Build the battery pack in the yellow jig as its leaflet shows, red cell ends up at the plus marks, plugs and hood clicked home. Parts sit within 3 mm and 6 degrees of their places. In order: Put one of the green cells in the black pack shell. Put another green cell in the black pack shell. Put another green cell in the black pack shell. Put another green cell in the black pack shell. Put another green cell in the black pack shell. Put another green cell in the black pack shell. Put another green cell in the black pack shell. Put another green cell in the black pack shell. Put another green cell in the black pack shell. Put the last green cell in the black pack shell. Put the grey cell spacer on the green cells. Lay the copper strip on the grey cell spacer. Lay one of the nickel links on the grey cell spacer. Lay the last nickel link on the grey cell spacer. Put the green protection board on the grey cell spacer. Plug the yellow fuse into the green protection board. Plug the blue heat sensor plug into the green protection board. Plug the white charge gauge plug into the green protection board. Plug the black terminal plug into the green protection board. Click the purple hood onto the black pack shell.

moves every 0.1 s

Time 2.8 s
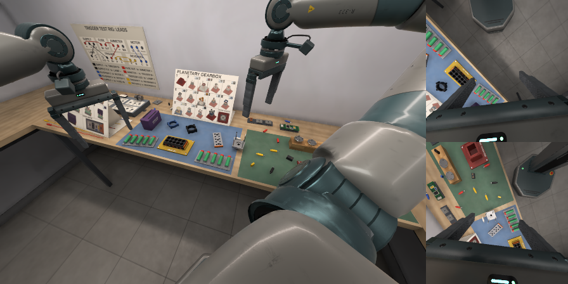C545 R541572366500600500424500435128e617501326 L410584342500600500424500435128e375530265 E459544

R500499498 L500499498
B501502497
B504507490
B508513481
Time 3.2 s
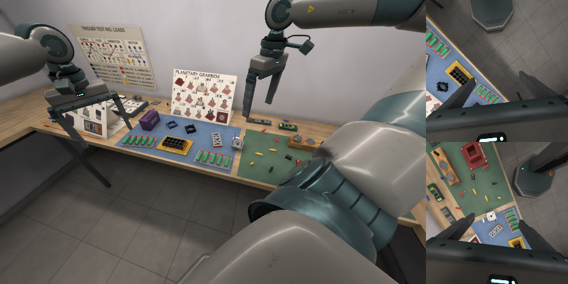C545 R541572365500600500424500435128e616501327 L409584342500600500424500435128e375530264 E459544

B512520471
B515526462
B519532453
B522537445
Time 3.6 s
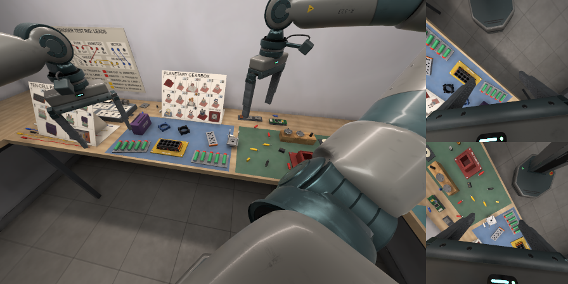C545 R541572365500600500424500435128e616501329 L409584342500600500424500435128e376530262 E459544

B526542437
B529545431
B531548427
B532551423
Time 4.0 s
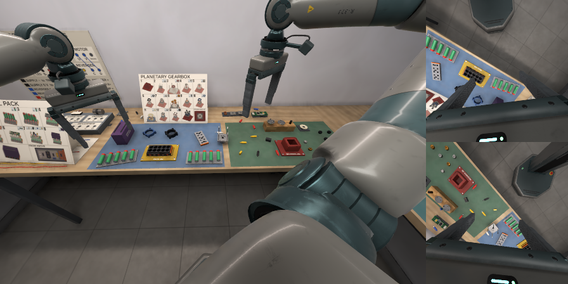C545 R541572366500600500424500435128e616501330 L409585342500600500424500435128e377530262 E459544

B534553420
B535553418
B535553418
B534553419
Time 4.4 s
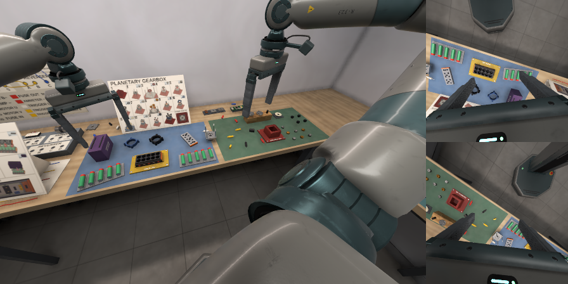C545 R541572366500600500424500435128e617501331 L410584342500600500424500435128e377530262 E459544

B533552422
B531549425
B530546429
B527543435
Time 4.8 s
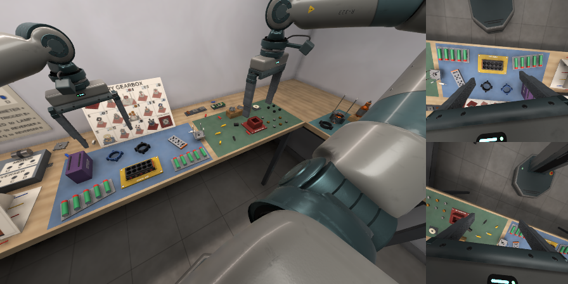C545 R541572366500600500424500435128e617501330 L410584342500600500424500435128e377530263 E459544

B524539442
B520534449
B517528457
B513523466
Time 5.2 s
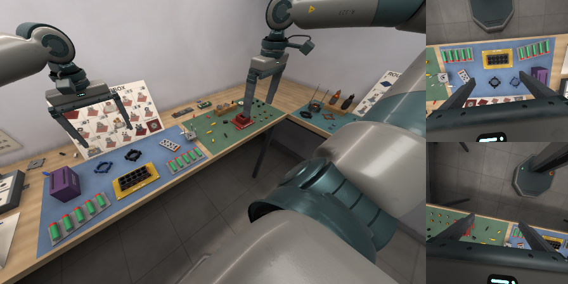C545 R542572366500600500424500435128e618502328 L410585342500600500424500435128e377530264 E459544

B510516476
B506510486
hold
hold
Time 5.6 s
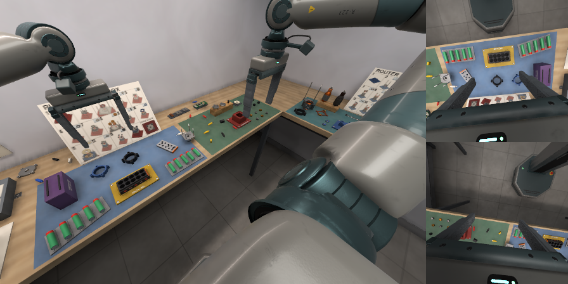C545 R542572366500600500424500435128e618501326 L410585342500600500424500435128e376529265 E459544

hold
hold
hold
hold
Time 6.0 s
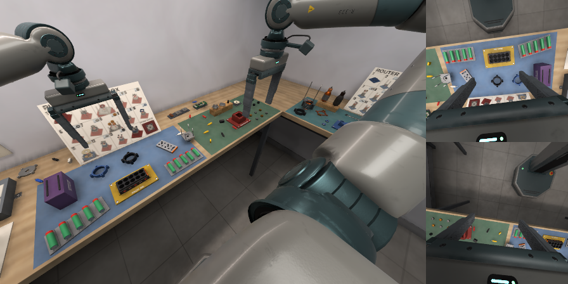C545 R541572365500600500424500435128e617501326 L410584342500600500424500435128e375530265 E459544

hold
hold
hold
E504500
E523500
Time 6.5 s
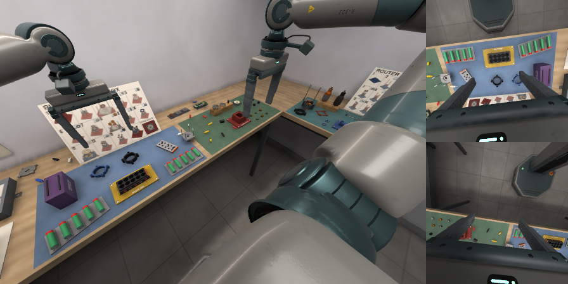C545 R542572365500600500424500435128e617501326 L410584342500600500424500435128e375530265 E459544

E554501
E588502
E612502
E620502
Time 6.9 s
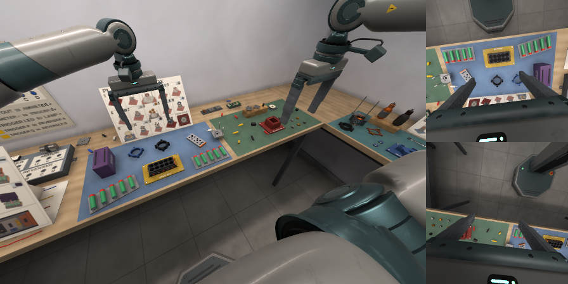C545 R580572347500600500408500460128e640501286 L448584364500600500408500460128e392529300 E476545

E609502
E580502
hold
hold
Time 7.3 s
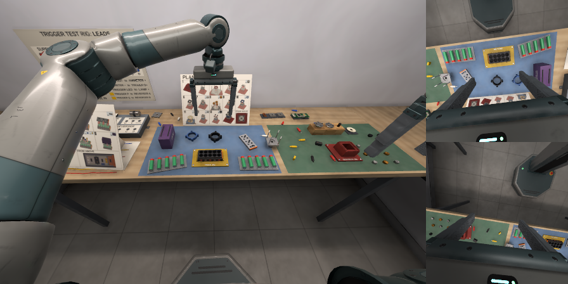C546 R617572309500600500400500496128e651501231 L500584373500600500400500496128e425529335 E498545

hold
hold
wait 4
R499500499
R500502498500501501500
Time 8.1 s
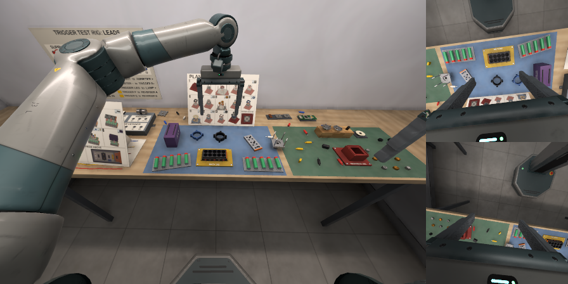C546 R620572304500600500400500501128e651501225 L506584373500600500400500501128e429529338 E500545

R501506498500502501500e506510501
R502509498500504502500e509516501
R503513497500505503500e511522501
R502517497500505504500e513527501
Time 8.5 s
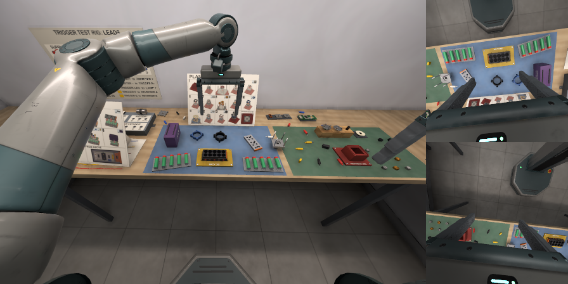C546 R621575304497600500400497505128e654505224 L506584373500600500400500501128e429529338 E500545

R502520498501506504500e515532501
R500524499500506505500e516536503
R498527501500507505500e517542506
R495530503500507506500e517548510
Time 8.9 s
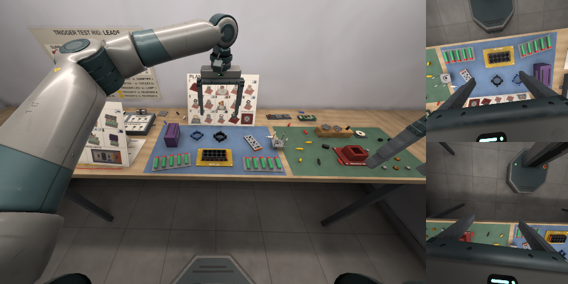C546 R622583304491600501401491512128e658516224 L506584373500600500400500501128e429529338 E500545

R492533505499507506500e517552513
R488535507499506506500e515555519
R483537510499506506500e513557523
R478537513499505505500e511559528
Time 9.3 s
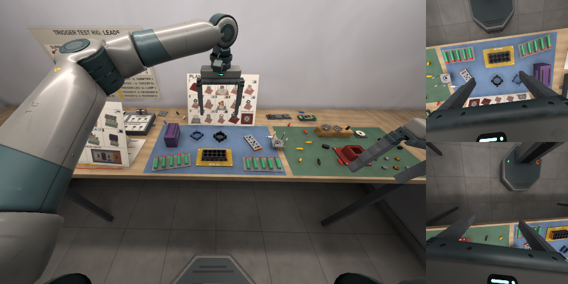C546 R618595307484599500403484519128e663532228 L506584373500600500400500501128e429529338 E500545

R472537516499504505500e508560535
R467536519499503505500
R461534521499502504500e501559547
R457531523499501503500e496557551
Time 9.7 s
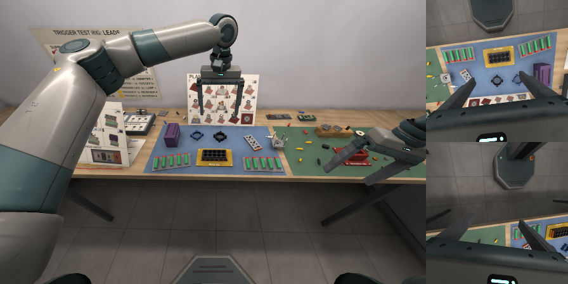C546 R608607313479598499405480523128e665551239 L506584373500600500400500501128e429529338 E500545

R452527525e491551557
R449523527500498501500e486544561
R446519528501497500500e482538563
R444515528502497498500e478532565
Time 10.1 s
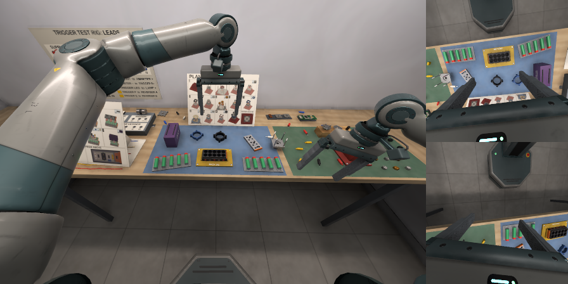C546 R594614321478598499405479522128e662566258 L506584373500600500400500501128e429529337 E500545

R443511527503496497500e474525566
R443507525504496496500e471516566
R444503524504496495500e468512565
R446500522505496494500e466505563
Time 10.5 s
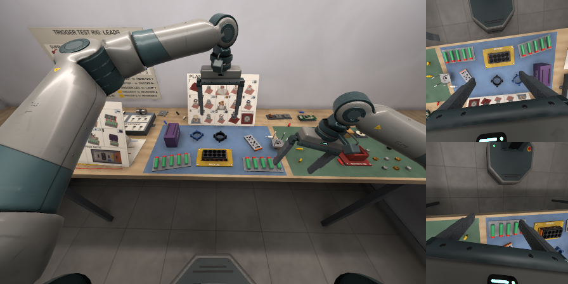C546 R574617331483599501403483516128e653573279 L506584373500600500400500501128e429529337 E500545

R448497520506495494500e465500559
R451495518507495494500e465495554
R454494516507496494500e463491551
R457493514507496493500e465488547
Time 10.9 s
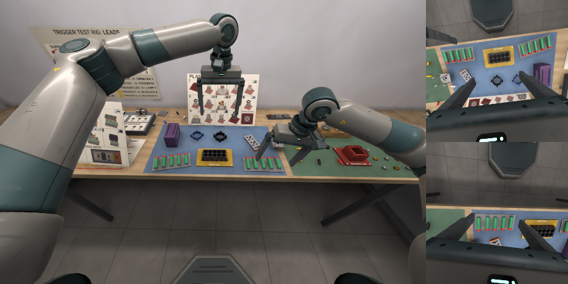C546 R559616337490599507401489511128e642572297 L506584373500600500400500501128e429529337 E500545

R461492513507496493500e465486543
R465491511507497494500e467486537
R470491509507497495500e469486531
R474492507507498495500e474487526
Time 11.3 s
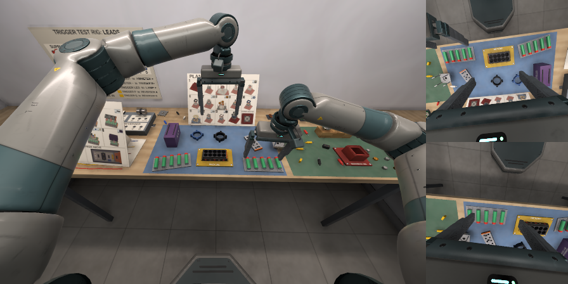C546 R548614341497599515400496507128e632567310 L506584373500600500400500501128e430529337 E500545

R478493506506498496500e478488521
R482494504505498496500e482490517
R486494503e485492513
R490496501503499498500
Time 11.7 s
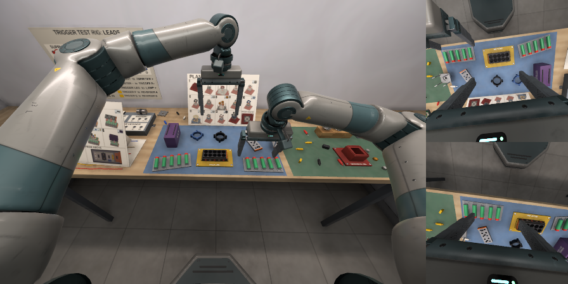C546 R543613342500598519400499504128e625563316 L506584373500600500400500501128e430529337 E500545

hold
R497498500
hold
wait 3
R498498498
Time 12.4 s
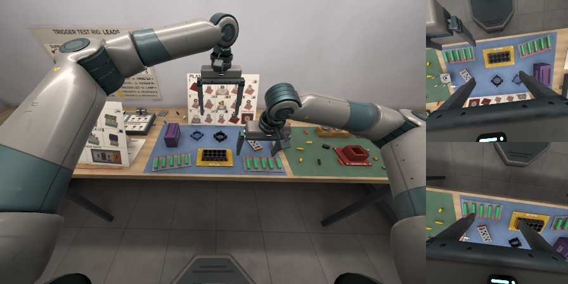C546 R542612343501598521400500504128e623563318 L506584373500600500400500501128e430529337 E500545

hold
hold
hold
R499500499500500500460 L498500499500501500500
R499508499500500500460 L495503498500507500500
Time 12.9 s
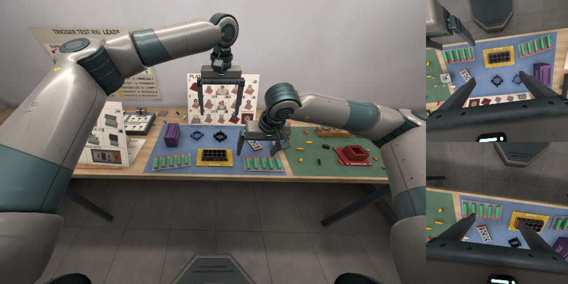C546 R542612343501598521400500504107e623562318 L506584373500600500400500501128e430529337 E500545

R499519499500500500460 L491508498499515500500
R499538498500500500460 L484516497498530499500
R499552498500500500460 L478524496497543498500
R499553498500500500466 L473530496497554497500e475527502
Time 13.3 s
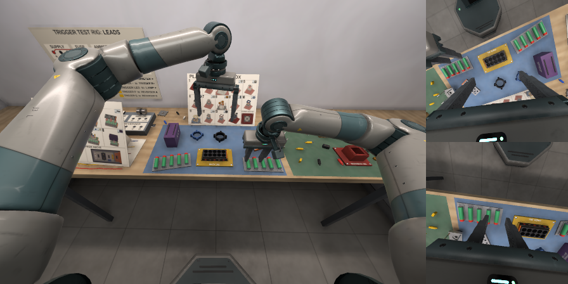C546 R542624343501598521400500504033e624569317 L501590372501600497406501534128e426533338 E500545

R499542499 L471533495496559497460
R499525499 L470534495497561497460
L470534494497561496460
L470534494497562495460
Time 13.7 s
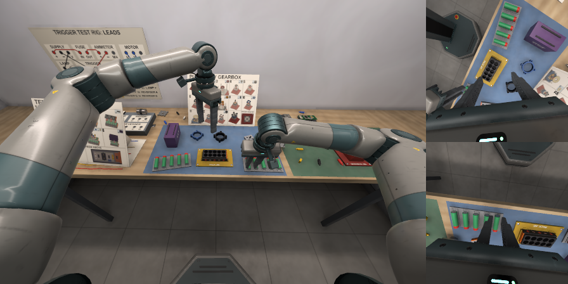C546 R542633343501598521400500504024e624576315 L492601371501600493448507585068e417543338 E500545

L470534495497562494460e476527496
L470534495497562494471
L470534494497562493500
L470534494497561492500
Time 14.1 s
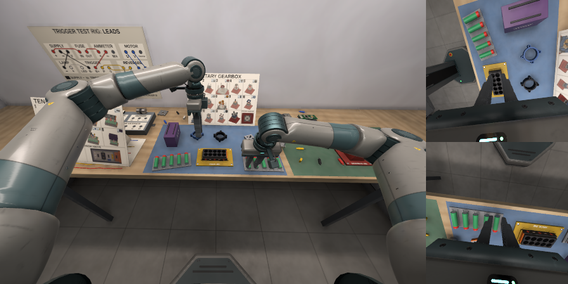C546 R542632342501598521400500504024e624575315 L483611369502599488515511598024e408551336 E500545

L470534495497561491500
L470535495498561491500e478526491
L470534495498561490500e480524491
L471534495498561489500e481521491
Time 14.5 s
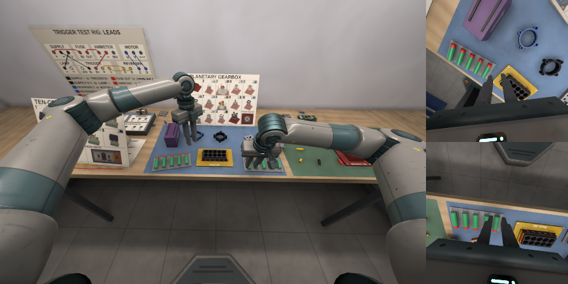C546 R542633343501598521400500504024e625576315 L475622368503599484568510573024e401560333 E500545

L472533495498558489500
L477527496498548491500
L483519497499535493500
L490510497500521496500
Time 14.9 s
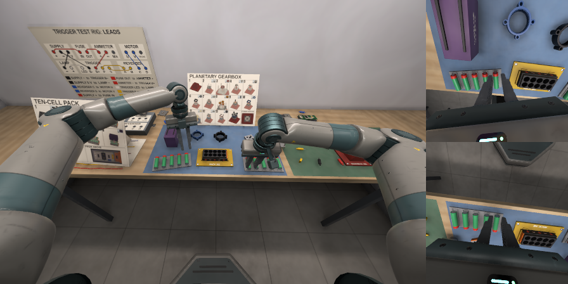C546 R542633342501598521400500504024e625575315 L466632367503598480598501522024e396566331 E500545

L495504498
hold
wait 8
L499498498
R501499499
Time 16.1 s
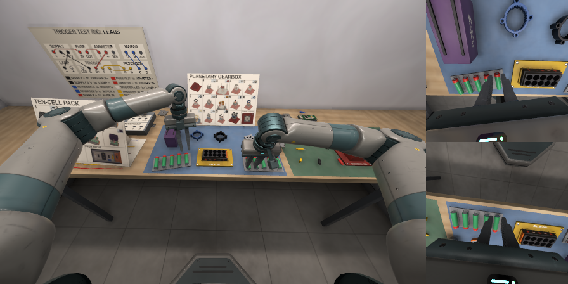C546 R542633343501598521400500504024e625576315 L466633367503598480599500516024e395567330 E500545

hold
hold
hold
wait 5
L500506500
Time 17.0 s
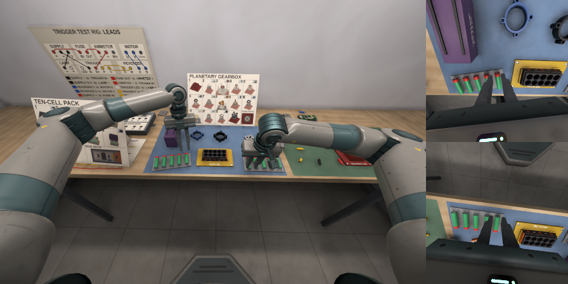C546 R542633343501598521400500504024e625575315 L465632367503598480599500516024e395567330 E500545

L500513501
L500520500
L500522500
L500518499
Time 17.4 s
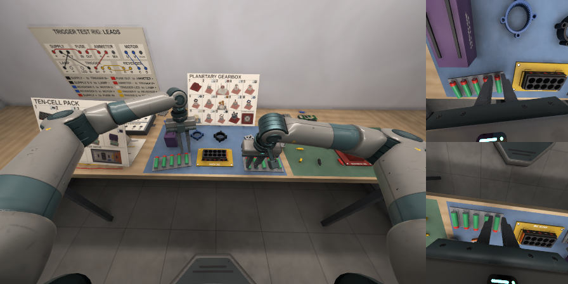C546 R542633343501598521400500504024e625575315 L465638367503598480599500516024e395570330 E500545

L500511499500500499500
L500505499
L500502499500500500476
L500500499500500500500
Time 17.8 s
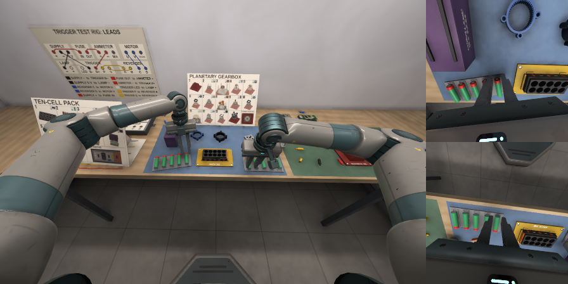C546 R542633343501598521400500504024e625575315 L466641367504598480599500516022e395571330 E500545

hold
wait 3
L500498499
L500491499501500499500
L502483499502501498500
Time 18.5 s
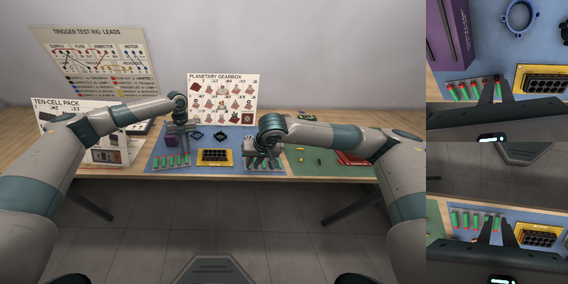C546 R542633342501598521400500504024e625575314 L466640367504598480599499516017e395571330 E500545

L506477499506505494500
R499499498 L512475498511509489500
L518475498517513483500
L523475498522515480500e465502480
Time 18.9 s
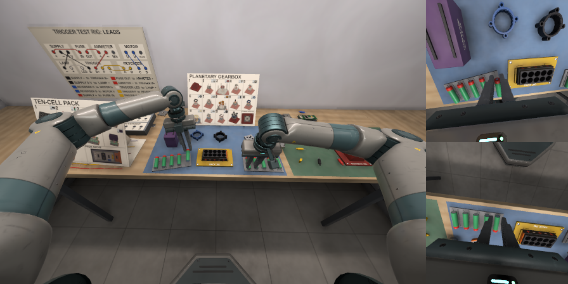C546 R542633342501598521400500504024e625575315 L470632367515599492599486505017e390569327 E500545

L526476498526517478500e464506477
L528476498528518479500
L528476498530518480500
L529476497531517481500
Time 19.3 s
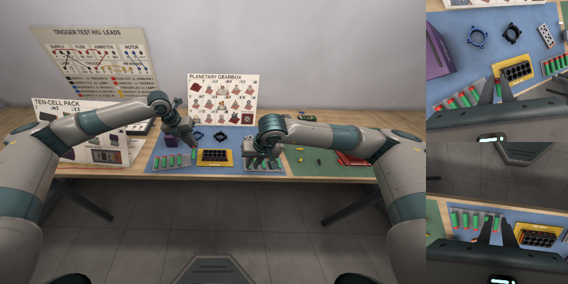C546 R542633342501598521400500504024e625576315 L479626367537591517592466478017e379572320 E500545

L528476497533516483500
L528476497534515484500
L528476498536514486500
L528476498536512487500
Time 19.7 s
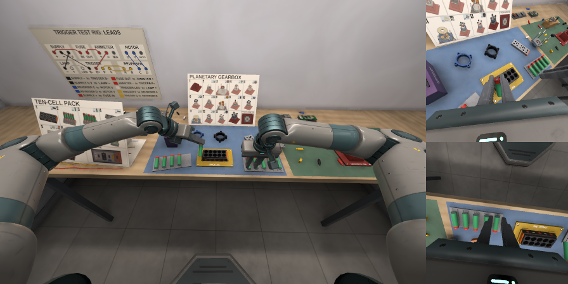C546 R542633342501598521400500504024e625576315 L488619367556572541580465451017e371579312 E500545

L529476497537511489500
L529475497538509490500
L529476497539507491500
L528478497539505492500
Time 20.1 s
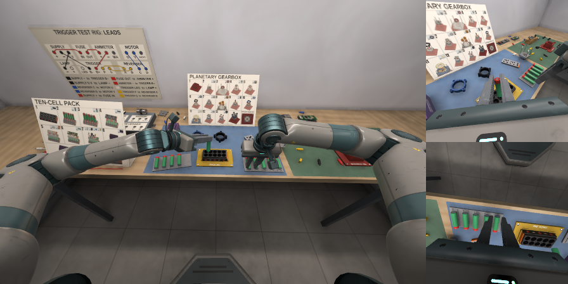C546 R542633343501598521400500504024e625576315 L497611367568544559571482432017e370591306 E500545

L524489497534503493500
L519503497527502495500
L512516498518501497500
L506522499
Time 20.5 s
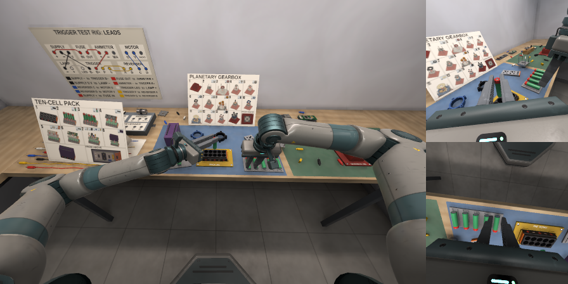C546 R542633343501598521400500504024e625576315 L503612366571522567568499427017e374608299 E500545

L502518499
hold
hold
hold
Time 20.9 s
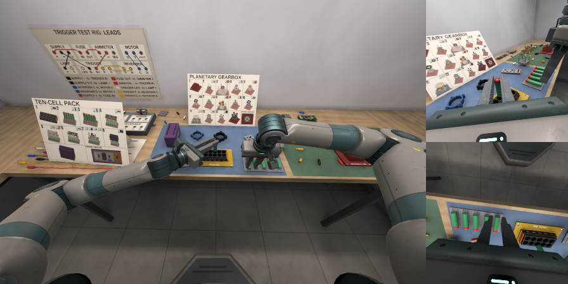C546 R542633343501598521400500504024e625576315 L503616366571521567569500427017e375612296 E500545

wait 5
L499501499
L498504499
L498506499
L499506499
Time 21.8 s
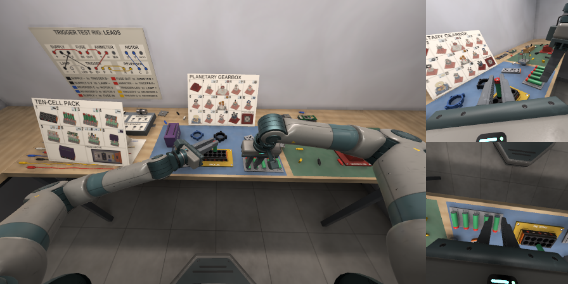C546 R542633343501598521400500504024e625576315 L503617366571521567569500427017e374613295 E500545

L500506499
L500505500
L500504499
hold
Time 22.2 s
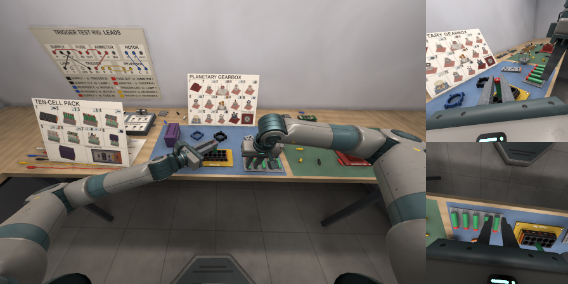C546 R542633343501598521400500504024e625576315 L502619366571521567569500427017e374614295 E500545

hold
L500499499
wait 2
R500506500 L500505499
R499514501500499500500 L500511499
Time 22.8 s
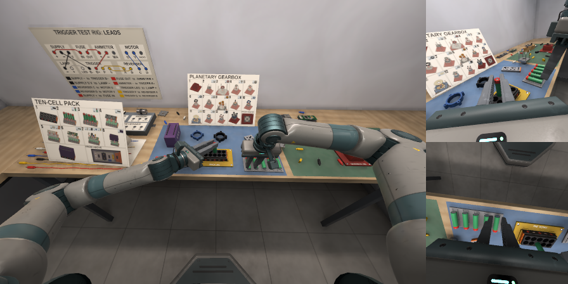C546 R542634343501598521400500504024e625576315 L502620366571521567569500427017e374614294 E500545

R499521501 L500514499
R499522501 L500511499
R499517500500500500500 L500507499
R500511499 L500503499501500500510
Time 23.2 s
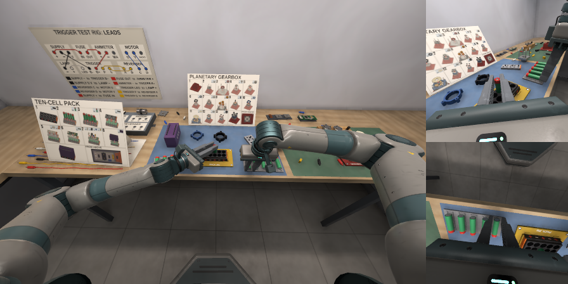C546 R542640343500598521400500503024e625580314 L502624366571521567569500427017e375616292 E500545

R500505499 L500500499501500500504
R500502499500500500476
hold
hold
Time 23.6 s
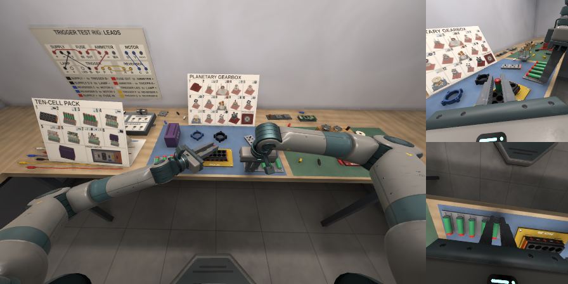C546 R542642343501598520400500504017e624581314 L502624367571520567569500427021e375617292 E500545

hold
L499499499
L496497496e497502496
R500498499 L493495493499500499500e494500494
R500492499 L491495491496499498500
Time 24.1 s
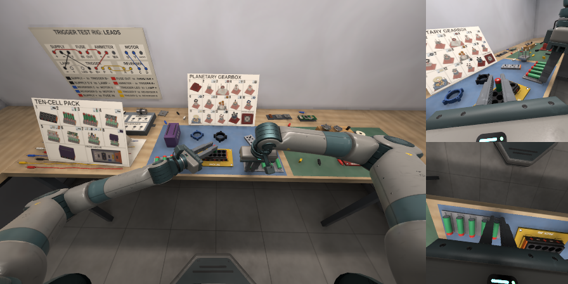C546 R542642343501598520400500504017e624581314 L501623365571520567569500427021e374617291 E500545

R499484500501502501500 L490497491490497495500
R495478502503509505500 L488499492480493490500
R491476505506516511500 L485501493469489485500
R486476508508525518500 L484503492461484480500
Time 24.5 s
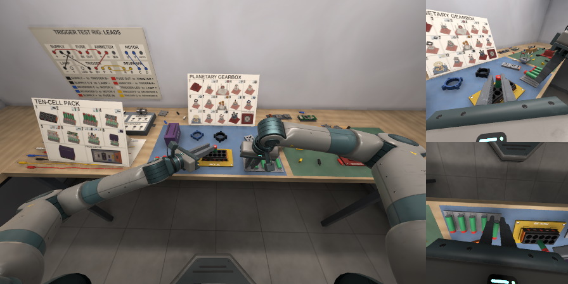C546 R540636344498597523401495511017e625579314 L498623364569526567572481433021e372616290 E500545

R482476511510532523500 L483503492457481478500
R479476513509536528500 L483504491456478477500
R478477513508537530500 L482504492457476478503
R478477514506537533500 L481504492457474478500
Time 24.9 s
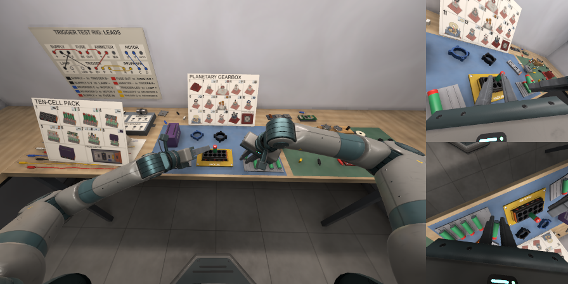C546 R533628349481590538420463548017e628583310 L491625361562544565572434477024e373617289 E500545

R478477514505536534500 L481504492458472479500
R478476514503534536500 L482504492459469479500e519515504
R478476514502533537500 L482504492461467480500e523517505
R478477513500531539500 L482504492462465480500
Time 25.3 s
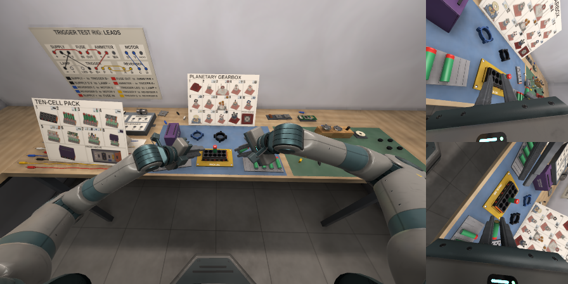C546 R526621354464578552464438569017e630591304 L485626359552560560552421533024e378621290 E500545

R478477513498529540500 L481504492464463481500
R478477513496527541500e498537478 L481504492465462482500
R478476513495526542500e494539478 L481504492466460483500
R478477514493524543500 L481504492468458484500
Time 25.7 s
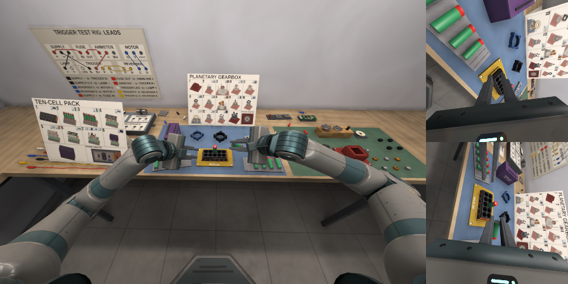C546 R519614358450561562516437576017e629603298 L479628357542573554513436576024e386626292 E500545

R478477514492522544500 L481504492469456485500e529507515
R478477514491519545500 L482503492471455486500e514492521
R478477513490517545500 L481503492472454487500e498475527
R479481513489514545500 L481503493474452488500e488464530
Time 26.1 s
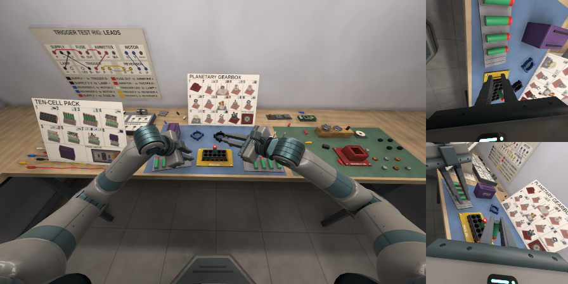C546 R512607363439540568558464573017e623618290 L473629355529584546464466587024e392625298 E500545

R481489512488512543500 L480504493476451489500e484459529
R485507510490508535500 L480504492478450491500e484457528
R489524507493505525500 L481503492479449492500e485455526
R494531503496503514500 L481503492481448493500e486453525
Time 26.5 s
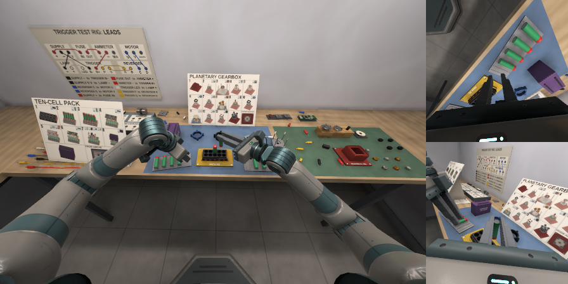C546 R507609366433523570572497570017e615633279 L467631352515592536420491559024e387612307 E500545

R497530500 L481503492483447494500e487452523
R499520499 L481504492485447496500e488451522
L482503493487449497500e490452520
L485502494490458498500e493459516
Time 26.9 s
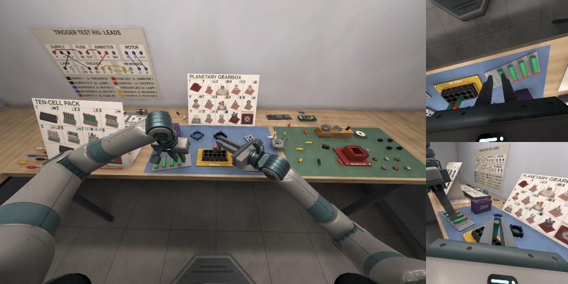C546 R507616367433522571573500569017e613638272 L462632350502597525400500506024e383597314 E500545

L489501495493469499500e495468512
L493500496496482500500e497481507
L497499498498491500500e499490504
L499499499
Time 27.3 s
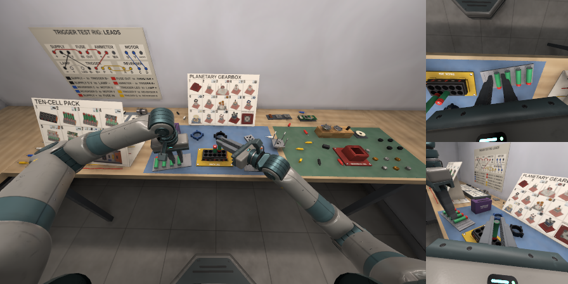C546 R507616367433522571573500569017e613638272 L459633350497598521401500485024e382589317 E500545

hold
hold
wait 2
R500503499e497504496 L500507498e498497500
R500509500e494508492 L501514497501499500500e496495499
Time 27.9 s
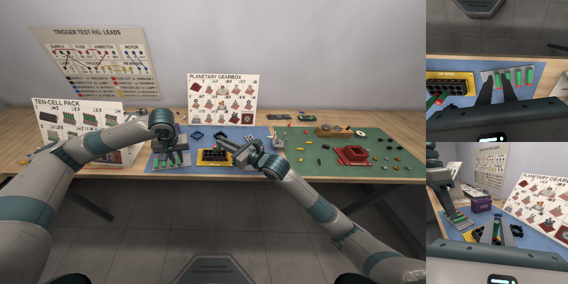C546 R507616367433522571572500569017e613638272 L459633350497598520401500484024e382588317 E500545

R500517500e490512485 L501521497e496499498
R500522499e491512483 L500522498
R500520499 L500518498500500500500
R500516499 L500513499
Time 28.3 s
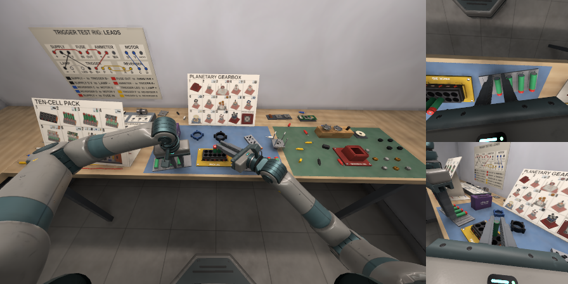C546 R507622367433522571572500569017e610642267 L460640349497598521401500483024e380589316 E500545

L500506499
R500504499500500500510 L500502499500500500476
R500501499500500500504
hold
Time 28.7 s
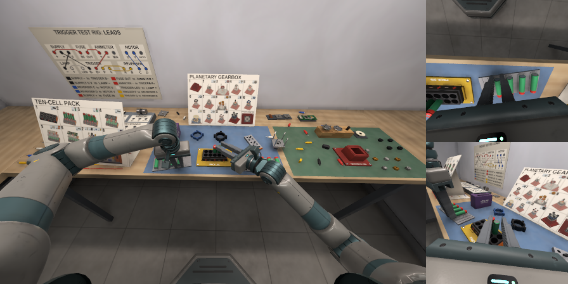C546 R507625367433522571572500569025e610643266 L460642349497598521401500483017e380590316 E500545

hold
hold
hold
R501498498 L500498499
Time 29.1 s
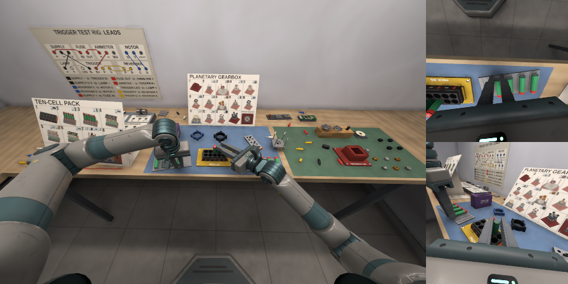C546 R507625367433522571572500569021e610643266 L460642349497598521401500483017e380590316 E500545

R503497495 L500491499500501500500
R506494492 L501484499501503500500
R507488491 L504479501503512500500
R508483493499500500500 L508478503505523500500
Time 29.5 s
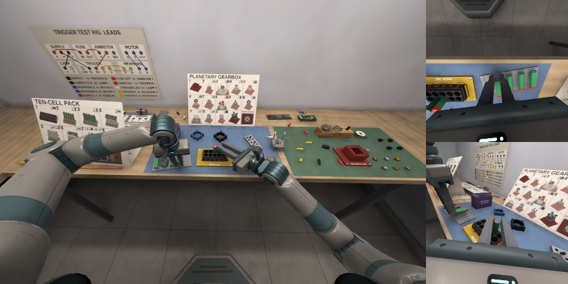C546 R508623365433522571572500569021e611642265 L460637349498597522400501490017e380588317 E500545

R510483495494500499500 L512479505508536501500
R513487497487500498500 L515481506510545502500
R518495497479501496500 L516482507513551503500
R523502497472502494503e519467541 L516482508516552505500e484483494
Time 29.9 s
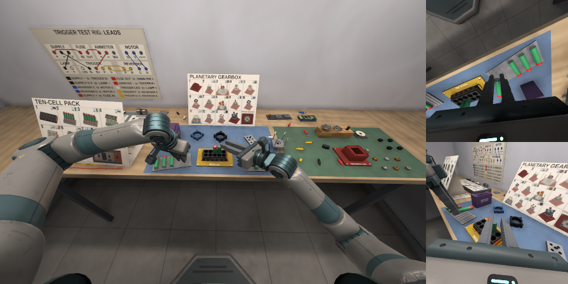C546 R513620364434534567573509568022e615638270 L465631352510594531408497538017e377583316 E500545

R527506497468503492500 L517482507518553506500
R529508497467504491500 L517482507520552508500
R530509497466506490500 L518483507521551509500
R530510496467507489500 L518482507523550510500
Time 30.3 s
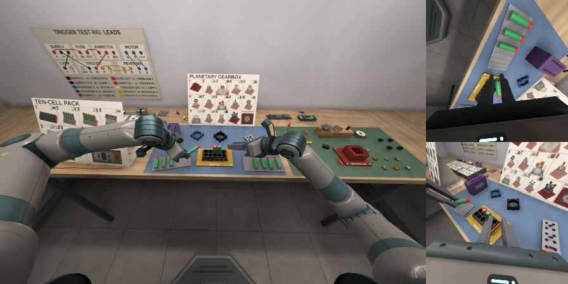C546 R522622364441562552578525558024e620626284 L470626354523588542444477580017e372578314 E500545

R530510496467508488500 L517482507525549511500
R530510496467509487500 L517482507527547513500e486488492
R530509496468510486500 L517482507529546514500e487488492
R530508497469511485500e492463541 L518482507531545515500e489487493
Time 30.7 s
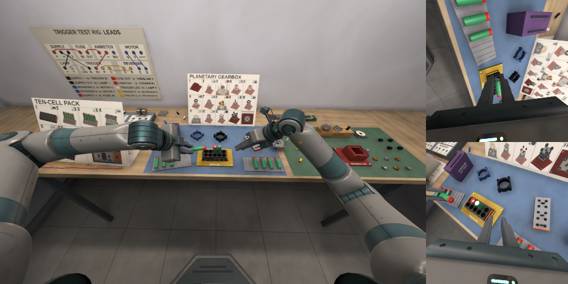C546 R531626363455584531587532539024e619616297 L476621357536578551495447585017e368574311 E500545

R530509496470512483500e497455539 L518483507532543516500
R530508497471513482500e500448538 L517482507534541517500
R530509497472514481500e499446536 L517483507535540518500
R530508497473514481500e496448533 L517482507537538519500
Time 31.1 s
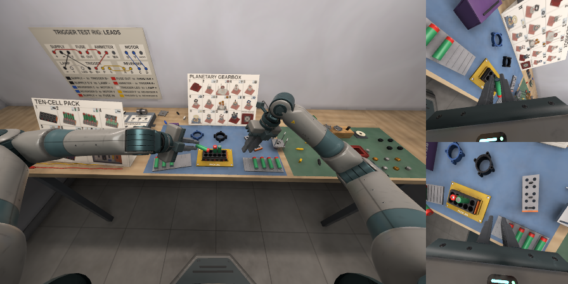C546 R541630362476597506596523516024e618601309 L482615360548565559540424551017e365570310 E500545

R530508497475514480500e492451531 L517482507538536520500
R529507497477513480500e489455528 L518482506539534521500
R523506497482511483500e488464523 L518482506541532522500
R517504498487508487500e490475516 L518483506542530522500
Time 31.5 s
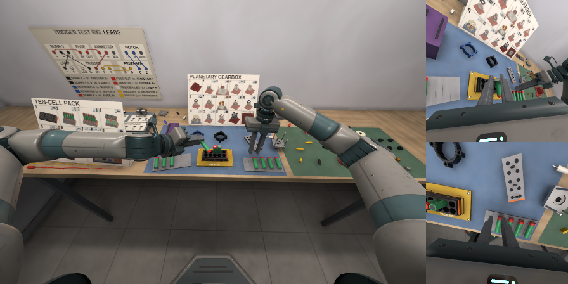C546 R549632361495598483600505499024e616586318 L487610362558551564568427496017e364568309 E500545

R510502498e493485510 L518483507543528522500
Re496493505 L518482507544526523500
L518482507545523523500
L517484506545521523500
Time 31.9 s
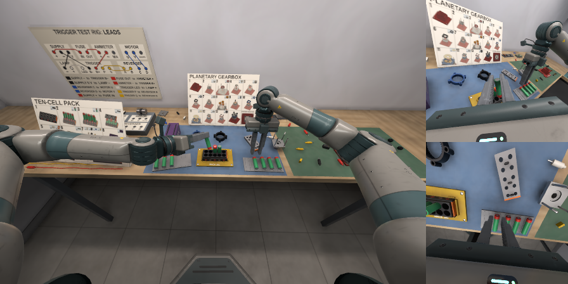C546 R551633361499598479600500496024e615582320 L492605364565536566574454451017e365567310 E500545

L515489505541517521500
L513497504535513517500
L509514503524508512500
L505530501514504506500
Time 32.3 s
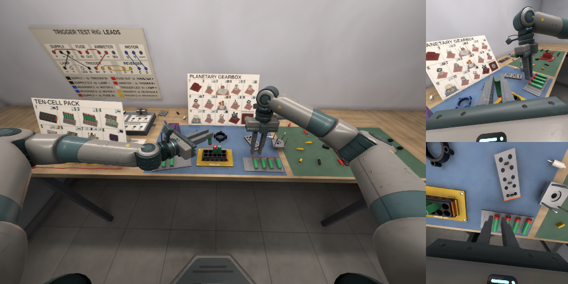C546 R551633361499598479600500496024e615582320 L497605366571522567569497428017e367570311 E500545

L502536500506502503500
L501533499
R500499499 L500521499
hold
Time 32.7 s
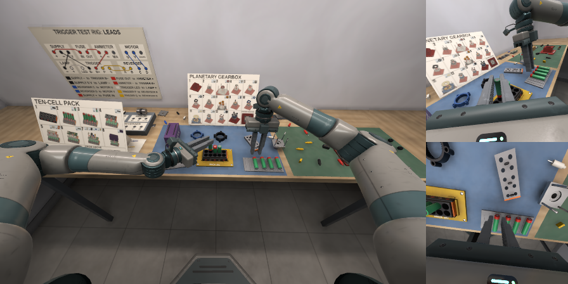C546 R551633361499598479600500496024e615582320 L497615367571521567569500427017e368579309 E500545

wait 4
L500499499
hold
hold
R500506499e500497501 L500503499
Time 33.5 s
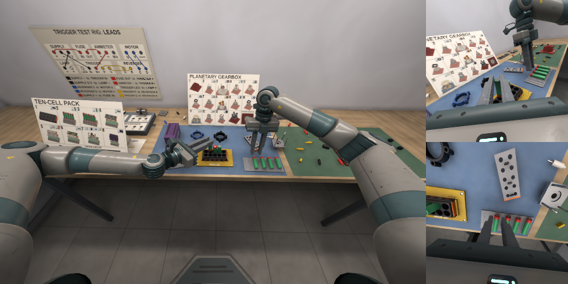C546 R551633361499598479600500496024e615582320 L497616367571521567569500427017e368580309 E500545

R500514499e501495501 L501509499499500500500
R500521499e503491501 L501517499
R500523499e502493501 L501522499
R501518499e501495501 L500521499
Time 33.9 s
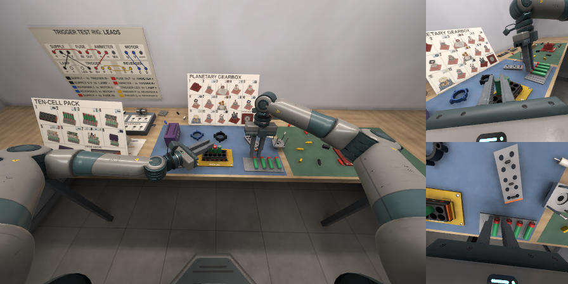C546 R551639361499598479600500497024e616580320 L497621367571521567569499427017e369583309 E500545

R500511499 L500515499
R500505498 L500508499
R500502498500500500476 L500503499500500500510
L500500499500500500504
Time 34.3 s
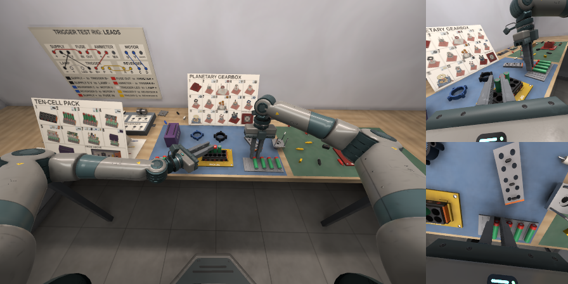C546 R551642361499598479600500497017e616580320 L497624367571521567569499427018e369586308 E500545

hold
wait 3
R500498499
R500491499501500500500 L497497496
R498483499502499501500 L494494493
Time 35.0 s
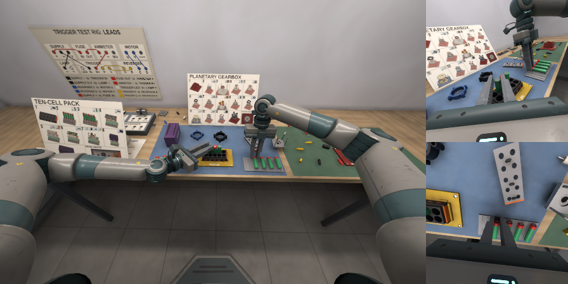C546 R551641361499598479600500497017e616580320 L497624366571521567569499427021e369586307 E500545

R493476500506497506500 L492488492
R487473501511494511500 L491483492499500500500
R481472502517490516500 L489483495494500501500
R477473502522488519500 L487487497487500502500
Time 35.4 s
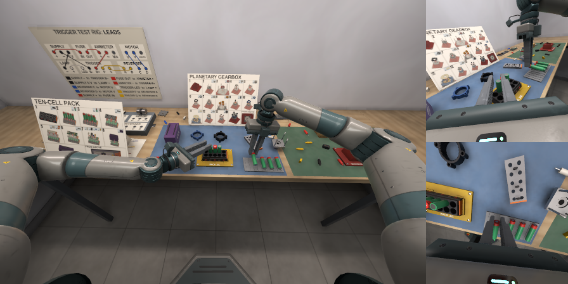C546 R547633361489599492599512505017e621577317 L494620364571524566569497427021e366582306 E500545

R474473502525486520500 L480495499478499504500
R472473503527486520500 L474503499471497505503
R471472503529486519500 L470507499466496507500
R471472503530486518500 L468509499464494508500
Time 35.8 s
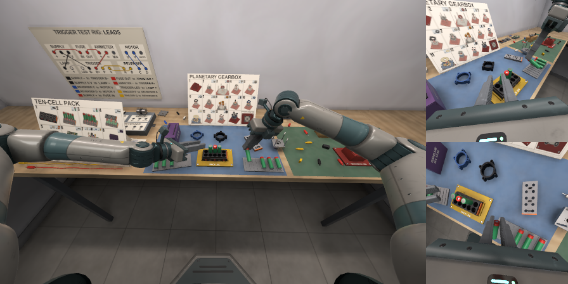C546 R538624363468593518593527526017e630579309 L486621364568547557571479433024e363563308 E500545

R472473502531487517500 L467509499464493509500e517402513
R473474502530488516500 L468509499466491509500e531398515
R477477501527490513500 L472506499472491509500e537407514
R481481501522492509500 L477504500478492508500e540420512
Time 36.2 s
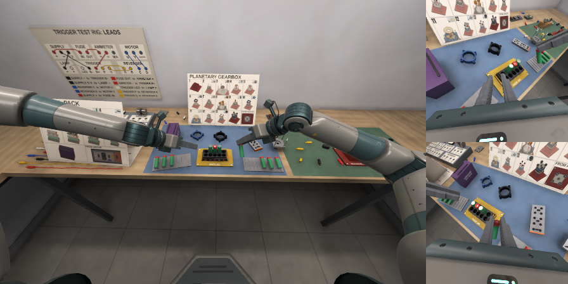C546 R530617364451579538584530545017e637584301 L478624364560568542577465447024e368534312 E500545

R485485501518494507500 L481504500482493508500e542433511
R486487500516495506500 L482504500484494507500e541447510
R487488500515496506500 L483503501486494507500e534457507
R487487500515497505500 L484503501486494506500e526472506
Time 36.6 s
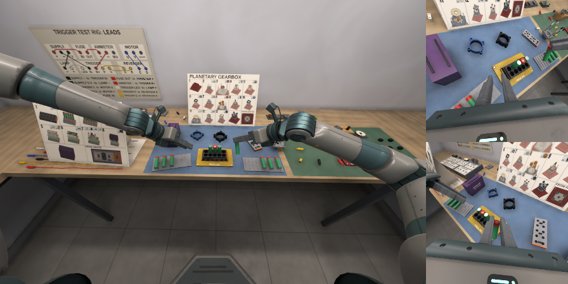C546 R525613365443565550579526556017e639587296 L471625365550581531584463461024e379516314 E500545

R487488500515497505500 L485503500487494506500e520483505
R487488501515497505500 L486504499486493506500e513492505
R487488501515497505500 L487505498486493507500e505503505
R484485501520497505500 L484505498483492509500e498515506
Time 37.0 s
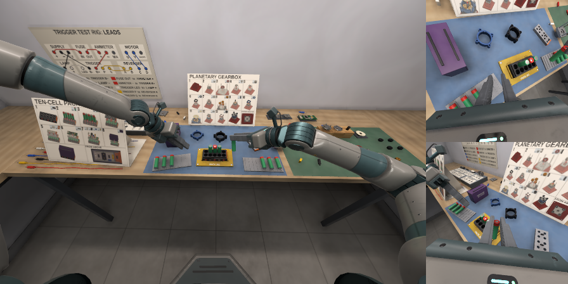C546 R521609365438553558575520563017e639592293 L466627365542588522589464473024e384511315 E500545

R479480502526497506500 L477507497478489512500e495526509
R476481502530497507500 L472509497475486515500e499530513
R477484501529498507500e480555479 L469510497473484517500e506531518
R482501500522499505500e477561473 L468510497474484519500e514531521
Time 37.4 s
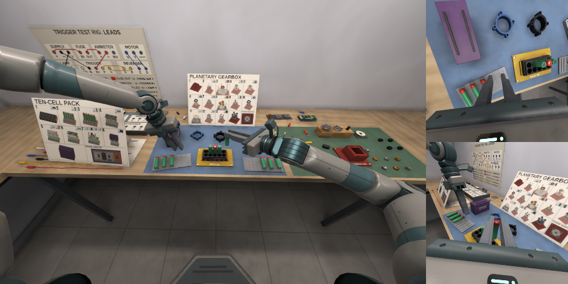C546 R514604366433529569572505569017e636603289 L457630365525597502597475496024e383519318 E500545

R490521499514500503500e476562466 L469509497475484520500e519531523
R496534500e479554465 L473507497479486519500e519530521
R499536499e482543468 L479505498485489515500e515527517
R500526499e487529477 L486503498491493511500e510521511
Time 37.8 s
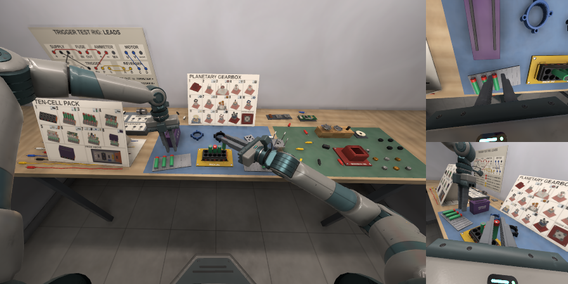C546 R512612366433522571572500569017e629621279 L450632365508598484599494512024e388528324 E500545

Re492516488 L492501498495496506500
hold
R500501499
hold
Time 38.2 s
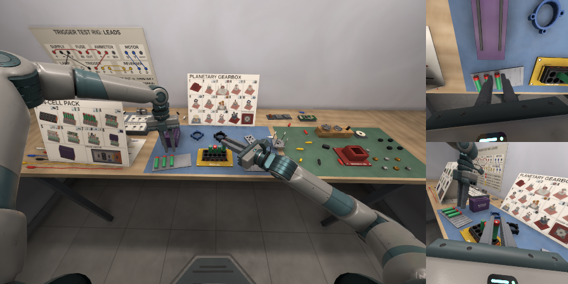C546 R512616366433522571573500569017e627625275 L448633365504598479599500516024e389531325 E500545

hold
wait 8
R499503499 L500506499
R499509499e495507496 L500514499e500515504
R499517499499500499500e491514490 L500521499e499524504
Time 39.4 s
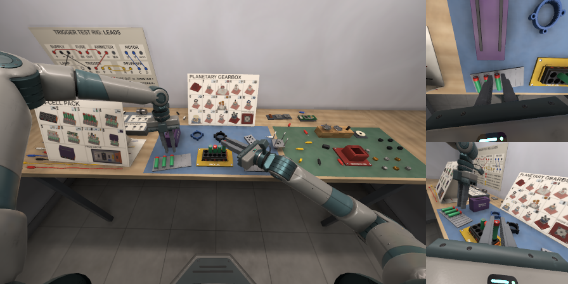C546 R512617366433522571573500569017e626626275 L448635365504598479599500516024e389532326 E500545

R500522500e488519485 L500522499e499525504
R500520499e488518485 L500518499
R500515499e490514488 L500511499
hold
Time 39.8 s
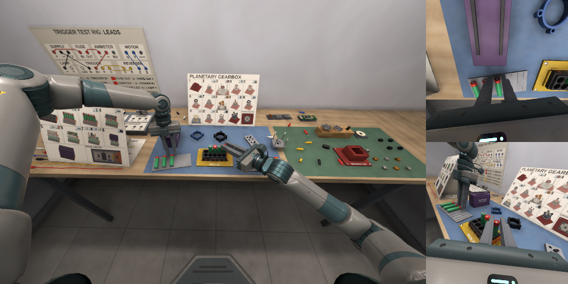C546 R512624366433523571573500569017e623631270 L448641365504598479599500516024e388539327 E500545

R500503499501500500510 L500501499501500500476
R500500499500500500504 L500500499
hold
R500499499500500500500
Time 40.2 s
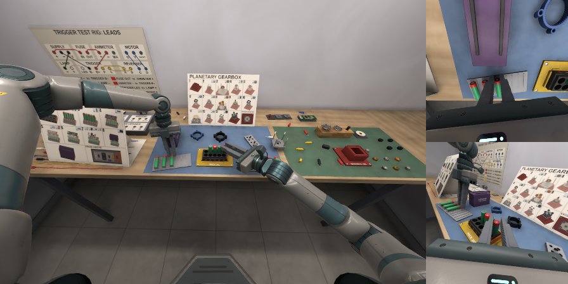C546 R512625367433523571573500569021e622632269 L448641365504598480599500516017e388539327 E500545

hold
hold
L500499499
R503497496 L500492499
R506494492e502501494 L501484499501501499500
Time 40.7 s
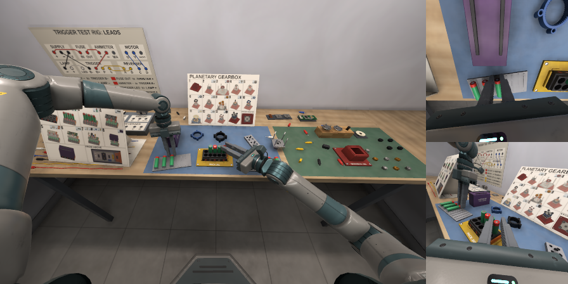C546 R512625366433523571573500569021e623632269 L448641365504598480599500516017e388539327 E500545

R508486491e501502494 L507476499505504495500
R508480492498500500500e498503498 L513472499510507490500
R512483494491501498500e500496508 L520471500515511485500
R517489496483501496500e508484520 L525471501520515481500
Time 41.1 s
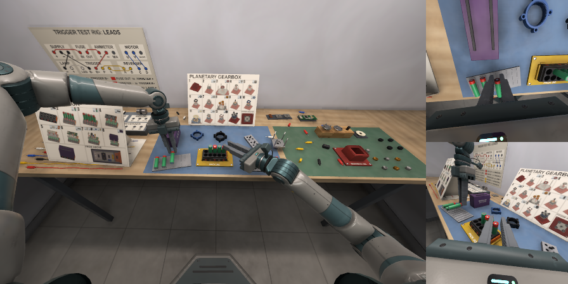C546 R515620364433525570573502569021e623633268 L451633365511599488599490509017e382535323 E500545

R524499498474502494500e516470530 L529471501524517479500
R530505497468503493503e519461538 L531471500526517479500
R534509497465505491500e517457541 L532470500528517480500
R536510496463506490500 L532469500529516482500
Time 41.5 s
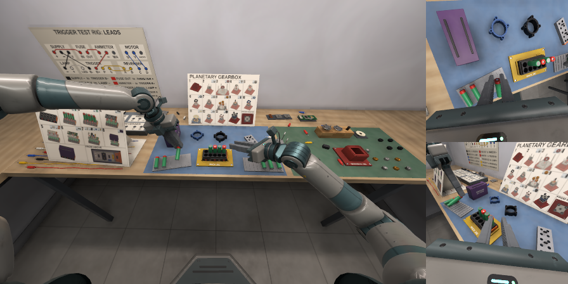C546 R522620364437546562575515565024e628622278 L459626366530595508595471488017e371535314 E500545

R536510496464507489500 L531469500531516483500
R536510496464509488500 L531470500532515485500
R536510496465510486500 L531471500533514486500
R536510497466512485500 L532470499533513487500
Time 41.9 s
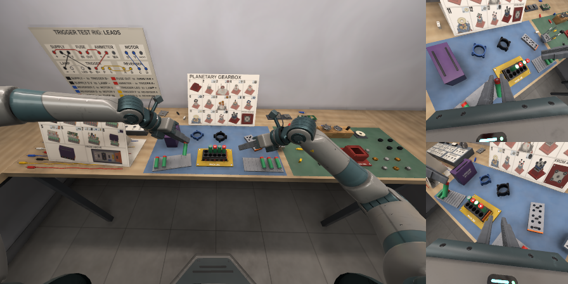C546 R535625363450577539583530546024e630610291 L470616367551579535583464458017e363539307 E500545

R536510497467513483500 L533470499534512488500
R536510497467513482500 L533470499535510489500
R535510496469514481500e486461540 L532470500536508490500
R535510496470514480500e491453537 L531472501537507491500
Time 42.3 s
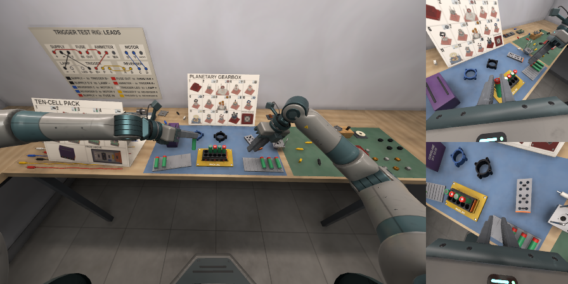C546 R547629362470595513594527523024e625601303 L481607366564555553573475437017e359553304 E500545

R536510497472515478500e492446536 L530482501536505492500
R535509497474515478500e488451533 L527497501534503493500
R529507498479513481500e488459527 L521518500527501494500
R522505498485509486500e490470519 L514533500519500496500
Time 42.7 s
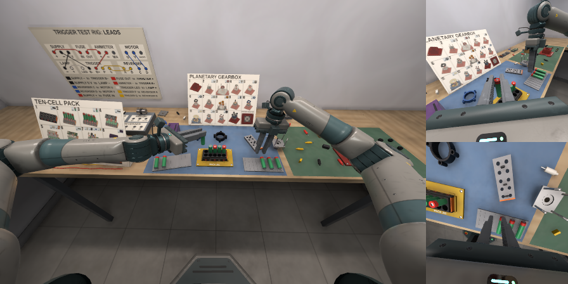C546 R557632361493599486600508502024e623585313 L490604367571528565569495427017e360576303 E500545

R513502498492505491500e493480512 L507537499
L503532499505500499500
R502499498499501498500 L501521499
hold
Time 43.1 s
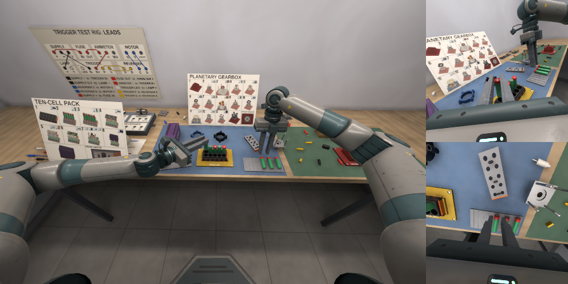C546 R561633361499598479600500497024e621580316 L492615367571520567569500427017e363591299 E500545

hold
hold
hold
hold
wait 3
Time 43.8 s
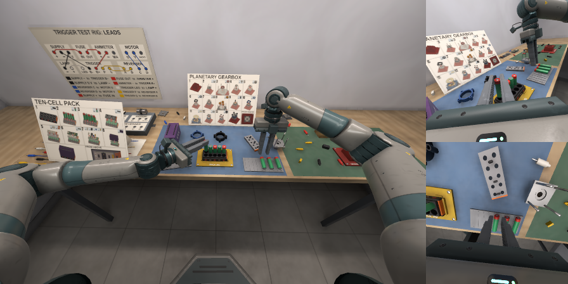C546 R560633361499598479600500497024e621580316 L492616367571521567569500427017e363592298 E500545

R500506499e500497501 L500503498
R499514499e501494501 L500508498
R499520499e502492501 L500516498
R499522499e502492501 L500521499
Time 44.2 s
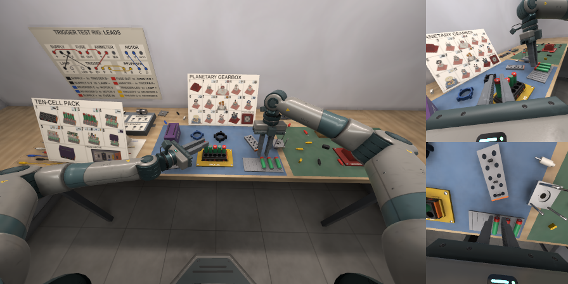C546 R560638361500598479600500497024e622578316 L492619367571521567569500427017e363594298 E500545

R500517499e501495501 L500520499
R500511499 L500514499
R501505500 L500507499
R501502499500500500476 L500502499499500500510
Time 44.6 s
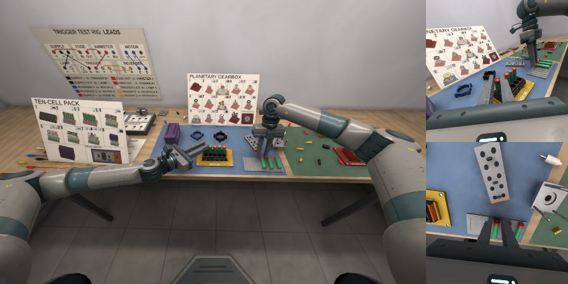C546 R560641361500598479600500497024e622577316 L492624367571520567569500427017e364597296 E500545

R500500499 L500500499499500500504
hold
R500499499 L500500499500500500500
hold
hold
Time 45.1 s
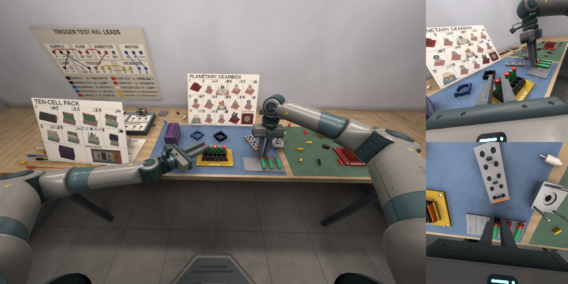C546 R560641361500598479600500497017e622577316 L492624367571521567569499427021e364597296 E500545

R500498499 L499499498
R499491499501500501500 L497497495
R497483499502500502500 L493495492
R490476499506497506500 L491495491496499498500
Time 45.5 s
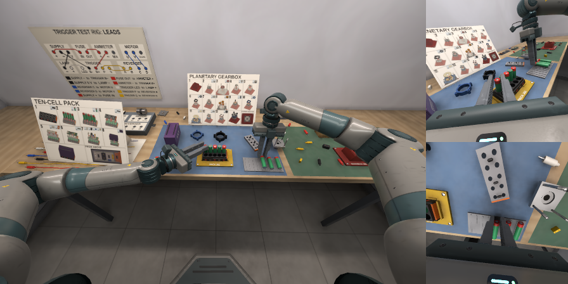C546 R560640361499598480600501497017e623576316 L491624366571521567569499427021e363597295 E500545

R481473499511494510500 L489496491491497495500
R471473498517490515500 L487498492480493490500
R463473499522487519500 L484500492470489485500
R459473498525486521500 L481502491462485481500
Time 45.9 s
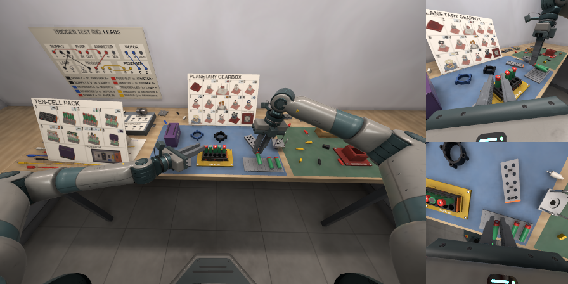C546 R551630361484599498598516510017e628575312 L486623363569528567573475436021e360594293 E500545

R457473498527485521500 L479503491457481479500
R456472499529486520500 L479504490456478478500
R456473499530486518500 L478504490456476478503
R456472499531487517500 L479504490457473478500
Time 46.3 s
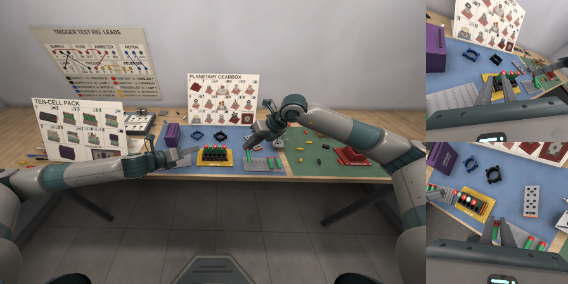C546 R537622362462589525590529532017e635578305 L479625361561545565572435477024e357590292 E500545

R456472498532488516500 L478505490458471478500
R456473498533489515500 L478505490460469479500
R456473498534490514500 L478505490461468480500
R455473498535491512500e496532489 L479504490463466480500
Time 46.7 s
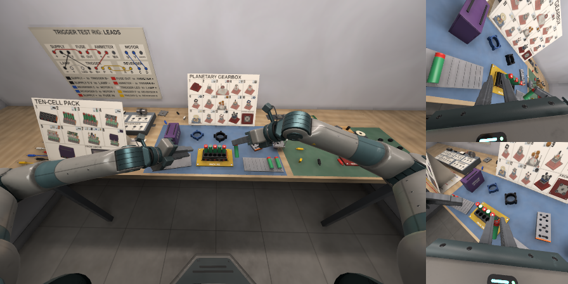C546 R523614362445568548580527553017e637585300 L472626358552560560553421533024e356589292 E500545

R455472498536492511500 L478504491464464481500
R455472498536493510500 L478504490465461482500
R457472498535495510500 L478504490467461483500
R464476498530497508500 L481503491471463485500
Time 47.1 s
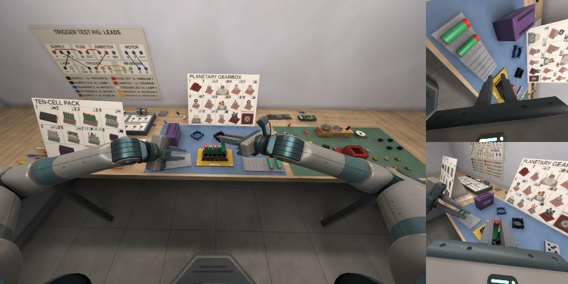C546 R508606362435540565574511567017e632598297 L465628355541573554514436576024e357589293 E500545

R471480497525498506500e471557485 L483503492475466488500
R479486498519499504500e463568476 L485502493478467489500
R487494499513500503500e466564472 L483503493478464489500
R494504500e473552472 L481503492476459489500
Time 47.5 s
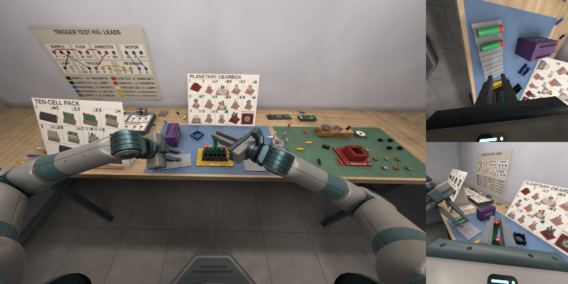C546 R501602361433523570572501569017e622618292 L459629353532582548474459587024e359591294 E500545

R499520500504501501500e479545466 L479504491476455489500
R500534500e481544460 L479504490476453490500
R500539499e483539460 L479504490478451491500
R500534499e487530467 L479503490480449492500
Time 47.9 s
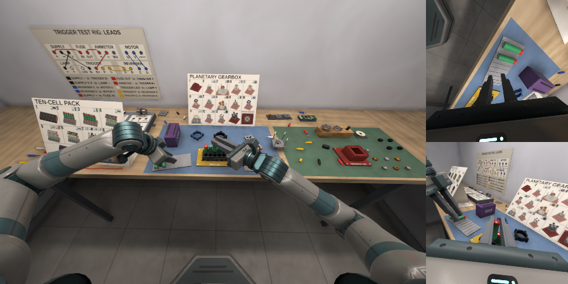C546 R501610362433521571572500569017e616632280 L453631351521589540434483573024e362593298 E500545

R501522499e492517479 L478504491482448494500e514505513
L478504491483448495500e513502513
L479503491485448496500e508488515
L480503491487450498500e501473516
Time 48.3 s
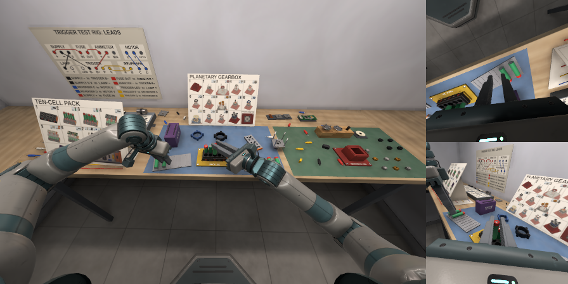C546 R501616362433521571573500569017e614636275 L446632348507595529404499527024e366593301 E500545

L484502492491458499500e498469514
L487501494494469500500e499477510
L492500496497481500500
L496500497
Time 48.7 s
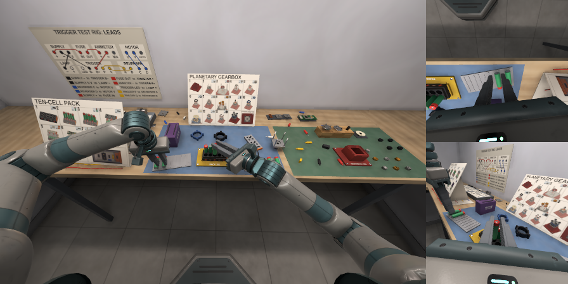C546 R501616362433521571573500569017e614636275 L442633346497598521401500486024e365585305 E500545

hold
hold
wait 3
R500503499 L501507499
R501509498e496507491 L501514500
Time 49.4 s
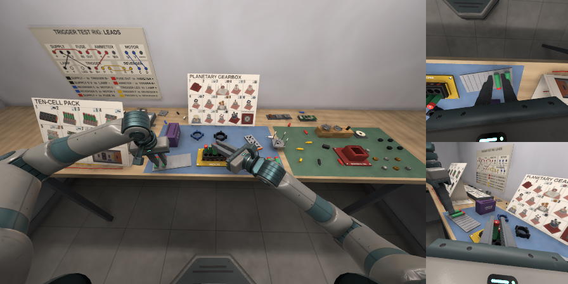C546 R501616362433521571573500569017e614636275 L441633346497598521401500485024e365585305 E500545

R501517498e492513483 L501521500500499500500
R501522499e488517477 L501523499
R500520499e488516479 L501518499
R500514499e489513484 L501512499
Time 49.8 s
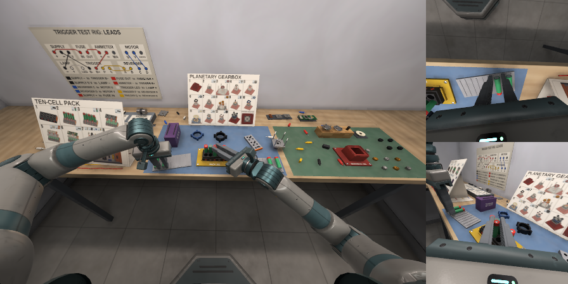C546 R501622361433521571573500569017e611641269 L442640346497598521401500484024e366589304 E500545

Re493508491
R501503499500500500510 L500502499500500500476
R500500499500500500504
hold
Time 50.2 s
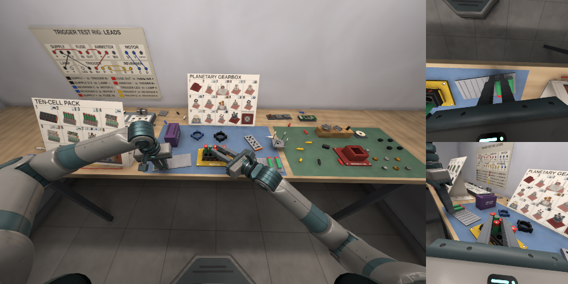C546 R501624362433521571573500569021e609643266 L442642347497598521401500484017e366590303 E500545

hold
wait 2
R501499498 L500498499
R504497496e501501496 L500492499500501500500
R507494493e501502493 L502484499501504500500
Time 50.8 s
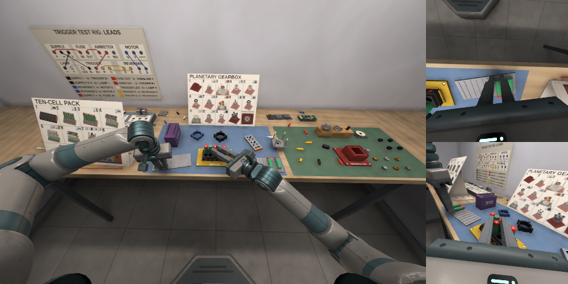C546 R501624361433521571573500569021e609643266 L442642346497598521401500484017e366589303 E500545

R508488492e498504493 L506478501503513500500
R509483492501500498500e495504496 L512477502505523500500
R512483493503498491500e500498504 L518479504508536501500
R518487493506497482500e514486515 L522481505510545502500
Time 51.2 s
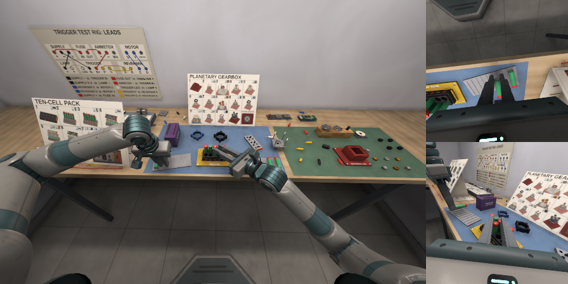C546 R504620359433522571572497569021e609644264 L445635347502597525400500505017e365586304 E500545

R526495492509494471500e534468526 L524482506513550504500
R534502491511491462500e547454533 L526482506516552505500
R539506491512488457500e553442535 L527482506518552506500
R541508490511485455503 L527482506520552507500
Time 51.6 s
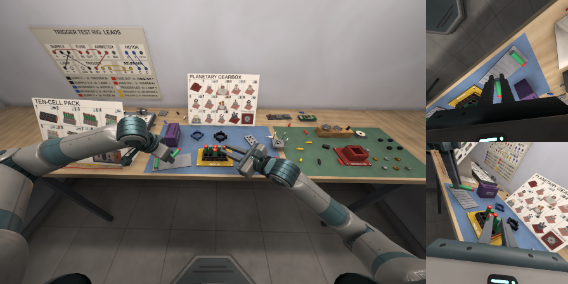C546 R513620357438538569559465572021e621632273 L452630349514592536419491557017e362582303 E500545

R542509490510483455500 L526482506522551509500
R542509489509480455500 L525483506523550510500
R543509489508478456500 L526482506525549512500
R542509489507476457500 L526483506527547513500
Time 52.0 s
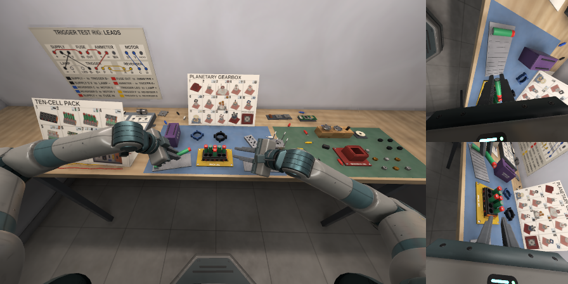C546 R527623353450559563518436575024e635612282 L461625352528584546463466586017e360580302 E500545

R542509489505474458500 L526482506529546514500
R542509490503472459500 L526482506530545515500
R542509490501470460500 L525482506532543516500e496492498
R541509490499468462500 L526482505533542517500e498492500
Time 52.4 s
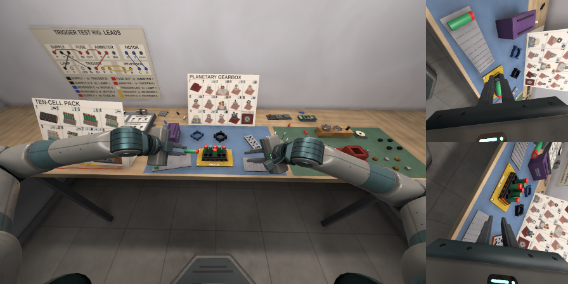C546 R540626350464576553466436569024e642596287 L469619354541574554514437576017e359577301 E500545

R541508489498466463500 L526482505535540518500e499492501
R541508489496465465500 L526482506537538519500
R541508489495464466500 L525483506538536520500
R541509489493463468500 L525483506540534520500
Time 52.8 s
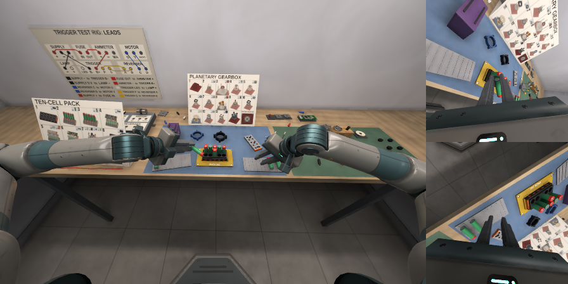C546 R553629347479590539422461548024e645584290 L477614356552560561553422532017e359575302 E500545

R540508490491462470500 L525482506541532521500
R538508490490464473500 L526483505542530522500
R531506492491470478500 L526483505543528523500
R523504493493478484500 L526483505544526523500
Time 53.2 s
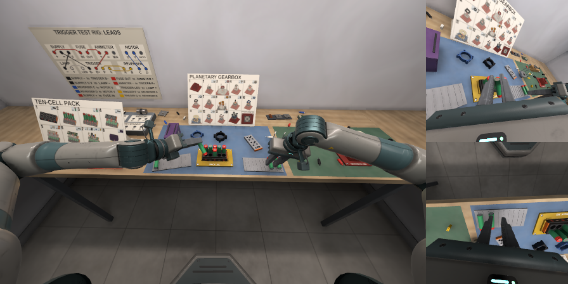C546 R565632344495597525401491514024e645578292 L486609359561544565573436475017e360575303 E500545

R513502496495487491500 L526482506545523523500
L525483505545521523500
L523488504541517521500
R500500499500499499500 L519496503535513517500
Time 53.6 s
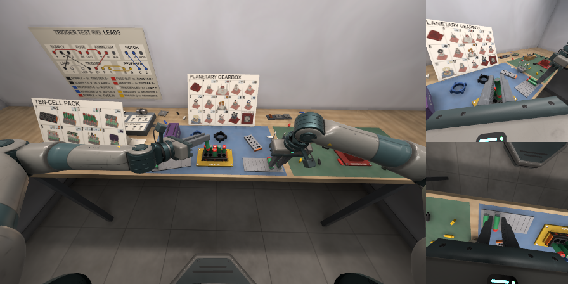C546 R569633343500598521400500503024e645577293 L494604361569528567573478435017e364576307 E500545

R500499499 L512514502524508511500
L507530500514505506500
L502537500
L500533499
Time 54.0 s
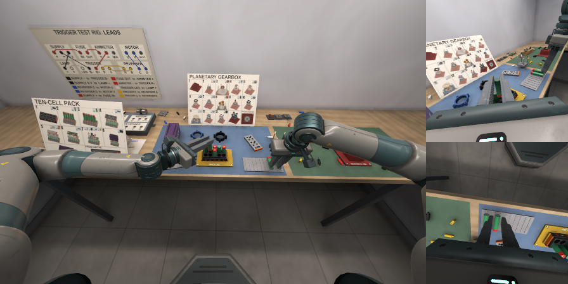C546 R569633343501598521400500503024e644577293 L497611361571520567569500427017e366584306 E500545

L500521499
hold
L500503499
hold
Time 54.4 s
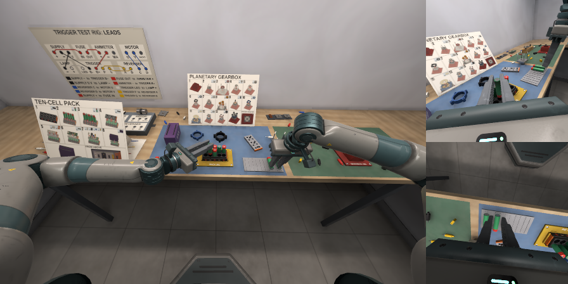C546 R569633343501598521400500503024e645577293 L497616362571520567568500427017e366588304 E500545

hold
hold
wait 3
R499507499500501500500 L500503499499500500500e502499502
R498514499 L500509499e502503501
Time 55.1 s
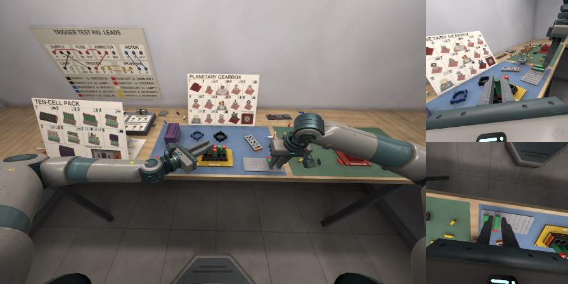C546 R569634343501598521400500503024e645577293 L497617362571521567568500427017e366588304 E500545

R498521499 L500517500e503510498
R499523499 L500523500e503516495
R499518499 L500521499e503515495
R499512499 L500515499
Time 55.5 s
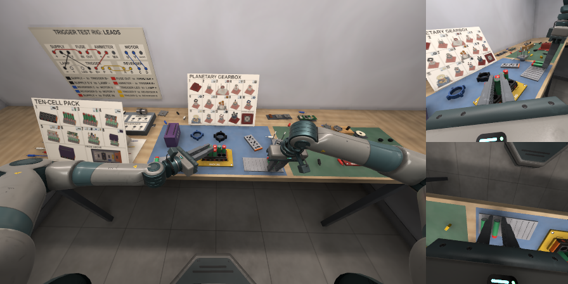C546 R568641343501598521400500504024e644580293 L497623362571521567568499427017e367592303 E500545

L499508499
R500502499500500500476 L499503499500500500510
L499500499500500500504
L500499499
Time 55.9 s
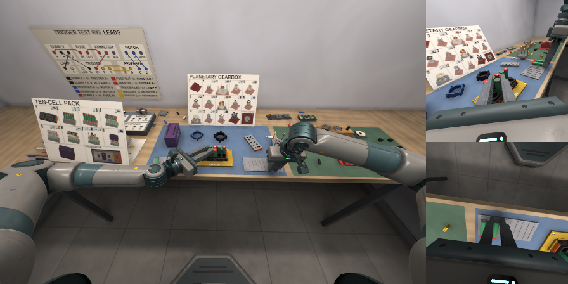C546 R568642344501598521400500504017e644581293 L497625362571521567568499427021e367593303 E500545

hold
hold
hold
R500498499 L499499498
R499491499500501501500 L496497496
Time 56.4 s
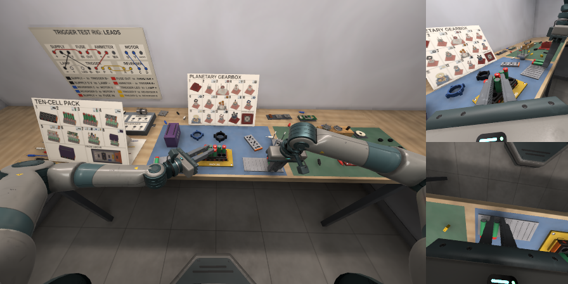C546 R568642344501598521400500504017e644581292 L497625362571521567568499427021e367593303 E500545

R497483499501503502500 L493494493
R490477502504510507500 L492488492
R482474504507518512500 L491483493498500500500
R472475507509528519500 L487483495493499501500
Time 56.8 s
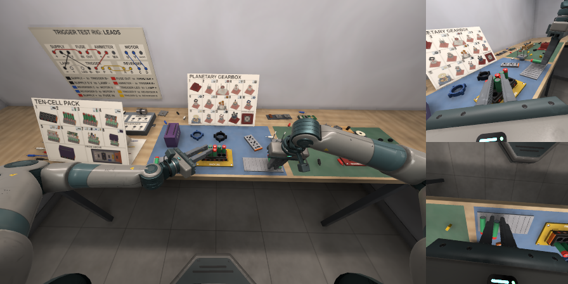C546 R566636344497597524401494512017e644580292 L495622360571521567568499427021e365591302 E500545

R466475509510534525500 L481488498486499502500
R461476510509537530500 L472496500478499504500
R460476510508538533500 L463503500471498505503
R460476510506537534500 L459506500468496506500
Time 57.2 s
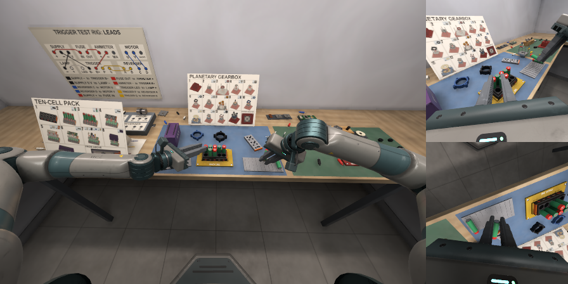C546 R554629347481591538419464546017e644583291 L487620360570537562570487429024e359576302 E500545

R461476510504535535500 L457508500467495507500
R462477509502532535500e496522494 L458508500467493508500
R464478509501530536500 L459508500468492509500
R466479509499527535500 L461507500470491509500
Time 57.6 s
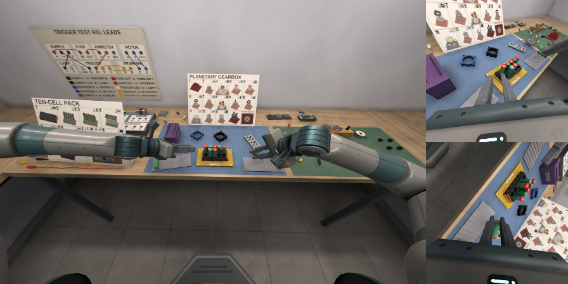C546 R544622351467580550455441567017e643590289 L476623360563559550574471440024e357551303 E500545

R469481508498524533500 L463507500472491509500
R470482508498522532500 L465506500474491509500e535415514
R471483507497520531500 L467506501476491510500e538424514
R473483506496518530500 L467505503479490510500e534445512
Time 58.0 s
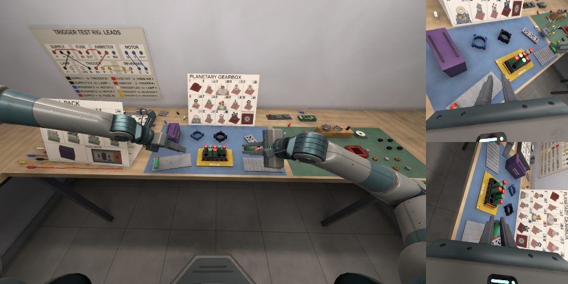C546 R532616354454565560503434575017e639600287 L463626360552579532583462460024e365526306 E500545

R474483506496516530500 L469505503480490511500e520473508
R471482507494516532500 L467506501478489512500e508497507
R467480508492517538500 L463508499475487514500e503513509
R462478510490517543500 L459509498473485516500e503521512
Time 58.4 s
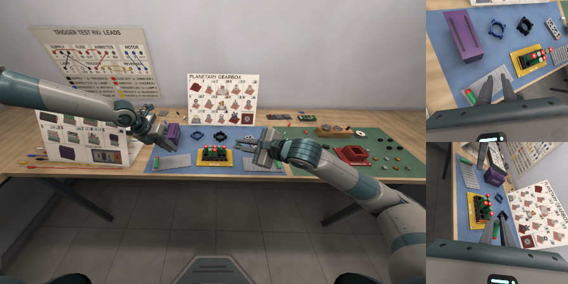C546 R523610357444551565539447575017e632612285 L452628362537591518592466479024e369520308 E500545

R461477510489516546500 L457510498472484518500e508524517
R463478510489513545500 L457509498473484519500e512525520
R467479508489510541500 L457508499475484520500e517524523
R475486506491507532500 L462507499479485519500e517524522
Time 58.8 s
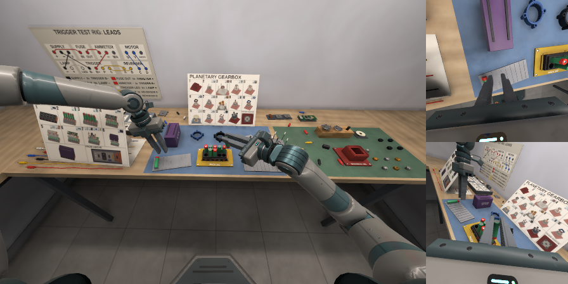C546 R511604360435529570568484571017e617631280 L438631362517598494598483504024e372528312 E500545

R484494504494504520500 L470505499484488516500e514522518
R493509501498502511500 L480503499490492511500e510518513
R497527500 Le506512508
R500538499
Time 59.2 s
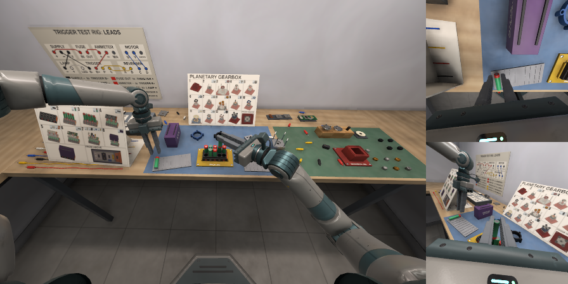C546 R507605361433521571573500569017e610639273 L430633362505598480599499516024e375533316 E500545

R500537498
R500528498
R500516498 L500500499
hold
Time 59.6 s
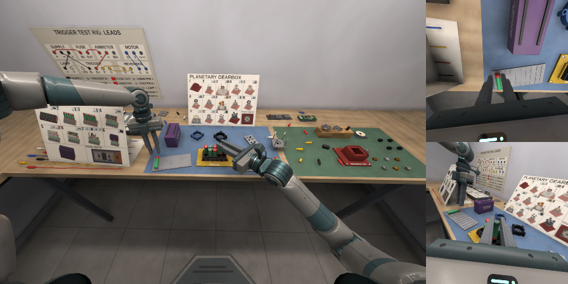C546 R507616361433520571573500569017e610642266 L430633362504598480599499516024e375534317 E500545

R501502499
hold
hold
hold
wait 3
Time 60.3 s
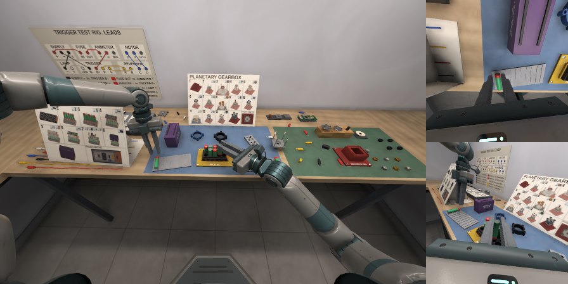C546 R507616361433520571573500569017e611642265 L430633362504598480599499516024e375534317 E500545

R499503500 L501506498
R499508500499500500500e493506496 L502514498500501500500
R499517500e489511488 L502521498
R500522500e489512484 L501523499
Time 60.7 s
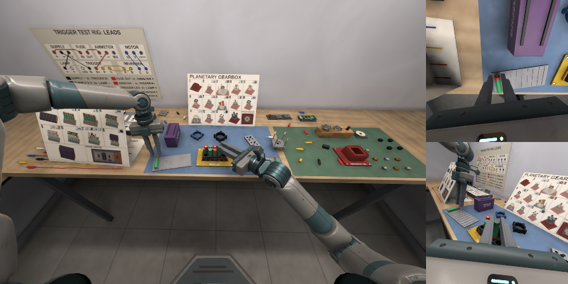C546 R507620362433521571572501569017e609644264 L430638362504598480599499516024e375536318 E500545

R500521499e491510484 L500518499
R501515499e492508487 L500512499
R501508499e494505493 L501505499
R500504499500500500510e496503497 L501502499500500500476
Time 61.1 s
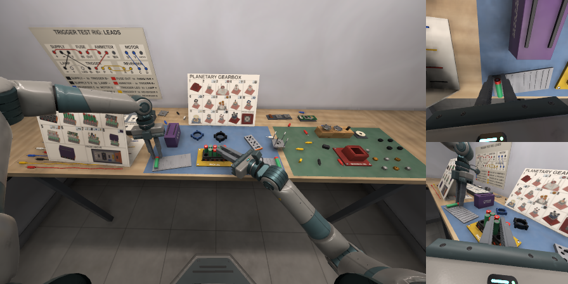C546 R507625362433521571573501569017e606647259 L430642362504598480599499516024e376539319 E500545

R500501499500500500504e498501500
Re499500501
L500499499
hold
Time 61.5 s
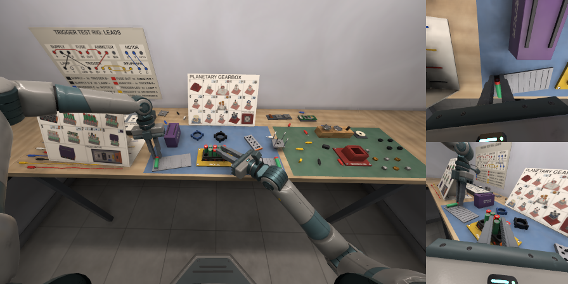C546 R507625362433521571572501569021e606647259 L430642362504598480599500516016e376539319 E500545

hold
R501498498 L500498499
R503497495 L501491499
R506494493 L503482499502501499500
R508488492 L512475499506504494500
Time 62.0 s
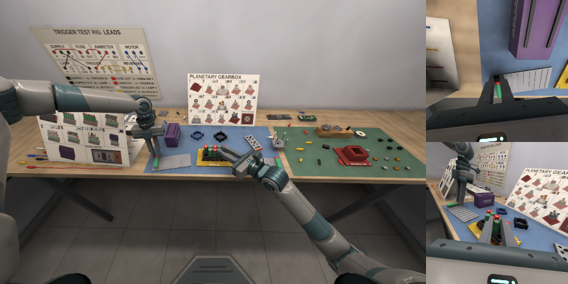C546 R507624361433521571572501569021e607647258 L430640362504598480599499515016e376538318 E500545

R509483493499500500500 L521473498511508489500e483490484
R513483495494500499500 L531473499517512484500e476493478
R520487498488501497500 L538473499521515480500e472497474
R530495500479501495500 L543472499525517479500e470502472
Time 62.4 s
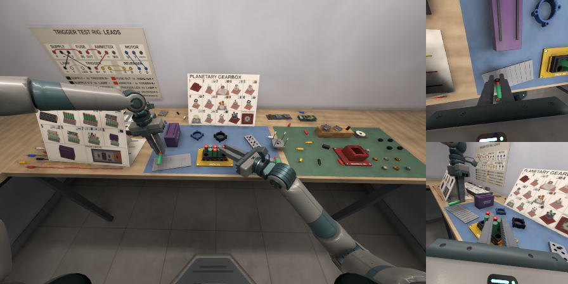C546 R511620359433526570573504569021e610644261 L438632362517598495599483503016e369535312 E500545

R539502501473502493503 L546473499527518479500
R546507501468503492500e537456541 L547472499530518480500
R549509501467504491500e534453541 L547472499531517481500
R550509501466506490500 L546472499532516483500
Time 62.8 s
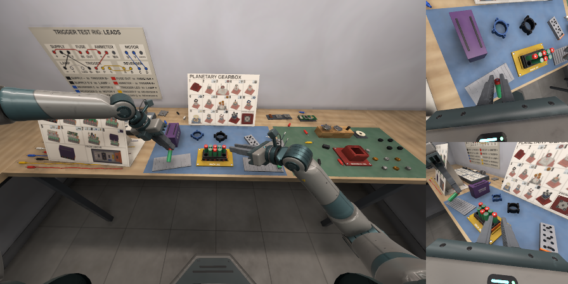C546 R522621360437548561575517564024e621632273 L451625362536592516592467479016e360537304 E500545

R550510500466507489500 L547472498533515484500
R550509500467509488500 L547473498534514486500e485539488
R550509500468509487500 L547473497535513487500
R549509501469510487500 L545473498536511488500
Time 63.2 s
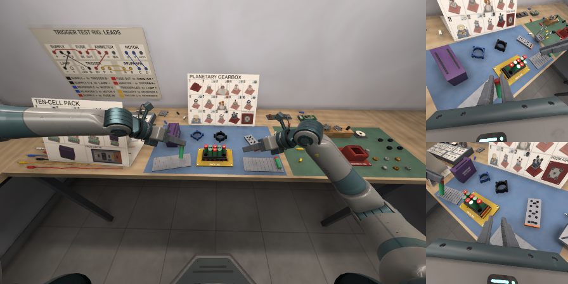C546 R540625360450577540583530546024e627619285 L468615362557571542579467449016e355546299 E500545

R547508501471511486500 L544473498536509489500
R546509501471511485500e503462532 L544473499536507490500
R547509500472512484500e506454532 L544472499537506491500
R549509501472513482500e509448531 L541473499535504492500
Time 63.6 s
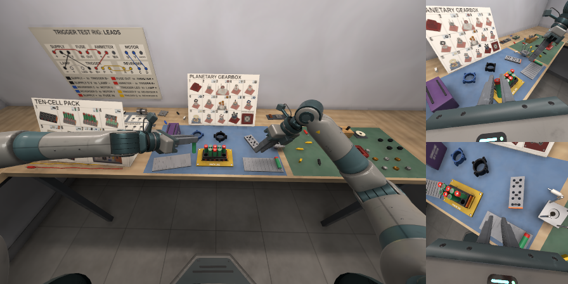C546 R555629361466593517592529526024e629607295 L482608362568545559571483432016e355565300 E500545

R550509501473514481500e506448530 L535477499532502493500
R549508501475514480500e502450529 L525485499523501495500
R548508501477513480500e498454527 L515496499514500497500
R540506500481511482500e495463523 L506514499507500499500
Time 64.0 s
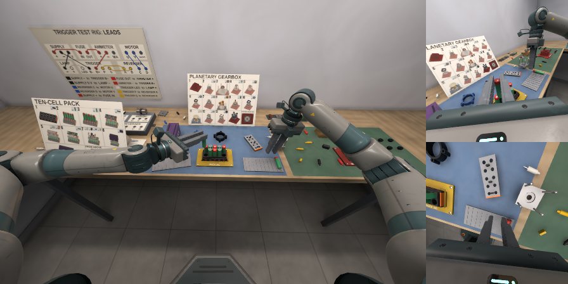C546 R570632361488599492599513505024e630590304 L491602362571522567569498427016e360582300 E500545

R530504500486509486500e494473518 L502532499
R518502499492505491500 L500539499
L500536499
L500524499
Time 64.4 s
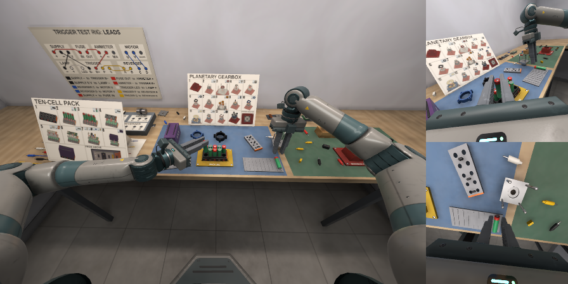C546 R578633361499598480600501497024e630584308 L492613362571520567569500427016e361591297 E500545

R501499499 L500513499
hold
R500499499500500500500
hold
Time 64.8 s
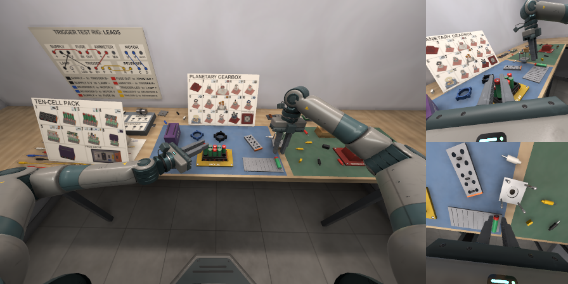C546 R579633362499598479600500497024e629583308 L492616362571521567569500427016e362593296 E500545

hold
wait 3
R499503498e499499501 L500503499
R498507497e501497500 L500508499
R498512497500501500500e502495500 L500516499
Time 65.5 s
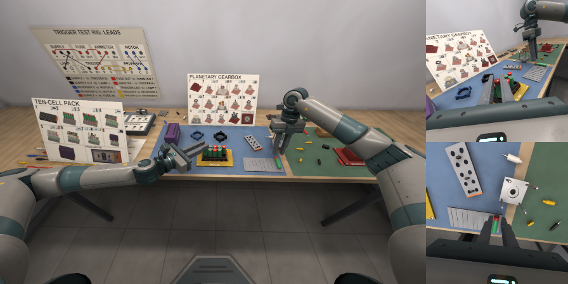C546 R578635361499598479600500497024e630583308 L492618362571521567569500427016e362594296 E500545

R499515498e503493500 L500521499
R499517498e503493500 L500519499
R500517498e502495500 L500513499
R500513499e501495501 L500507499
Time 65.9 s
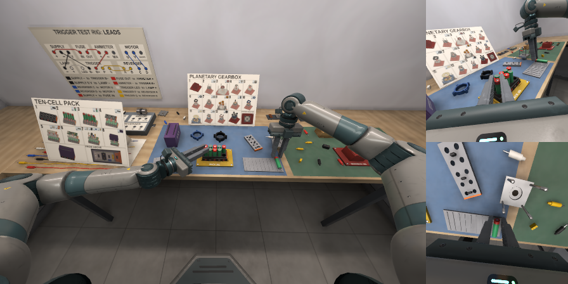C546 R578640361499598479600500496024e631581308 L492624362571521567569500427016e363598294 E500545

R500508499e501494501 L500503499500500500510
L500501499499500500504
hold
L499499499
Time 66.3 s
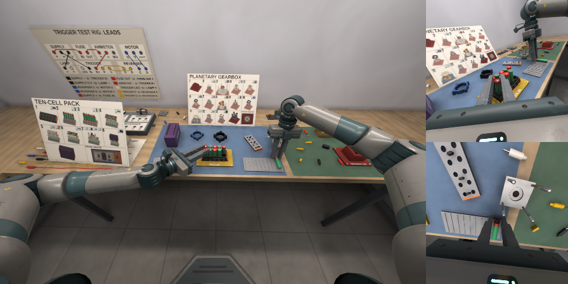C546 R578642361499598479600500496024e631579308 L492624362571521567569500427020e363599294 E500545

R500499499500500500476
hold
hold
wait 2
L497497496
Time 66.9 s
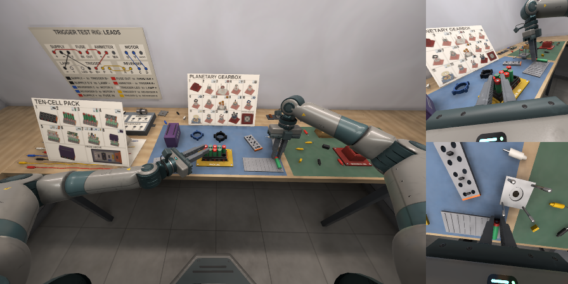C546 R578642361499598479600500496017e632579308 L492624362571521567569499427020e363598294 E500545

R500497499 L494495493
R499491499501499500500 L492493492499500502500
R497483499502499501500e502488502 L493493493496500504500
R489476499506496505500e508482498 L494492495491500510500e497466518
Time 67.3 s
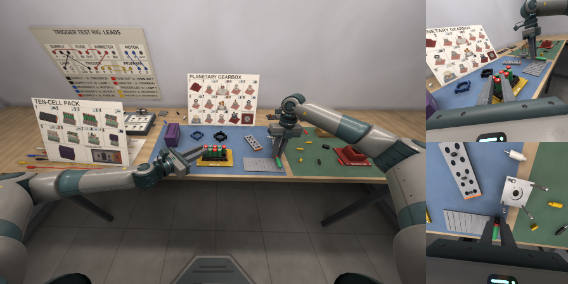C546 R578639361499598480600501497017e632578308 L490623360571524566569500427020e361596294 E500545

R479474499510494510500e513484492 L495492497486500515500e502453529
R468473499516490516500 L496491497482500519500e508445536
R460474498521488519500 L497491497479500522500e514436542
R455473499525486521500e520510474 L497490496478500523500
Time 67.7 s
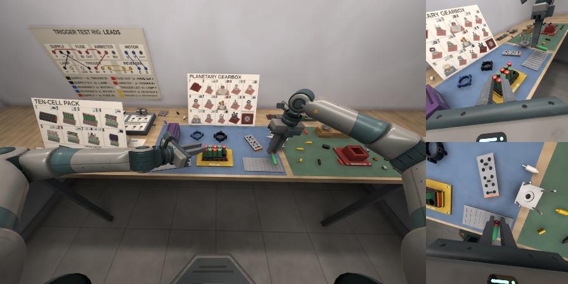C546 R568631361484599497598516509017e637574303 L488620360563550560569500428020e362580303 E500545

R452473499527486521500e519513473 L497490496477500524500
R451472499529486520500 L496490497477500525500
R451472499530487518500 L495490497476500525500
R450472499531487517500 L495489496476500525500
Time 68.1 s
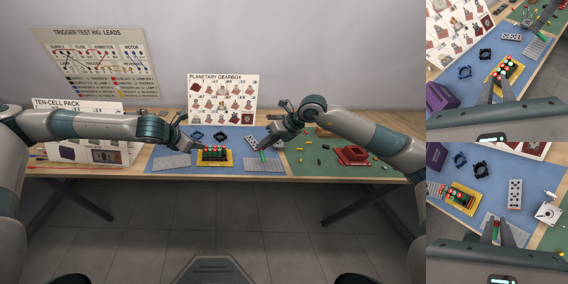C546 R552623361463590524590529531017e643578295 L487617360545578544569500428020e372557317 E500545

R450472498532487516500 L495488496476500524500
R450473498533488515500 L496488496477500524500
R450472498534489514500 L496488496477500524500
R450473499535491513500 L496489496477500523500
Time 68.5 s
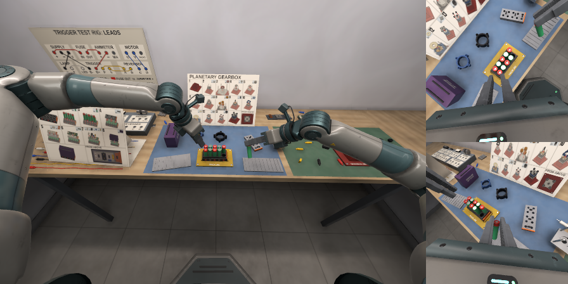C546 R538616361447572545582528550017e645584289 L486614359525594525569501428020e386539326 E500545

R449472498536492512500 L497489496478500522500
R449472498536493511500e485544493 L497491497482500518500
R450471497536495510500e477552495 L498492497486500514500
R454474497533496508500e471559494
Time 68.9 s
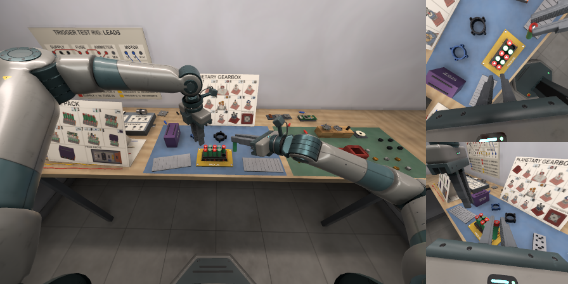C546 R520606361435540565574512567017e641597286 L485611359503600502569500427020e401532332 E500545

R461478498529498507500e466563490 L498497498496500504500
R474487499521500505500e471553488
R485498499e478540486
R494516499e483537479
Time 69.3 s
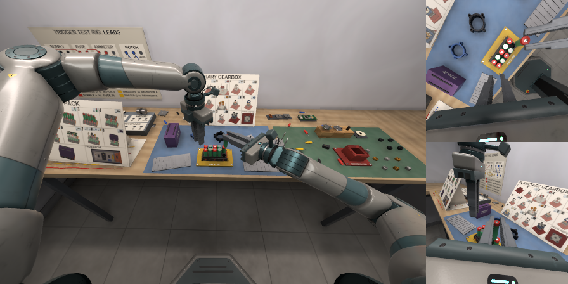C546 R512603361433522571573501569017e632614283 L485611359500600500569500427020e404531332 E500545

R497533499502500500500e483540470
R499539499e483540467
R499535499e484534470 L500499499
R500523499e489522480
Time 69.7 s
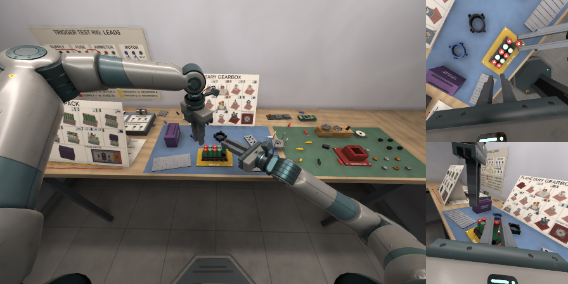C546 R512613361433521571573500569017e627626273 L485611359500600500569500427020e404531332 E500545

hold
R500504499
hold
hold
hold
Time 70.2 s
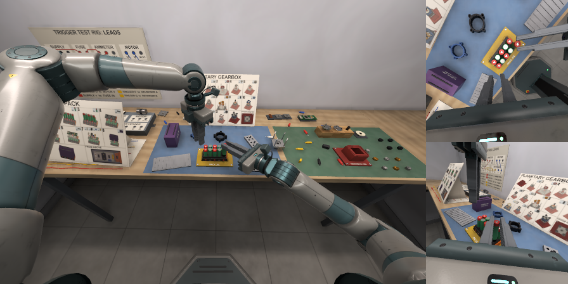C546 R512616361433521571573500569017e626629271 L485611359500600500569500427020e404531332 E500545

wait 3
R499503500499500500500
R498508500e494508496
R498516500499500501500e490515488
R498522499e487520482
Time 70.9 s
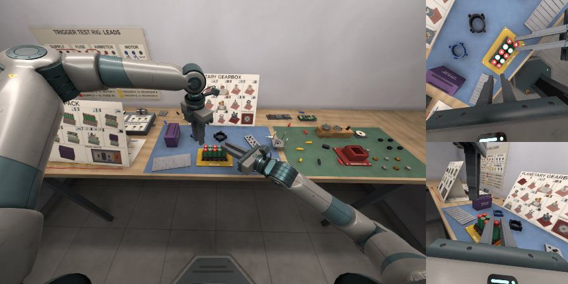C546 R512619362433522571573501569017e624630269 L485611359500600500569500427020e405531332 E500545

R499521499e488518482
R500515499e489514486
Re493508493
R500503499500500500510
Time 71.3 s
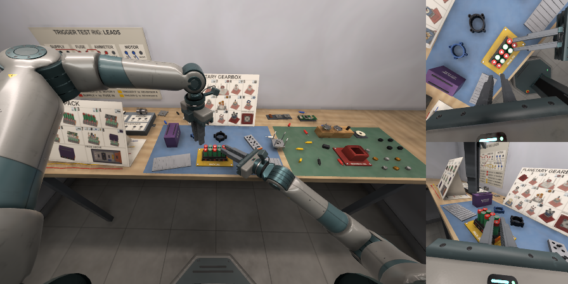C546 R512624362433521571573502569018e621635264 L485611359500600500569500427020e404531333 E500545

R500500499500500500504
hold
hold
hold
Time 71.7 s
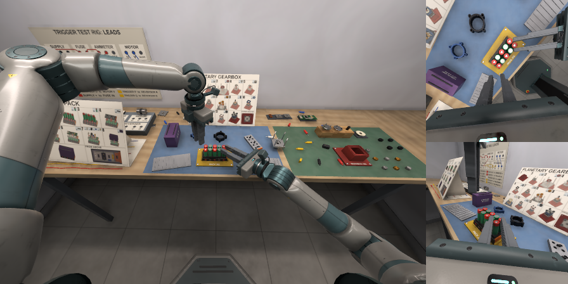C546 R512625362433521571573502569021e621636264 L485611359500600500569500428020e404531333 E500545

R502497496e500501497
R505494493e501501494
R507488491500500499500e499503494
R507483493499500498500e497502499
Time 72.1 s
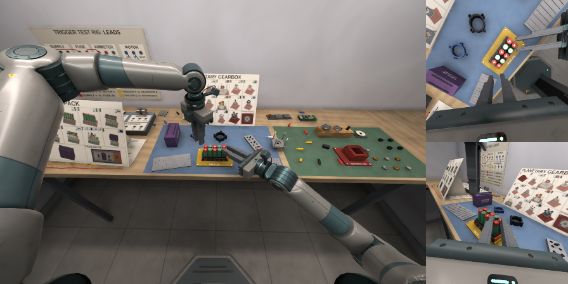C546 R513623360433522571573502569021e621636262 L485611359500600500569500427020e404531333 E500545

R508480499498499493500e498496514
R510481506497498487500
R514485513495496479500
R519489518493494472500
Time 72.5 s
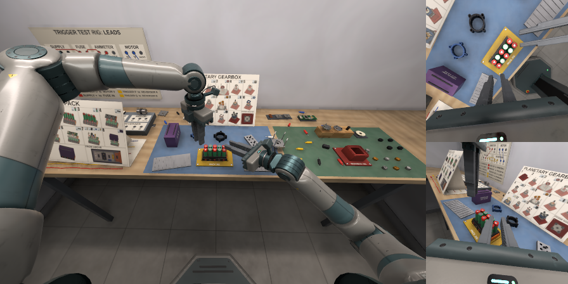C546 R517617362435534568571494571021e622632269 L485611359500600500569500427020e405531333 E500545

R523492521491492468500
R525493522489491467500
R525493522489489467500
R525493521488488467500
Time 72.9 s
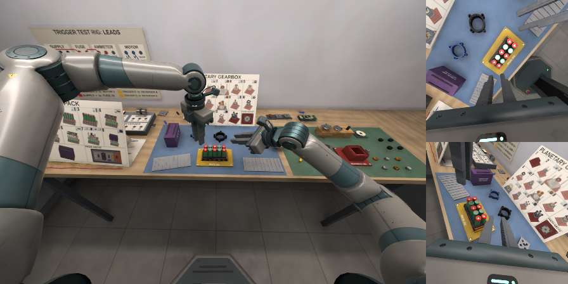C546 R525616370446563556557479579021e627612291 L485611359500600500569500427020e404531332 E500545

R525493521487486468500
R524492521486485469500e485437555
R524492522485484470500e480439551
R524492522485483471500
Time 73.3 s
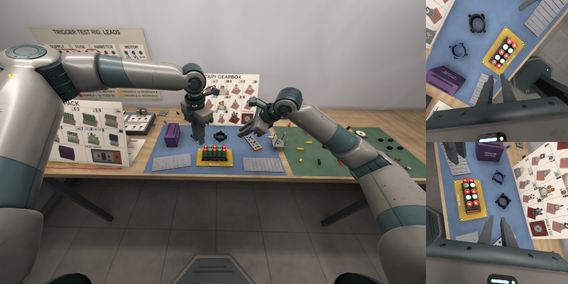C546 R533614377464586537535476591021e623593309 L485611359500600500569500427020e404531332 E500545

R525492522484482472500
R524492521483481473500
R523492521482481475500e461450538
R521493520482482477500e462444534
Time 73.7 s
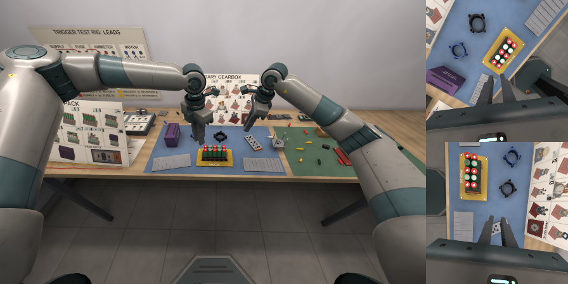C546 R540612384486598513509488599021e613577322 L485611358500600500569500427020e404531332 E500545

R518493516485486482500e469447526
R514494511489490487500e476457518
R509495506e484474511
R505497502498497496500e492487505
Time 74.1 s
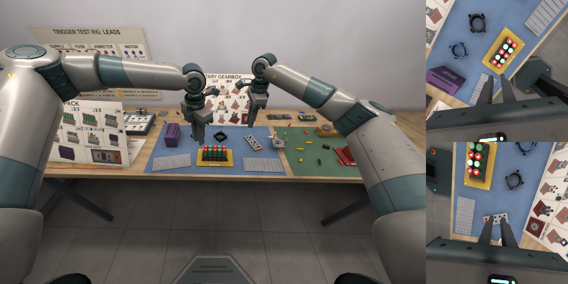C546 R545611388499600500497500600021e605562329 L485611358500600500569500427020e405531332 E500545

hold
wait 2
R499499499
hold
hold
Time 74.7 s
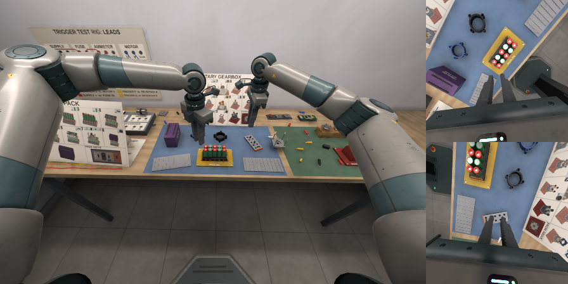C546 R545611388500600500496500600021e605561329 L485611358500600500569500427020e405531332 E500545

B502498500
B508491500
B516481499
B524470499
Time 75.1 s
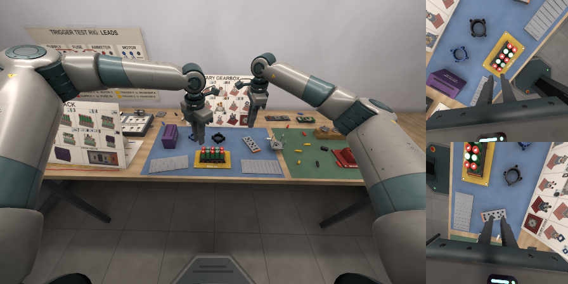C546 R546610389501600500496500600021e605561330 L485610359501600500569500428020e405531332 E500545

B531462499
L504500500500500501500 B537456498
B540453498
B541451498
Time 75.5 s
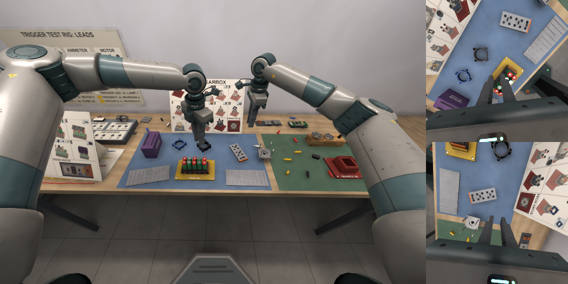C546 R545611388500600500496500600021e602561327 L485611358500600500569500428020e402531330 E500545

B540452498
B537455498
B533460499
B528467499
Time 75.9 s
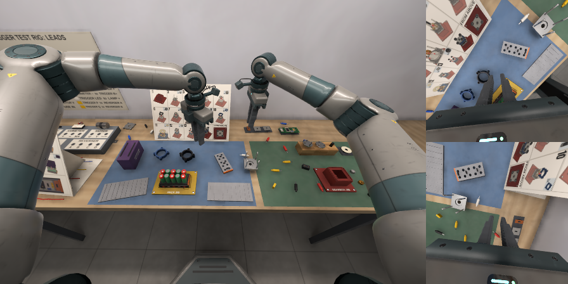C546 R545611388500600500496500600021e604561329 L485611358500600500569500428020e404531331 E500545

R497497498500500500500 B521475499
B512485499
hold
hold
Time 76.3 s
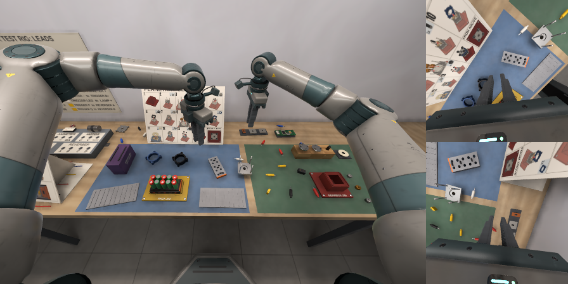C546 R544611387500600500496500600021e603560328 L484611357500600500569500428020e403530331 E500545

hold
hold
R502502501
hold
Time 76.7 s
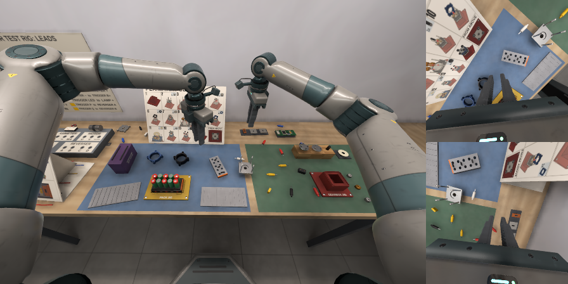C546 R545611388500600500496500600021e604561329 L485611358500600500569500428020e405531332 E500545

hold
hold
hold
hold
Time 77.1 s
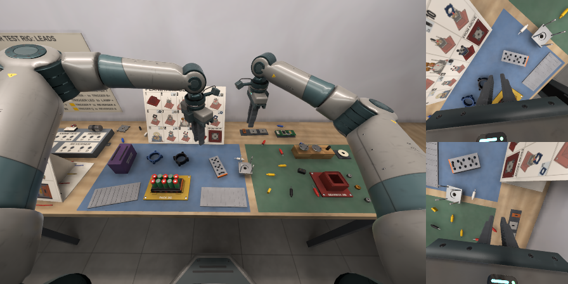C546 R545611388500600500496500600021e605561329 L485611358500600500569500428020e405531332 E500545

hold
R503504503e499495501 L504504497500494500500
R506509508500500500532e500494500 L508510495500485500540
R513520517e497500501 L517520490500471500540
R519530526e494506502 L524529487500458500528
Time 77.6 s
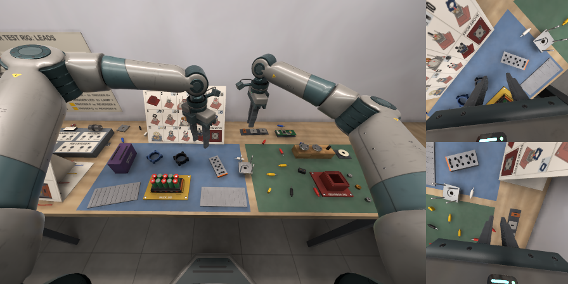C546 R547613391500600500496500600021e605559329 L487613357500600500578500438060e407531333 E500545

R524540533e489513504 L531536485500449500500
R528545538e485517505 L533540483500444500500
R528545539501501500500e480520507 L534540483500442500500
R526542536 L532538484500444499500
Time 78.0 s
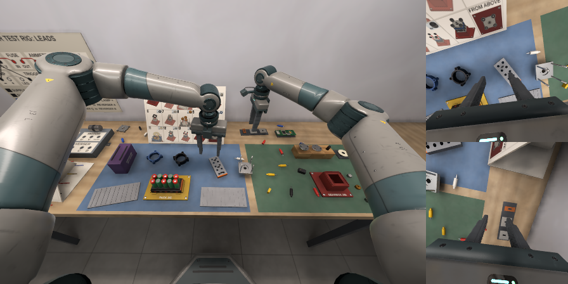C546 R555627402499600499496501600053e601564330 L497626352500600500600500492066e417536336 E500545

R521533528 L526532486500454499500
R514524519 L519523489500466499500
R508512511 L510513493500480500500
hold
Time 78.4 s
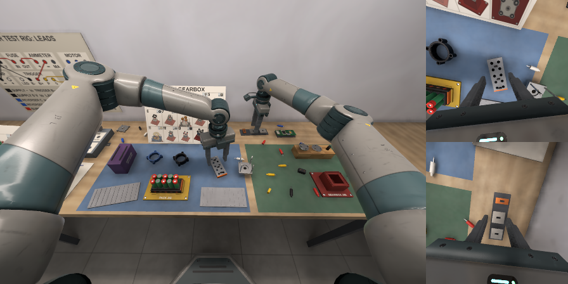C546 R560636410499600499497501600053e596567332 L504635349500600499594500534066e424541338 E500545

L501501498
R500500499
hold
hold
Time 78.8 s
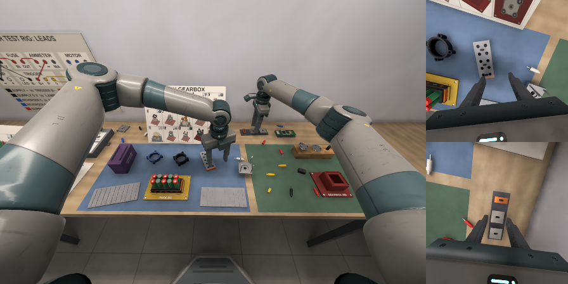C546 R561637410500600500497500600053e596568332 L505635349500600500593500537066e425541339 E500545

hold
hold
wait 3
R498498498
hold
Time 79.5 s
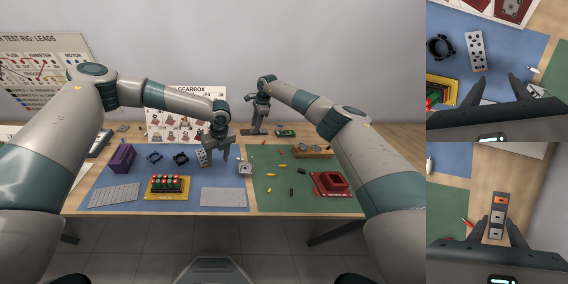C546 R561637410500600500497500600053e596568332 L505635349500600500593500537066e425541339 E500545

hold
hold
hold
R494498499 L492499505
R487498499 L482499512
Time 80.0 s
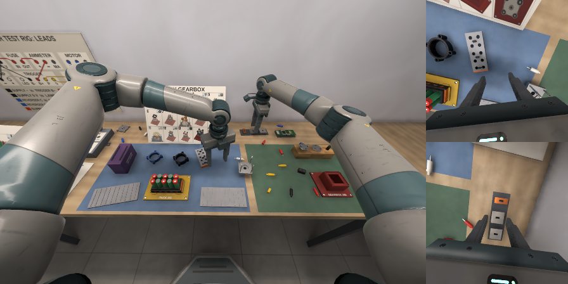C546 R560637410500600500497500600053e596568332 L505635349500600500593500537066e424541339 E500545

R474499500 L465499525500501500500e471501495
R465499500 L452499533500502500500e464501493
R465499500 L452499534
R472498500 L461499527501502500500
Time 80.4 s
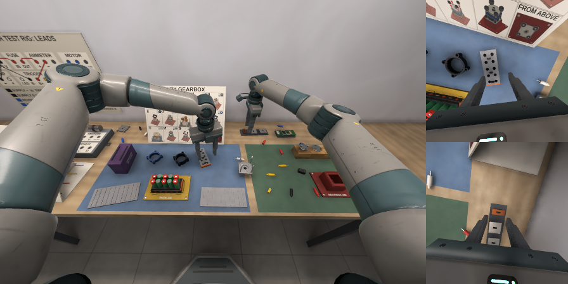C546 R552637411500600500497500600053e590568334 L492635358500600499593500536066e414541337 E500545

R483498499 L476499516
hold
hold
L499499499500500500500
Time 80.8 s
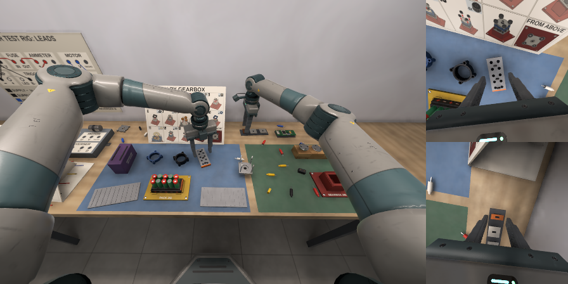C546 R547637411500600500497500600053e588568335 L487635362500600500594500535066e410541336 E500545

hold
hold
L500499499
hold
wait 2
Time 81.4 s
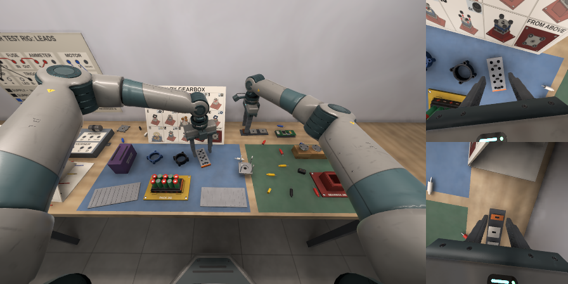C546 R547637411500600500497500600053e588568335 L487635362500600500594500535066e410542335 E500545

hold
R501499499
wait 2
R500499498
hold
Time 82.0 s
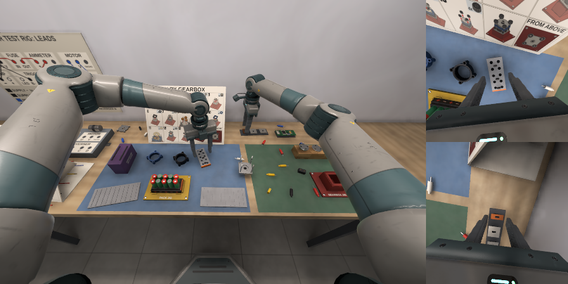C546 R548637411500600500497500600053e588568335 L487635362500600500594500535066e410542335 E500545

hold
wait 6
L500506499
L500514499
L499521499
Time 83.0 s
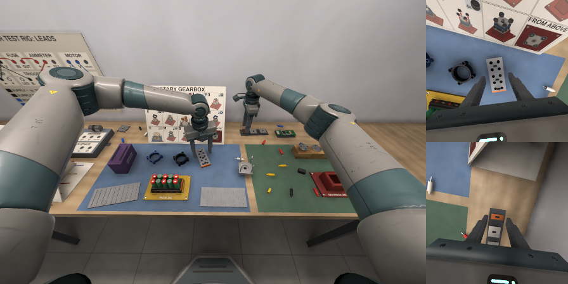C546 R548637411500600500497500600053e588568335 L487638362500600500594500535066e410543336 E500545

L499522499
L499518499
L500511499
hold
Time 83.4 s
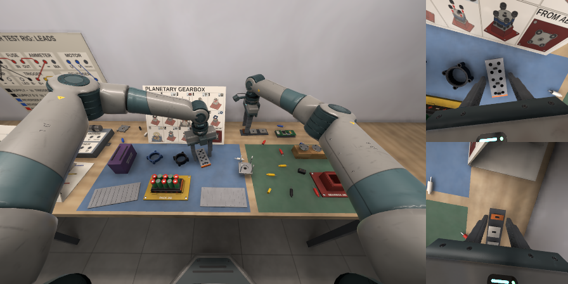C546 R548637411500600500497500600053e588568335 L486643362500600500594500535066e411547336 E500545

L500502498500500500460
L500500499500500500460
L500499499500500500460
L500499499500500500490
L500499499500500500490
L500499499500500500490
L500498499
L500492499
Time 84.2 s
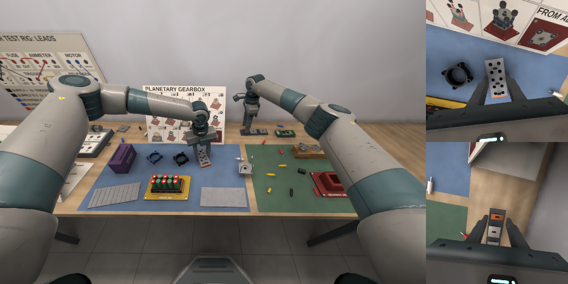C546 R548637411500600500497500600053e588568335 L487644362500600500594500535047e411547336 E500545

L499483498500499500500e500488499
L496467494501496500500
L490455488500491500500
L480451476500481500500
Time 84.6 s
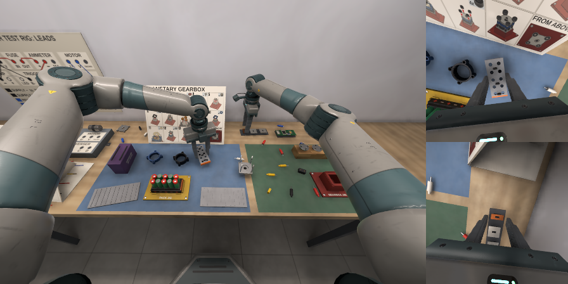C546 R548637411500600500497500600053e588568335 L486636361500600500592500538047e409541335 E500545

L469456464500470500500
L460465453500461500500e455472477
L454472447499456500500e451474473
L452475443499453500500e449476469
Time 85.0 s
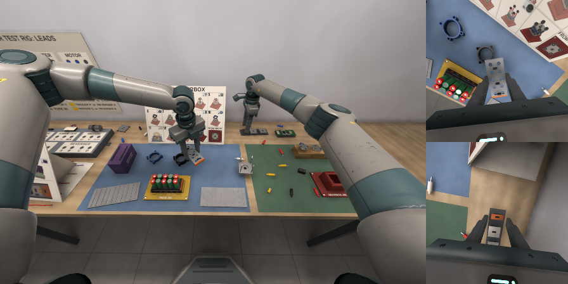C546 R548637411500600500497500600053e588568335 L477624351500600501576499565047e395531328 E500545

L451477442498452500500e450480466
L452478443499452500500
R500499499 L455482446499455501500
L462495455499462501500
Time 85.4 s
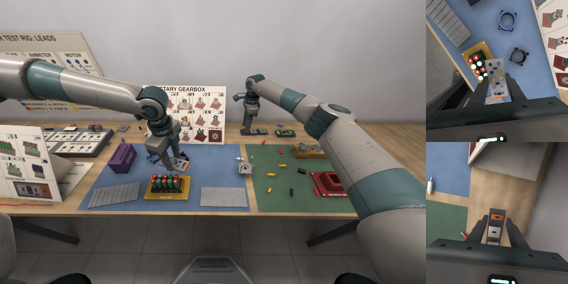C546 R548637411500600500497500600053e588568335 L459616331501600501528499596047e379525317 E500545

L472509466498472501500
L483520479499483500500
L492522489499491500500
L497516495
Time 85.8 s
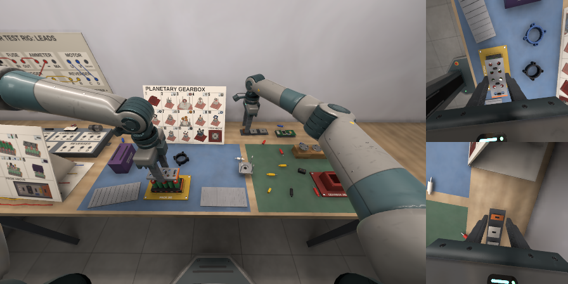C546 R548637411500600500497500600053e588568335 L452620323500600500503500600047e372528312 E500545

hold
hold
hold
hold
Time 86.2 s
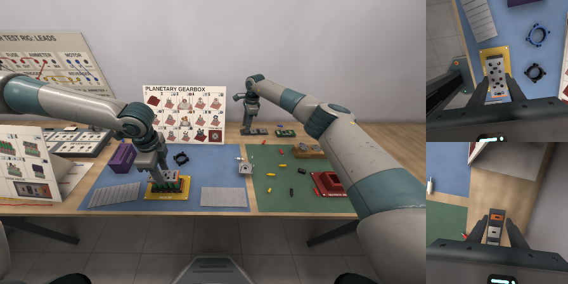C546 R548637411500600500497500600053e588568335 L452622323500600500502500600047e372529313 E500545

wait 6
L501500499
hold
hold
L501499499
hold
hold
hold
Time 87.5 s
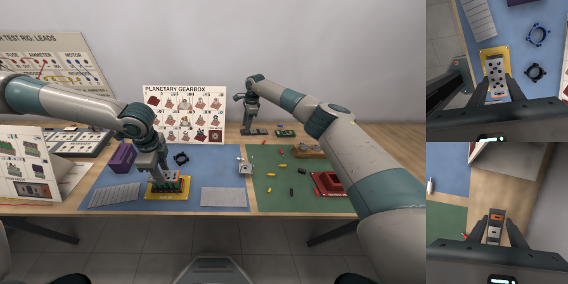C546 R548637411500600500497500600053e588568335 L452622323500600500502500600047e372529313 E500545

hold
R499503498 L500501499
R498507499500499500500 L501504499
R498511499 L501508499e503504504
R499512499 L501511499e502504504
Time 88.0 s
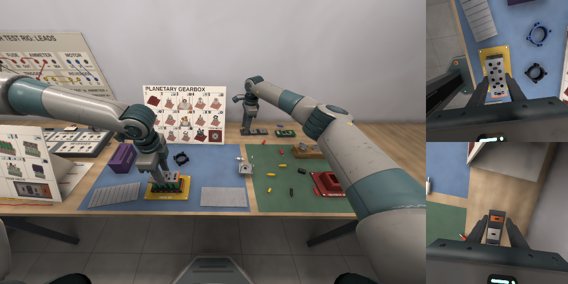C546 R547639411500600500496500600053e587569335 L452624323500600500502500600047e372530313 E500545

R500510498 L500510499
R500506498 L500507498
R500502499
R501500499500500500460 L500501499500500500511
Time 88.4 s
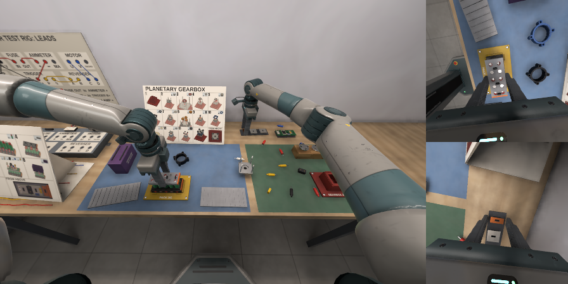C546 R547642411500600500496500600053e587570335 L452627323500600500502500600050e373531314 E500545

R501500499500500500460
R500499499500500500460
R500499498500500500490
R500499498500500500490 L501499499
R500499498500500500490
R501498499 L501498499
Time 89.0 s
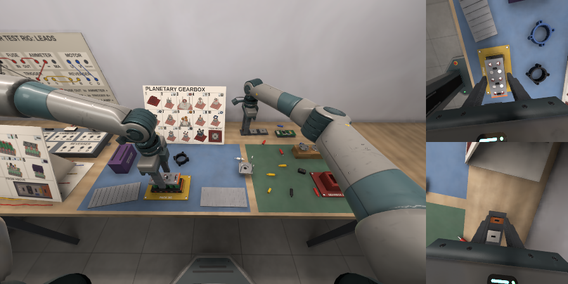C546 R547642411500600500496500600038e586570335 L452627323500600500502500600058e373531314 E500545

R501491499 L501492499
R500480498 L500483500500501500500
R498460496 L499469504500502500500
R493443491 L497459511500505500500
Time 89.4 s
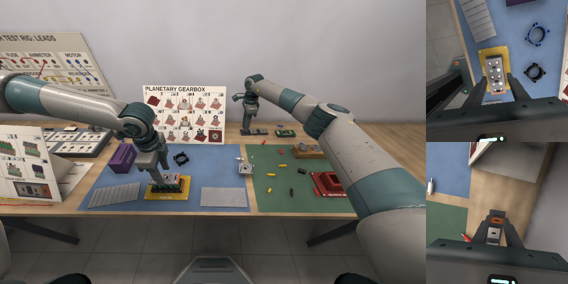C546 R547637411500600500496500600038e587568335 L452623323500600500503500600058e372529313 E500545

R482437479 L494461527500510500500
R470441466500501500500 L490469543500516500500
R458458453 L487482558500521500500e500498500
R451475445 L484490567501524500500
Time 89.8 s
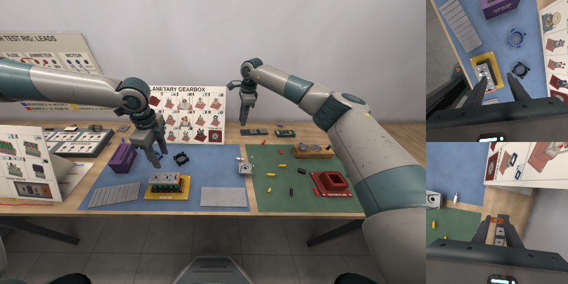C546 R539618403500600501497499600038e591559335 L449612335500600499517501598058e370525311 E500545

R446488441499501500500 L483495571501525500500
R444496438 L483497572501525501500
R443499437 L483497570501525501500e515510516
R443500437499501500500 L485498565501524501500e518508517
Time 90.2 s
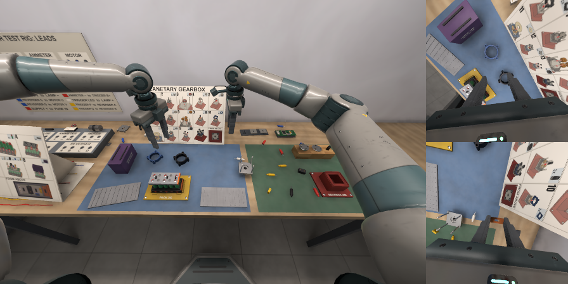C546 R519616382501600501498499600038e590560335 L444611361500600499547501588058e373528314 E500545

R443500437 L488498552501519501500
R442500437499502501500e473496507 L492498537502514500500
R442500437e467492508 L496498521
R443500437 L498499509
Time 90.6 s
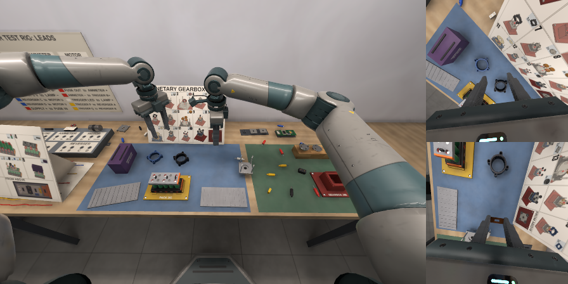C546 R503616365500600501499499600038e582559337 L441610372500600499559500581058e377529317 E500545

R444500437499501500500
R444500437499501500500
R444500438
R444500438499501501500
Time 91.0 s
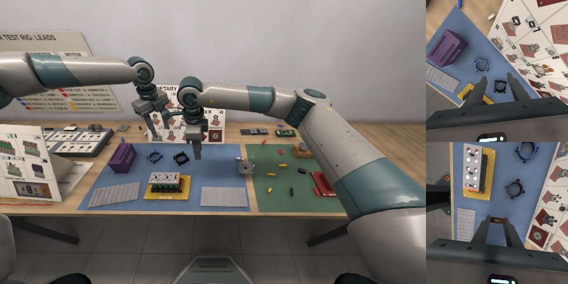C546 R482615343501600500500500600038e568558339 L441610373500600500560500580058e377529317 E500545

R445500439500501501500
R449500442500501501500
R458502453
R470505465
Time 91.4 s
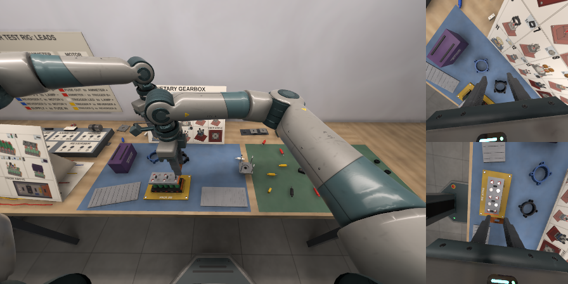C546 R466616326500600501501499600038e551559340 L441610373500600500560499580058e378529317 E500545

R483512479
R493517490
R499514496
R500508499500501500500
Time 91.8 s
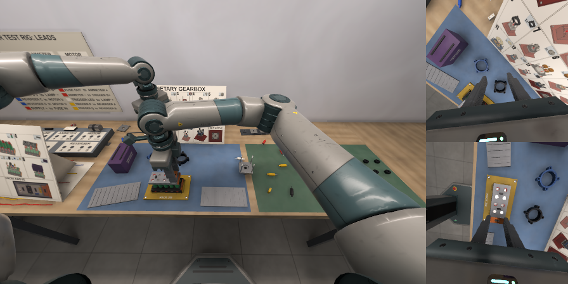C546 R463620322500600500501500600038e546562339 L441610373500600500560500580058e378529317 E500545

hold
hold
hold
hold
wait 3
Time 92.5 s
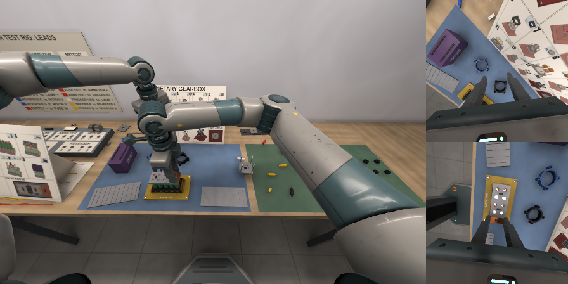C546 R463621322500600500502500600038e545562339 L441610373500600500560500580058e378529317 E500545

hold
hold
R502499499
hold
hold
R502499499
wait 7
R501499499500499501500
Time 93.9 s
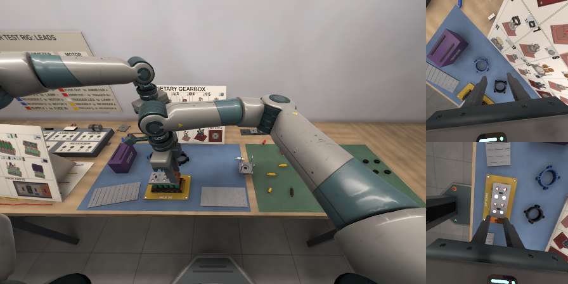C546 R463621322500600500502500600038e546562339 L441610373500600500560500580058e378529317 E500545

hold
R501501499
R501502499
R502503499
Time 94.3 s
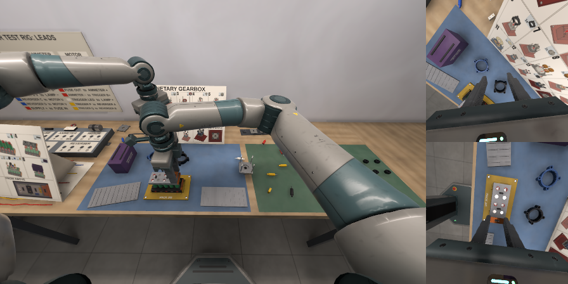C546 R463622322500600500501500600038e546563339 L441610373500600500560500580058e378529317 E500545

R502504500
R502505499
R501505499
R501503499
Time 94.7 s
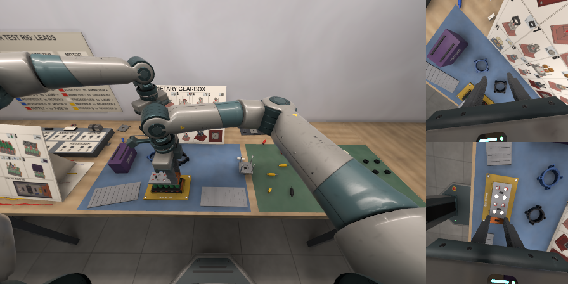C546 R463623322500600500501500600038e547564339 L441610373500600500560500580058e378529317 E500545

hold
hold
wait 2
R501499499500500501510
R501500499500500501508
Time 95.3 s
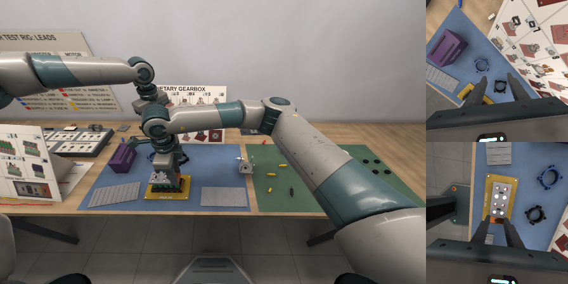C546 R463624322499600500501500600046e547564339 L441610373500600500560499580058e378529317 E500545

hold
R501498499
R501491499
R502483500
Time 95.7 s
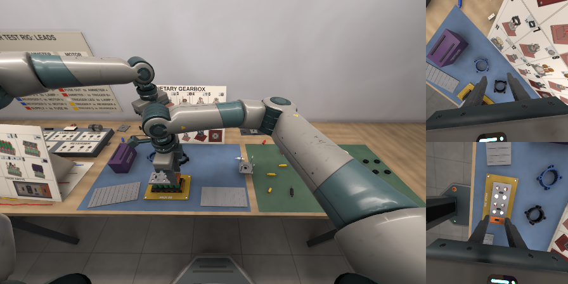C546 R463623323499600500501500600046e547564339 L441610373500600500560500580058e378529317 E500545

R508476505
R517474513
R531482525
R543494537
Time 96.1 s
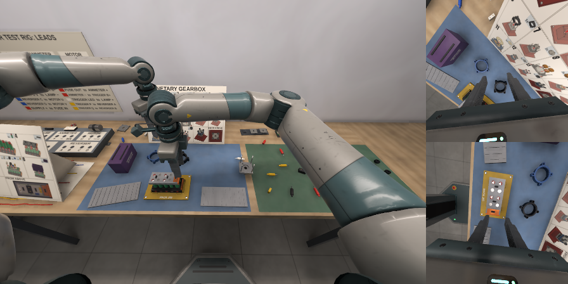C546 R469616328499600500501500600046e552559340 L441610373500600500560499580058e378529317 E500545

R553505544500499499500
R557510548500499499507
R559512550
R559512551
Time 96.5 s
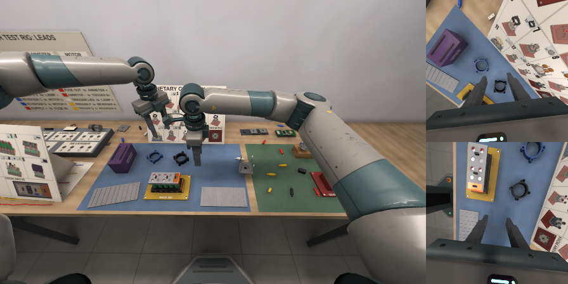C546 R487619343499600499501501600053e569561339 L441610373500600500560500580058e377529317 E500545

R559512551501499500500
R559512551
R559513551
R560513551
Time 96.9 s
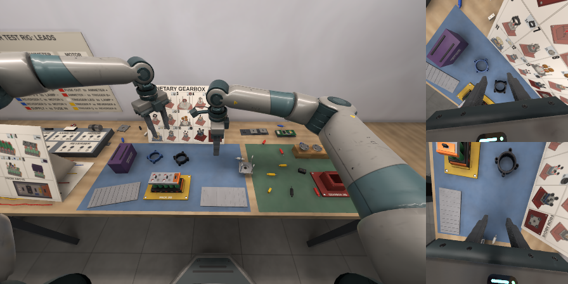C546 R505623360499600500500500600053e586563336 L441610373500600500560499580058e377529317 E500545

R560513550
R560512551501499499500
R559512551
R559511551
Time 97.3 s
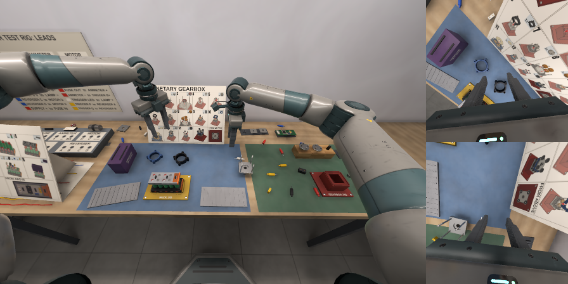C546 R524628377499600500499500600053e597564333 L441610373500600500560499580058e377529317 E500545

R559512550
R559512550501499500500
R559512551
R558512551
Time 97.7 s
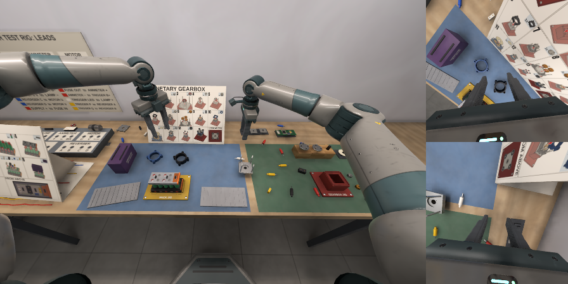C546 R543632393499600500498500600053e602565330 L441610373500600500560499580058e377529317 E500545

R557511549
R553511546501499499500
R543508536 L500499499
R530506526
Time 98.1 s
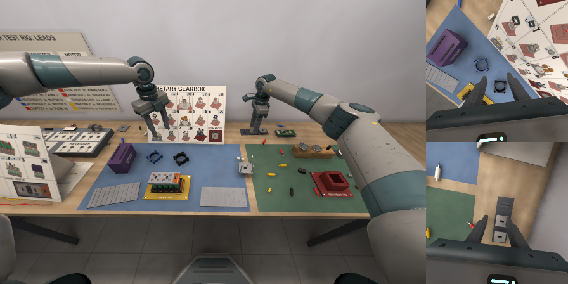C546 R559636407499600499497501600053e600565331 L441610373500600500560500580058e377529317 E500545

R517503514
hold
hold
hold
hold
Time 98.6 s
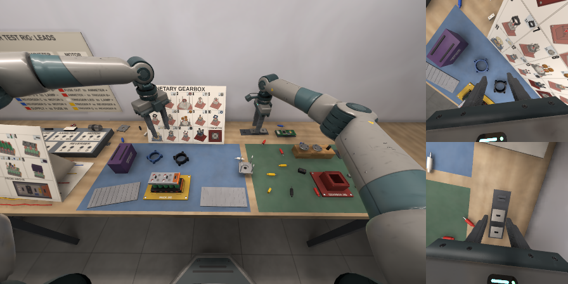C546 R562636410500600500497500600053e598565332 L441610373500600500560500580058e377529317 E500545

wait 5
R500498499
R499498499
hold
hold
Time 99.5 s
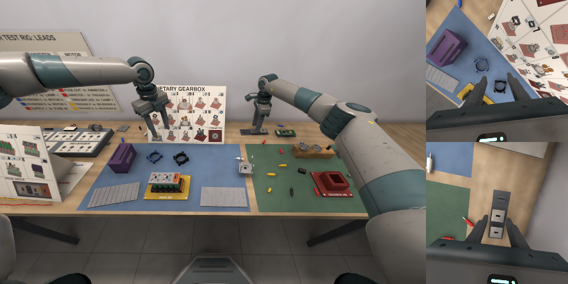C546 R562636410500600500497500600053e598565332 L441610373500600500560500580058e377529317 E500545

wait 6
R498503499
R496507500
R495511500500499500500
R495512500
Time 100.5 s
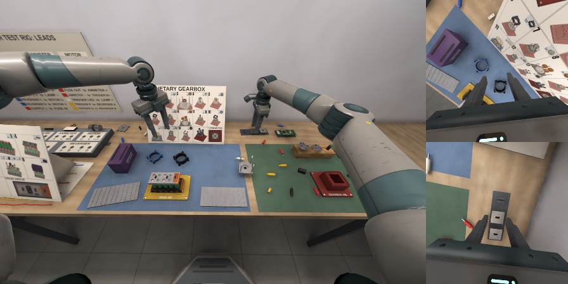C546 R561638411500600500497500600053e597566332 L441610373500600500560500580058e377529317 E500545

R497510499
R499507499
hold
R500501499500500500460
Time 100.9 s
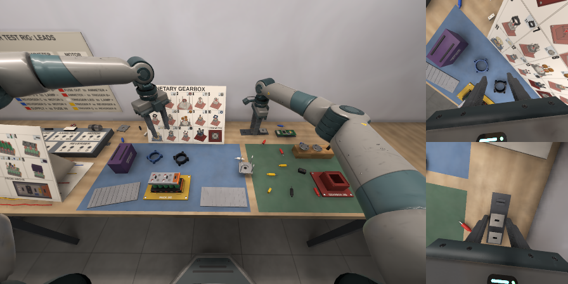C546 R560641411500600500496500600053e596568332 L441610373500600500560500580058e377529317 E500545

R500500499500500500460
R500499498500500500460
R500499498500500500490
R500499498500500500490
R501499499500500500490
R500498499
R500491499
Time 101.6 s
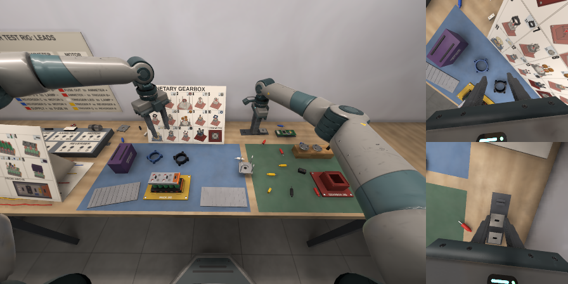C546 R560641411500600500496500600038e595568333 L441610373500600500560500580058e377529317 E500545

R500480498
R498461496
R493444492
R480437483
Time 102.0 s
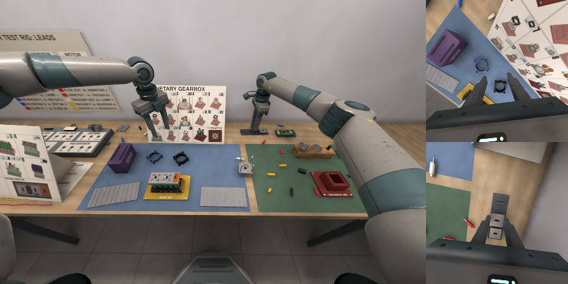C546 R559632410500600500496500600038e597563332 L441610373500600500560500580058e377529317 E500545

R466440473
R452457462499501500500
R443474455
R438488451
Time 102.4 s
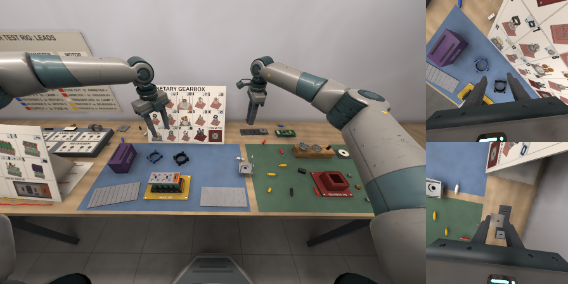C546 R549617402500600501497499600038e598556332 L441610373500600500560500580058e377529317 E500545

R436495449
R435498449500501501500
R434499448
R434500448
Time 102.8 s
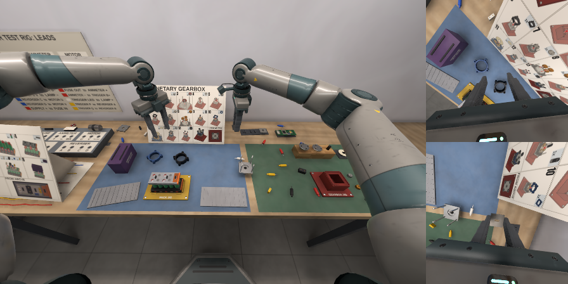C546 R528615387500600501498499600038e594556334 L441610373500600500560500580058e377529317 E500545

R434500448499501501500
R435500449
R436499449
R436499449
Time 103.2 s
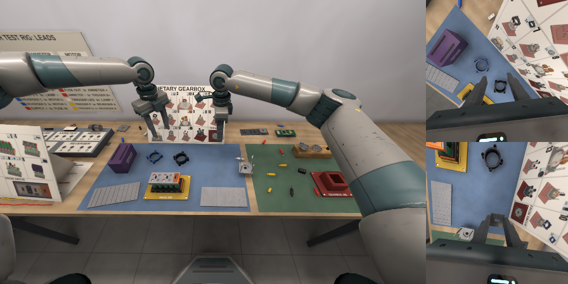C546 R504615369500600500499500600038e583557337 L441610373500600500560500580058e377529317 E500545

R436499449500501500500
R435499449
R435499449
R436499449
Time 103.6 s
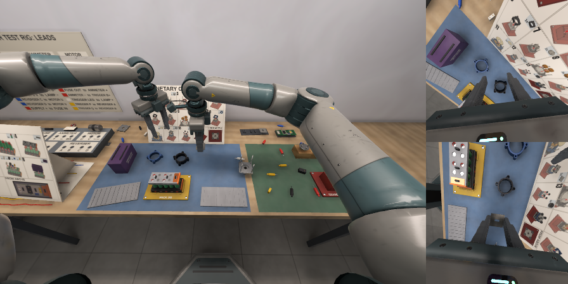C546 R483615353500600501500499600038e567557340 L441610373500600500560500580058e377529317 E500545

R436499449499501501500
R436499449
R436499450
R438499450500501500500
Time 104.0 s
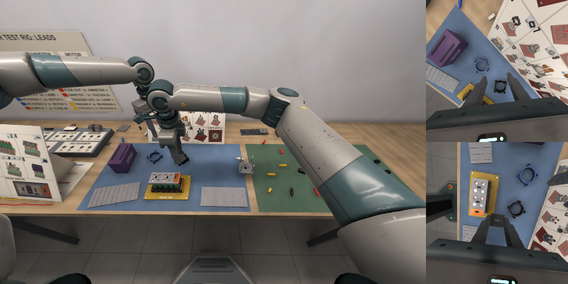C546 R462615337500600500501500600038e547557339 L441610373500600500560500580058e378529317 E500545

R442500453
R453502462
R466506472
R481512483
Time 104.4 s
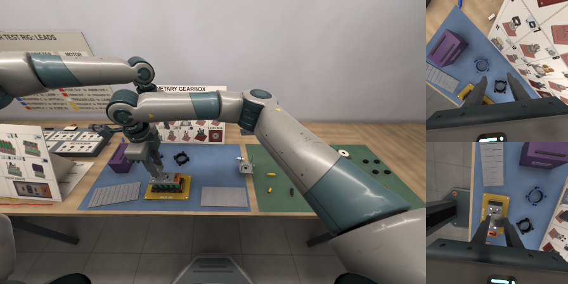C546 R447616326501600500501500600038e530557336 L441610373500600500560499580058e378529317 E500545

R492516491
R498513496500500501500
R500508499
hold
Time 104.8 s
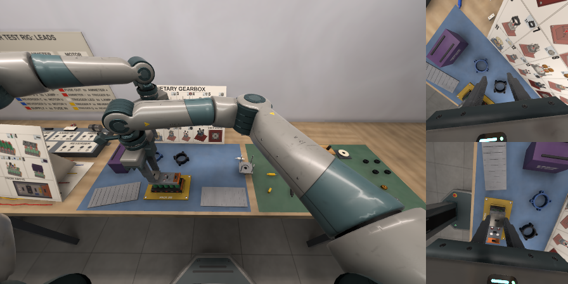C546 R443620323500600500501500600038e527560335 L441610373500600500560500580058e378529317 E500545

hold
hold
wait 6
R502499499
hold
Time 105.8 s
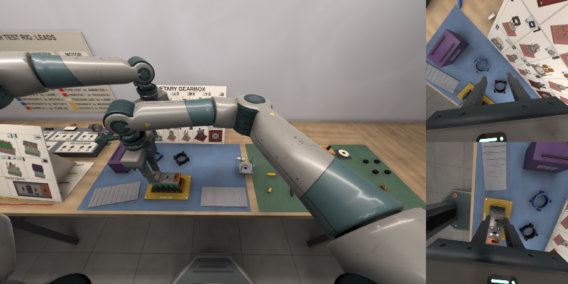C546 R443621323500600500501500600038e527560335 L441610373500600500560499580058e378529317 E500545

hold
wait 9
R502500498
R502501498
R503502499
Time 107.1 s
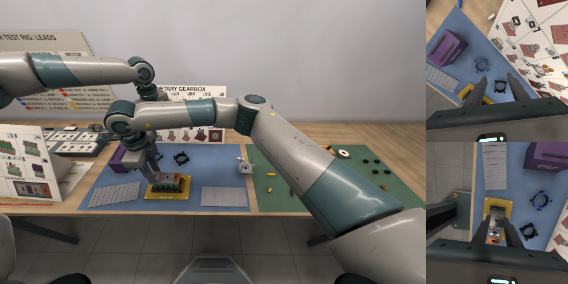C546 R444621323500600500501500600038e528560335 L441610373500600500560500580058e378529317 E500545

R503503499500500501500
R503503499
R502503499
R501503499
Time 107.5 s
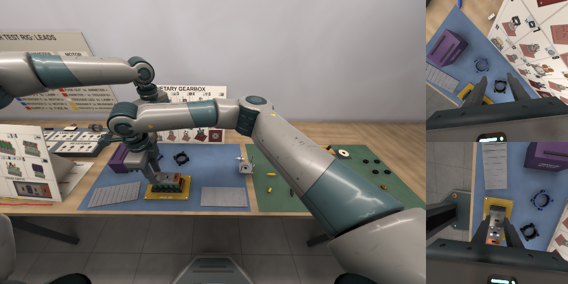C546 R444622323499600500501500600038e529561335 L441610373500600500560500580058e378529317 E500545

R501504499
R500503499
R501502499
hold
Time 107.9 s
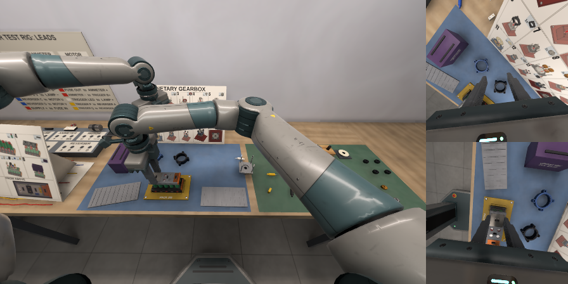C546 R444624323499600500501500600038e529562335 L441610373500600500560500580058e378529317 E500545

hold
hold
R501499499501500500510
R501499499501500500508
hold
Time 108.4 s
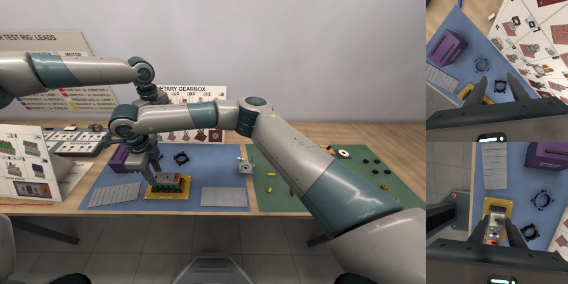C546 R444624323499600500501500600048e529562335 L441610373500600500560500580058e378529317 E500545

R501499499500500500500
hold
hold
R501498499
R501491499
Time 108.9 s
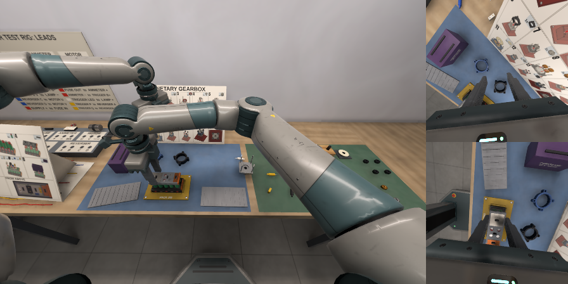C546 R444624323499600500501500600046e529562335 L441610373500600500560500580058e378529317 E500545

R502482499
R507469503
R515461508
R530467519
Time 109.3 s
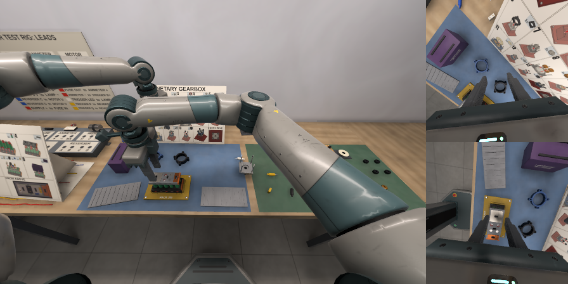C546 R446616324499600500501500600046e530557336 L441610373500600500560499580058e378529317 E500545

R544481528
R556496536500499500500
R562506541
R565510543
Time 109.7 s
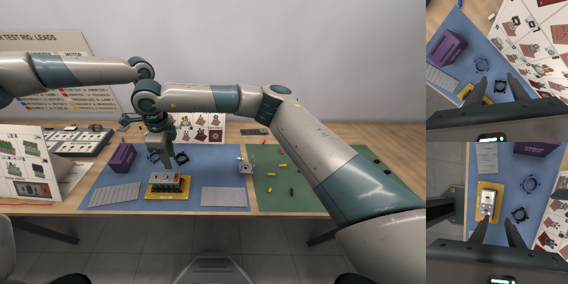C546 R461612334499600501501500600046e546555339 L441610373500600500560499580058e378529317 E500545

R566512544500499499507
R567513543
R567513543
R567513543
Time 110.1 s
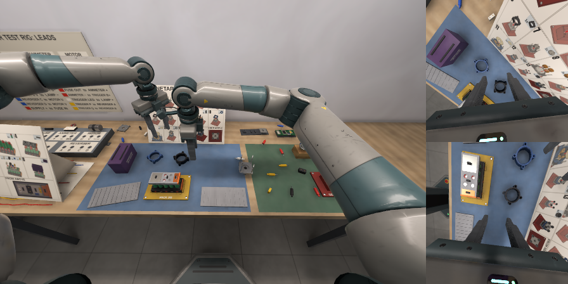C546 R479616347499600500500500600053e567558340 L441610373500600500560499580058e378529317 E500545

R567513544500499500500
R567513544
R567513544
R567513544
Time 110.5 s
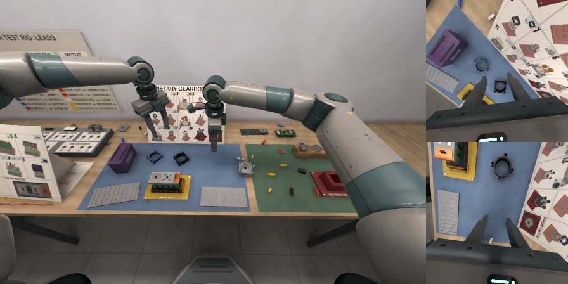C546 R503621363499600500499500600053e585560337 L441610373500600500560499580058e377529317 E500545

R566513544
R566513544501499499500
R566513544
R567513544
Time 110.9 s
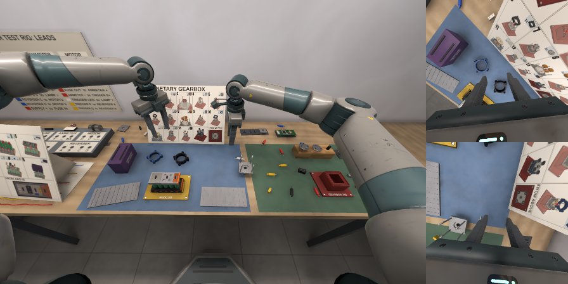C546 R521625376499600500498500600053e597562333 L441610373500600500560499580058e377529317 E500545

R567512544
R566512543500499500500
R566512543
R566513544
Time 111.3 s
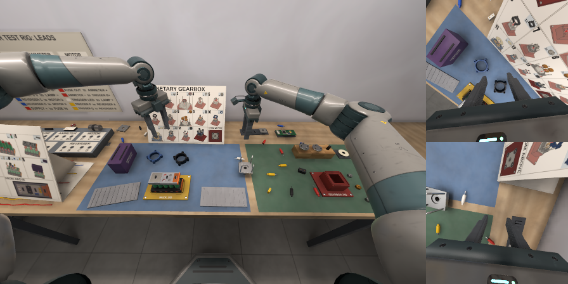C546 R545630392499600499497501600053e604563329 L441610373500600500560499580058e377529317 E500545

R566513544
R564512543
R560511539502499499500
R548509531
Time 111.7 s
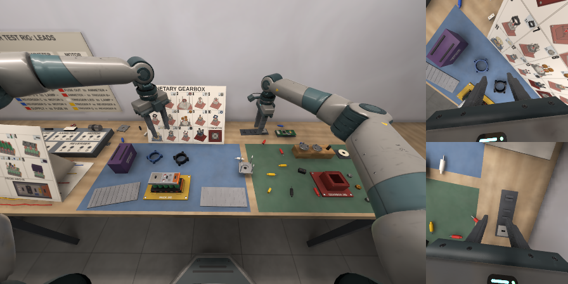C546 R566634406499600499497501600053e604564329 L441610373500600500560500580058e377529317 E500545

R535506522
R519503513
hold
hold
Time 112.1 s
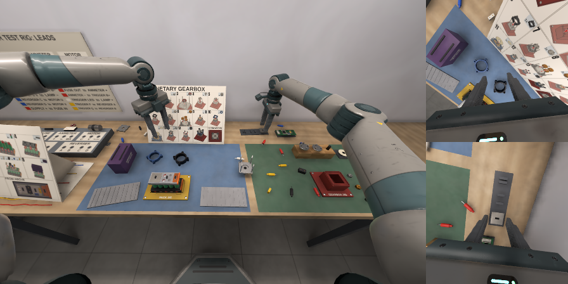C546 R574636412499600500496500600053e602564330 L441610373500600500560500580058e377529317 E500545

hold
R500498499500500500500
hold
R500499498
R500499498
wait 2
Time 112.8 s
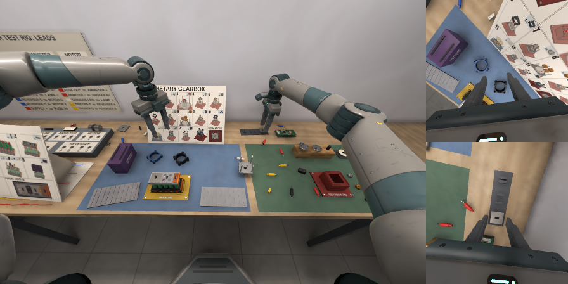C546 R575636412500600500496500600053e602564330 L441610373500600500560500580058e377529317 E500545

hold
hold
R499499499
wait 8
R500504498
R500508497
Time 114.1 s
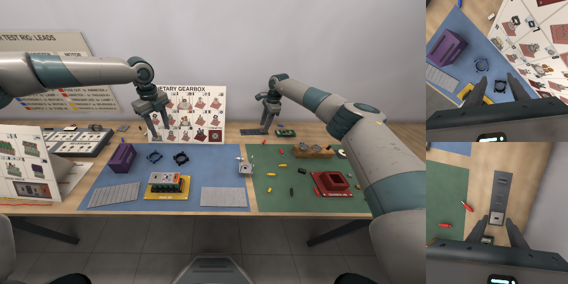C546 R575636412500600500496500600053e602565330 L441610373500600500560500580058e377529317 E500545

R500512497
R501511498
R501509498
R500505499
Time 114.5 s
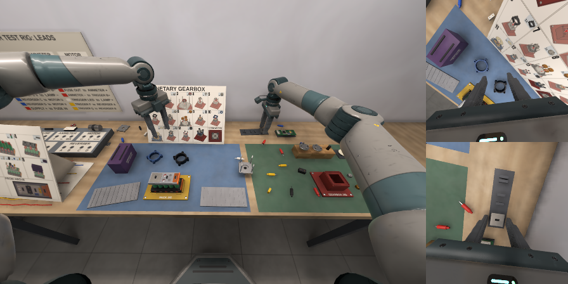C546 R575640412500600500496500600053e602567330 L441610373500600500560500580058e377529317 E500545

hold
R500500499500500500460
R500500498500500500460
R500499498500500500460
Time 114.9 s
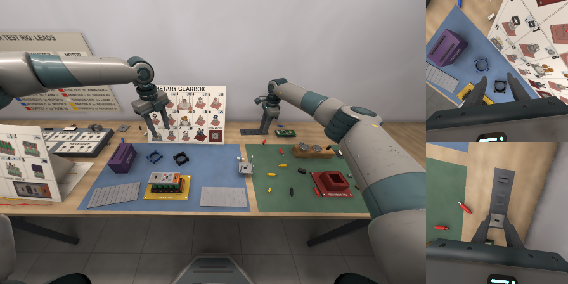C546 R575641412500600500496500600038e602567330 L441610373500600500560500580058e377529317 E500545

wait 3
R500498499
R499492498
R497485496
R488480489
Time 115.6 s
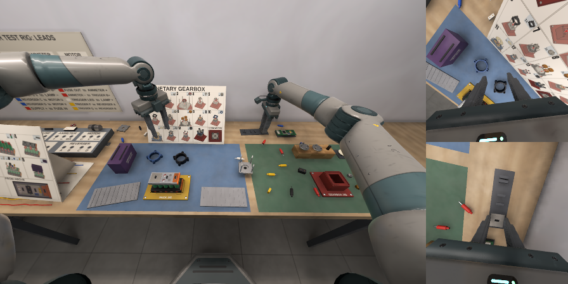C546 R575640412500600500496500600038e602566330 L441610373500600500560500580058e377529317 E500545

R476480481
R461483470500501500500
R449486460
R441487454
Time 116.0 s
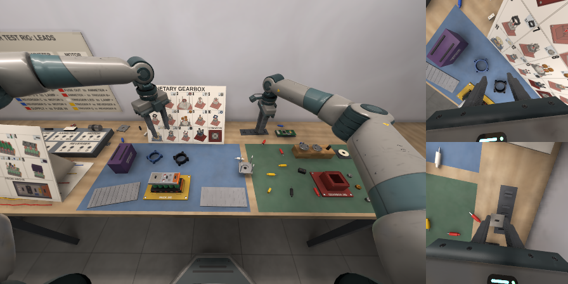C546 R564634404500600501497499600038e606564328 L441610373500600500560500580058e377529317 E500545

R438488452
R436488451499501501500
R436488451
R435488450
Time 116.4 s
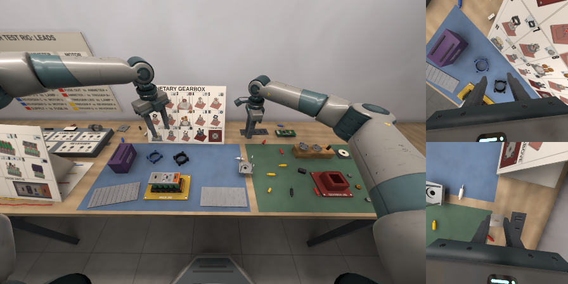C546 R544631389500600501497499600038e605564329 L441610373500600500560500580058e377529317 E500545

R436488450499501500500
R436488451
R436488451
R437488451
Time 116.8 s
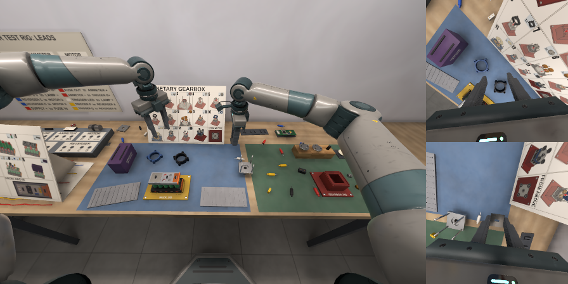C546 R523627374500600501498499600038e598563332 L441610373500600500560500580058e377529317 E500545

R437488451500501501500
R437488451
R437488451
R437488451499501500500
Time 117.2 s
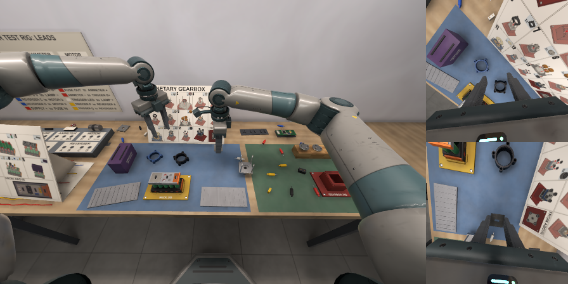C546 R506624361500600501499499600038e585563336 L441610373500600500560500580058e377529317 E500545

R437489451
R437489451
R438489451
R438488452500501501500
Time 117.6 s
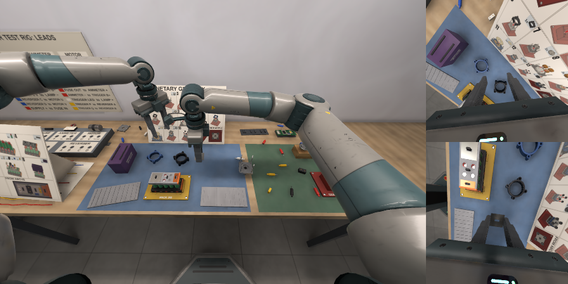C546 R482620344500600500500500600038e567561339 L441610373500600500560500580058e378529317 E500545

R438488452
R440488453
R444490456
R455495464
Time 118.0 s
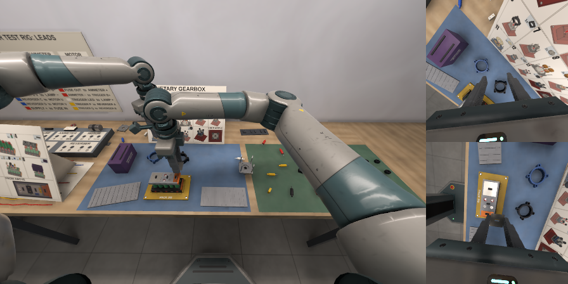C546 R463617329500600500501500600038e546559339 L441610373500600500560500580058e378529317 E500545

R468501474
R482509485
R493514492
R498513496500501500500
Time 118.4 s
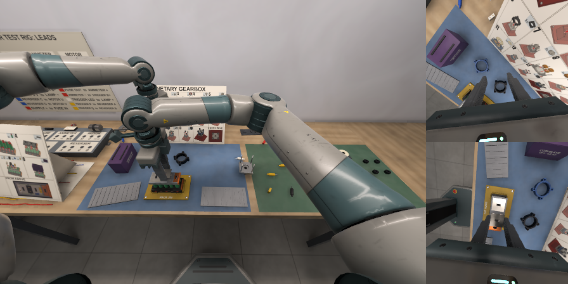C546 R455618323500600500501500600038e538560338 L441610373500600500560499580058e378529317 E500545

hold
hold
hold
hold
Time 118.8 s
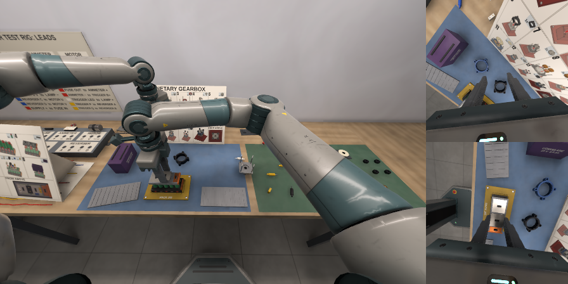C546 R454621322500600500502500600038e537561337 L441610373500600500560500580058e378529317 E500545

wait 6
R502499500
hold
hold
hold
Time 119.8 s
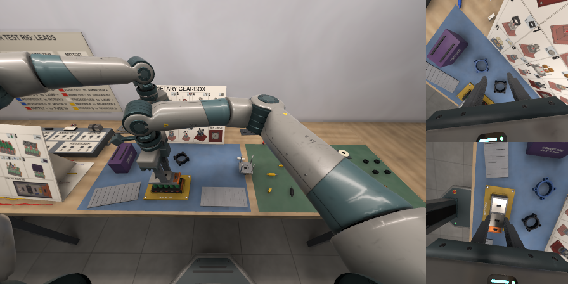C546 R454621323500600500502500600038e538562337 L441610373500600500560500580058e378529317 E500545

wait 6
R502499499500499501500
R503499498500499502500
R503500498
R503501499500500502500
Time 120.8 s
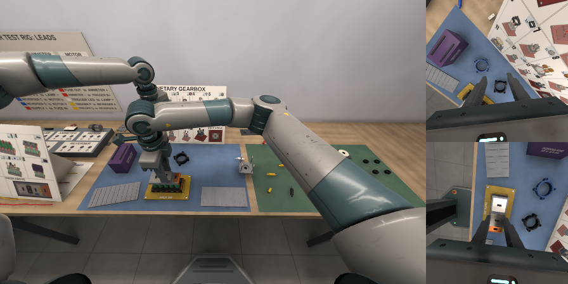C546 R455621322499600500501500600038e539562338 L441610373500600500560500580058e378529317 E500545

R502503499
R502503499
R502503499
R502503499
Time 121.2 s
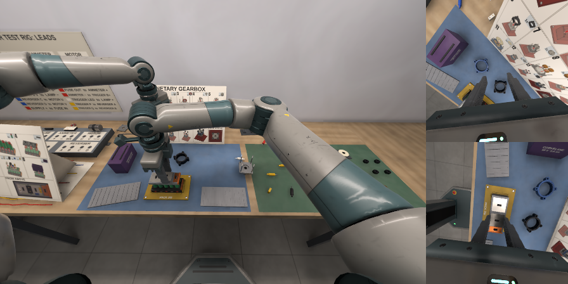C546 R455622322498600500501500600038e540563338 L441610373500600500560500580058e378529317 E500545

R502504499
R502504499
R501503499
hold
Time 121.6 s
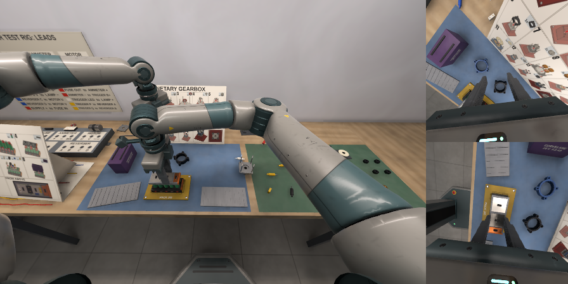C546 R455624322498600500501500600038e540564338 L441610373500600500560500580058e378529317 E500545

hold
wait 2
R501499499500500500510
R501499499500500500508
hold
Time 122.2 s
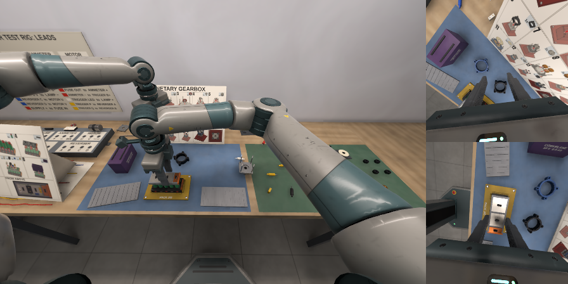C546 R455624323498600500501500600046e540564338 L441610373500600500560500580058e378529317 E500545

hold
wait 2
R501494499
R502486499
R507478502
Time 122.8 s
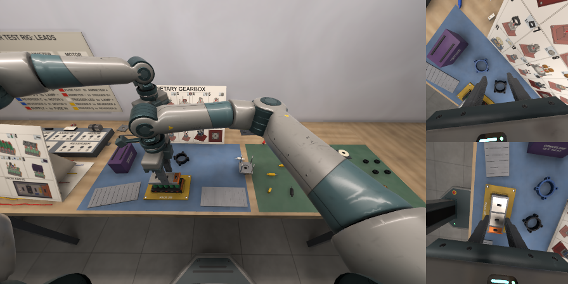C546 R455623323498600500501500600046e540563338 L441610373500600500560500580058e378529317 E500545

R517473508
R533478517
R550488526
R563500534
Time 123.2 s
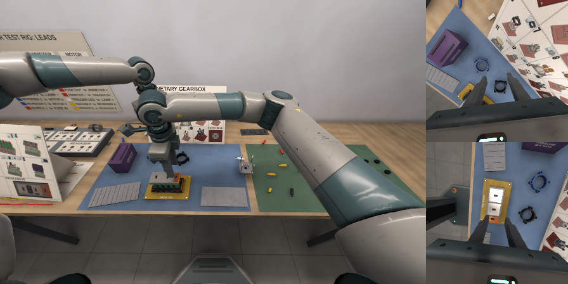C546 R461616326498600500501500600046e549559339 L441610373500600500560499580058e378529317 E500545

R570506538
R573509539
R574509539500499499500
R574509539500499499497
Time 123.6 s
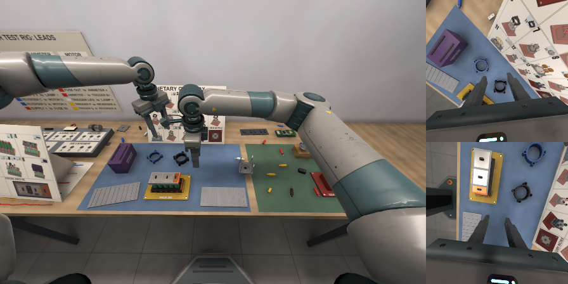C546 R486618340497600500501500600046e572561339 L441610373500600500560500580058e377529317 E500545

R574509540
R574510540
R574510540
R574510540501500499500
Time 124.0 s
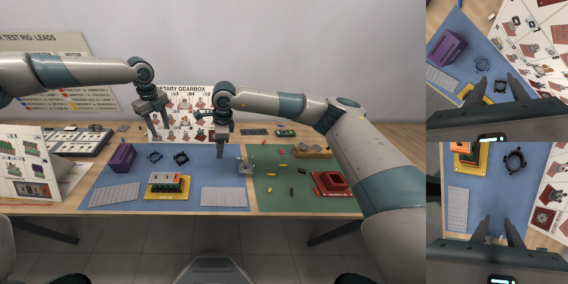C546 R506621351498600500500500600043e593563334 L441610373500600500560499580058e377529317 E500545

R574509540
R574509540
R574509540
R574510540500499499500
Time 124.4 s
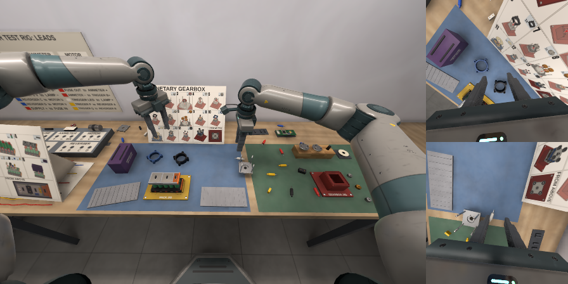C546 R533625366498600500500500600043e609564327 L441610373500600500560499580058e377529317 E500545

R574510540
R574510540
R574509540
R574509539
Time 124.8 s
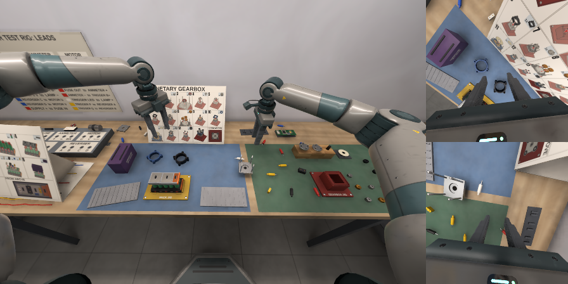C546 R556628379499600499499501600043e619564321 L441610373500600500560500580058e377529317 E500545

R574509539
R574509540
R573509540
R572509540501499499500
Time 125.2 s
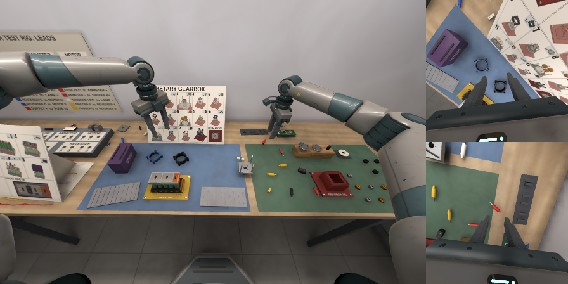C546 R580632392498600499499501600043e623565318 L440610373500600500560500580058e377529317 E500545

R570509539
R561508534
R547505526
R530503516
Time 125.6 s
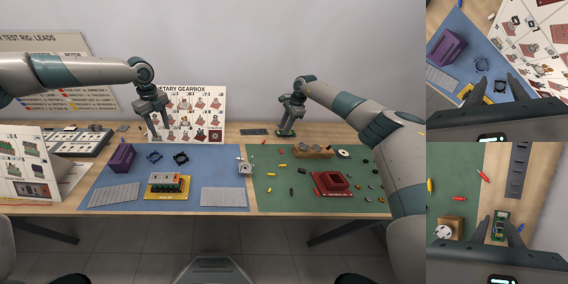C546 R601635404498600499498501600043e620565320 L440610373500600500560500580058e377529317 E500545

R516500508
hold
hold
R499499499501500499500
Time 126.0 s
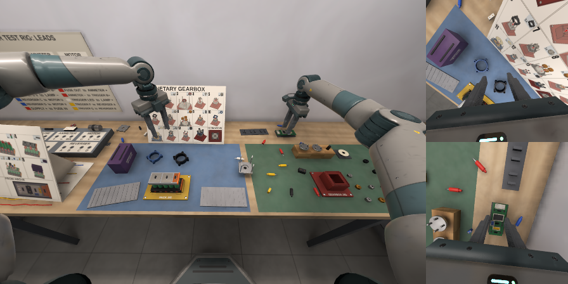C546 R605635406499600500498500600043e618564321 L440610373500600500560500580058e377529317 E500545

hold
R499499499
hold
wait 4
R498498499
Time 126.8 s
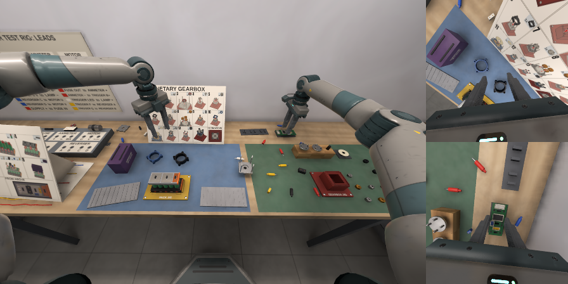C546 R605635406500600500498500600043e619564321 L440610373500600500560500580058e377529317 E500545

hold
hold
hold
R499499498
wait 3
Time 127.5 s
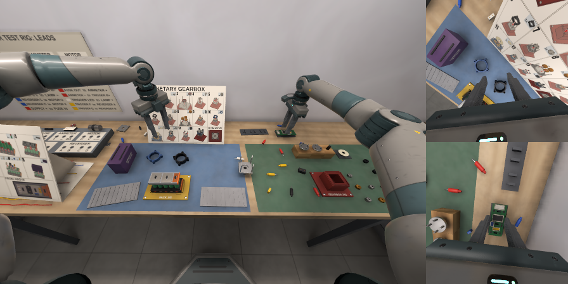C546 R604635406500600500498500600043e619564321 L440610373500600500560500580058e377529317 E500545

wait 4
R499503500
R498507501
R497510501
R498511500
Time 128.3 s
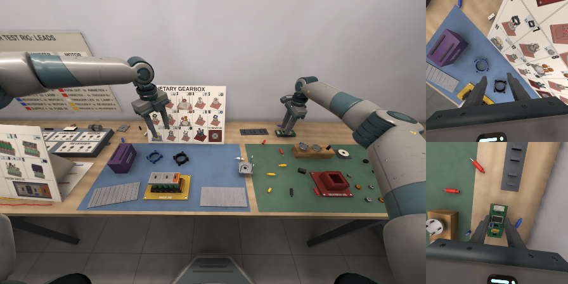C546 R604638407500600500498500600043e618565322 L440610373500600500560500580058e377529317 E500545

R499509499
R499506499
R499503499
R499501499500500500460
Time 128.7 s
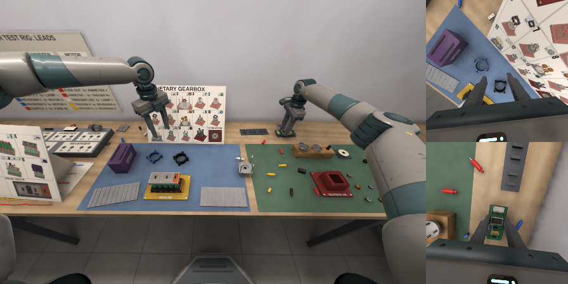C546 R604640407500600500498500600043e617567322 L440610373500600500560500580058e377529317 E500545

R500500499500500500460
R500499498500500500463
hold
hold
hold
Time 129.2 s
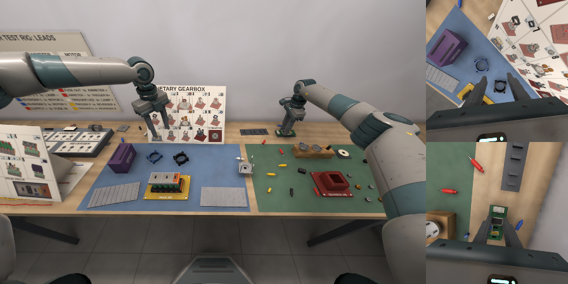C546 R604640407500600500498500600034e617567322 L440610373500600500560500580058e377529317 E500545

R500498499
R499491498
R496484497
R486479491
R473478483
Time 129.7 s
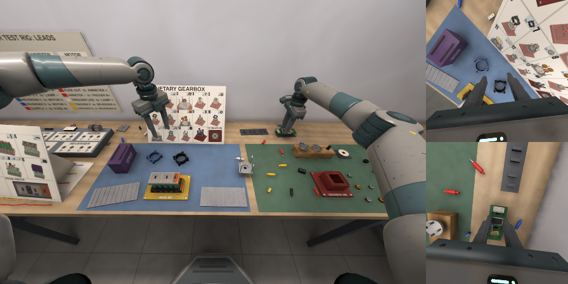C546 R602637406500600500498500600034e618565321 L440610373500600500560500580058e377529317 E500545

R457479474
R444481468
R436482463
R432483460499501501500
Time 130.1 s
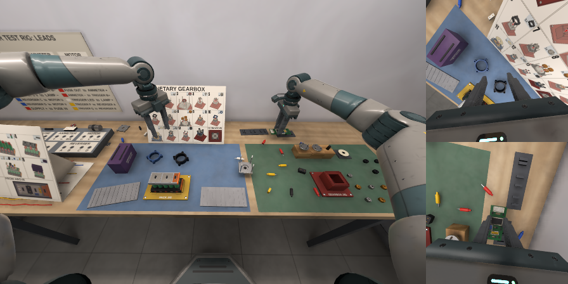C546 R587631398500600501498499600034e622564319 L440610373500600500560500580058e377529317 E500545

R430483459e495494504
R430483459e490495507
R430483459e485494511
R430483459e481497513
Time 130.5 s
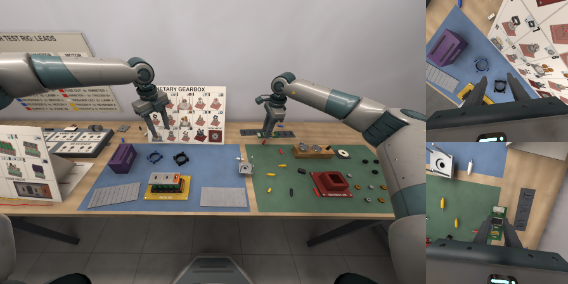C546 R565626385500600501499499600034e621562320 L440611373500600500560500580058e377529317 E500545

R430483459
R431483459
R430483460
R431483460500501500500
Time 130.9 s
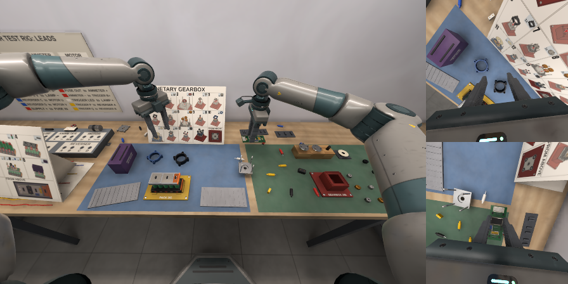C546 R545621374500600500499500600034e613561325 L441611373500600500560500580058e377529317 E500545

R431483460
R431483459
R432483459
R432483460
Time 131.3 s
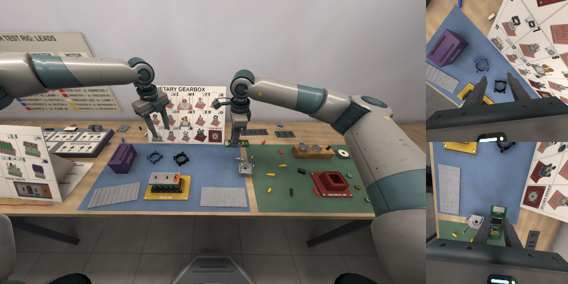C546 R520616360500600501500499600034e600559332 L441611373500600500560500580058e377529317 E500545

R432483460
R432483460
R432483460
R432483460
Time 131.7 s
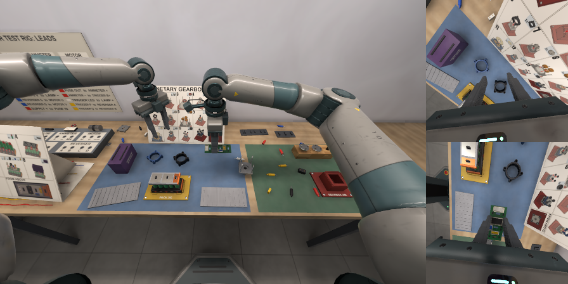C546 R498610348500600501500499600034e582556338 L441611373500600500560500580058e377529317 E500545

R431483459499501501500e435473508
R432483459e433468504
R432483460
R433486460
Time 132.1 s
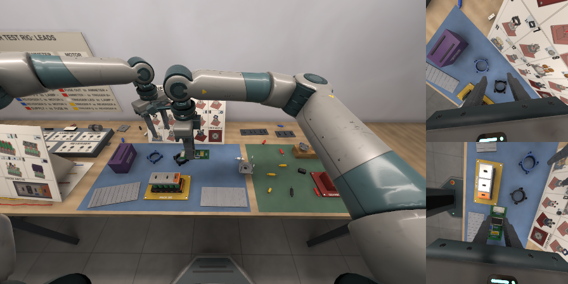C546 R479605337500600500501500600034e560547340 L441610373500600500560500580058e377529317 E500545

R437497462
R443511465
R457528474
R471540482
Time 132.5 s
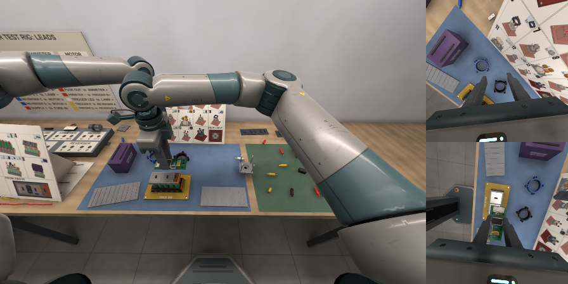C546 R457606325500600500501500600034e541546338 L441610373500600500560499580058e378529317 E500545

R486541490
R494534495
R499521498
hold
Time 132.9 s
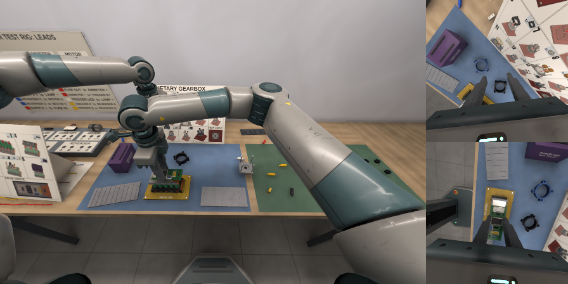C546 R453618322500600500501500600034e537553337 L441610373500600500560500580058e378529317 E500545

hold
hold
hold
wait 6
R503499499
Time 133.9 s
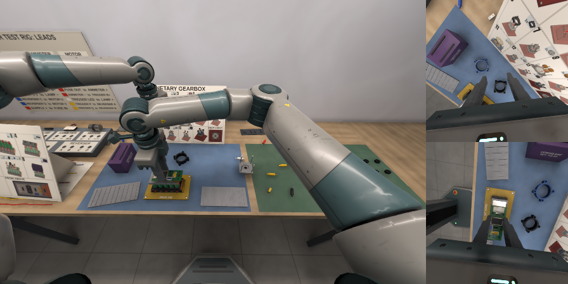C546 R453619322499600500501500600034e537554338 L441610373500600500560499580058e378529317 E500545

hold
hold
hold
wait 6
R496499499501500499500
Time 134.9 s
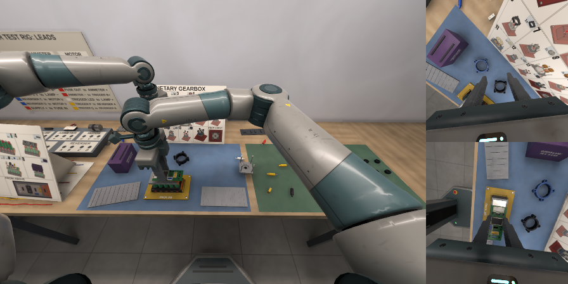C546 R453619322499600500501500600034e537554338 L441610373500600500560500580058e378529317 E500545

R491499499
R487499499
R486500499
hold
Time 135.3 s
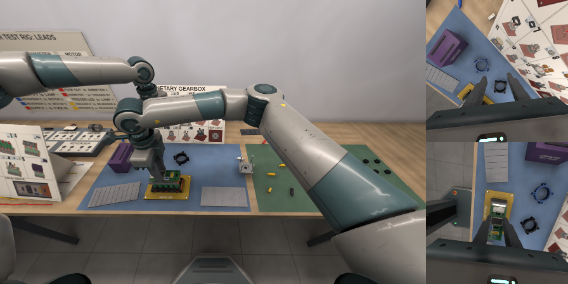C546 R450619322501600500501500600034e533553337 L441610373500600500560500580058e378529317 E500545

hold
R500500499
R501501499
R502503499
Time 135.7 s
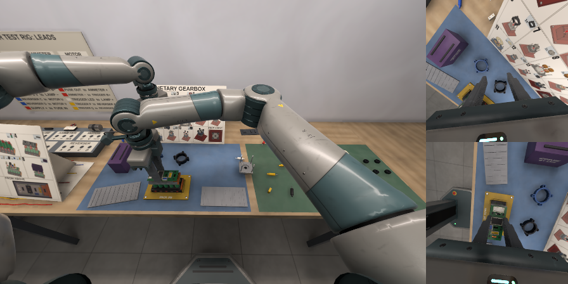C546 R448620323500600500501500600034e532554336 L441610373500600500560500580058e378529317 E500545

R502503499
R503503499
R503503499
R503505499
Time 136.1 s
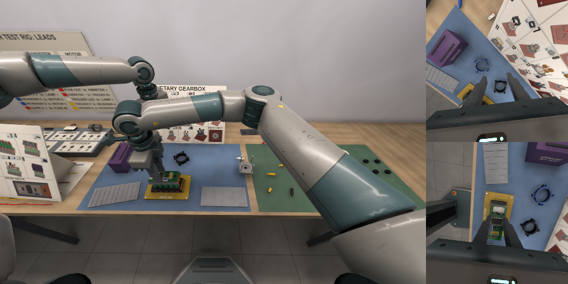C546 R449621323500600500501500600034e533555337 L441610373500600500560499580058e378529317 E500545

R501506499
hold
hold
R501500499
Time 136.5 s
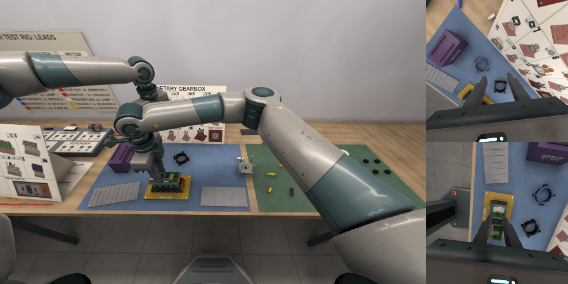C546 R449623323500600500501500600034e533556337 L441610373500600500560499580058e378529317 E500545

hold
hold
R501500499500500500510
hold
hold
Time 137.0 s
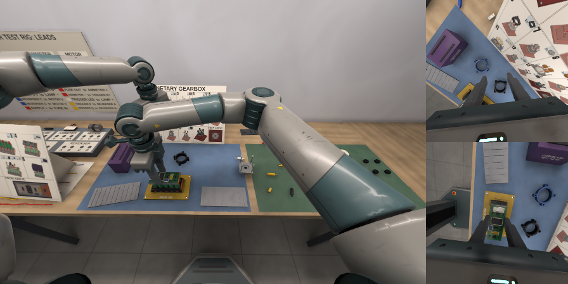C546 R449623323500600500501500600044e533556337 L441610373500600500560499580058e378529317 E500545

hold
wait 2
R501495499
R501487499
R506482501
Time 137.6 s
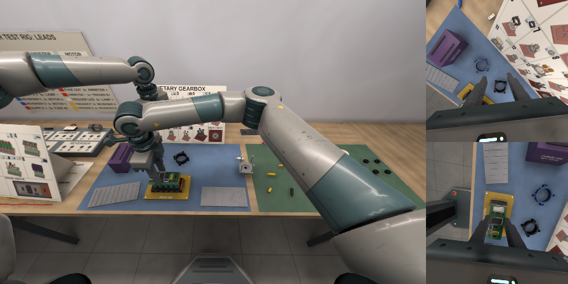C546 R449621323500600500501500600044e533555337 L441610373500600500560500580058e378529317 E500545

R515482504500501500500
R531487510500504500500
R550491517500506500500
R565494522500508500500
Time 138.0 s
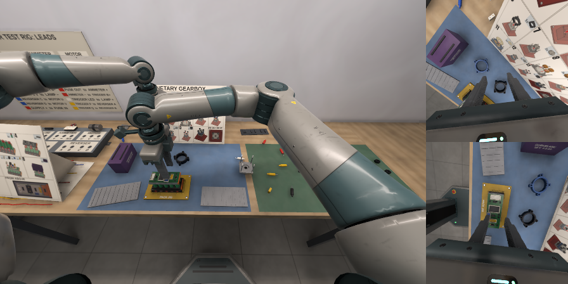C546 R457617326500600500504500600044e541552338 L441610373500600500560499580058e378529317 E500545

R574495526500509500500
R578495527500510500500
R580495527500510500500
R580495527500511499479 L504499497
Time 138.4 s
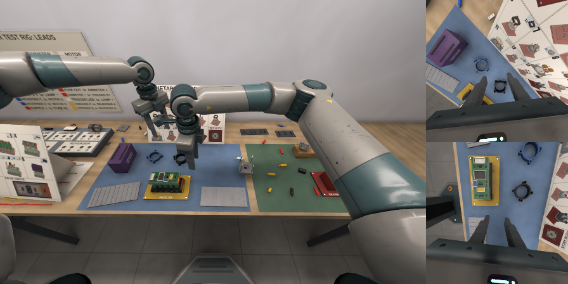C546 R484616335500600501516499599041e565552340 L441610373500600500560499580058e378529317 E500545

R581496527500510499500 L511499494
R581496528500510499500 L525500488
R581496528500510500500 L542501480e523494515
R581496528500510500500 L556502473
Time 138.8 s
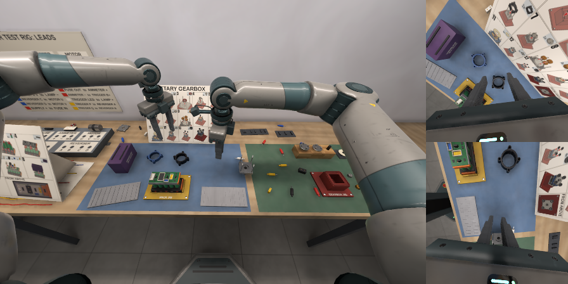C546 R509615345500600501527500596023e591552335 L449611369500600500560500580058e380529319 E500545

R581495527500510500500 L566502468
R581496527500510499500 L570503466500500500476e542494523
R580495528500510499500 L571503465e549494524
R580496528500510499500 L572503465e552493523
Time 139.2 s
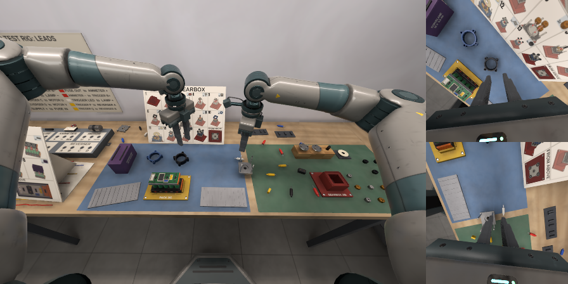C546 R535614354500600500538500593023e612553326 L471612359500600501560500580034e392526326 E500545

R579495528500510500500 L571502465
R579495528500511500500 L572502465
R579495528500511500500 L572503465e562498519
R579496528500510499500 L571503465e565498516
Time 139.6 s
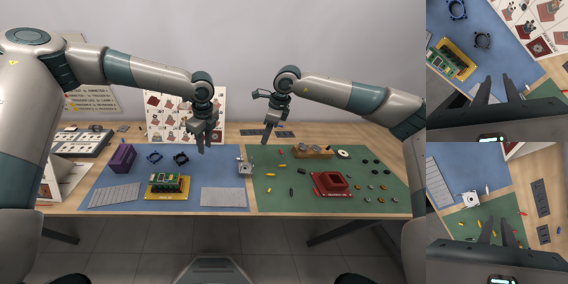C546 R560613363499600500548501588023e628553315 L494613348500600501560500580034e410524332 E500545

R579496527501510499500 L571503465e568498513
R579495527501510499500 L571503465e569501510
R579495527501510499500 L571503464e570502507
R579495528500510499500 L570503464e571505504
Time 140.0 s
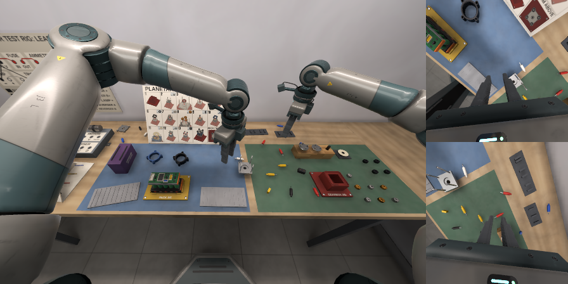C546 R586612373499600500558501582023e637552306 L517614337499600500560500580034e432523336 E500545

R579495528500510499500 L570503465e572505500
R577496528501510499500 L570503465e573506496
R574497526501510499500 L570503465e573507492
R563507522501508499500 L568508466e571511489
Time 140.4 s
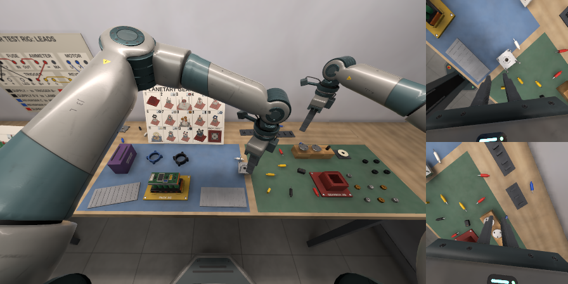C546 R608611380499600499565501576023e640552302 L537616328499600500560500580034e456524335 E500545

R547522517501506499500 L564517468e567517488
R529541511501504499500 L552532473e559525489
R514558506 L537547481
R504561502 L521551488
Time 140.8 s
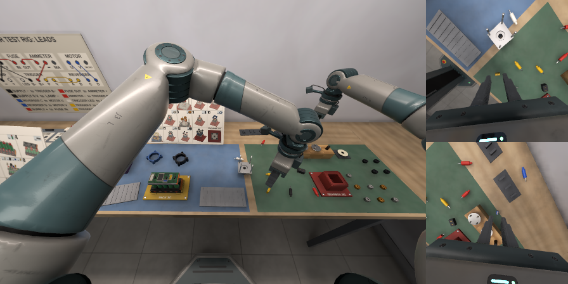C546 R620625385499600500570501572023e640556302 L556627319499600500560500580034e475530331 E500545

R499551500 L509544494
R498534499 L503529497500500499500
L500515498
R499506499
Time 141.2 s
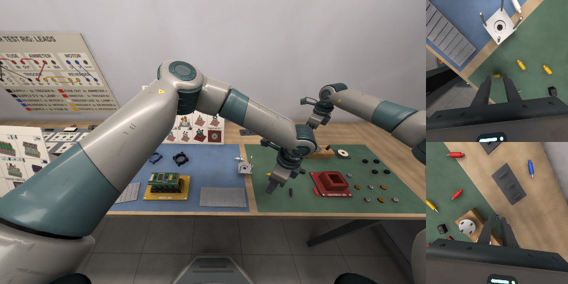C546 R620636385500600500570500572023e640562302 L557636317500600500560500580034e479538331 E500545

hold
hold
hold
hold
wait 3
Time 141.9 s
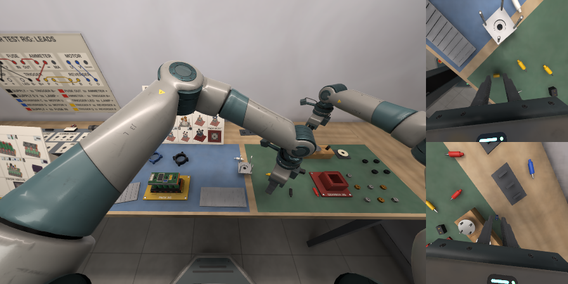C546 R620637385500600500570500572023e640562302 L557637318500600500560500580034e479539331 E500545

hold
hold
R497498499 L497499499
hold
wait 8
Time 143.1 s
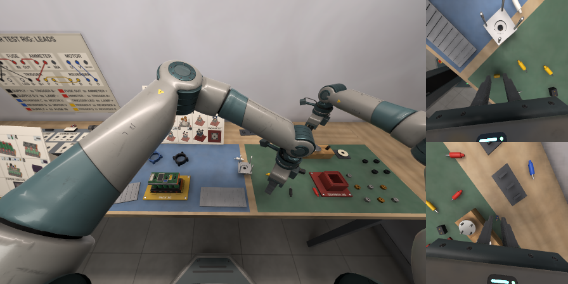C546 R620637385500600500570500572023e640562302 L557637318500600500560500580034e479539332 E500545

L499504499500501500500
L499509498500502500500
L499513498
L500514498
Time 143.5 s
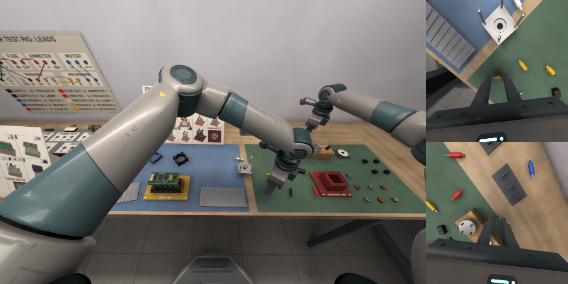C546 R620637385500600500570500572023e640562302 L557640317500600500561500579034e479540332 E500545

L500511499
L499508499e503503499
Le502500499
L499501499500501500466
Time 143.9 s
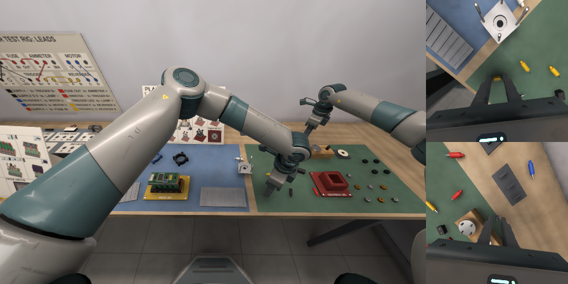C546 R620637385500600500570500572023e640562302 L557643317500600500561500579034e480542331 E500545

L499499499
hold
hold
hold
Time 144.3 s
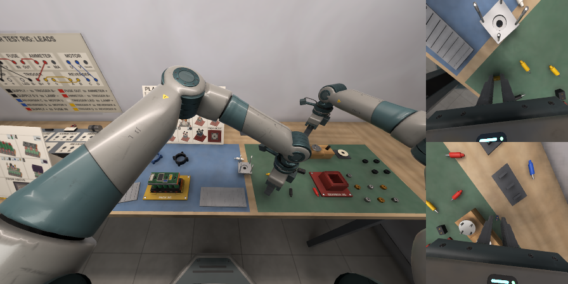C546 R620637385500600500570500572023e640562302 L557642317500600500562500579019e480542331 E500545

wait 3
L499498499
L498492499
L496484499500499500500
L485479500500497500500
L471478500500494500500
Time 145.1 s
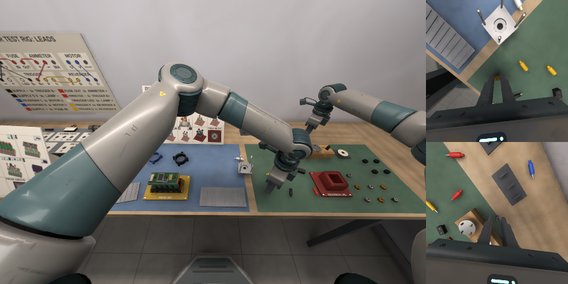C546 R620637385500600500570500572023e639562302 L556639317500600500561500579019e478539332 E500545

L453479501500491500500
L439480502500489500500e446476512
L429481502500487500500e437475511
L425481502500486500500e433475508
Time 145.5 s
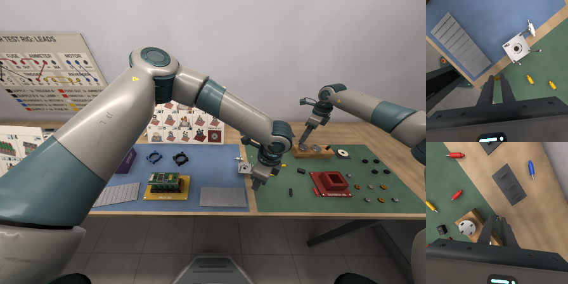C546 R620637385500600500570500572023e640562302 L539633318501600500552499585019e462531335 E500545

L423481502499486501500e429478505
L423481502499486501500e427480501
L422481502499486501500e426480496
L422481502500485501500e425481492
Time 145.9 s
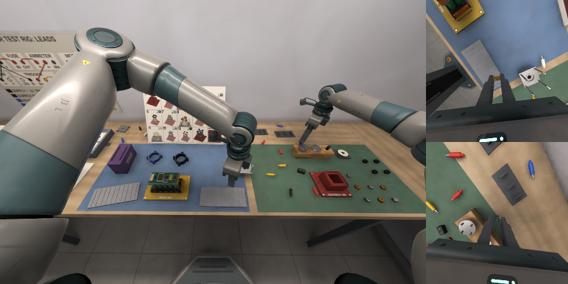C546 R620637385500600500570500572023e640562302 L515627320501600500538500593019e439524336 E500545

L422481502500485501500e423482487
L423481502500485501500e422485483
L423481503499486501500e420486477
L423481503499486501500
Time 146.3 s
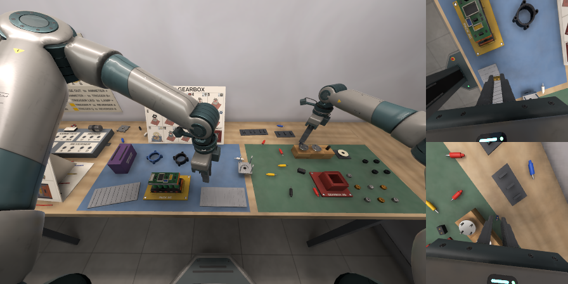C546 R620637385500600500570500572023e640562302 L491621321501600500522500598019e414518331 E500545

L423482502500486501500
L425483502500486501500
L435488501500488501500e434498465
L447494501500490500500e449502470
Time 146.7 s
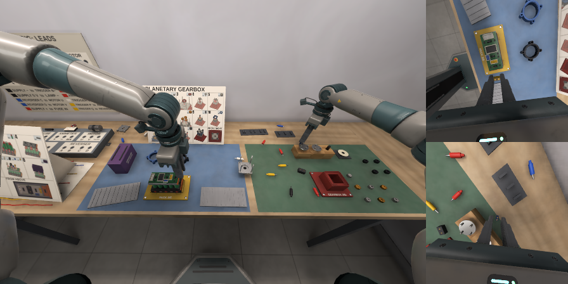C546 R621636385500600500570500572023e640562302 L467615322500600500507500600019e388516320 E500545

L466505500
L481512500
L492512500500499501500
hold
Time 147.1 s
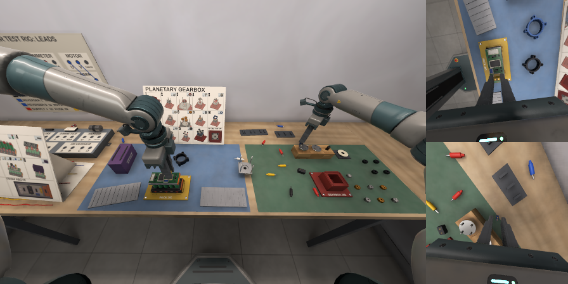C546 R621637386500600500570500572023e640562302 L459618323500600500502500600019e380518316 E500545

hold
hold
hold
hold
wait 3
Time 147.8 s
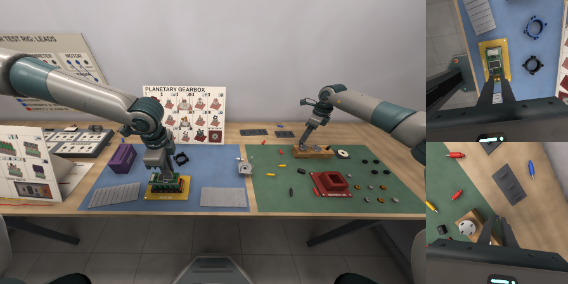C546 R621637386500600500570500572023e640562302 L459619323500600500502500600019e380519316 E500545

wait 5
L499502498
L499504498
L499506498
L499506499
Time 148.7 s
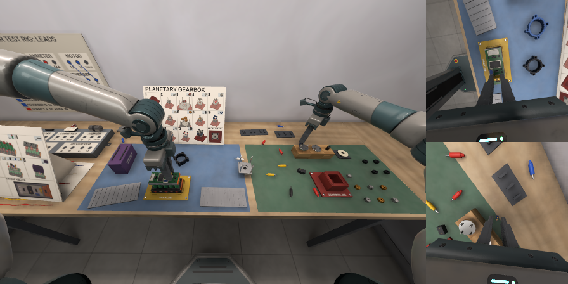C546 R621637386500600500570500572023e640562302 L459620323500600500502500600019e381519317 E500545

L499506499
L499507499
L499509499
L499511498
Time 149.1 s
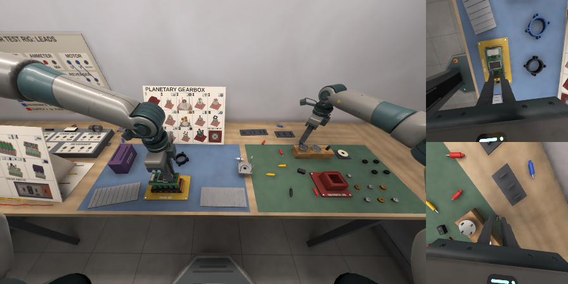C546 R621637386500600500570500572023e640562302 L458622323500600500502500600019e381521317 E500545

L499512499
L499515499
L499515499
L499513499
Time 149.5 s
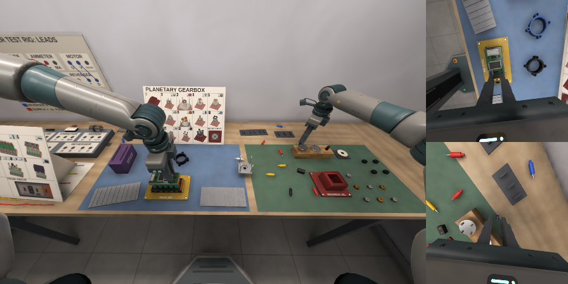C546 R620637386500600500570500572023e640563303 L459623323500600500502500600019e381522319 E500545

L498507499
L499501499
L499497498
L499494498
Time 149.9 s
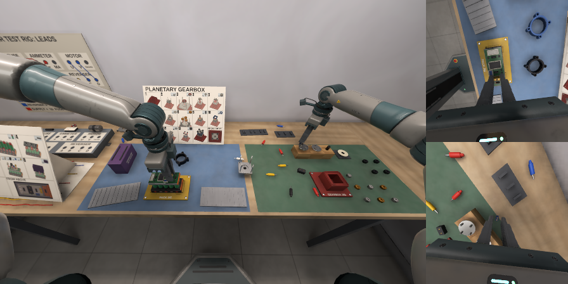C546 R620637386500600500570500572023e640562302 L459622323500600500502500600019e381522318 E500545

L499493498
hold
hold
hold
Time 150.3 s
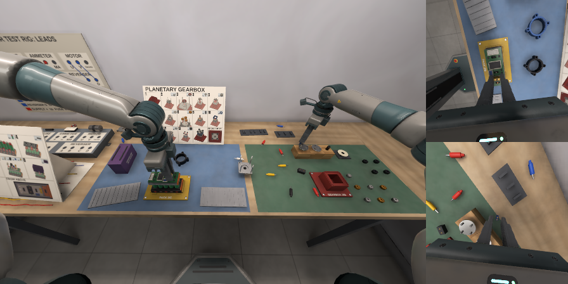C546 R621637386500600500570500572023e640562302 L459621322500600500502500600019e380521317 E500545

R499499499
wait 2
R499504499500501500500 L499501499
R499509500500503500500 L499502499
R498514501 L499504499
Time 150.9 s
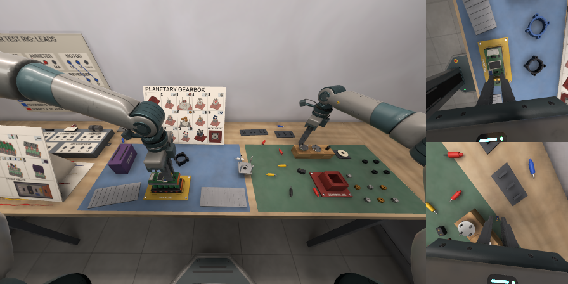C546 R620639386500600500571500571023e640563302 L459622323500600500502500600019e380521317 E500545

R498514501 L499504499
R499511500500501500500 L499503499
R499507499 L499501499500500500510
L499500499500500500507
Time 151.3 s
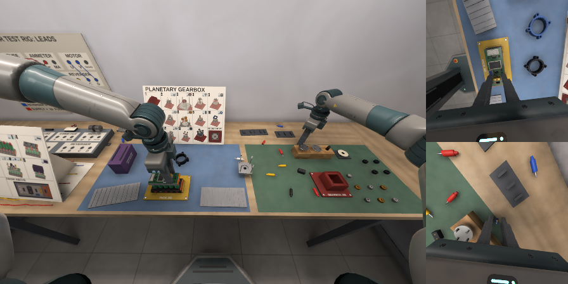C546 R620642386500600500572500570023e639565303 L458623322500600500502500600028e381522318 E500545

hold
hold
R499499499500500500477
hold
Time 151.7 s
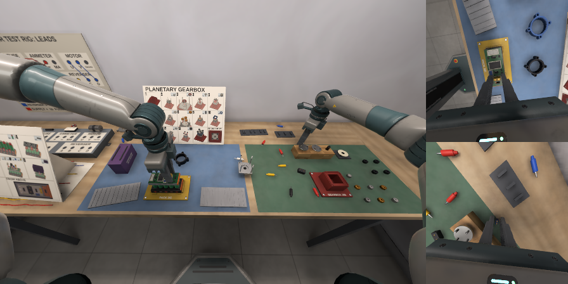C546 R620643386500600500572500570007e639565303 L458623323500600500502500600026e381522318 E500545

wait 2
L500498499
L500491499e499492497
R500497499 L498483500
R500490499 L491474505500501499500
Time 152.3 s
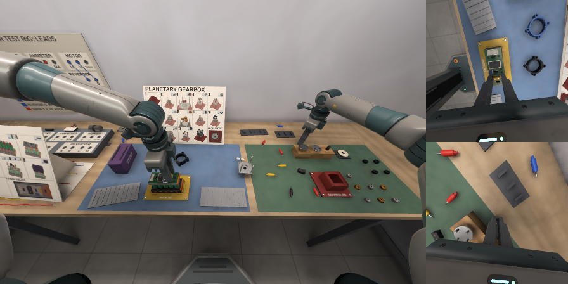C546 R620642386500600500572500570007e639565303 L459620323500600500502500600026e381520317 E500545

R499478498 L481470513
R495458497 L466476525500502498500
R488441494500499500500 L452485535500503498509
R472434489500496500500e501471501 L444493544499503497500e458515468
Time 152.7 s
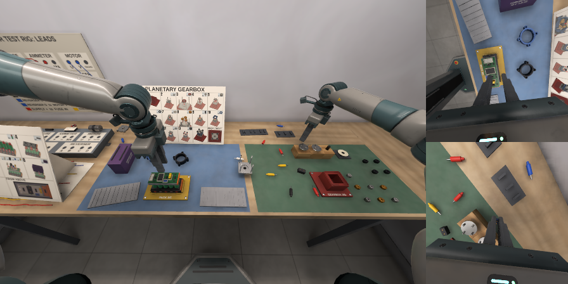C546 R619632386500600500572500570007e640561302 L450613330502600500504500600035e370519308 E500545

R455438481500494500500 L440496549499504497500
R440454474499492499500 L440497553500504497500
R430470470499491500500 L441498555500504497500
R424483468499490500500 L444498557501504498500
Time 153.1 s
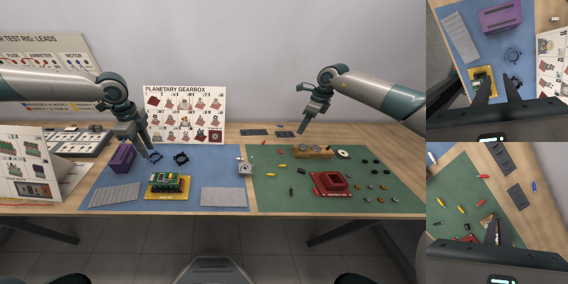C546 R603616379501600501566499575007e641553302 L432612346506600498508501600035e360525300 E500545

R422490467499489501500 L446498560501504498500e495512499
R421493466499489501500 L450498562501504498500e504508508
R421494466499489501500 L453498564501504498500
R420494466499489501500e474496526 L457497567501504498500e511507514
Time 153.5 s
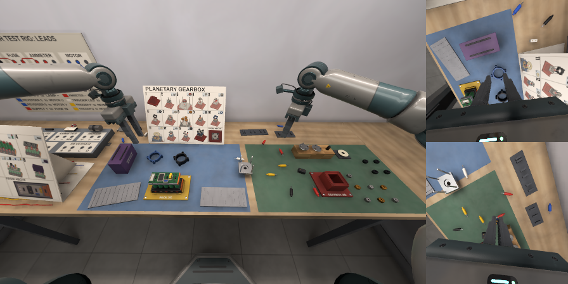C546 R581613370500600500558499581007e637553307 L417611364508600498512501599035e359528300 E500545

R421494466499489501500 L462497570501504498500e526512533
R422494467500489501500 L468497572500503498500e536512540
R423495467500490500500 L475498572500503498500
R424494467500490500500 L483497565501503498500
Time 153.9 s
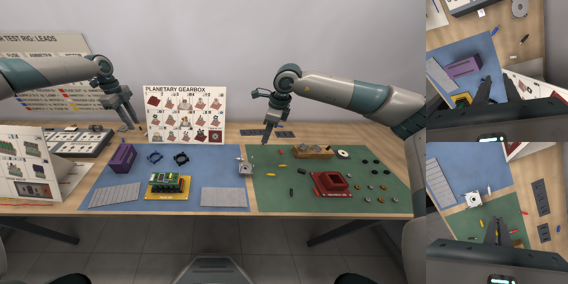C546 R553611359500600501546499589007e627551316 L404611389512599496516502599035e368532311 E500545

R423494467499490501500 L489498556502503498500
R422493466499489501500e445494534 L495500538
R422493466499489501500 L499505522
R422493466500489501500 L501519509
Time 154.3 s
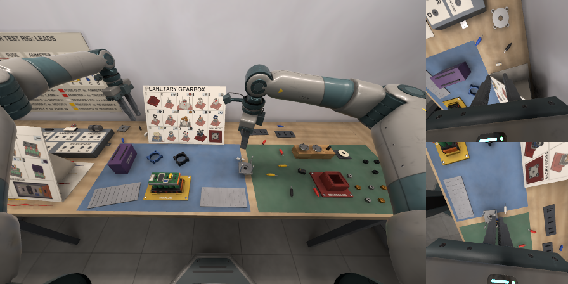C546 R528609349500600500536500593007e610549327 L400611403514599497519500598035e379537320 E500545

R422494466500489501500 L502536503e509520510
R422494467500489501500 L502552501e507528509
R422493467500489500500 L502561500e508531510
R423493467500490500500 L501555499
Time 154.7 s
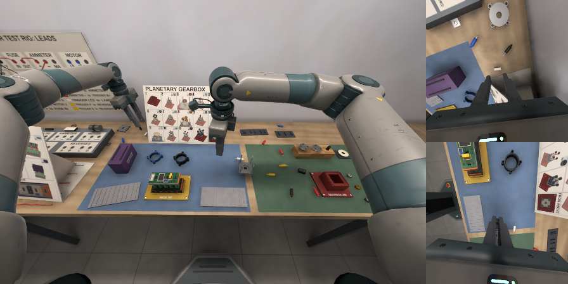C546 R506607340500600500526500597007e587547336 L401622405514599497519500598035e381544323 E500545

R423493466500490501500 L501542498
R423493466500490501500 L501524498
R423493466500489501500
R425496467500489501500
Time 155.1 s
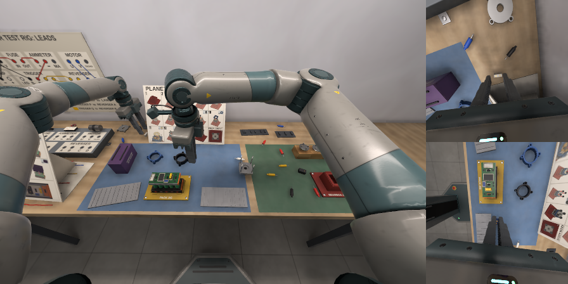C546 R478605328501600500513500599007e561545339 L401636405514599497519500598035e382549323 E500545

R428501468500490501500
R441516474500492501500
R456531480500494501500
R475537488
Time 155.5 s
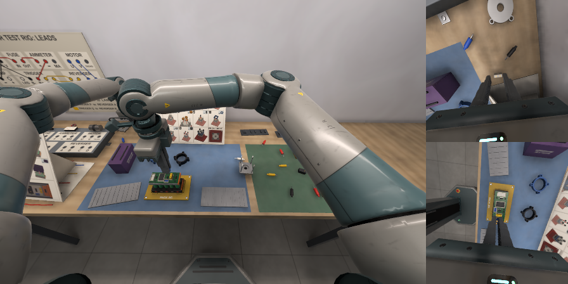C546 R457609320501600500503500600007e540546338 L401636405514599498519500598035e382549323 E500545

R488535494501498501500
R497523497
R500512498
hold
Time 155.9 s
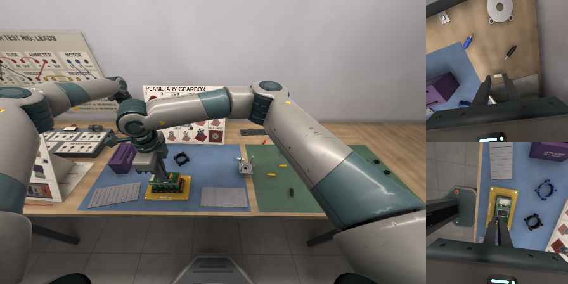C546 R454618318500600500501500600007e537552337 L401636405514599498519500598035e382549323 E500545

hold
hold
hold
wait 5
R503500499 L503498498
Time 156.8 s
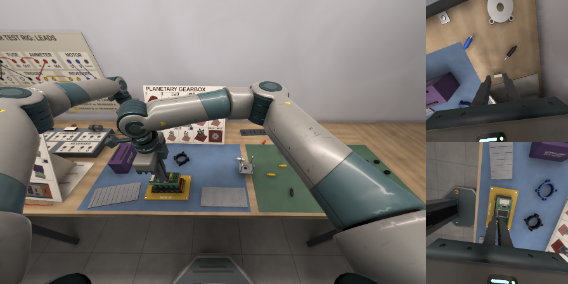C546 R454618318500600500501500600007e537552337 L401636405514599498519500598035e382549323 E500545

hold
hold
hold
R501499499
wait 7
R501501499
R500504499
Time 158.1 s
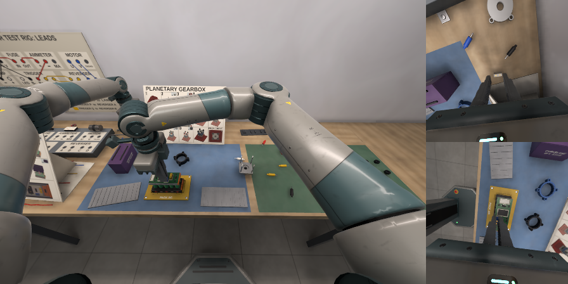C546 R454619318500600500501500600007e537552338 L402636404514599498519500598035e382549323 E500545

R500506499500500499500
R500506499
R501506499
R501506499
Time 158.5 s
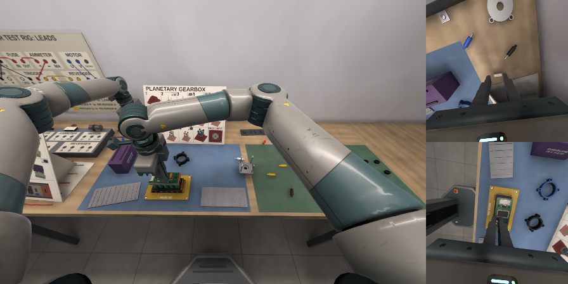C546 R454621319501600500501500600007e536553337 L402636404514599498519500598035e382549323 E500545

R501508498
R501510499
R501513499
R501515499
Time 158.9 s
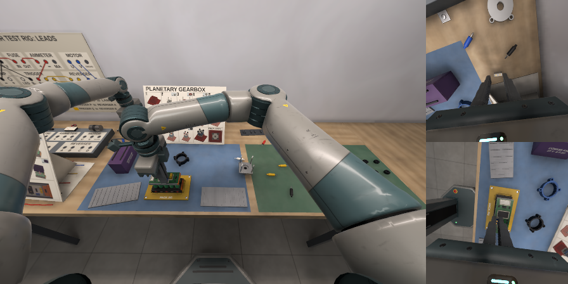C546 R454622319501600501501499600007e536554338 L402636405514599498519500598035e382549324 E500545

R501516499
R501514499499500500500
R501508499
R501502499 L501499500
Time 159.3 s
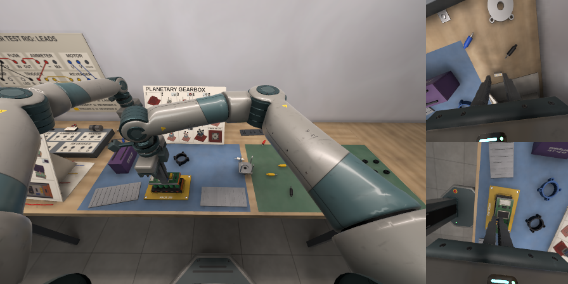C546 R454622319501600501501499600007e536555338 L401636405514599498519500598035e382550324 E500545

R501498499
R501495499
hold
R501495498
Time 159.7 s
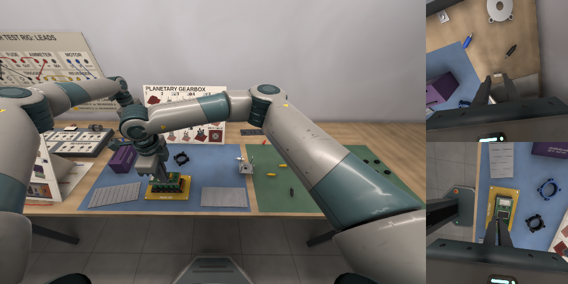C546 R454622319501600500501500600007e537554337 L402636405514599498519500598035e382549323 E500545

hold
hold
hold
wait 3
R501501499 L501503500500501500500
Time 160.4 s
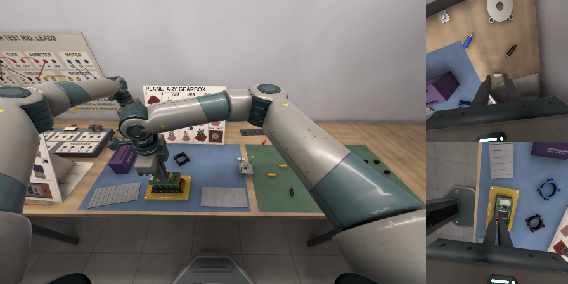C546 R454621318501600500501500600007e536554337 L402636405514599498519500598035e382549323 E500545

R501502499 L501508501
R501503499 L501513501
R501501499500500500510 L501514501
R501500499500500500507 L501512500500501501500
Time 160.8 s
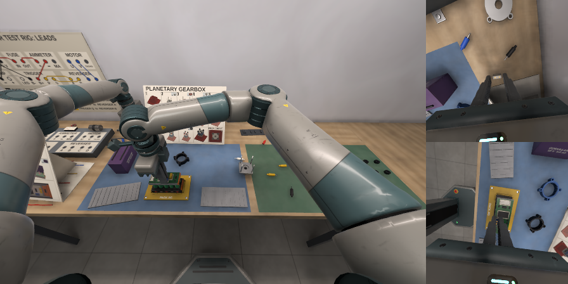C546 R454622318501600500501500600007e536554337 L402639405514599497520500598035e383552324 E500545

L501508499
hold
R501498499 L501501498500500500465
R502491499
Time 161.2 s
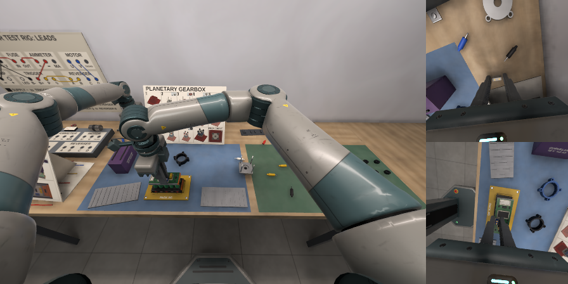C546 R454622318501600500501500600014e536554337 L402642405514599497521500598025e384553325 E500545

R503482499 L501499499
R513474501500501500500
R526471503500502500500 L501498499
R546478506500504500500 L501491498
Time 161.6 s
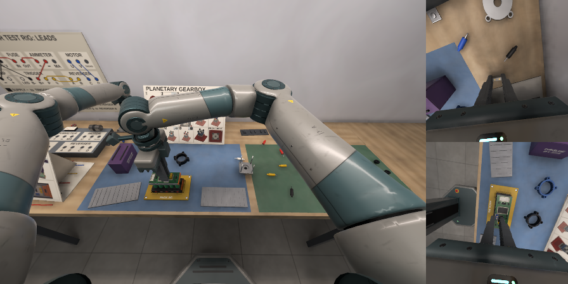C546 R457615319501600500502500600014e540550338 L402642406514599497520500598025e384553325 E500545

R562488508500505500500 L501481498
R574496510500506500500 L501462498
R580500510500506500518 L501445498e500473499
R582501510500507500500 L502431498e501465497
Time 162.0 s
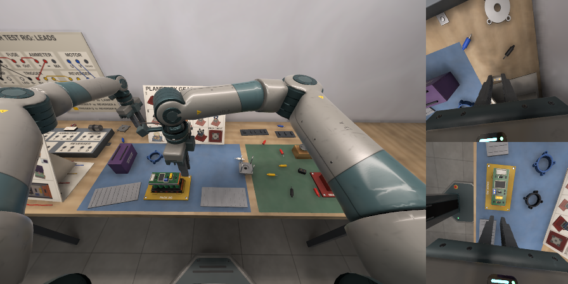C546 R478613322500600500508500600032e561549340 L402633405514599497520500598025e383548324 E500545

R583502510500507500500 L502427494e500463496
R583502510500507500500 L506436483500499500500e490465489
R582502510500506499500 L510451469500498500500e478468479
R581501510500506499500 L515470452500497500500
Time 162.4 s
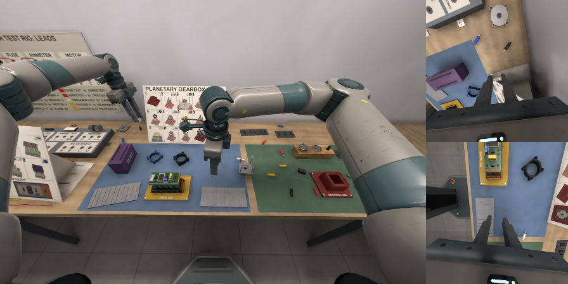C546 R501613325500600500515500599032e589550336 L402614403513599497520500598025e378536319 E500545

R580501510500506499500 L520485439499496500500
R580501510500507499500 L525496430499496499500
R581502511500507499500e577503457 L529501427499496499500e464491462
R582502511500507500500e574502452 L532503426499496499500e469492464
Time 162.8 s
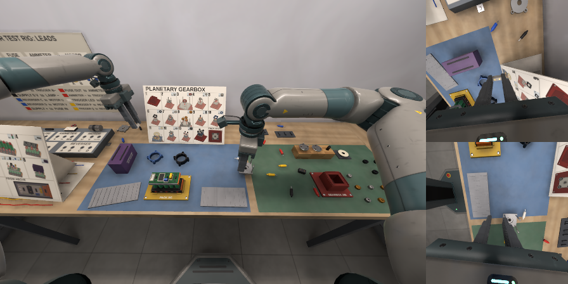C546 R530614330500600500523500597032e615552325 L409609382513599499515499599025e364531306 E500545

R583502511500507500500e571503447 L535503425499495499500
R583502511500507500500e565502444 L538503426499495500500
R582502511500507499500 L540503427499495500500
R582502511500506499500 L541504429499496500500
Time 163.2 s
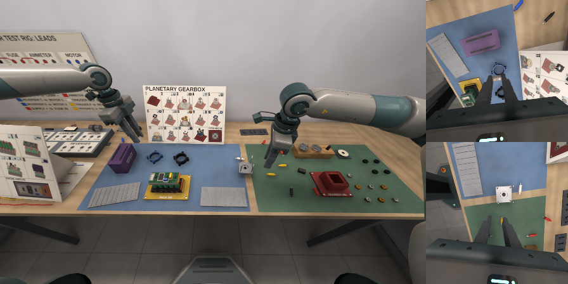C546 R556615334499600500530500595032e637552307 L420610359513599500510499600025e356528296 E500545

R582501511500506499500 L541505429499496499500e493497489
R582501511500507499500 L541504430499496499500e496495493
R582502511500507500500 L540505430499495499500e499494497
R579510510500507500500 L535507438499496499500e503495502
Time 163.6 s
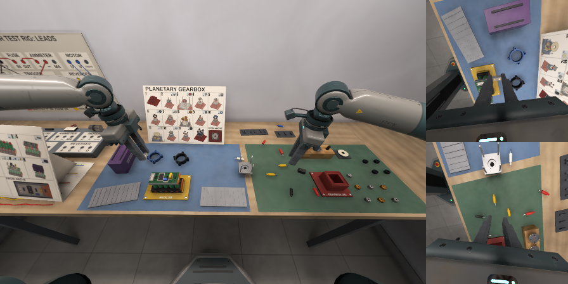C546 R579615337500600500536500593032e651553288 L432611340513599500506499600025e354526293 E500545

R573520509500506499500 L528509448499497499500
R557537507501505499500 L518514465499498499500
R539550505 L510518479
R521550503 L504516490
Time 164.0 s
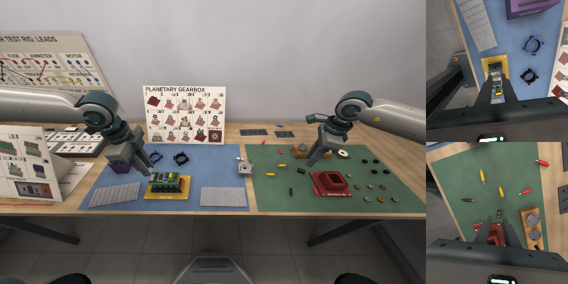C546 R601623341499600500542501591032e657557276 L440615325514599500502499600025e354527294 E500545

R509540501
R503524500
R500512498 L500500499500500500500
hold
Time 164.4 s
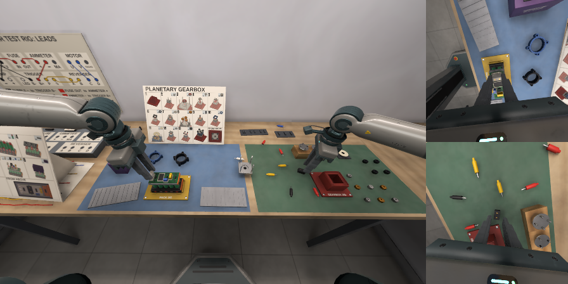C546 R605636341500600500543500590032e658560274 L441618323514599500502500600025e354528294 E500545

hold
hold
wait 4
R498499499 L498500499
hold
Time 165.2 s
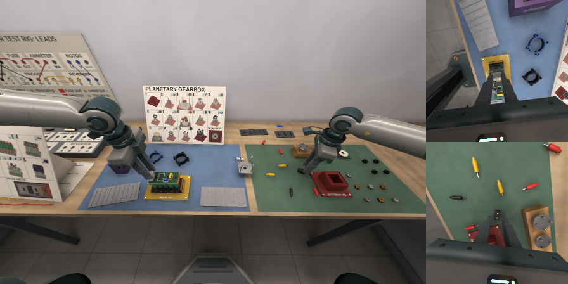C546 R604637341500600500543500590032e658560274 L441618323514599500502500600025e355528295 E500545

hold
hold
L499500499
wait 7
L500501499
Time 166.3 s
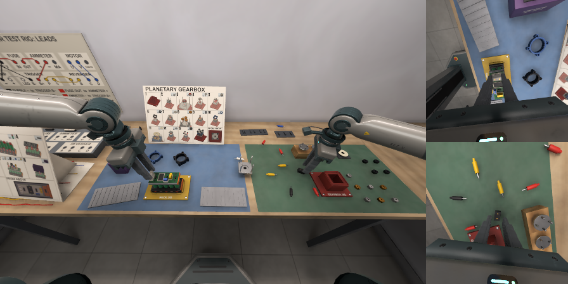C546 R604637341500600500543500590032e658560275 L440619323514599500502500600025e354528294 E500545

L500503498500499499500
L500506498
L500506498
L499507498500500499500
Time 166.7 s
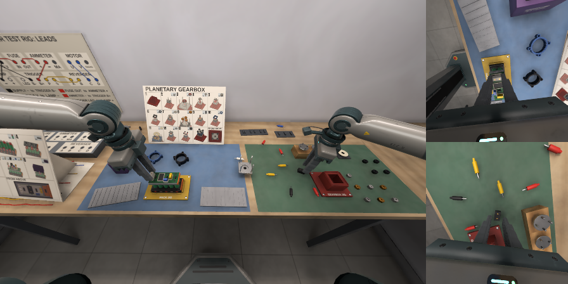C546 R604637341500600500543500590032e658560275 L440620323515599500501500600025e354529294 E500545

L500507499
L500509499
L500510499
L499513499
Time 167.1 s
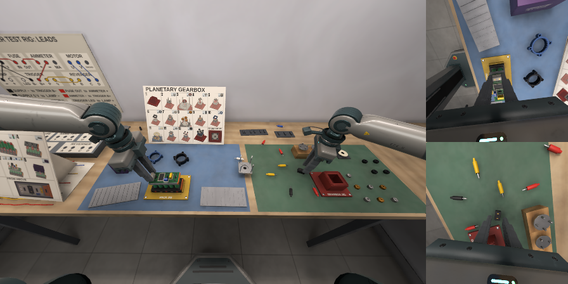C546 R604637341500600500543500590032e657560275 L440622323515599500501500600025e354531295 E500545

L499516499
L499516499
L499514499
L499507499
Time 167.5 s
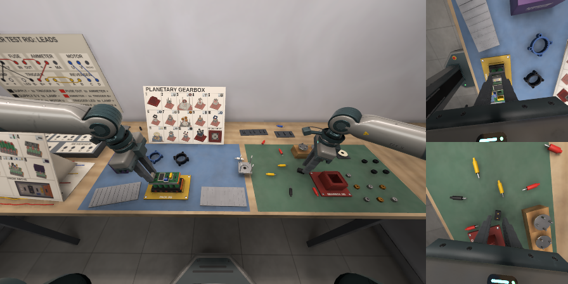C546 R604637342500600500543500590032e657560276 L440623324515599500501500600025e353532295 E500545

L499501499
L499497499
L499494499
L500493498
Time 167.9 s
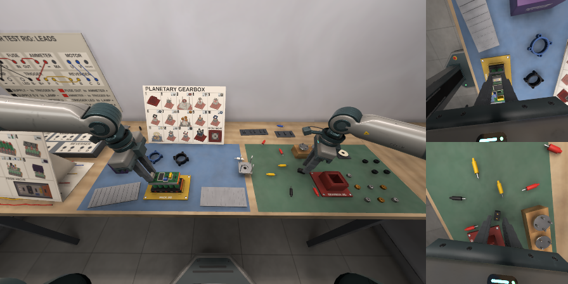C546 R604637341500600500543500590032e658560275 L440622323515599499501500600025e354531294 E500545

L500494498
Le502496501
R500499499
hold
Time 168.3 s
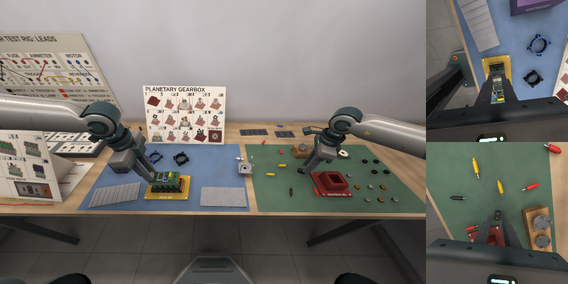C546 R604636341500600500543500590032e658560275 L440621323515599500501500600025e354530294 E500545

hold
hold
R498503500 L500501499
R497508501500499500500 L500502499
R497513501
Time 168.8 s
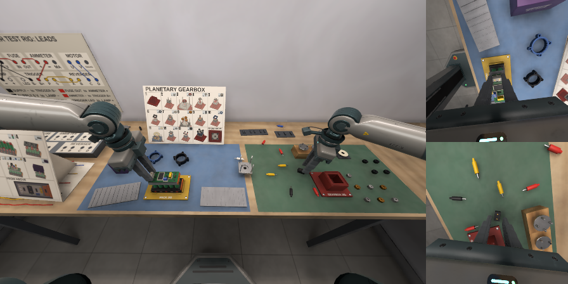C546 R604637341500600500543500590032e657561275 L440621323515599500501500600025e354530295 E500545

R497515501 L500501499500500500510
R498512500500499500500 L500500499500500500507
R499509499
hold
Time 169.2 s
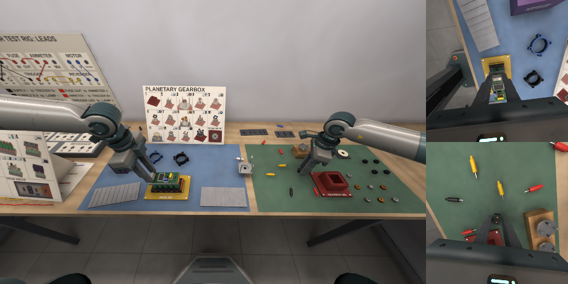C546 R603642342500600500541500591032e657562276 L440622323515599499501500600032e354530295 E500545

R500502499500500500468 L499498499
L498492499500499500500
L496486501500496500500
R499499499 L487485508499488501500
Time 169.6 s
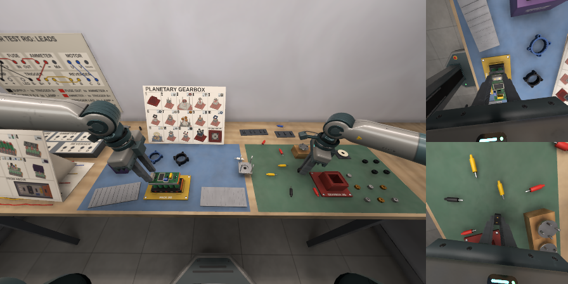C546 R603643342500600500541500591017e657562276 L440620323515599500500500600032e354530294 E500545

R499498499 L476488516497477502540
R499491499 L461494526495463504540e490499485
R499480499 L450500533494453505534e490501485
R496461499500499500500e500486502 L442503537494446505500e490506486
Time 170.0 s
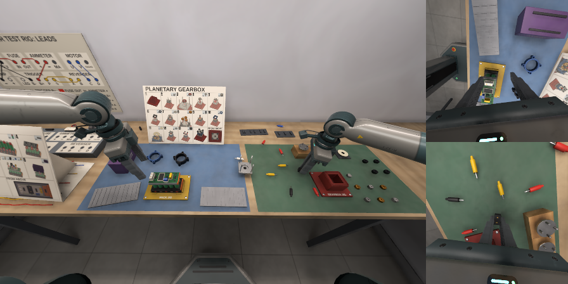C546 R603640342500600500541500591017e657562276 L430617330512599500467504594077e350529289 E500545

R491446498500497500500e499481505 L440504539495443506500e490512489
R476437497500491500500e494479515 L439505539496442506500
R460438494500485500500e488480526 L439506539496442506500
R442451492499479499500 L439506539497443506500
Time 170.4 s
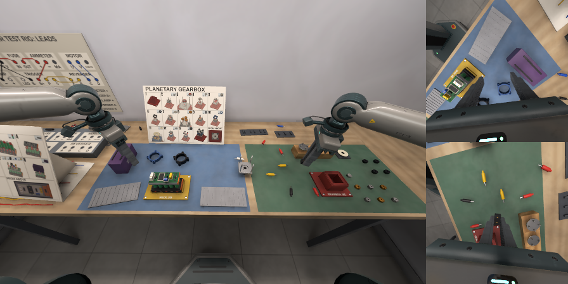C546 R599625341500600500537500593017e656556279 L413619342507600500422506562077e347533286 E500545

R431466491499475499500 L443505537498446506500
R424481489499472500500 L453504530500456505500e501507504
R422488489500470501500 L466502522500468504500e500510504
R421491488500470501500 L480501512501481503500e499510502
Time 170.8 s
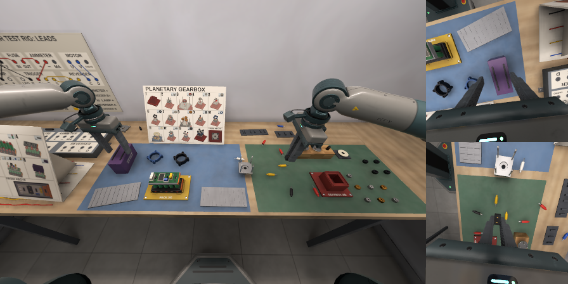C546 R574614338501600500506500600017e647553295 L395621354501600499400501506077e347534285 E500545

R421492488500470501500
R420493488500471501500e445493557
R420493489500470501500
R421493489500471501500 L501499499500500500500
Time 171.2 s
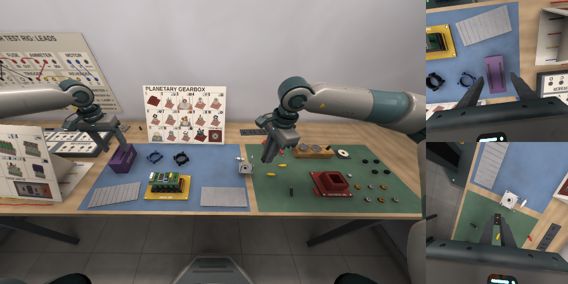C546 R552612336500600500476500597017e630550313 L393621356500600500400500498077e347536286 E500545

R421493489500470500500 L501498499
R421493489500471500500
R421493489500470501500
R421492489500471501500e422496535
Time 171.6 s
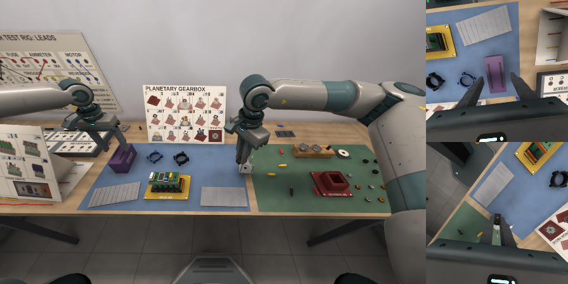C546 R526609333501600500446501584017e607548329 L393620356500600500400500498077e347536285 E500545

R421492489500470501500e421493529
R421492489500471501500
R421493489500470501500
R421493489500471501500
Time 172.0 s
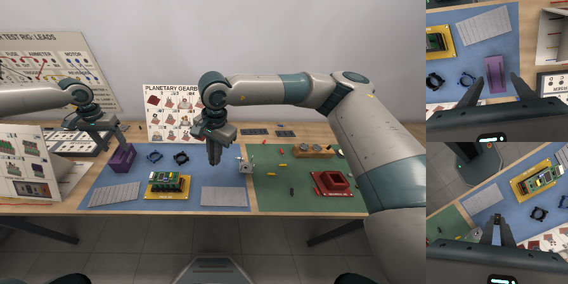C546 R501607330501600500422501562017e581546338 L393620355500600500400500498077e347536285 E500545

R421493489500470501500
R421493489501471501500
R422493489501471501500
R425497489501472501500
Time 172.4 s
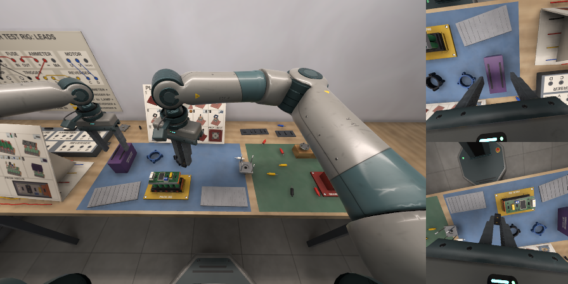C546 R472604326501600499404501529017e555544340 L393620355500600500400500498077e348536285 E500545

R430503490500473501500
R444519492500479501500 L501499499
R461532494500485501500
R479537497501491501500
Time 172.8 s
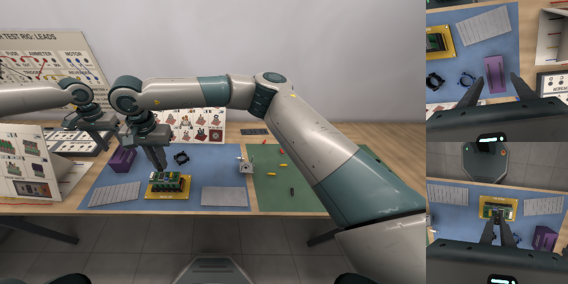C546 R452609324501600499400501504017e536547337 L394620356500600500400500498077e348536286 E500545

R491532499
R498521499
R501510499500500501500
R501503499
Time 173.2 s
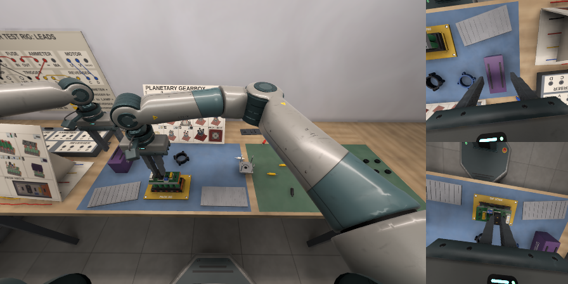C546 R449617323500600500400500500017e533552337 L393620355500600500400500498077e348536286 E500545

hold
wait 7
R502499499 L502498499
L503498499
hold
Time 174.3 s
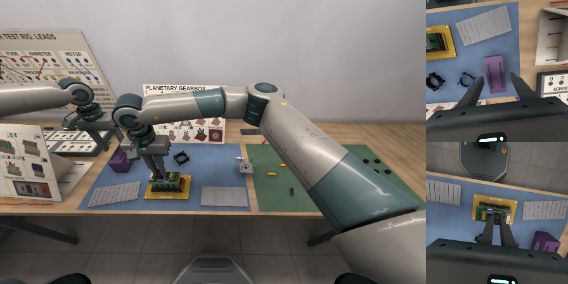C546 R450617324500600500400500500017e534553337 L394620356500600500400500498077e348536286 E500545

R502499498
hold
hold
hold
hold
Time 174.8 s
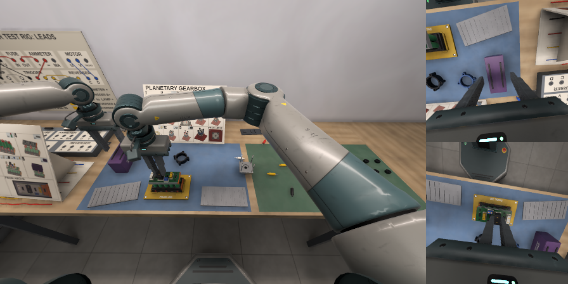C546 R450617323500600500400500500017e534553337 L394620356500600500400500498077e348535286 E500545

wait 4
R501501499501500500500
R502504500
R502506499
R502506499501500500500
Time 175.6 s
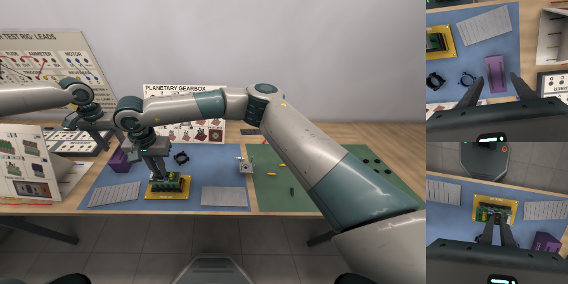C546 R450619323500600500400500500017e534553337 L394620356500600500400500498077e348535286 E500545

R501506499
R501506499
R501508499
R501510499
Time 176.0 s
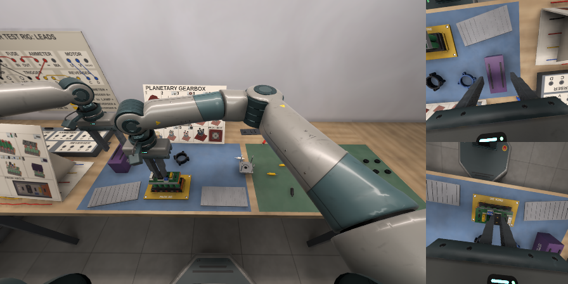C546 R450620323500600501400500500017e534554337 L394620356500600500400500498077e348535286 E500545

R501512499
R501515500
R501515500
R501514499
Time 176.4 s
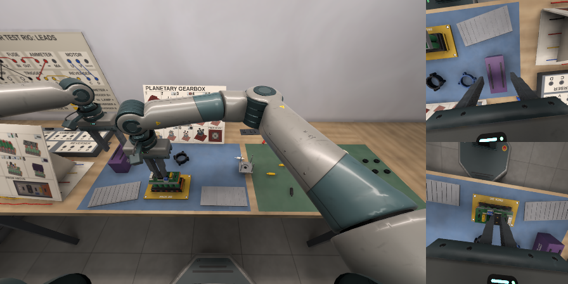C546 R449621324500600501400500500017e533555338 L394620356500600500400500498077e348536287 E500545

R501508499
R501503499
R501499499
R501496499
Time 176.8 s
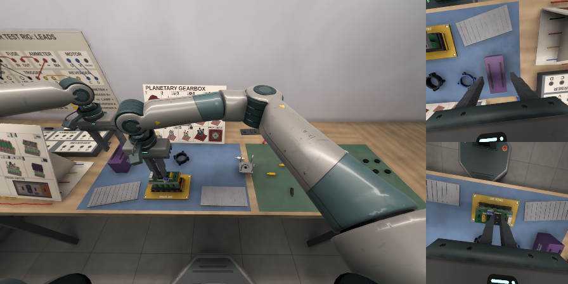C546 R450621324500600501400500500017e534554337 L394620356500600500400500498077e348536286 E500545

R502495499
hold
hold
hold
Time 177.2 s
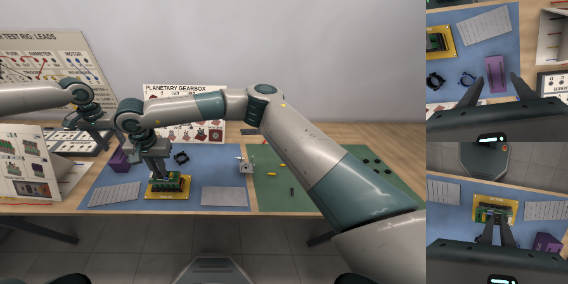C546 R450620323500600501400500500017e534554337 L394619356500600500400500498077e348535286 E500545

hold
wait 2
R501501499 L502506499500501500500
R501502499 L503513498
L503522498
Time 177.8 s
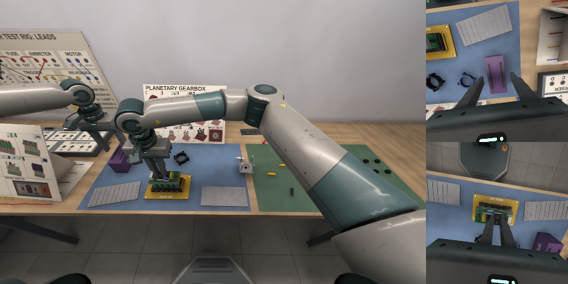C546 R450620324500600501400500500017e534554337 L394620356500600500400500498077e348536286 E500545

R501501499500500500510 L502527499
R501500499500500500507 L501528499
L501525499
L501518499
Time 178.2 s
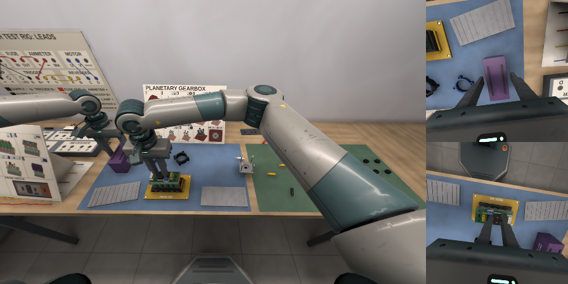C546 R450621324500600501400500500024e534554337 L394630355500600499400500499077e349540288 E500545

R501498499 L501511499
R501490499
R503481499 L501502499501500500460
R514473500 L501499499501501500460
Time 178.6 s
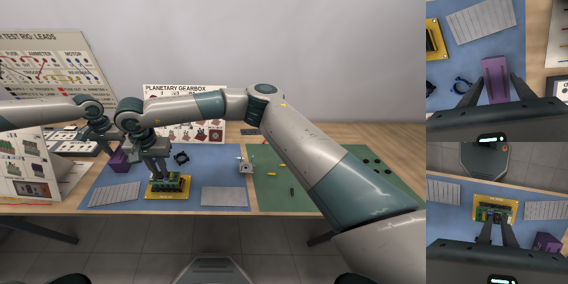C546 R450618324500600501400500500024e534553337 L394633355500600500400500499063e349541288 E500545

R528470501 L501499499500500500460
R549476504 L501499499500500500490
R566485505 L501498499500500500490
R579493506499500500500 L501491499500500500490
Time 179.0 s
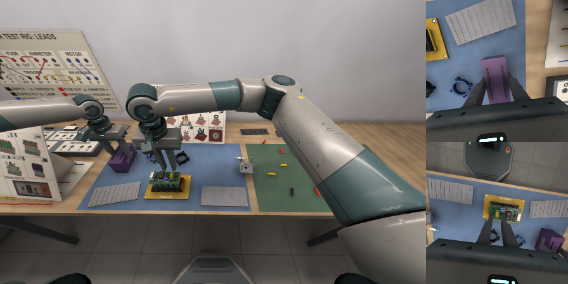C546 R460611325500600501400500500024e547548339 L395633356500600500400500499056e349541288 E500545

R583496506 L503482498500501500500e500492498
R584497506 L509469495500506500500e501486498
R580498505 L518461489500514500500
R565498504 L533460481500526501500
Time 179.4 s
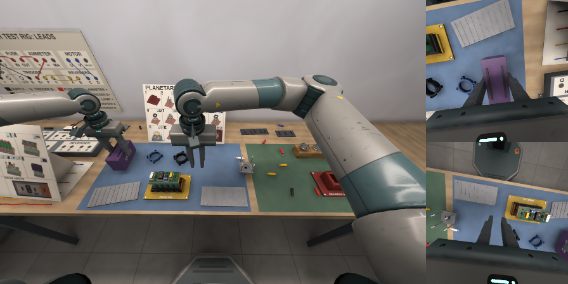C546 R488610327499600501400499500024e573549339 L396626354500600500400500504056e348538287 E500545

R548499502 L547464473500536500500
R528499501 L557468468500544500500e511483512
L561470466500548500500e514481516
L564471464499550500500e518480521
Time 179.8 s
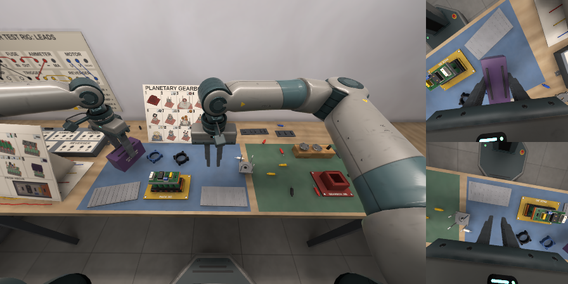C546 R500610328499600500400499500024e584549337 L412615346500600500411500547056e350532289 E500545

L565470463499550500500e522478524
L566471463499550500500e526477527
L566470463499550500500e529475529
L564471463500550500500e534474530
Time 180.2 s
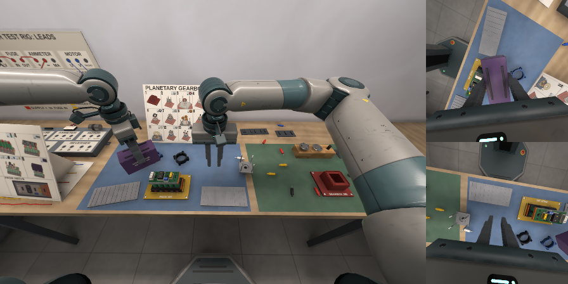C546 R500609328500600500400500500024e585549337 L433606334499600500450499586056e358525297 E500545

L561475465499547500500
L551489470499539499500
L539505478499530499500
L524517486499518499500
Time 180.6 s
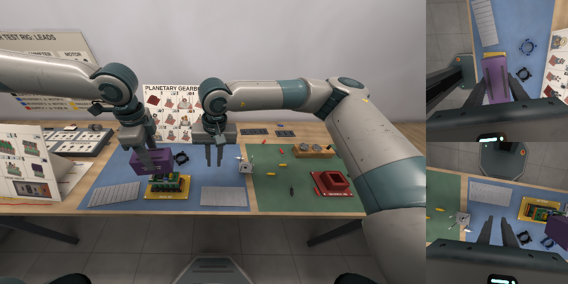C546 R500609328500600500400500500024e584549337 L448601325499600500490500600056e368519306 E500545

L513521493
L505515496
L502508498
hold
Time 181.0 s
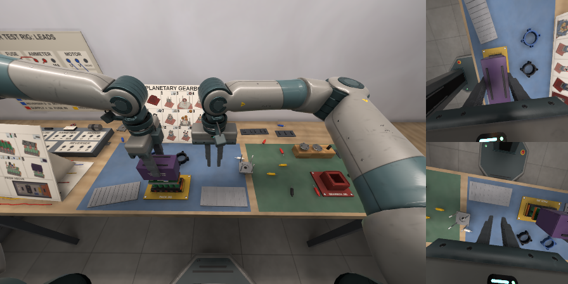C546 R500610328500600500400500500024e584549337 L452607323500600499502501600056e371522309 E500545

hold
hold
hold
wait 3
L501504499
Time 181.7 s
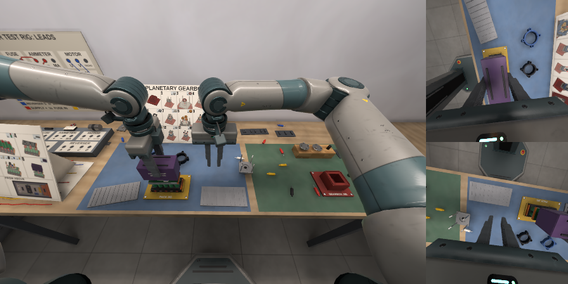C546 R500609328500600500400500500024e584549337 L452607323500600500502500600056e371522309 E500545

L501509499
L501514499501500499500
L501516498
L501515498e500508503
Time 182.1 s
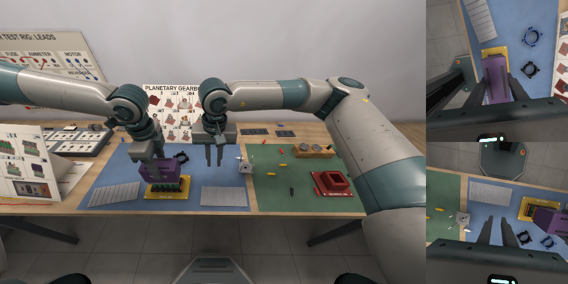C546 R500610328500600500400500500024e584549337 L452612323501600500501500600056e370525310 E500545

L501513498
L501514499
L501517499
L500522499
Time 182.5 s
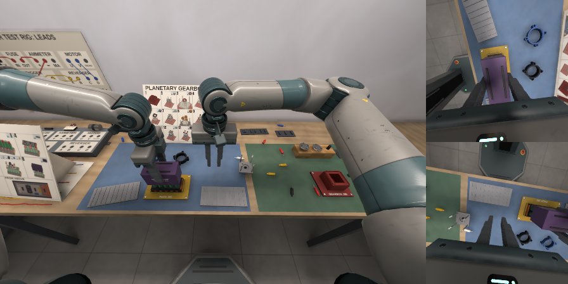C546 R500609328500600500400500500024e584549337 L452617323501600500502500600056e371527311 E500545

L500525499
L501523499
L501517499
L501513499
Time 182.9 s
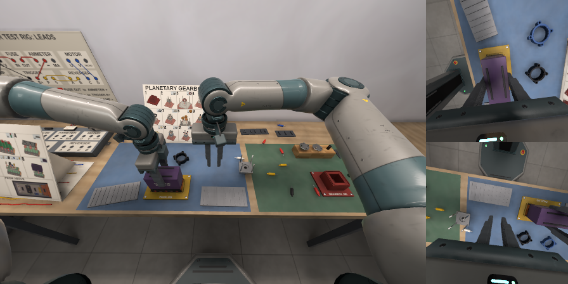C546 R500609328500600500400500500024e584549337 L452624323501600500502500600056e371532313 E500545

L501511499
L501511499
L501511499
L500514499
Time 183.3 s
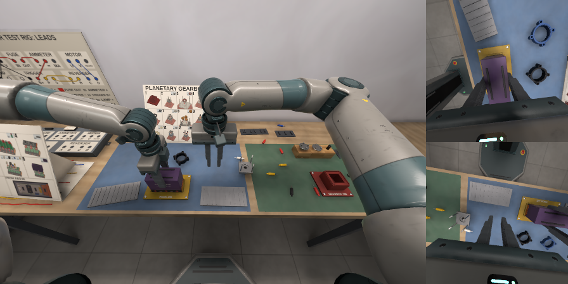C546 R500610328500600500400500500024e584549338 L452626323500600500502500600056e372534315 E500545

L500516499
L500517499
L500516499
L500513499
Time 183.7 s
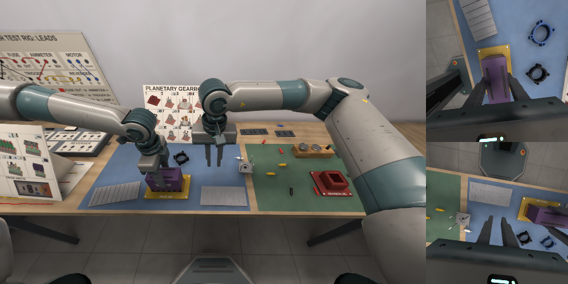C546 R500610329500600500400500500024e584550338 L452627324501600500502500600056e371535315 E500545

L500508499e501502501
L500503499
L500499498
L500497498
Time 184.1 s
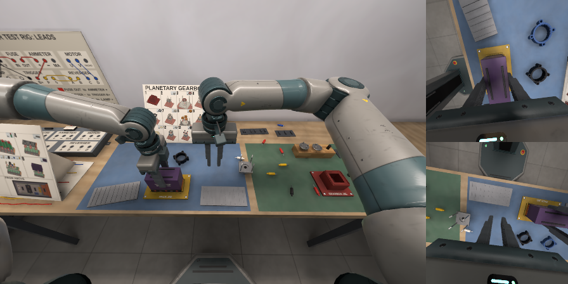C546 R500609328500600500400500500024e584549337 L452626323501600500502500600056e371533314 E500545

L500496499
hold
hold
hold
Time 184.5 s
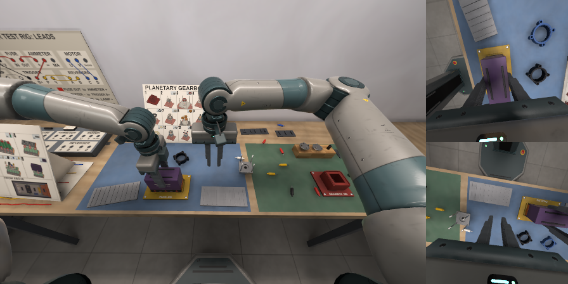C546 R500609328500600500400500500024e584549337 L452626323501600500501500600056e371533313 E500545

hold
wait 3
L501499498
L501500498
L501501498
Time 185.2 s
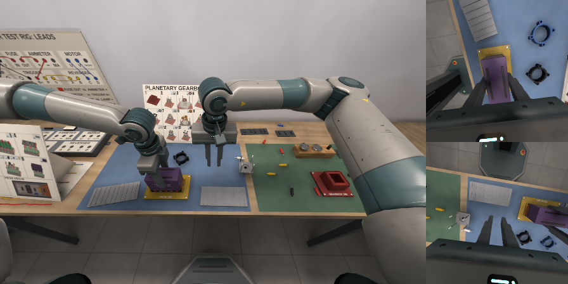C546 R500609328500600500400500500024e584549337 L452626323501600500502500600056e372533314 E500545

L501501499500500500513
hold
hold
hold
L501499499
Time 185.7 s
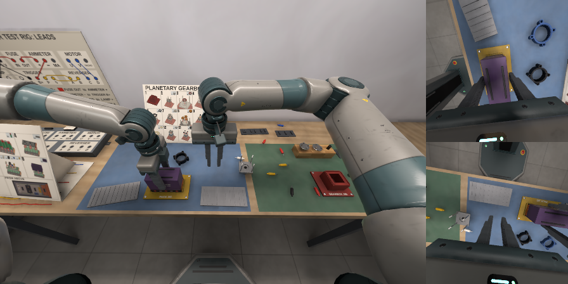C546 R500609328500600500400500500024e584549337 L452627323501600500502500600069e372533314 E500545

hold
L501498498
L501492498
L501483499
L501465501
L501449505
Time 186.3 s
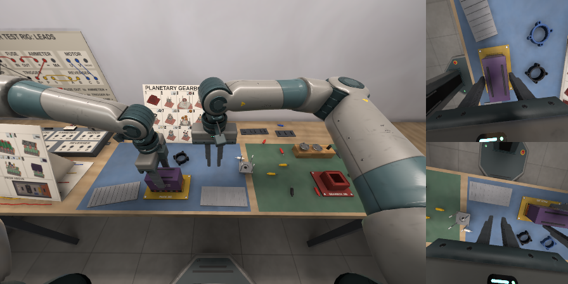C546 R500609328500600500400500500024e584549337 L452622323501600500502500600069e371531313 E500545

L503437515e502464489
L505433527e507463492
L508439540500500501500
L509450547
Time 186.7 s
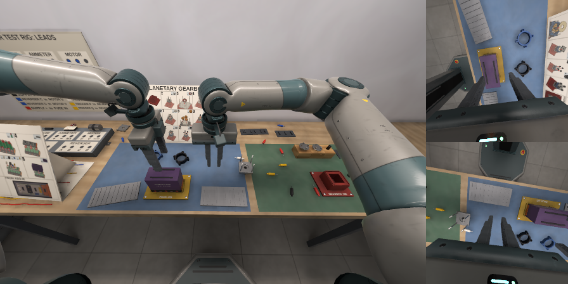C546 R500610328500600500400500500024e584549337 L453602331501600501501499600069e372520310 E500545

L508466543
L506479533
L503489519
hold
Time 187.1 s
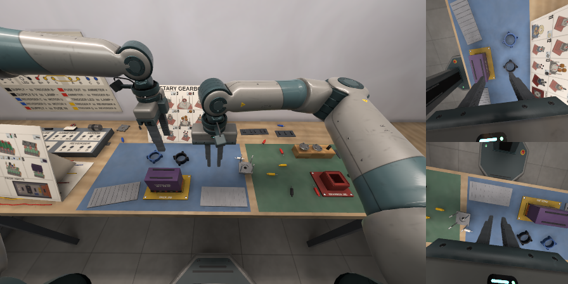C546 R500610328500600500400500500024e584550337 L455594342500600500501500600069e376517312 E500545

hold
hold
hold
hold
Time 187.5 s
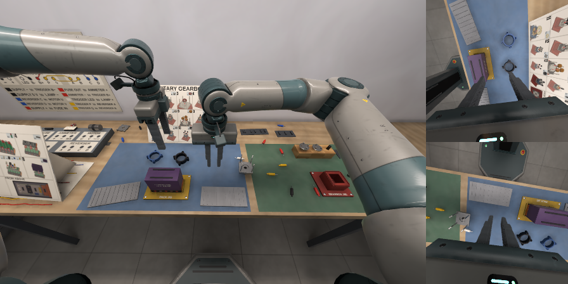C546 R500610328500600500400500500024e584549337 L455593343500600500501500600069e377517312 E500545

L501499499
hold
hold
hold
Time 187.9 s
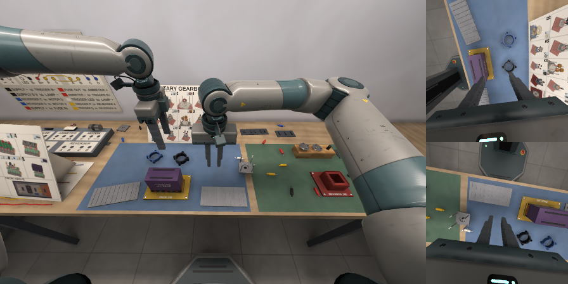C546 R500610328500600500400500500024e584549337 L455593343500600500501500600069e377517312 E500545

done
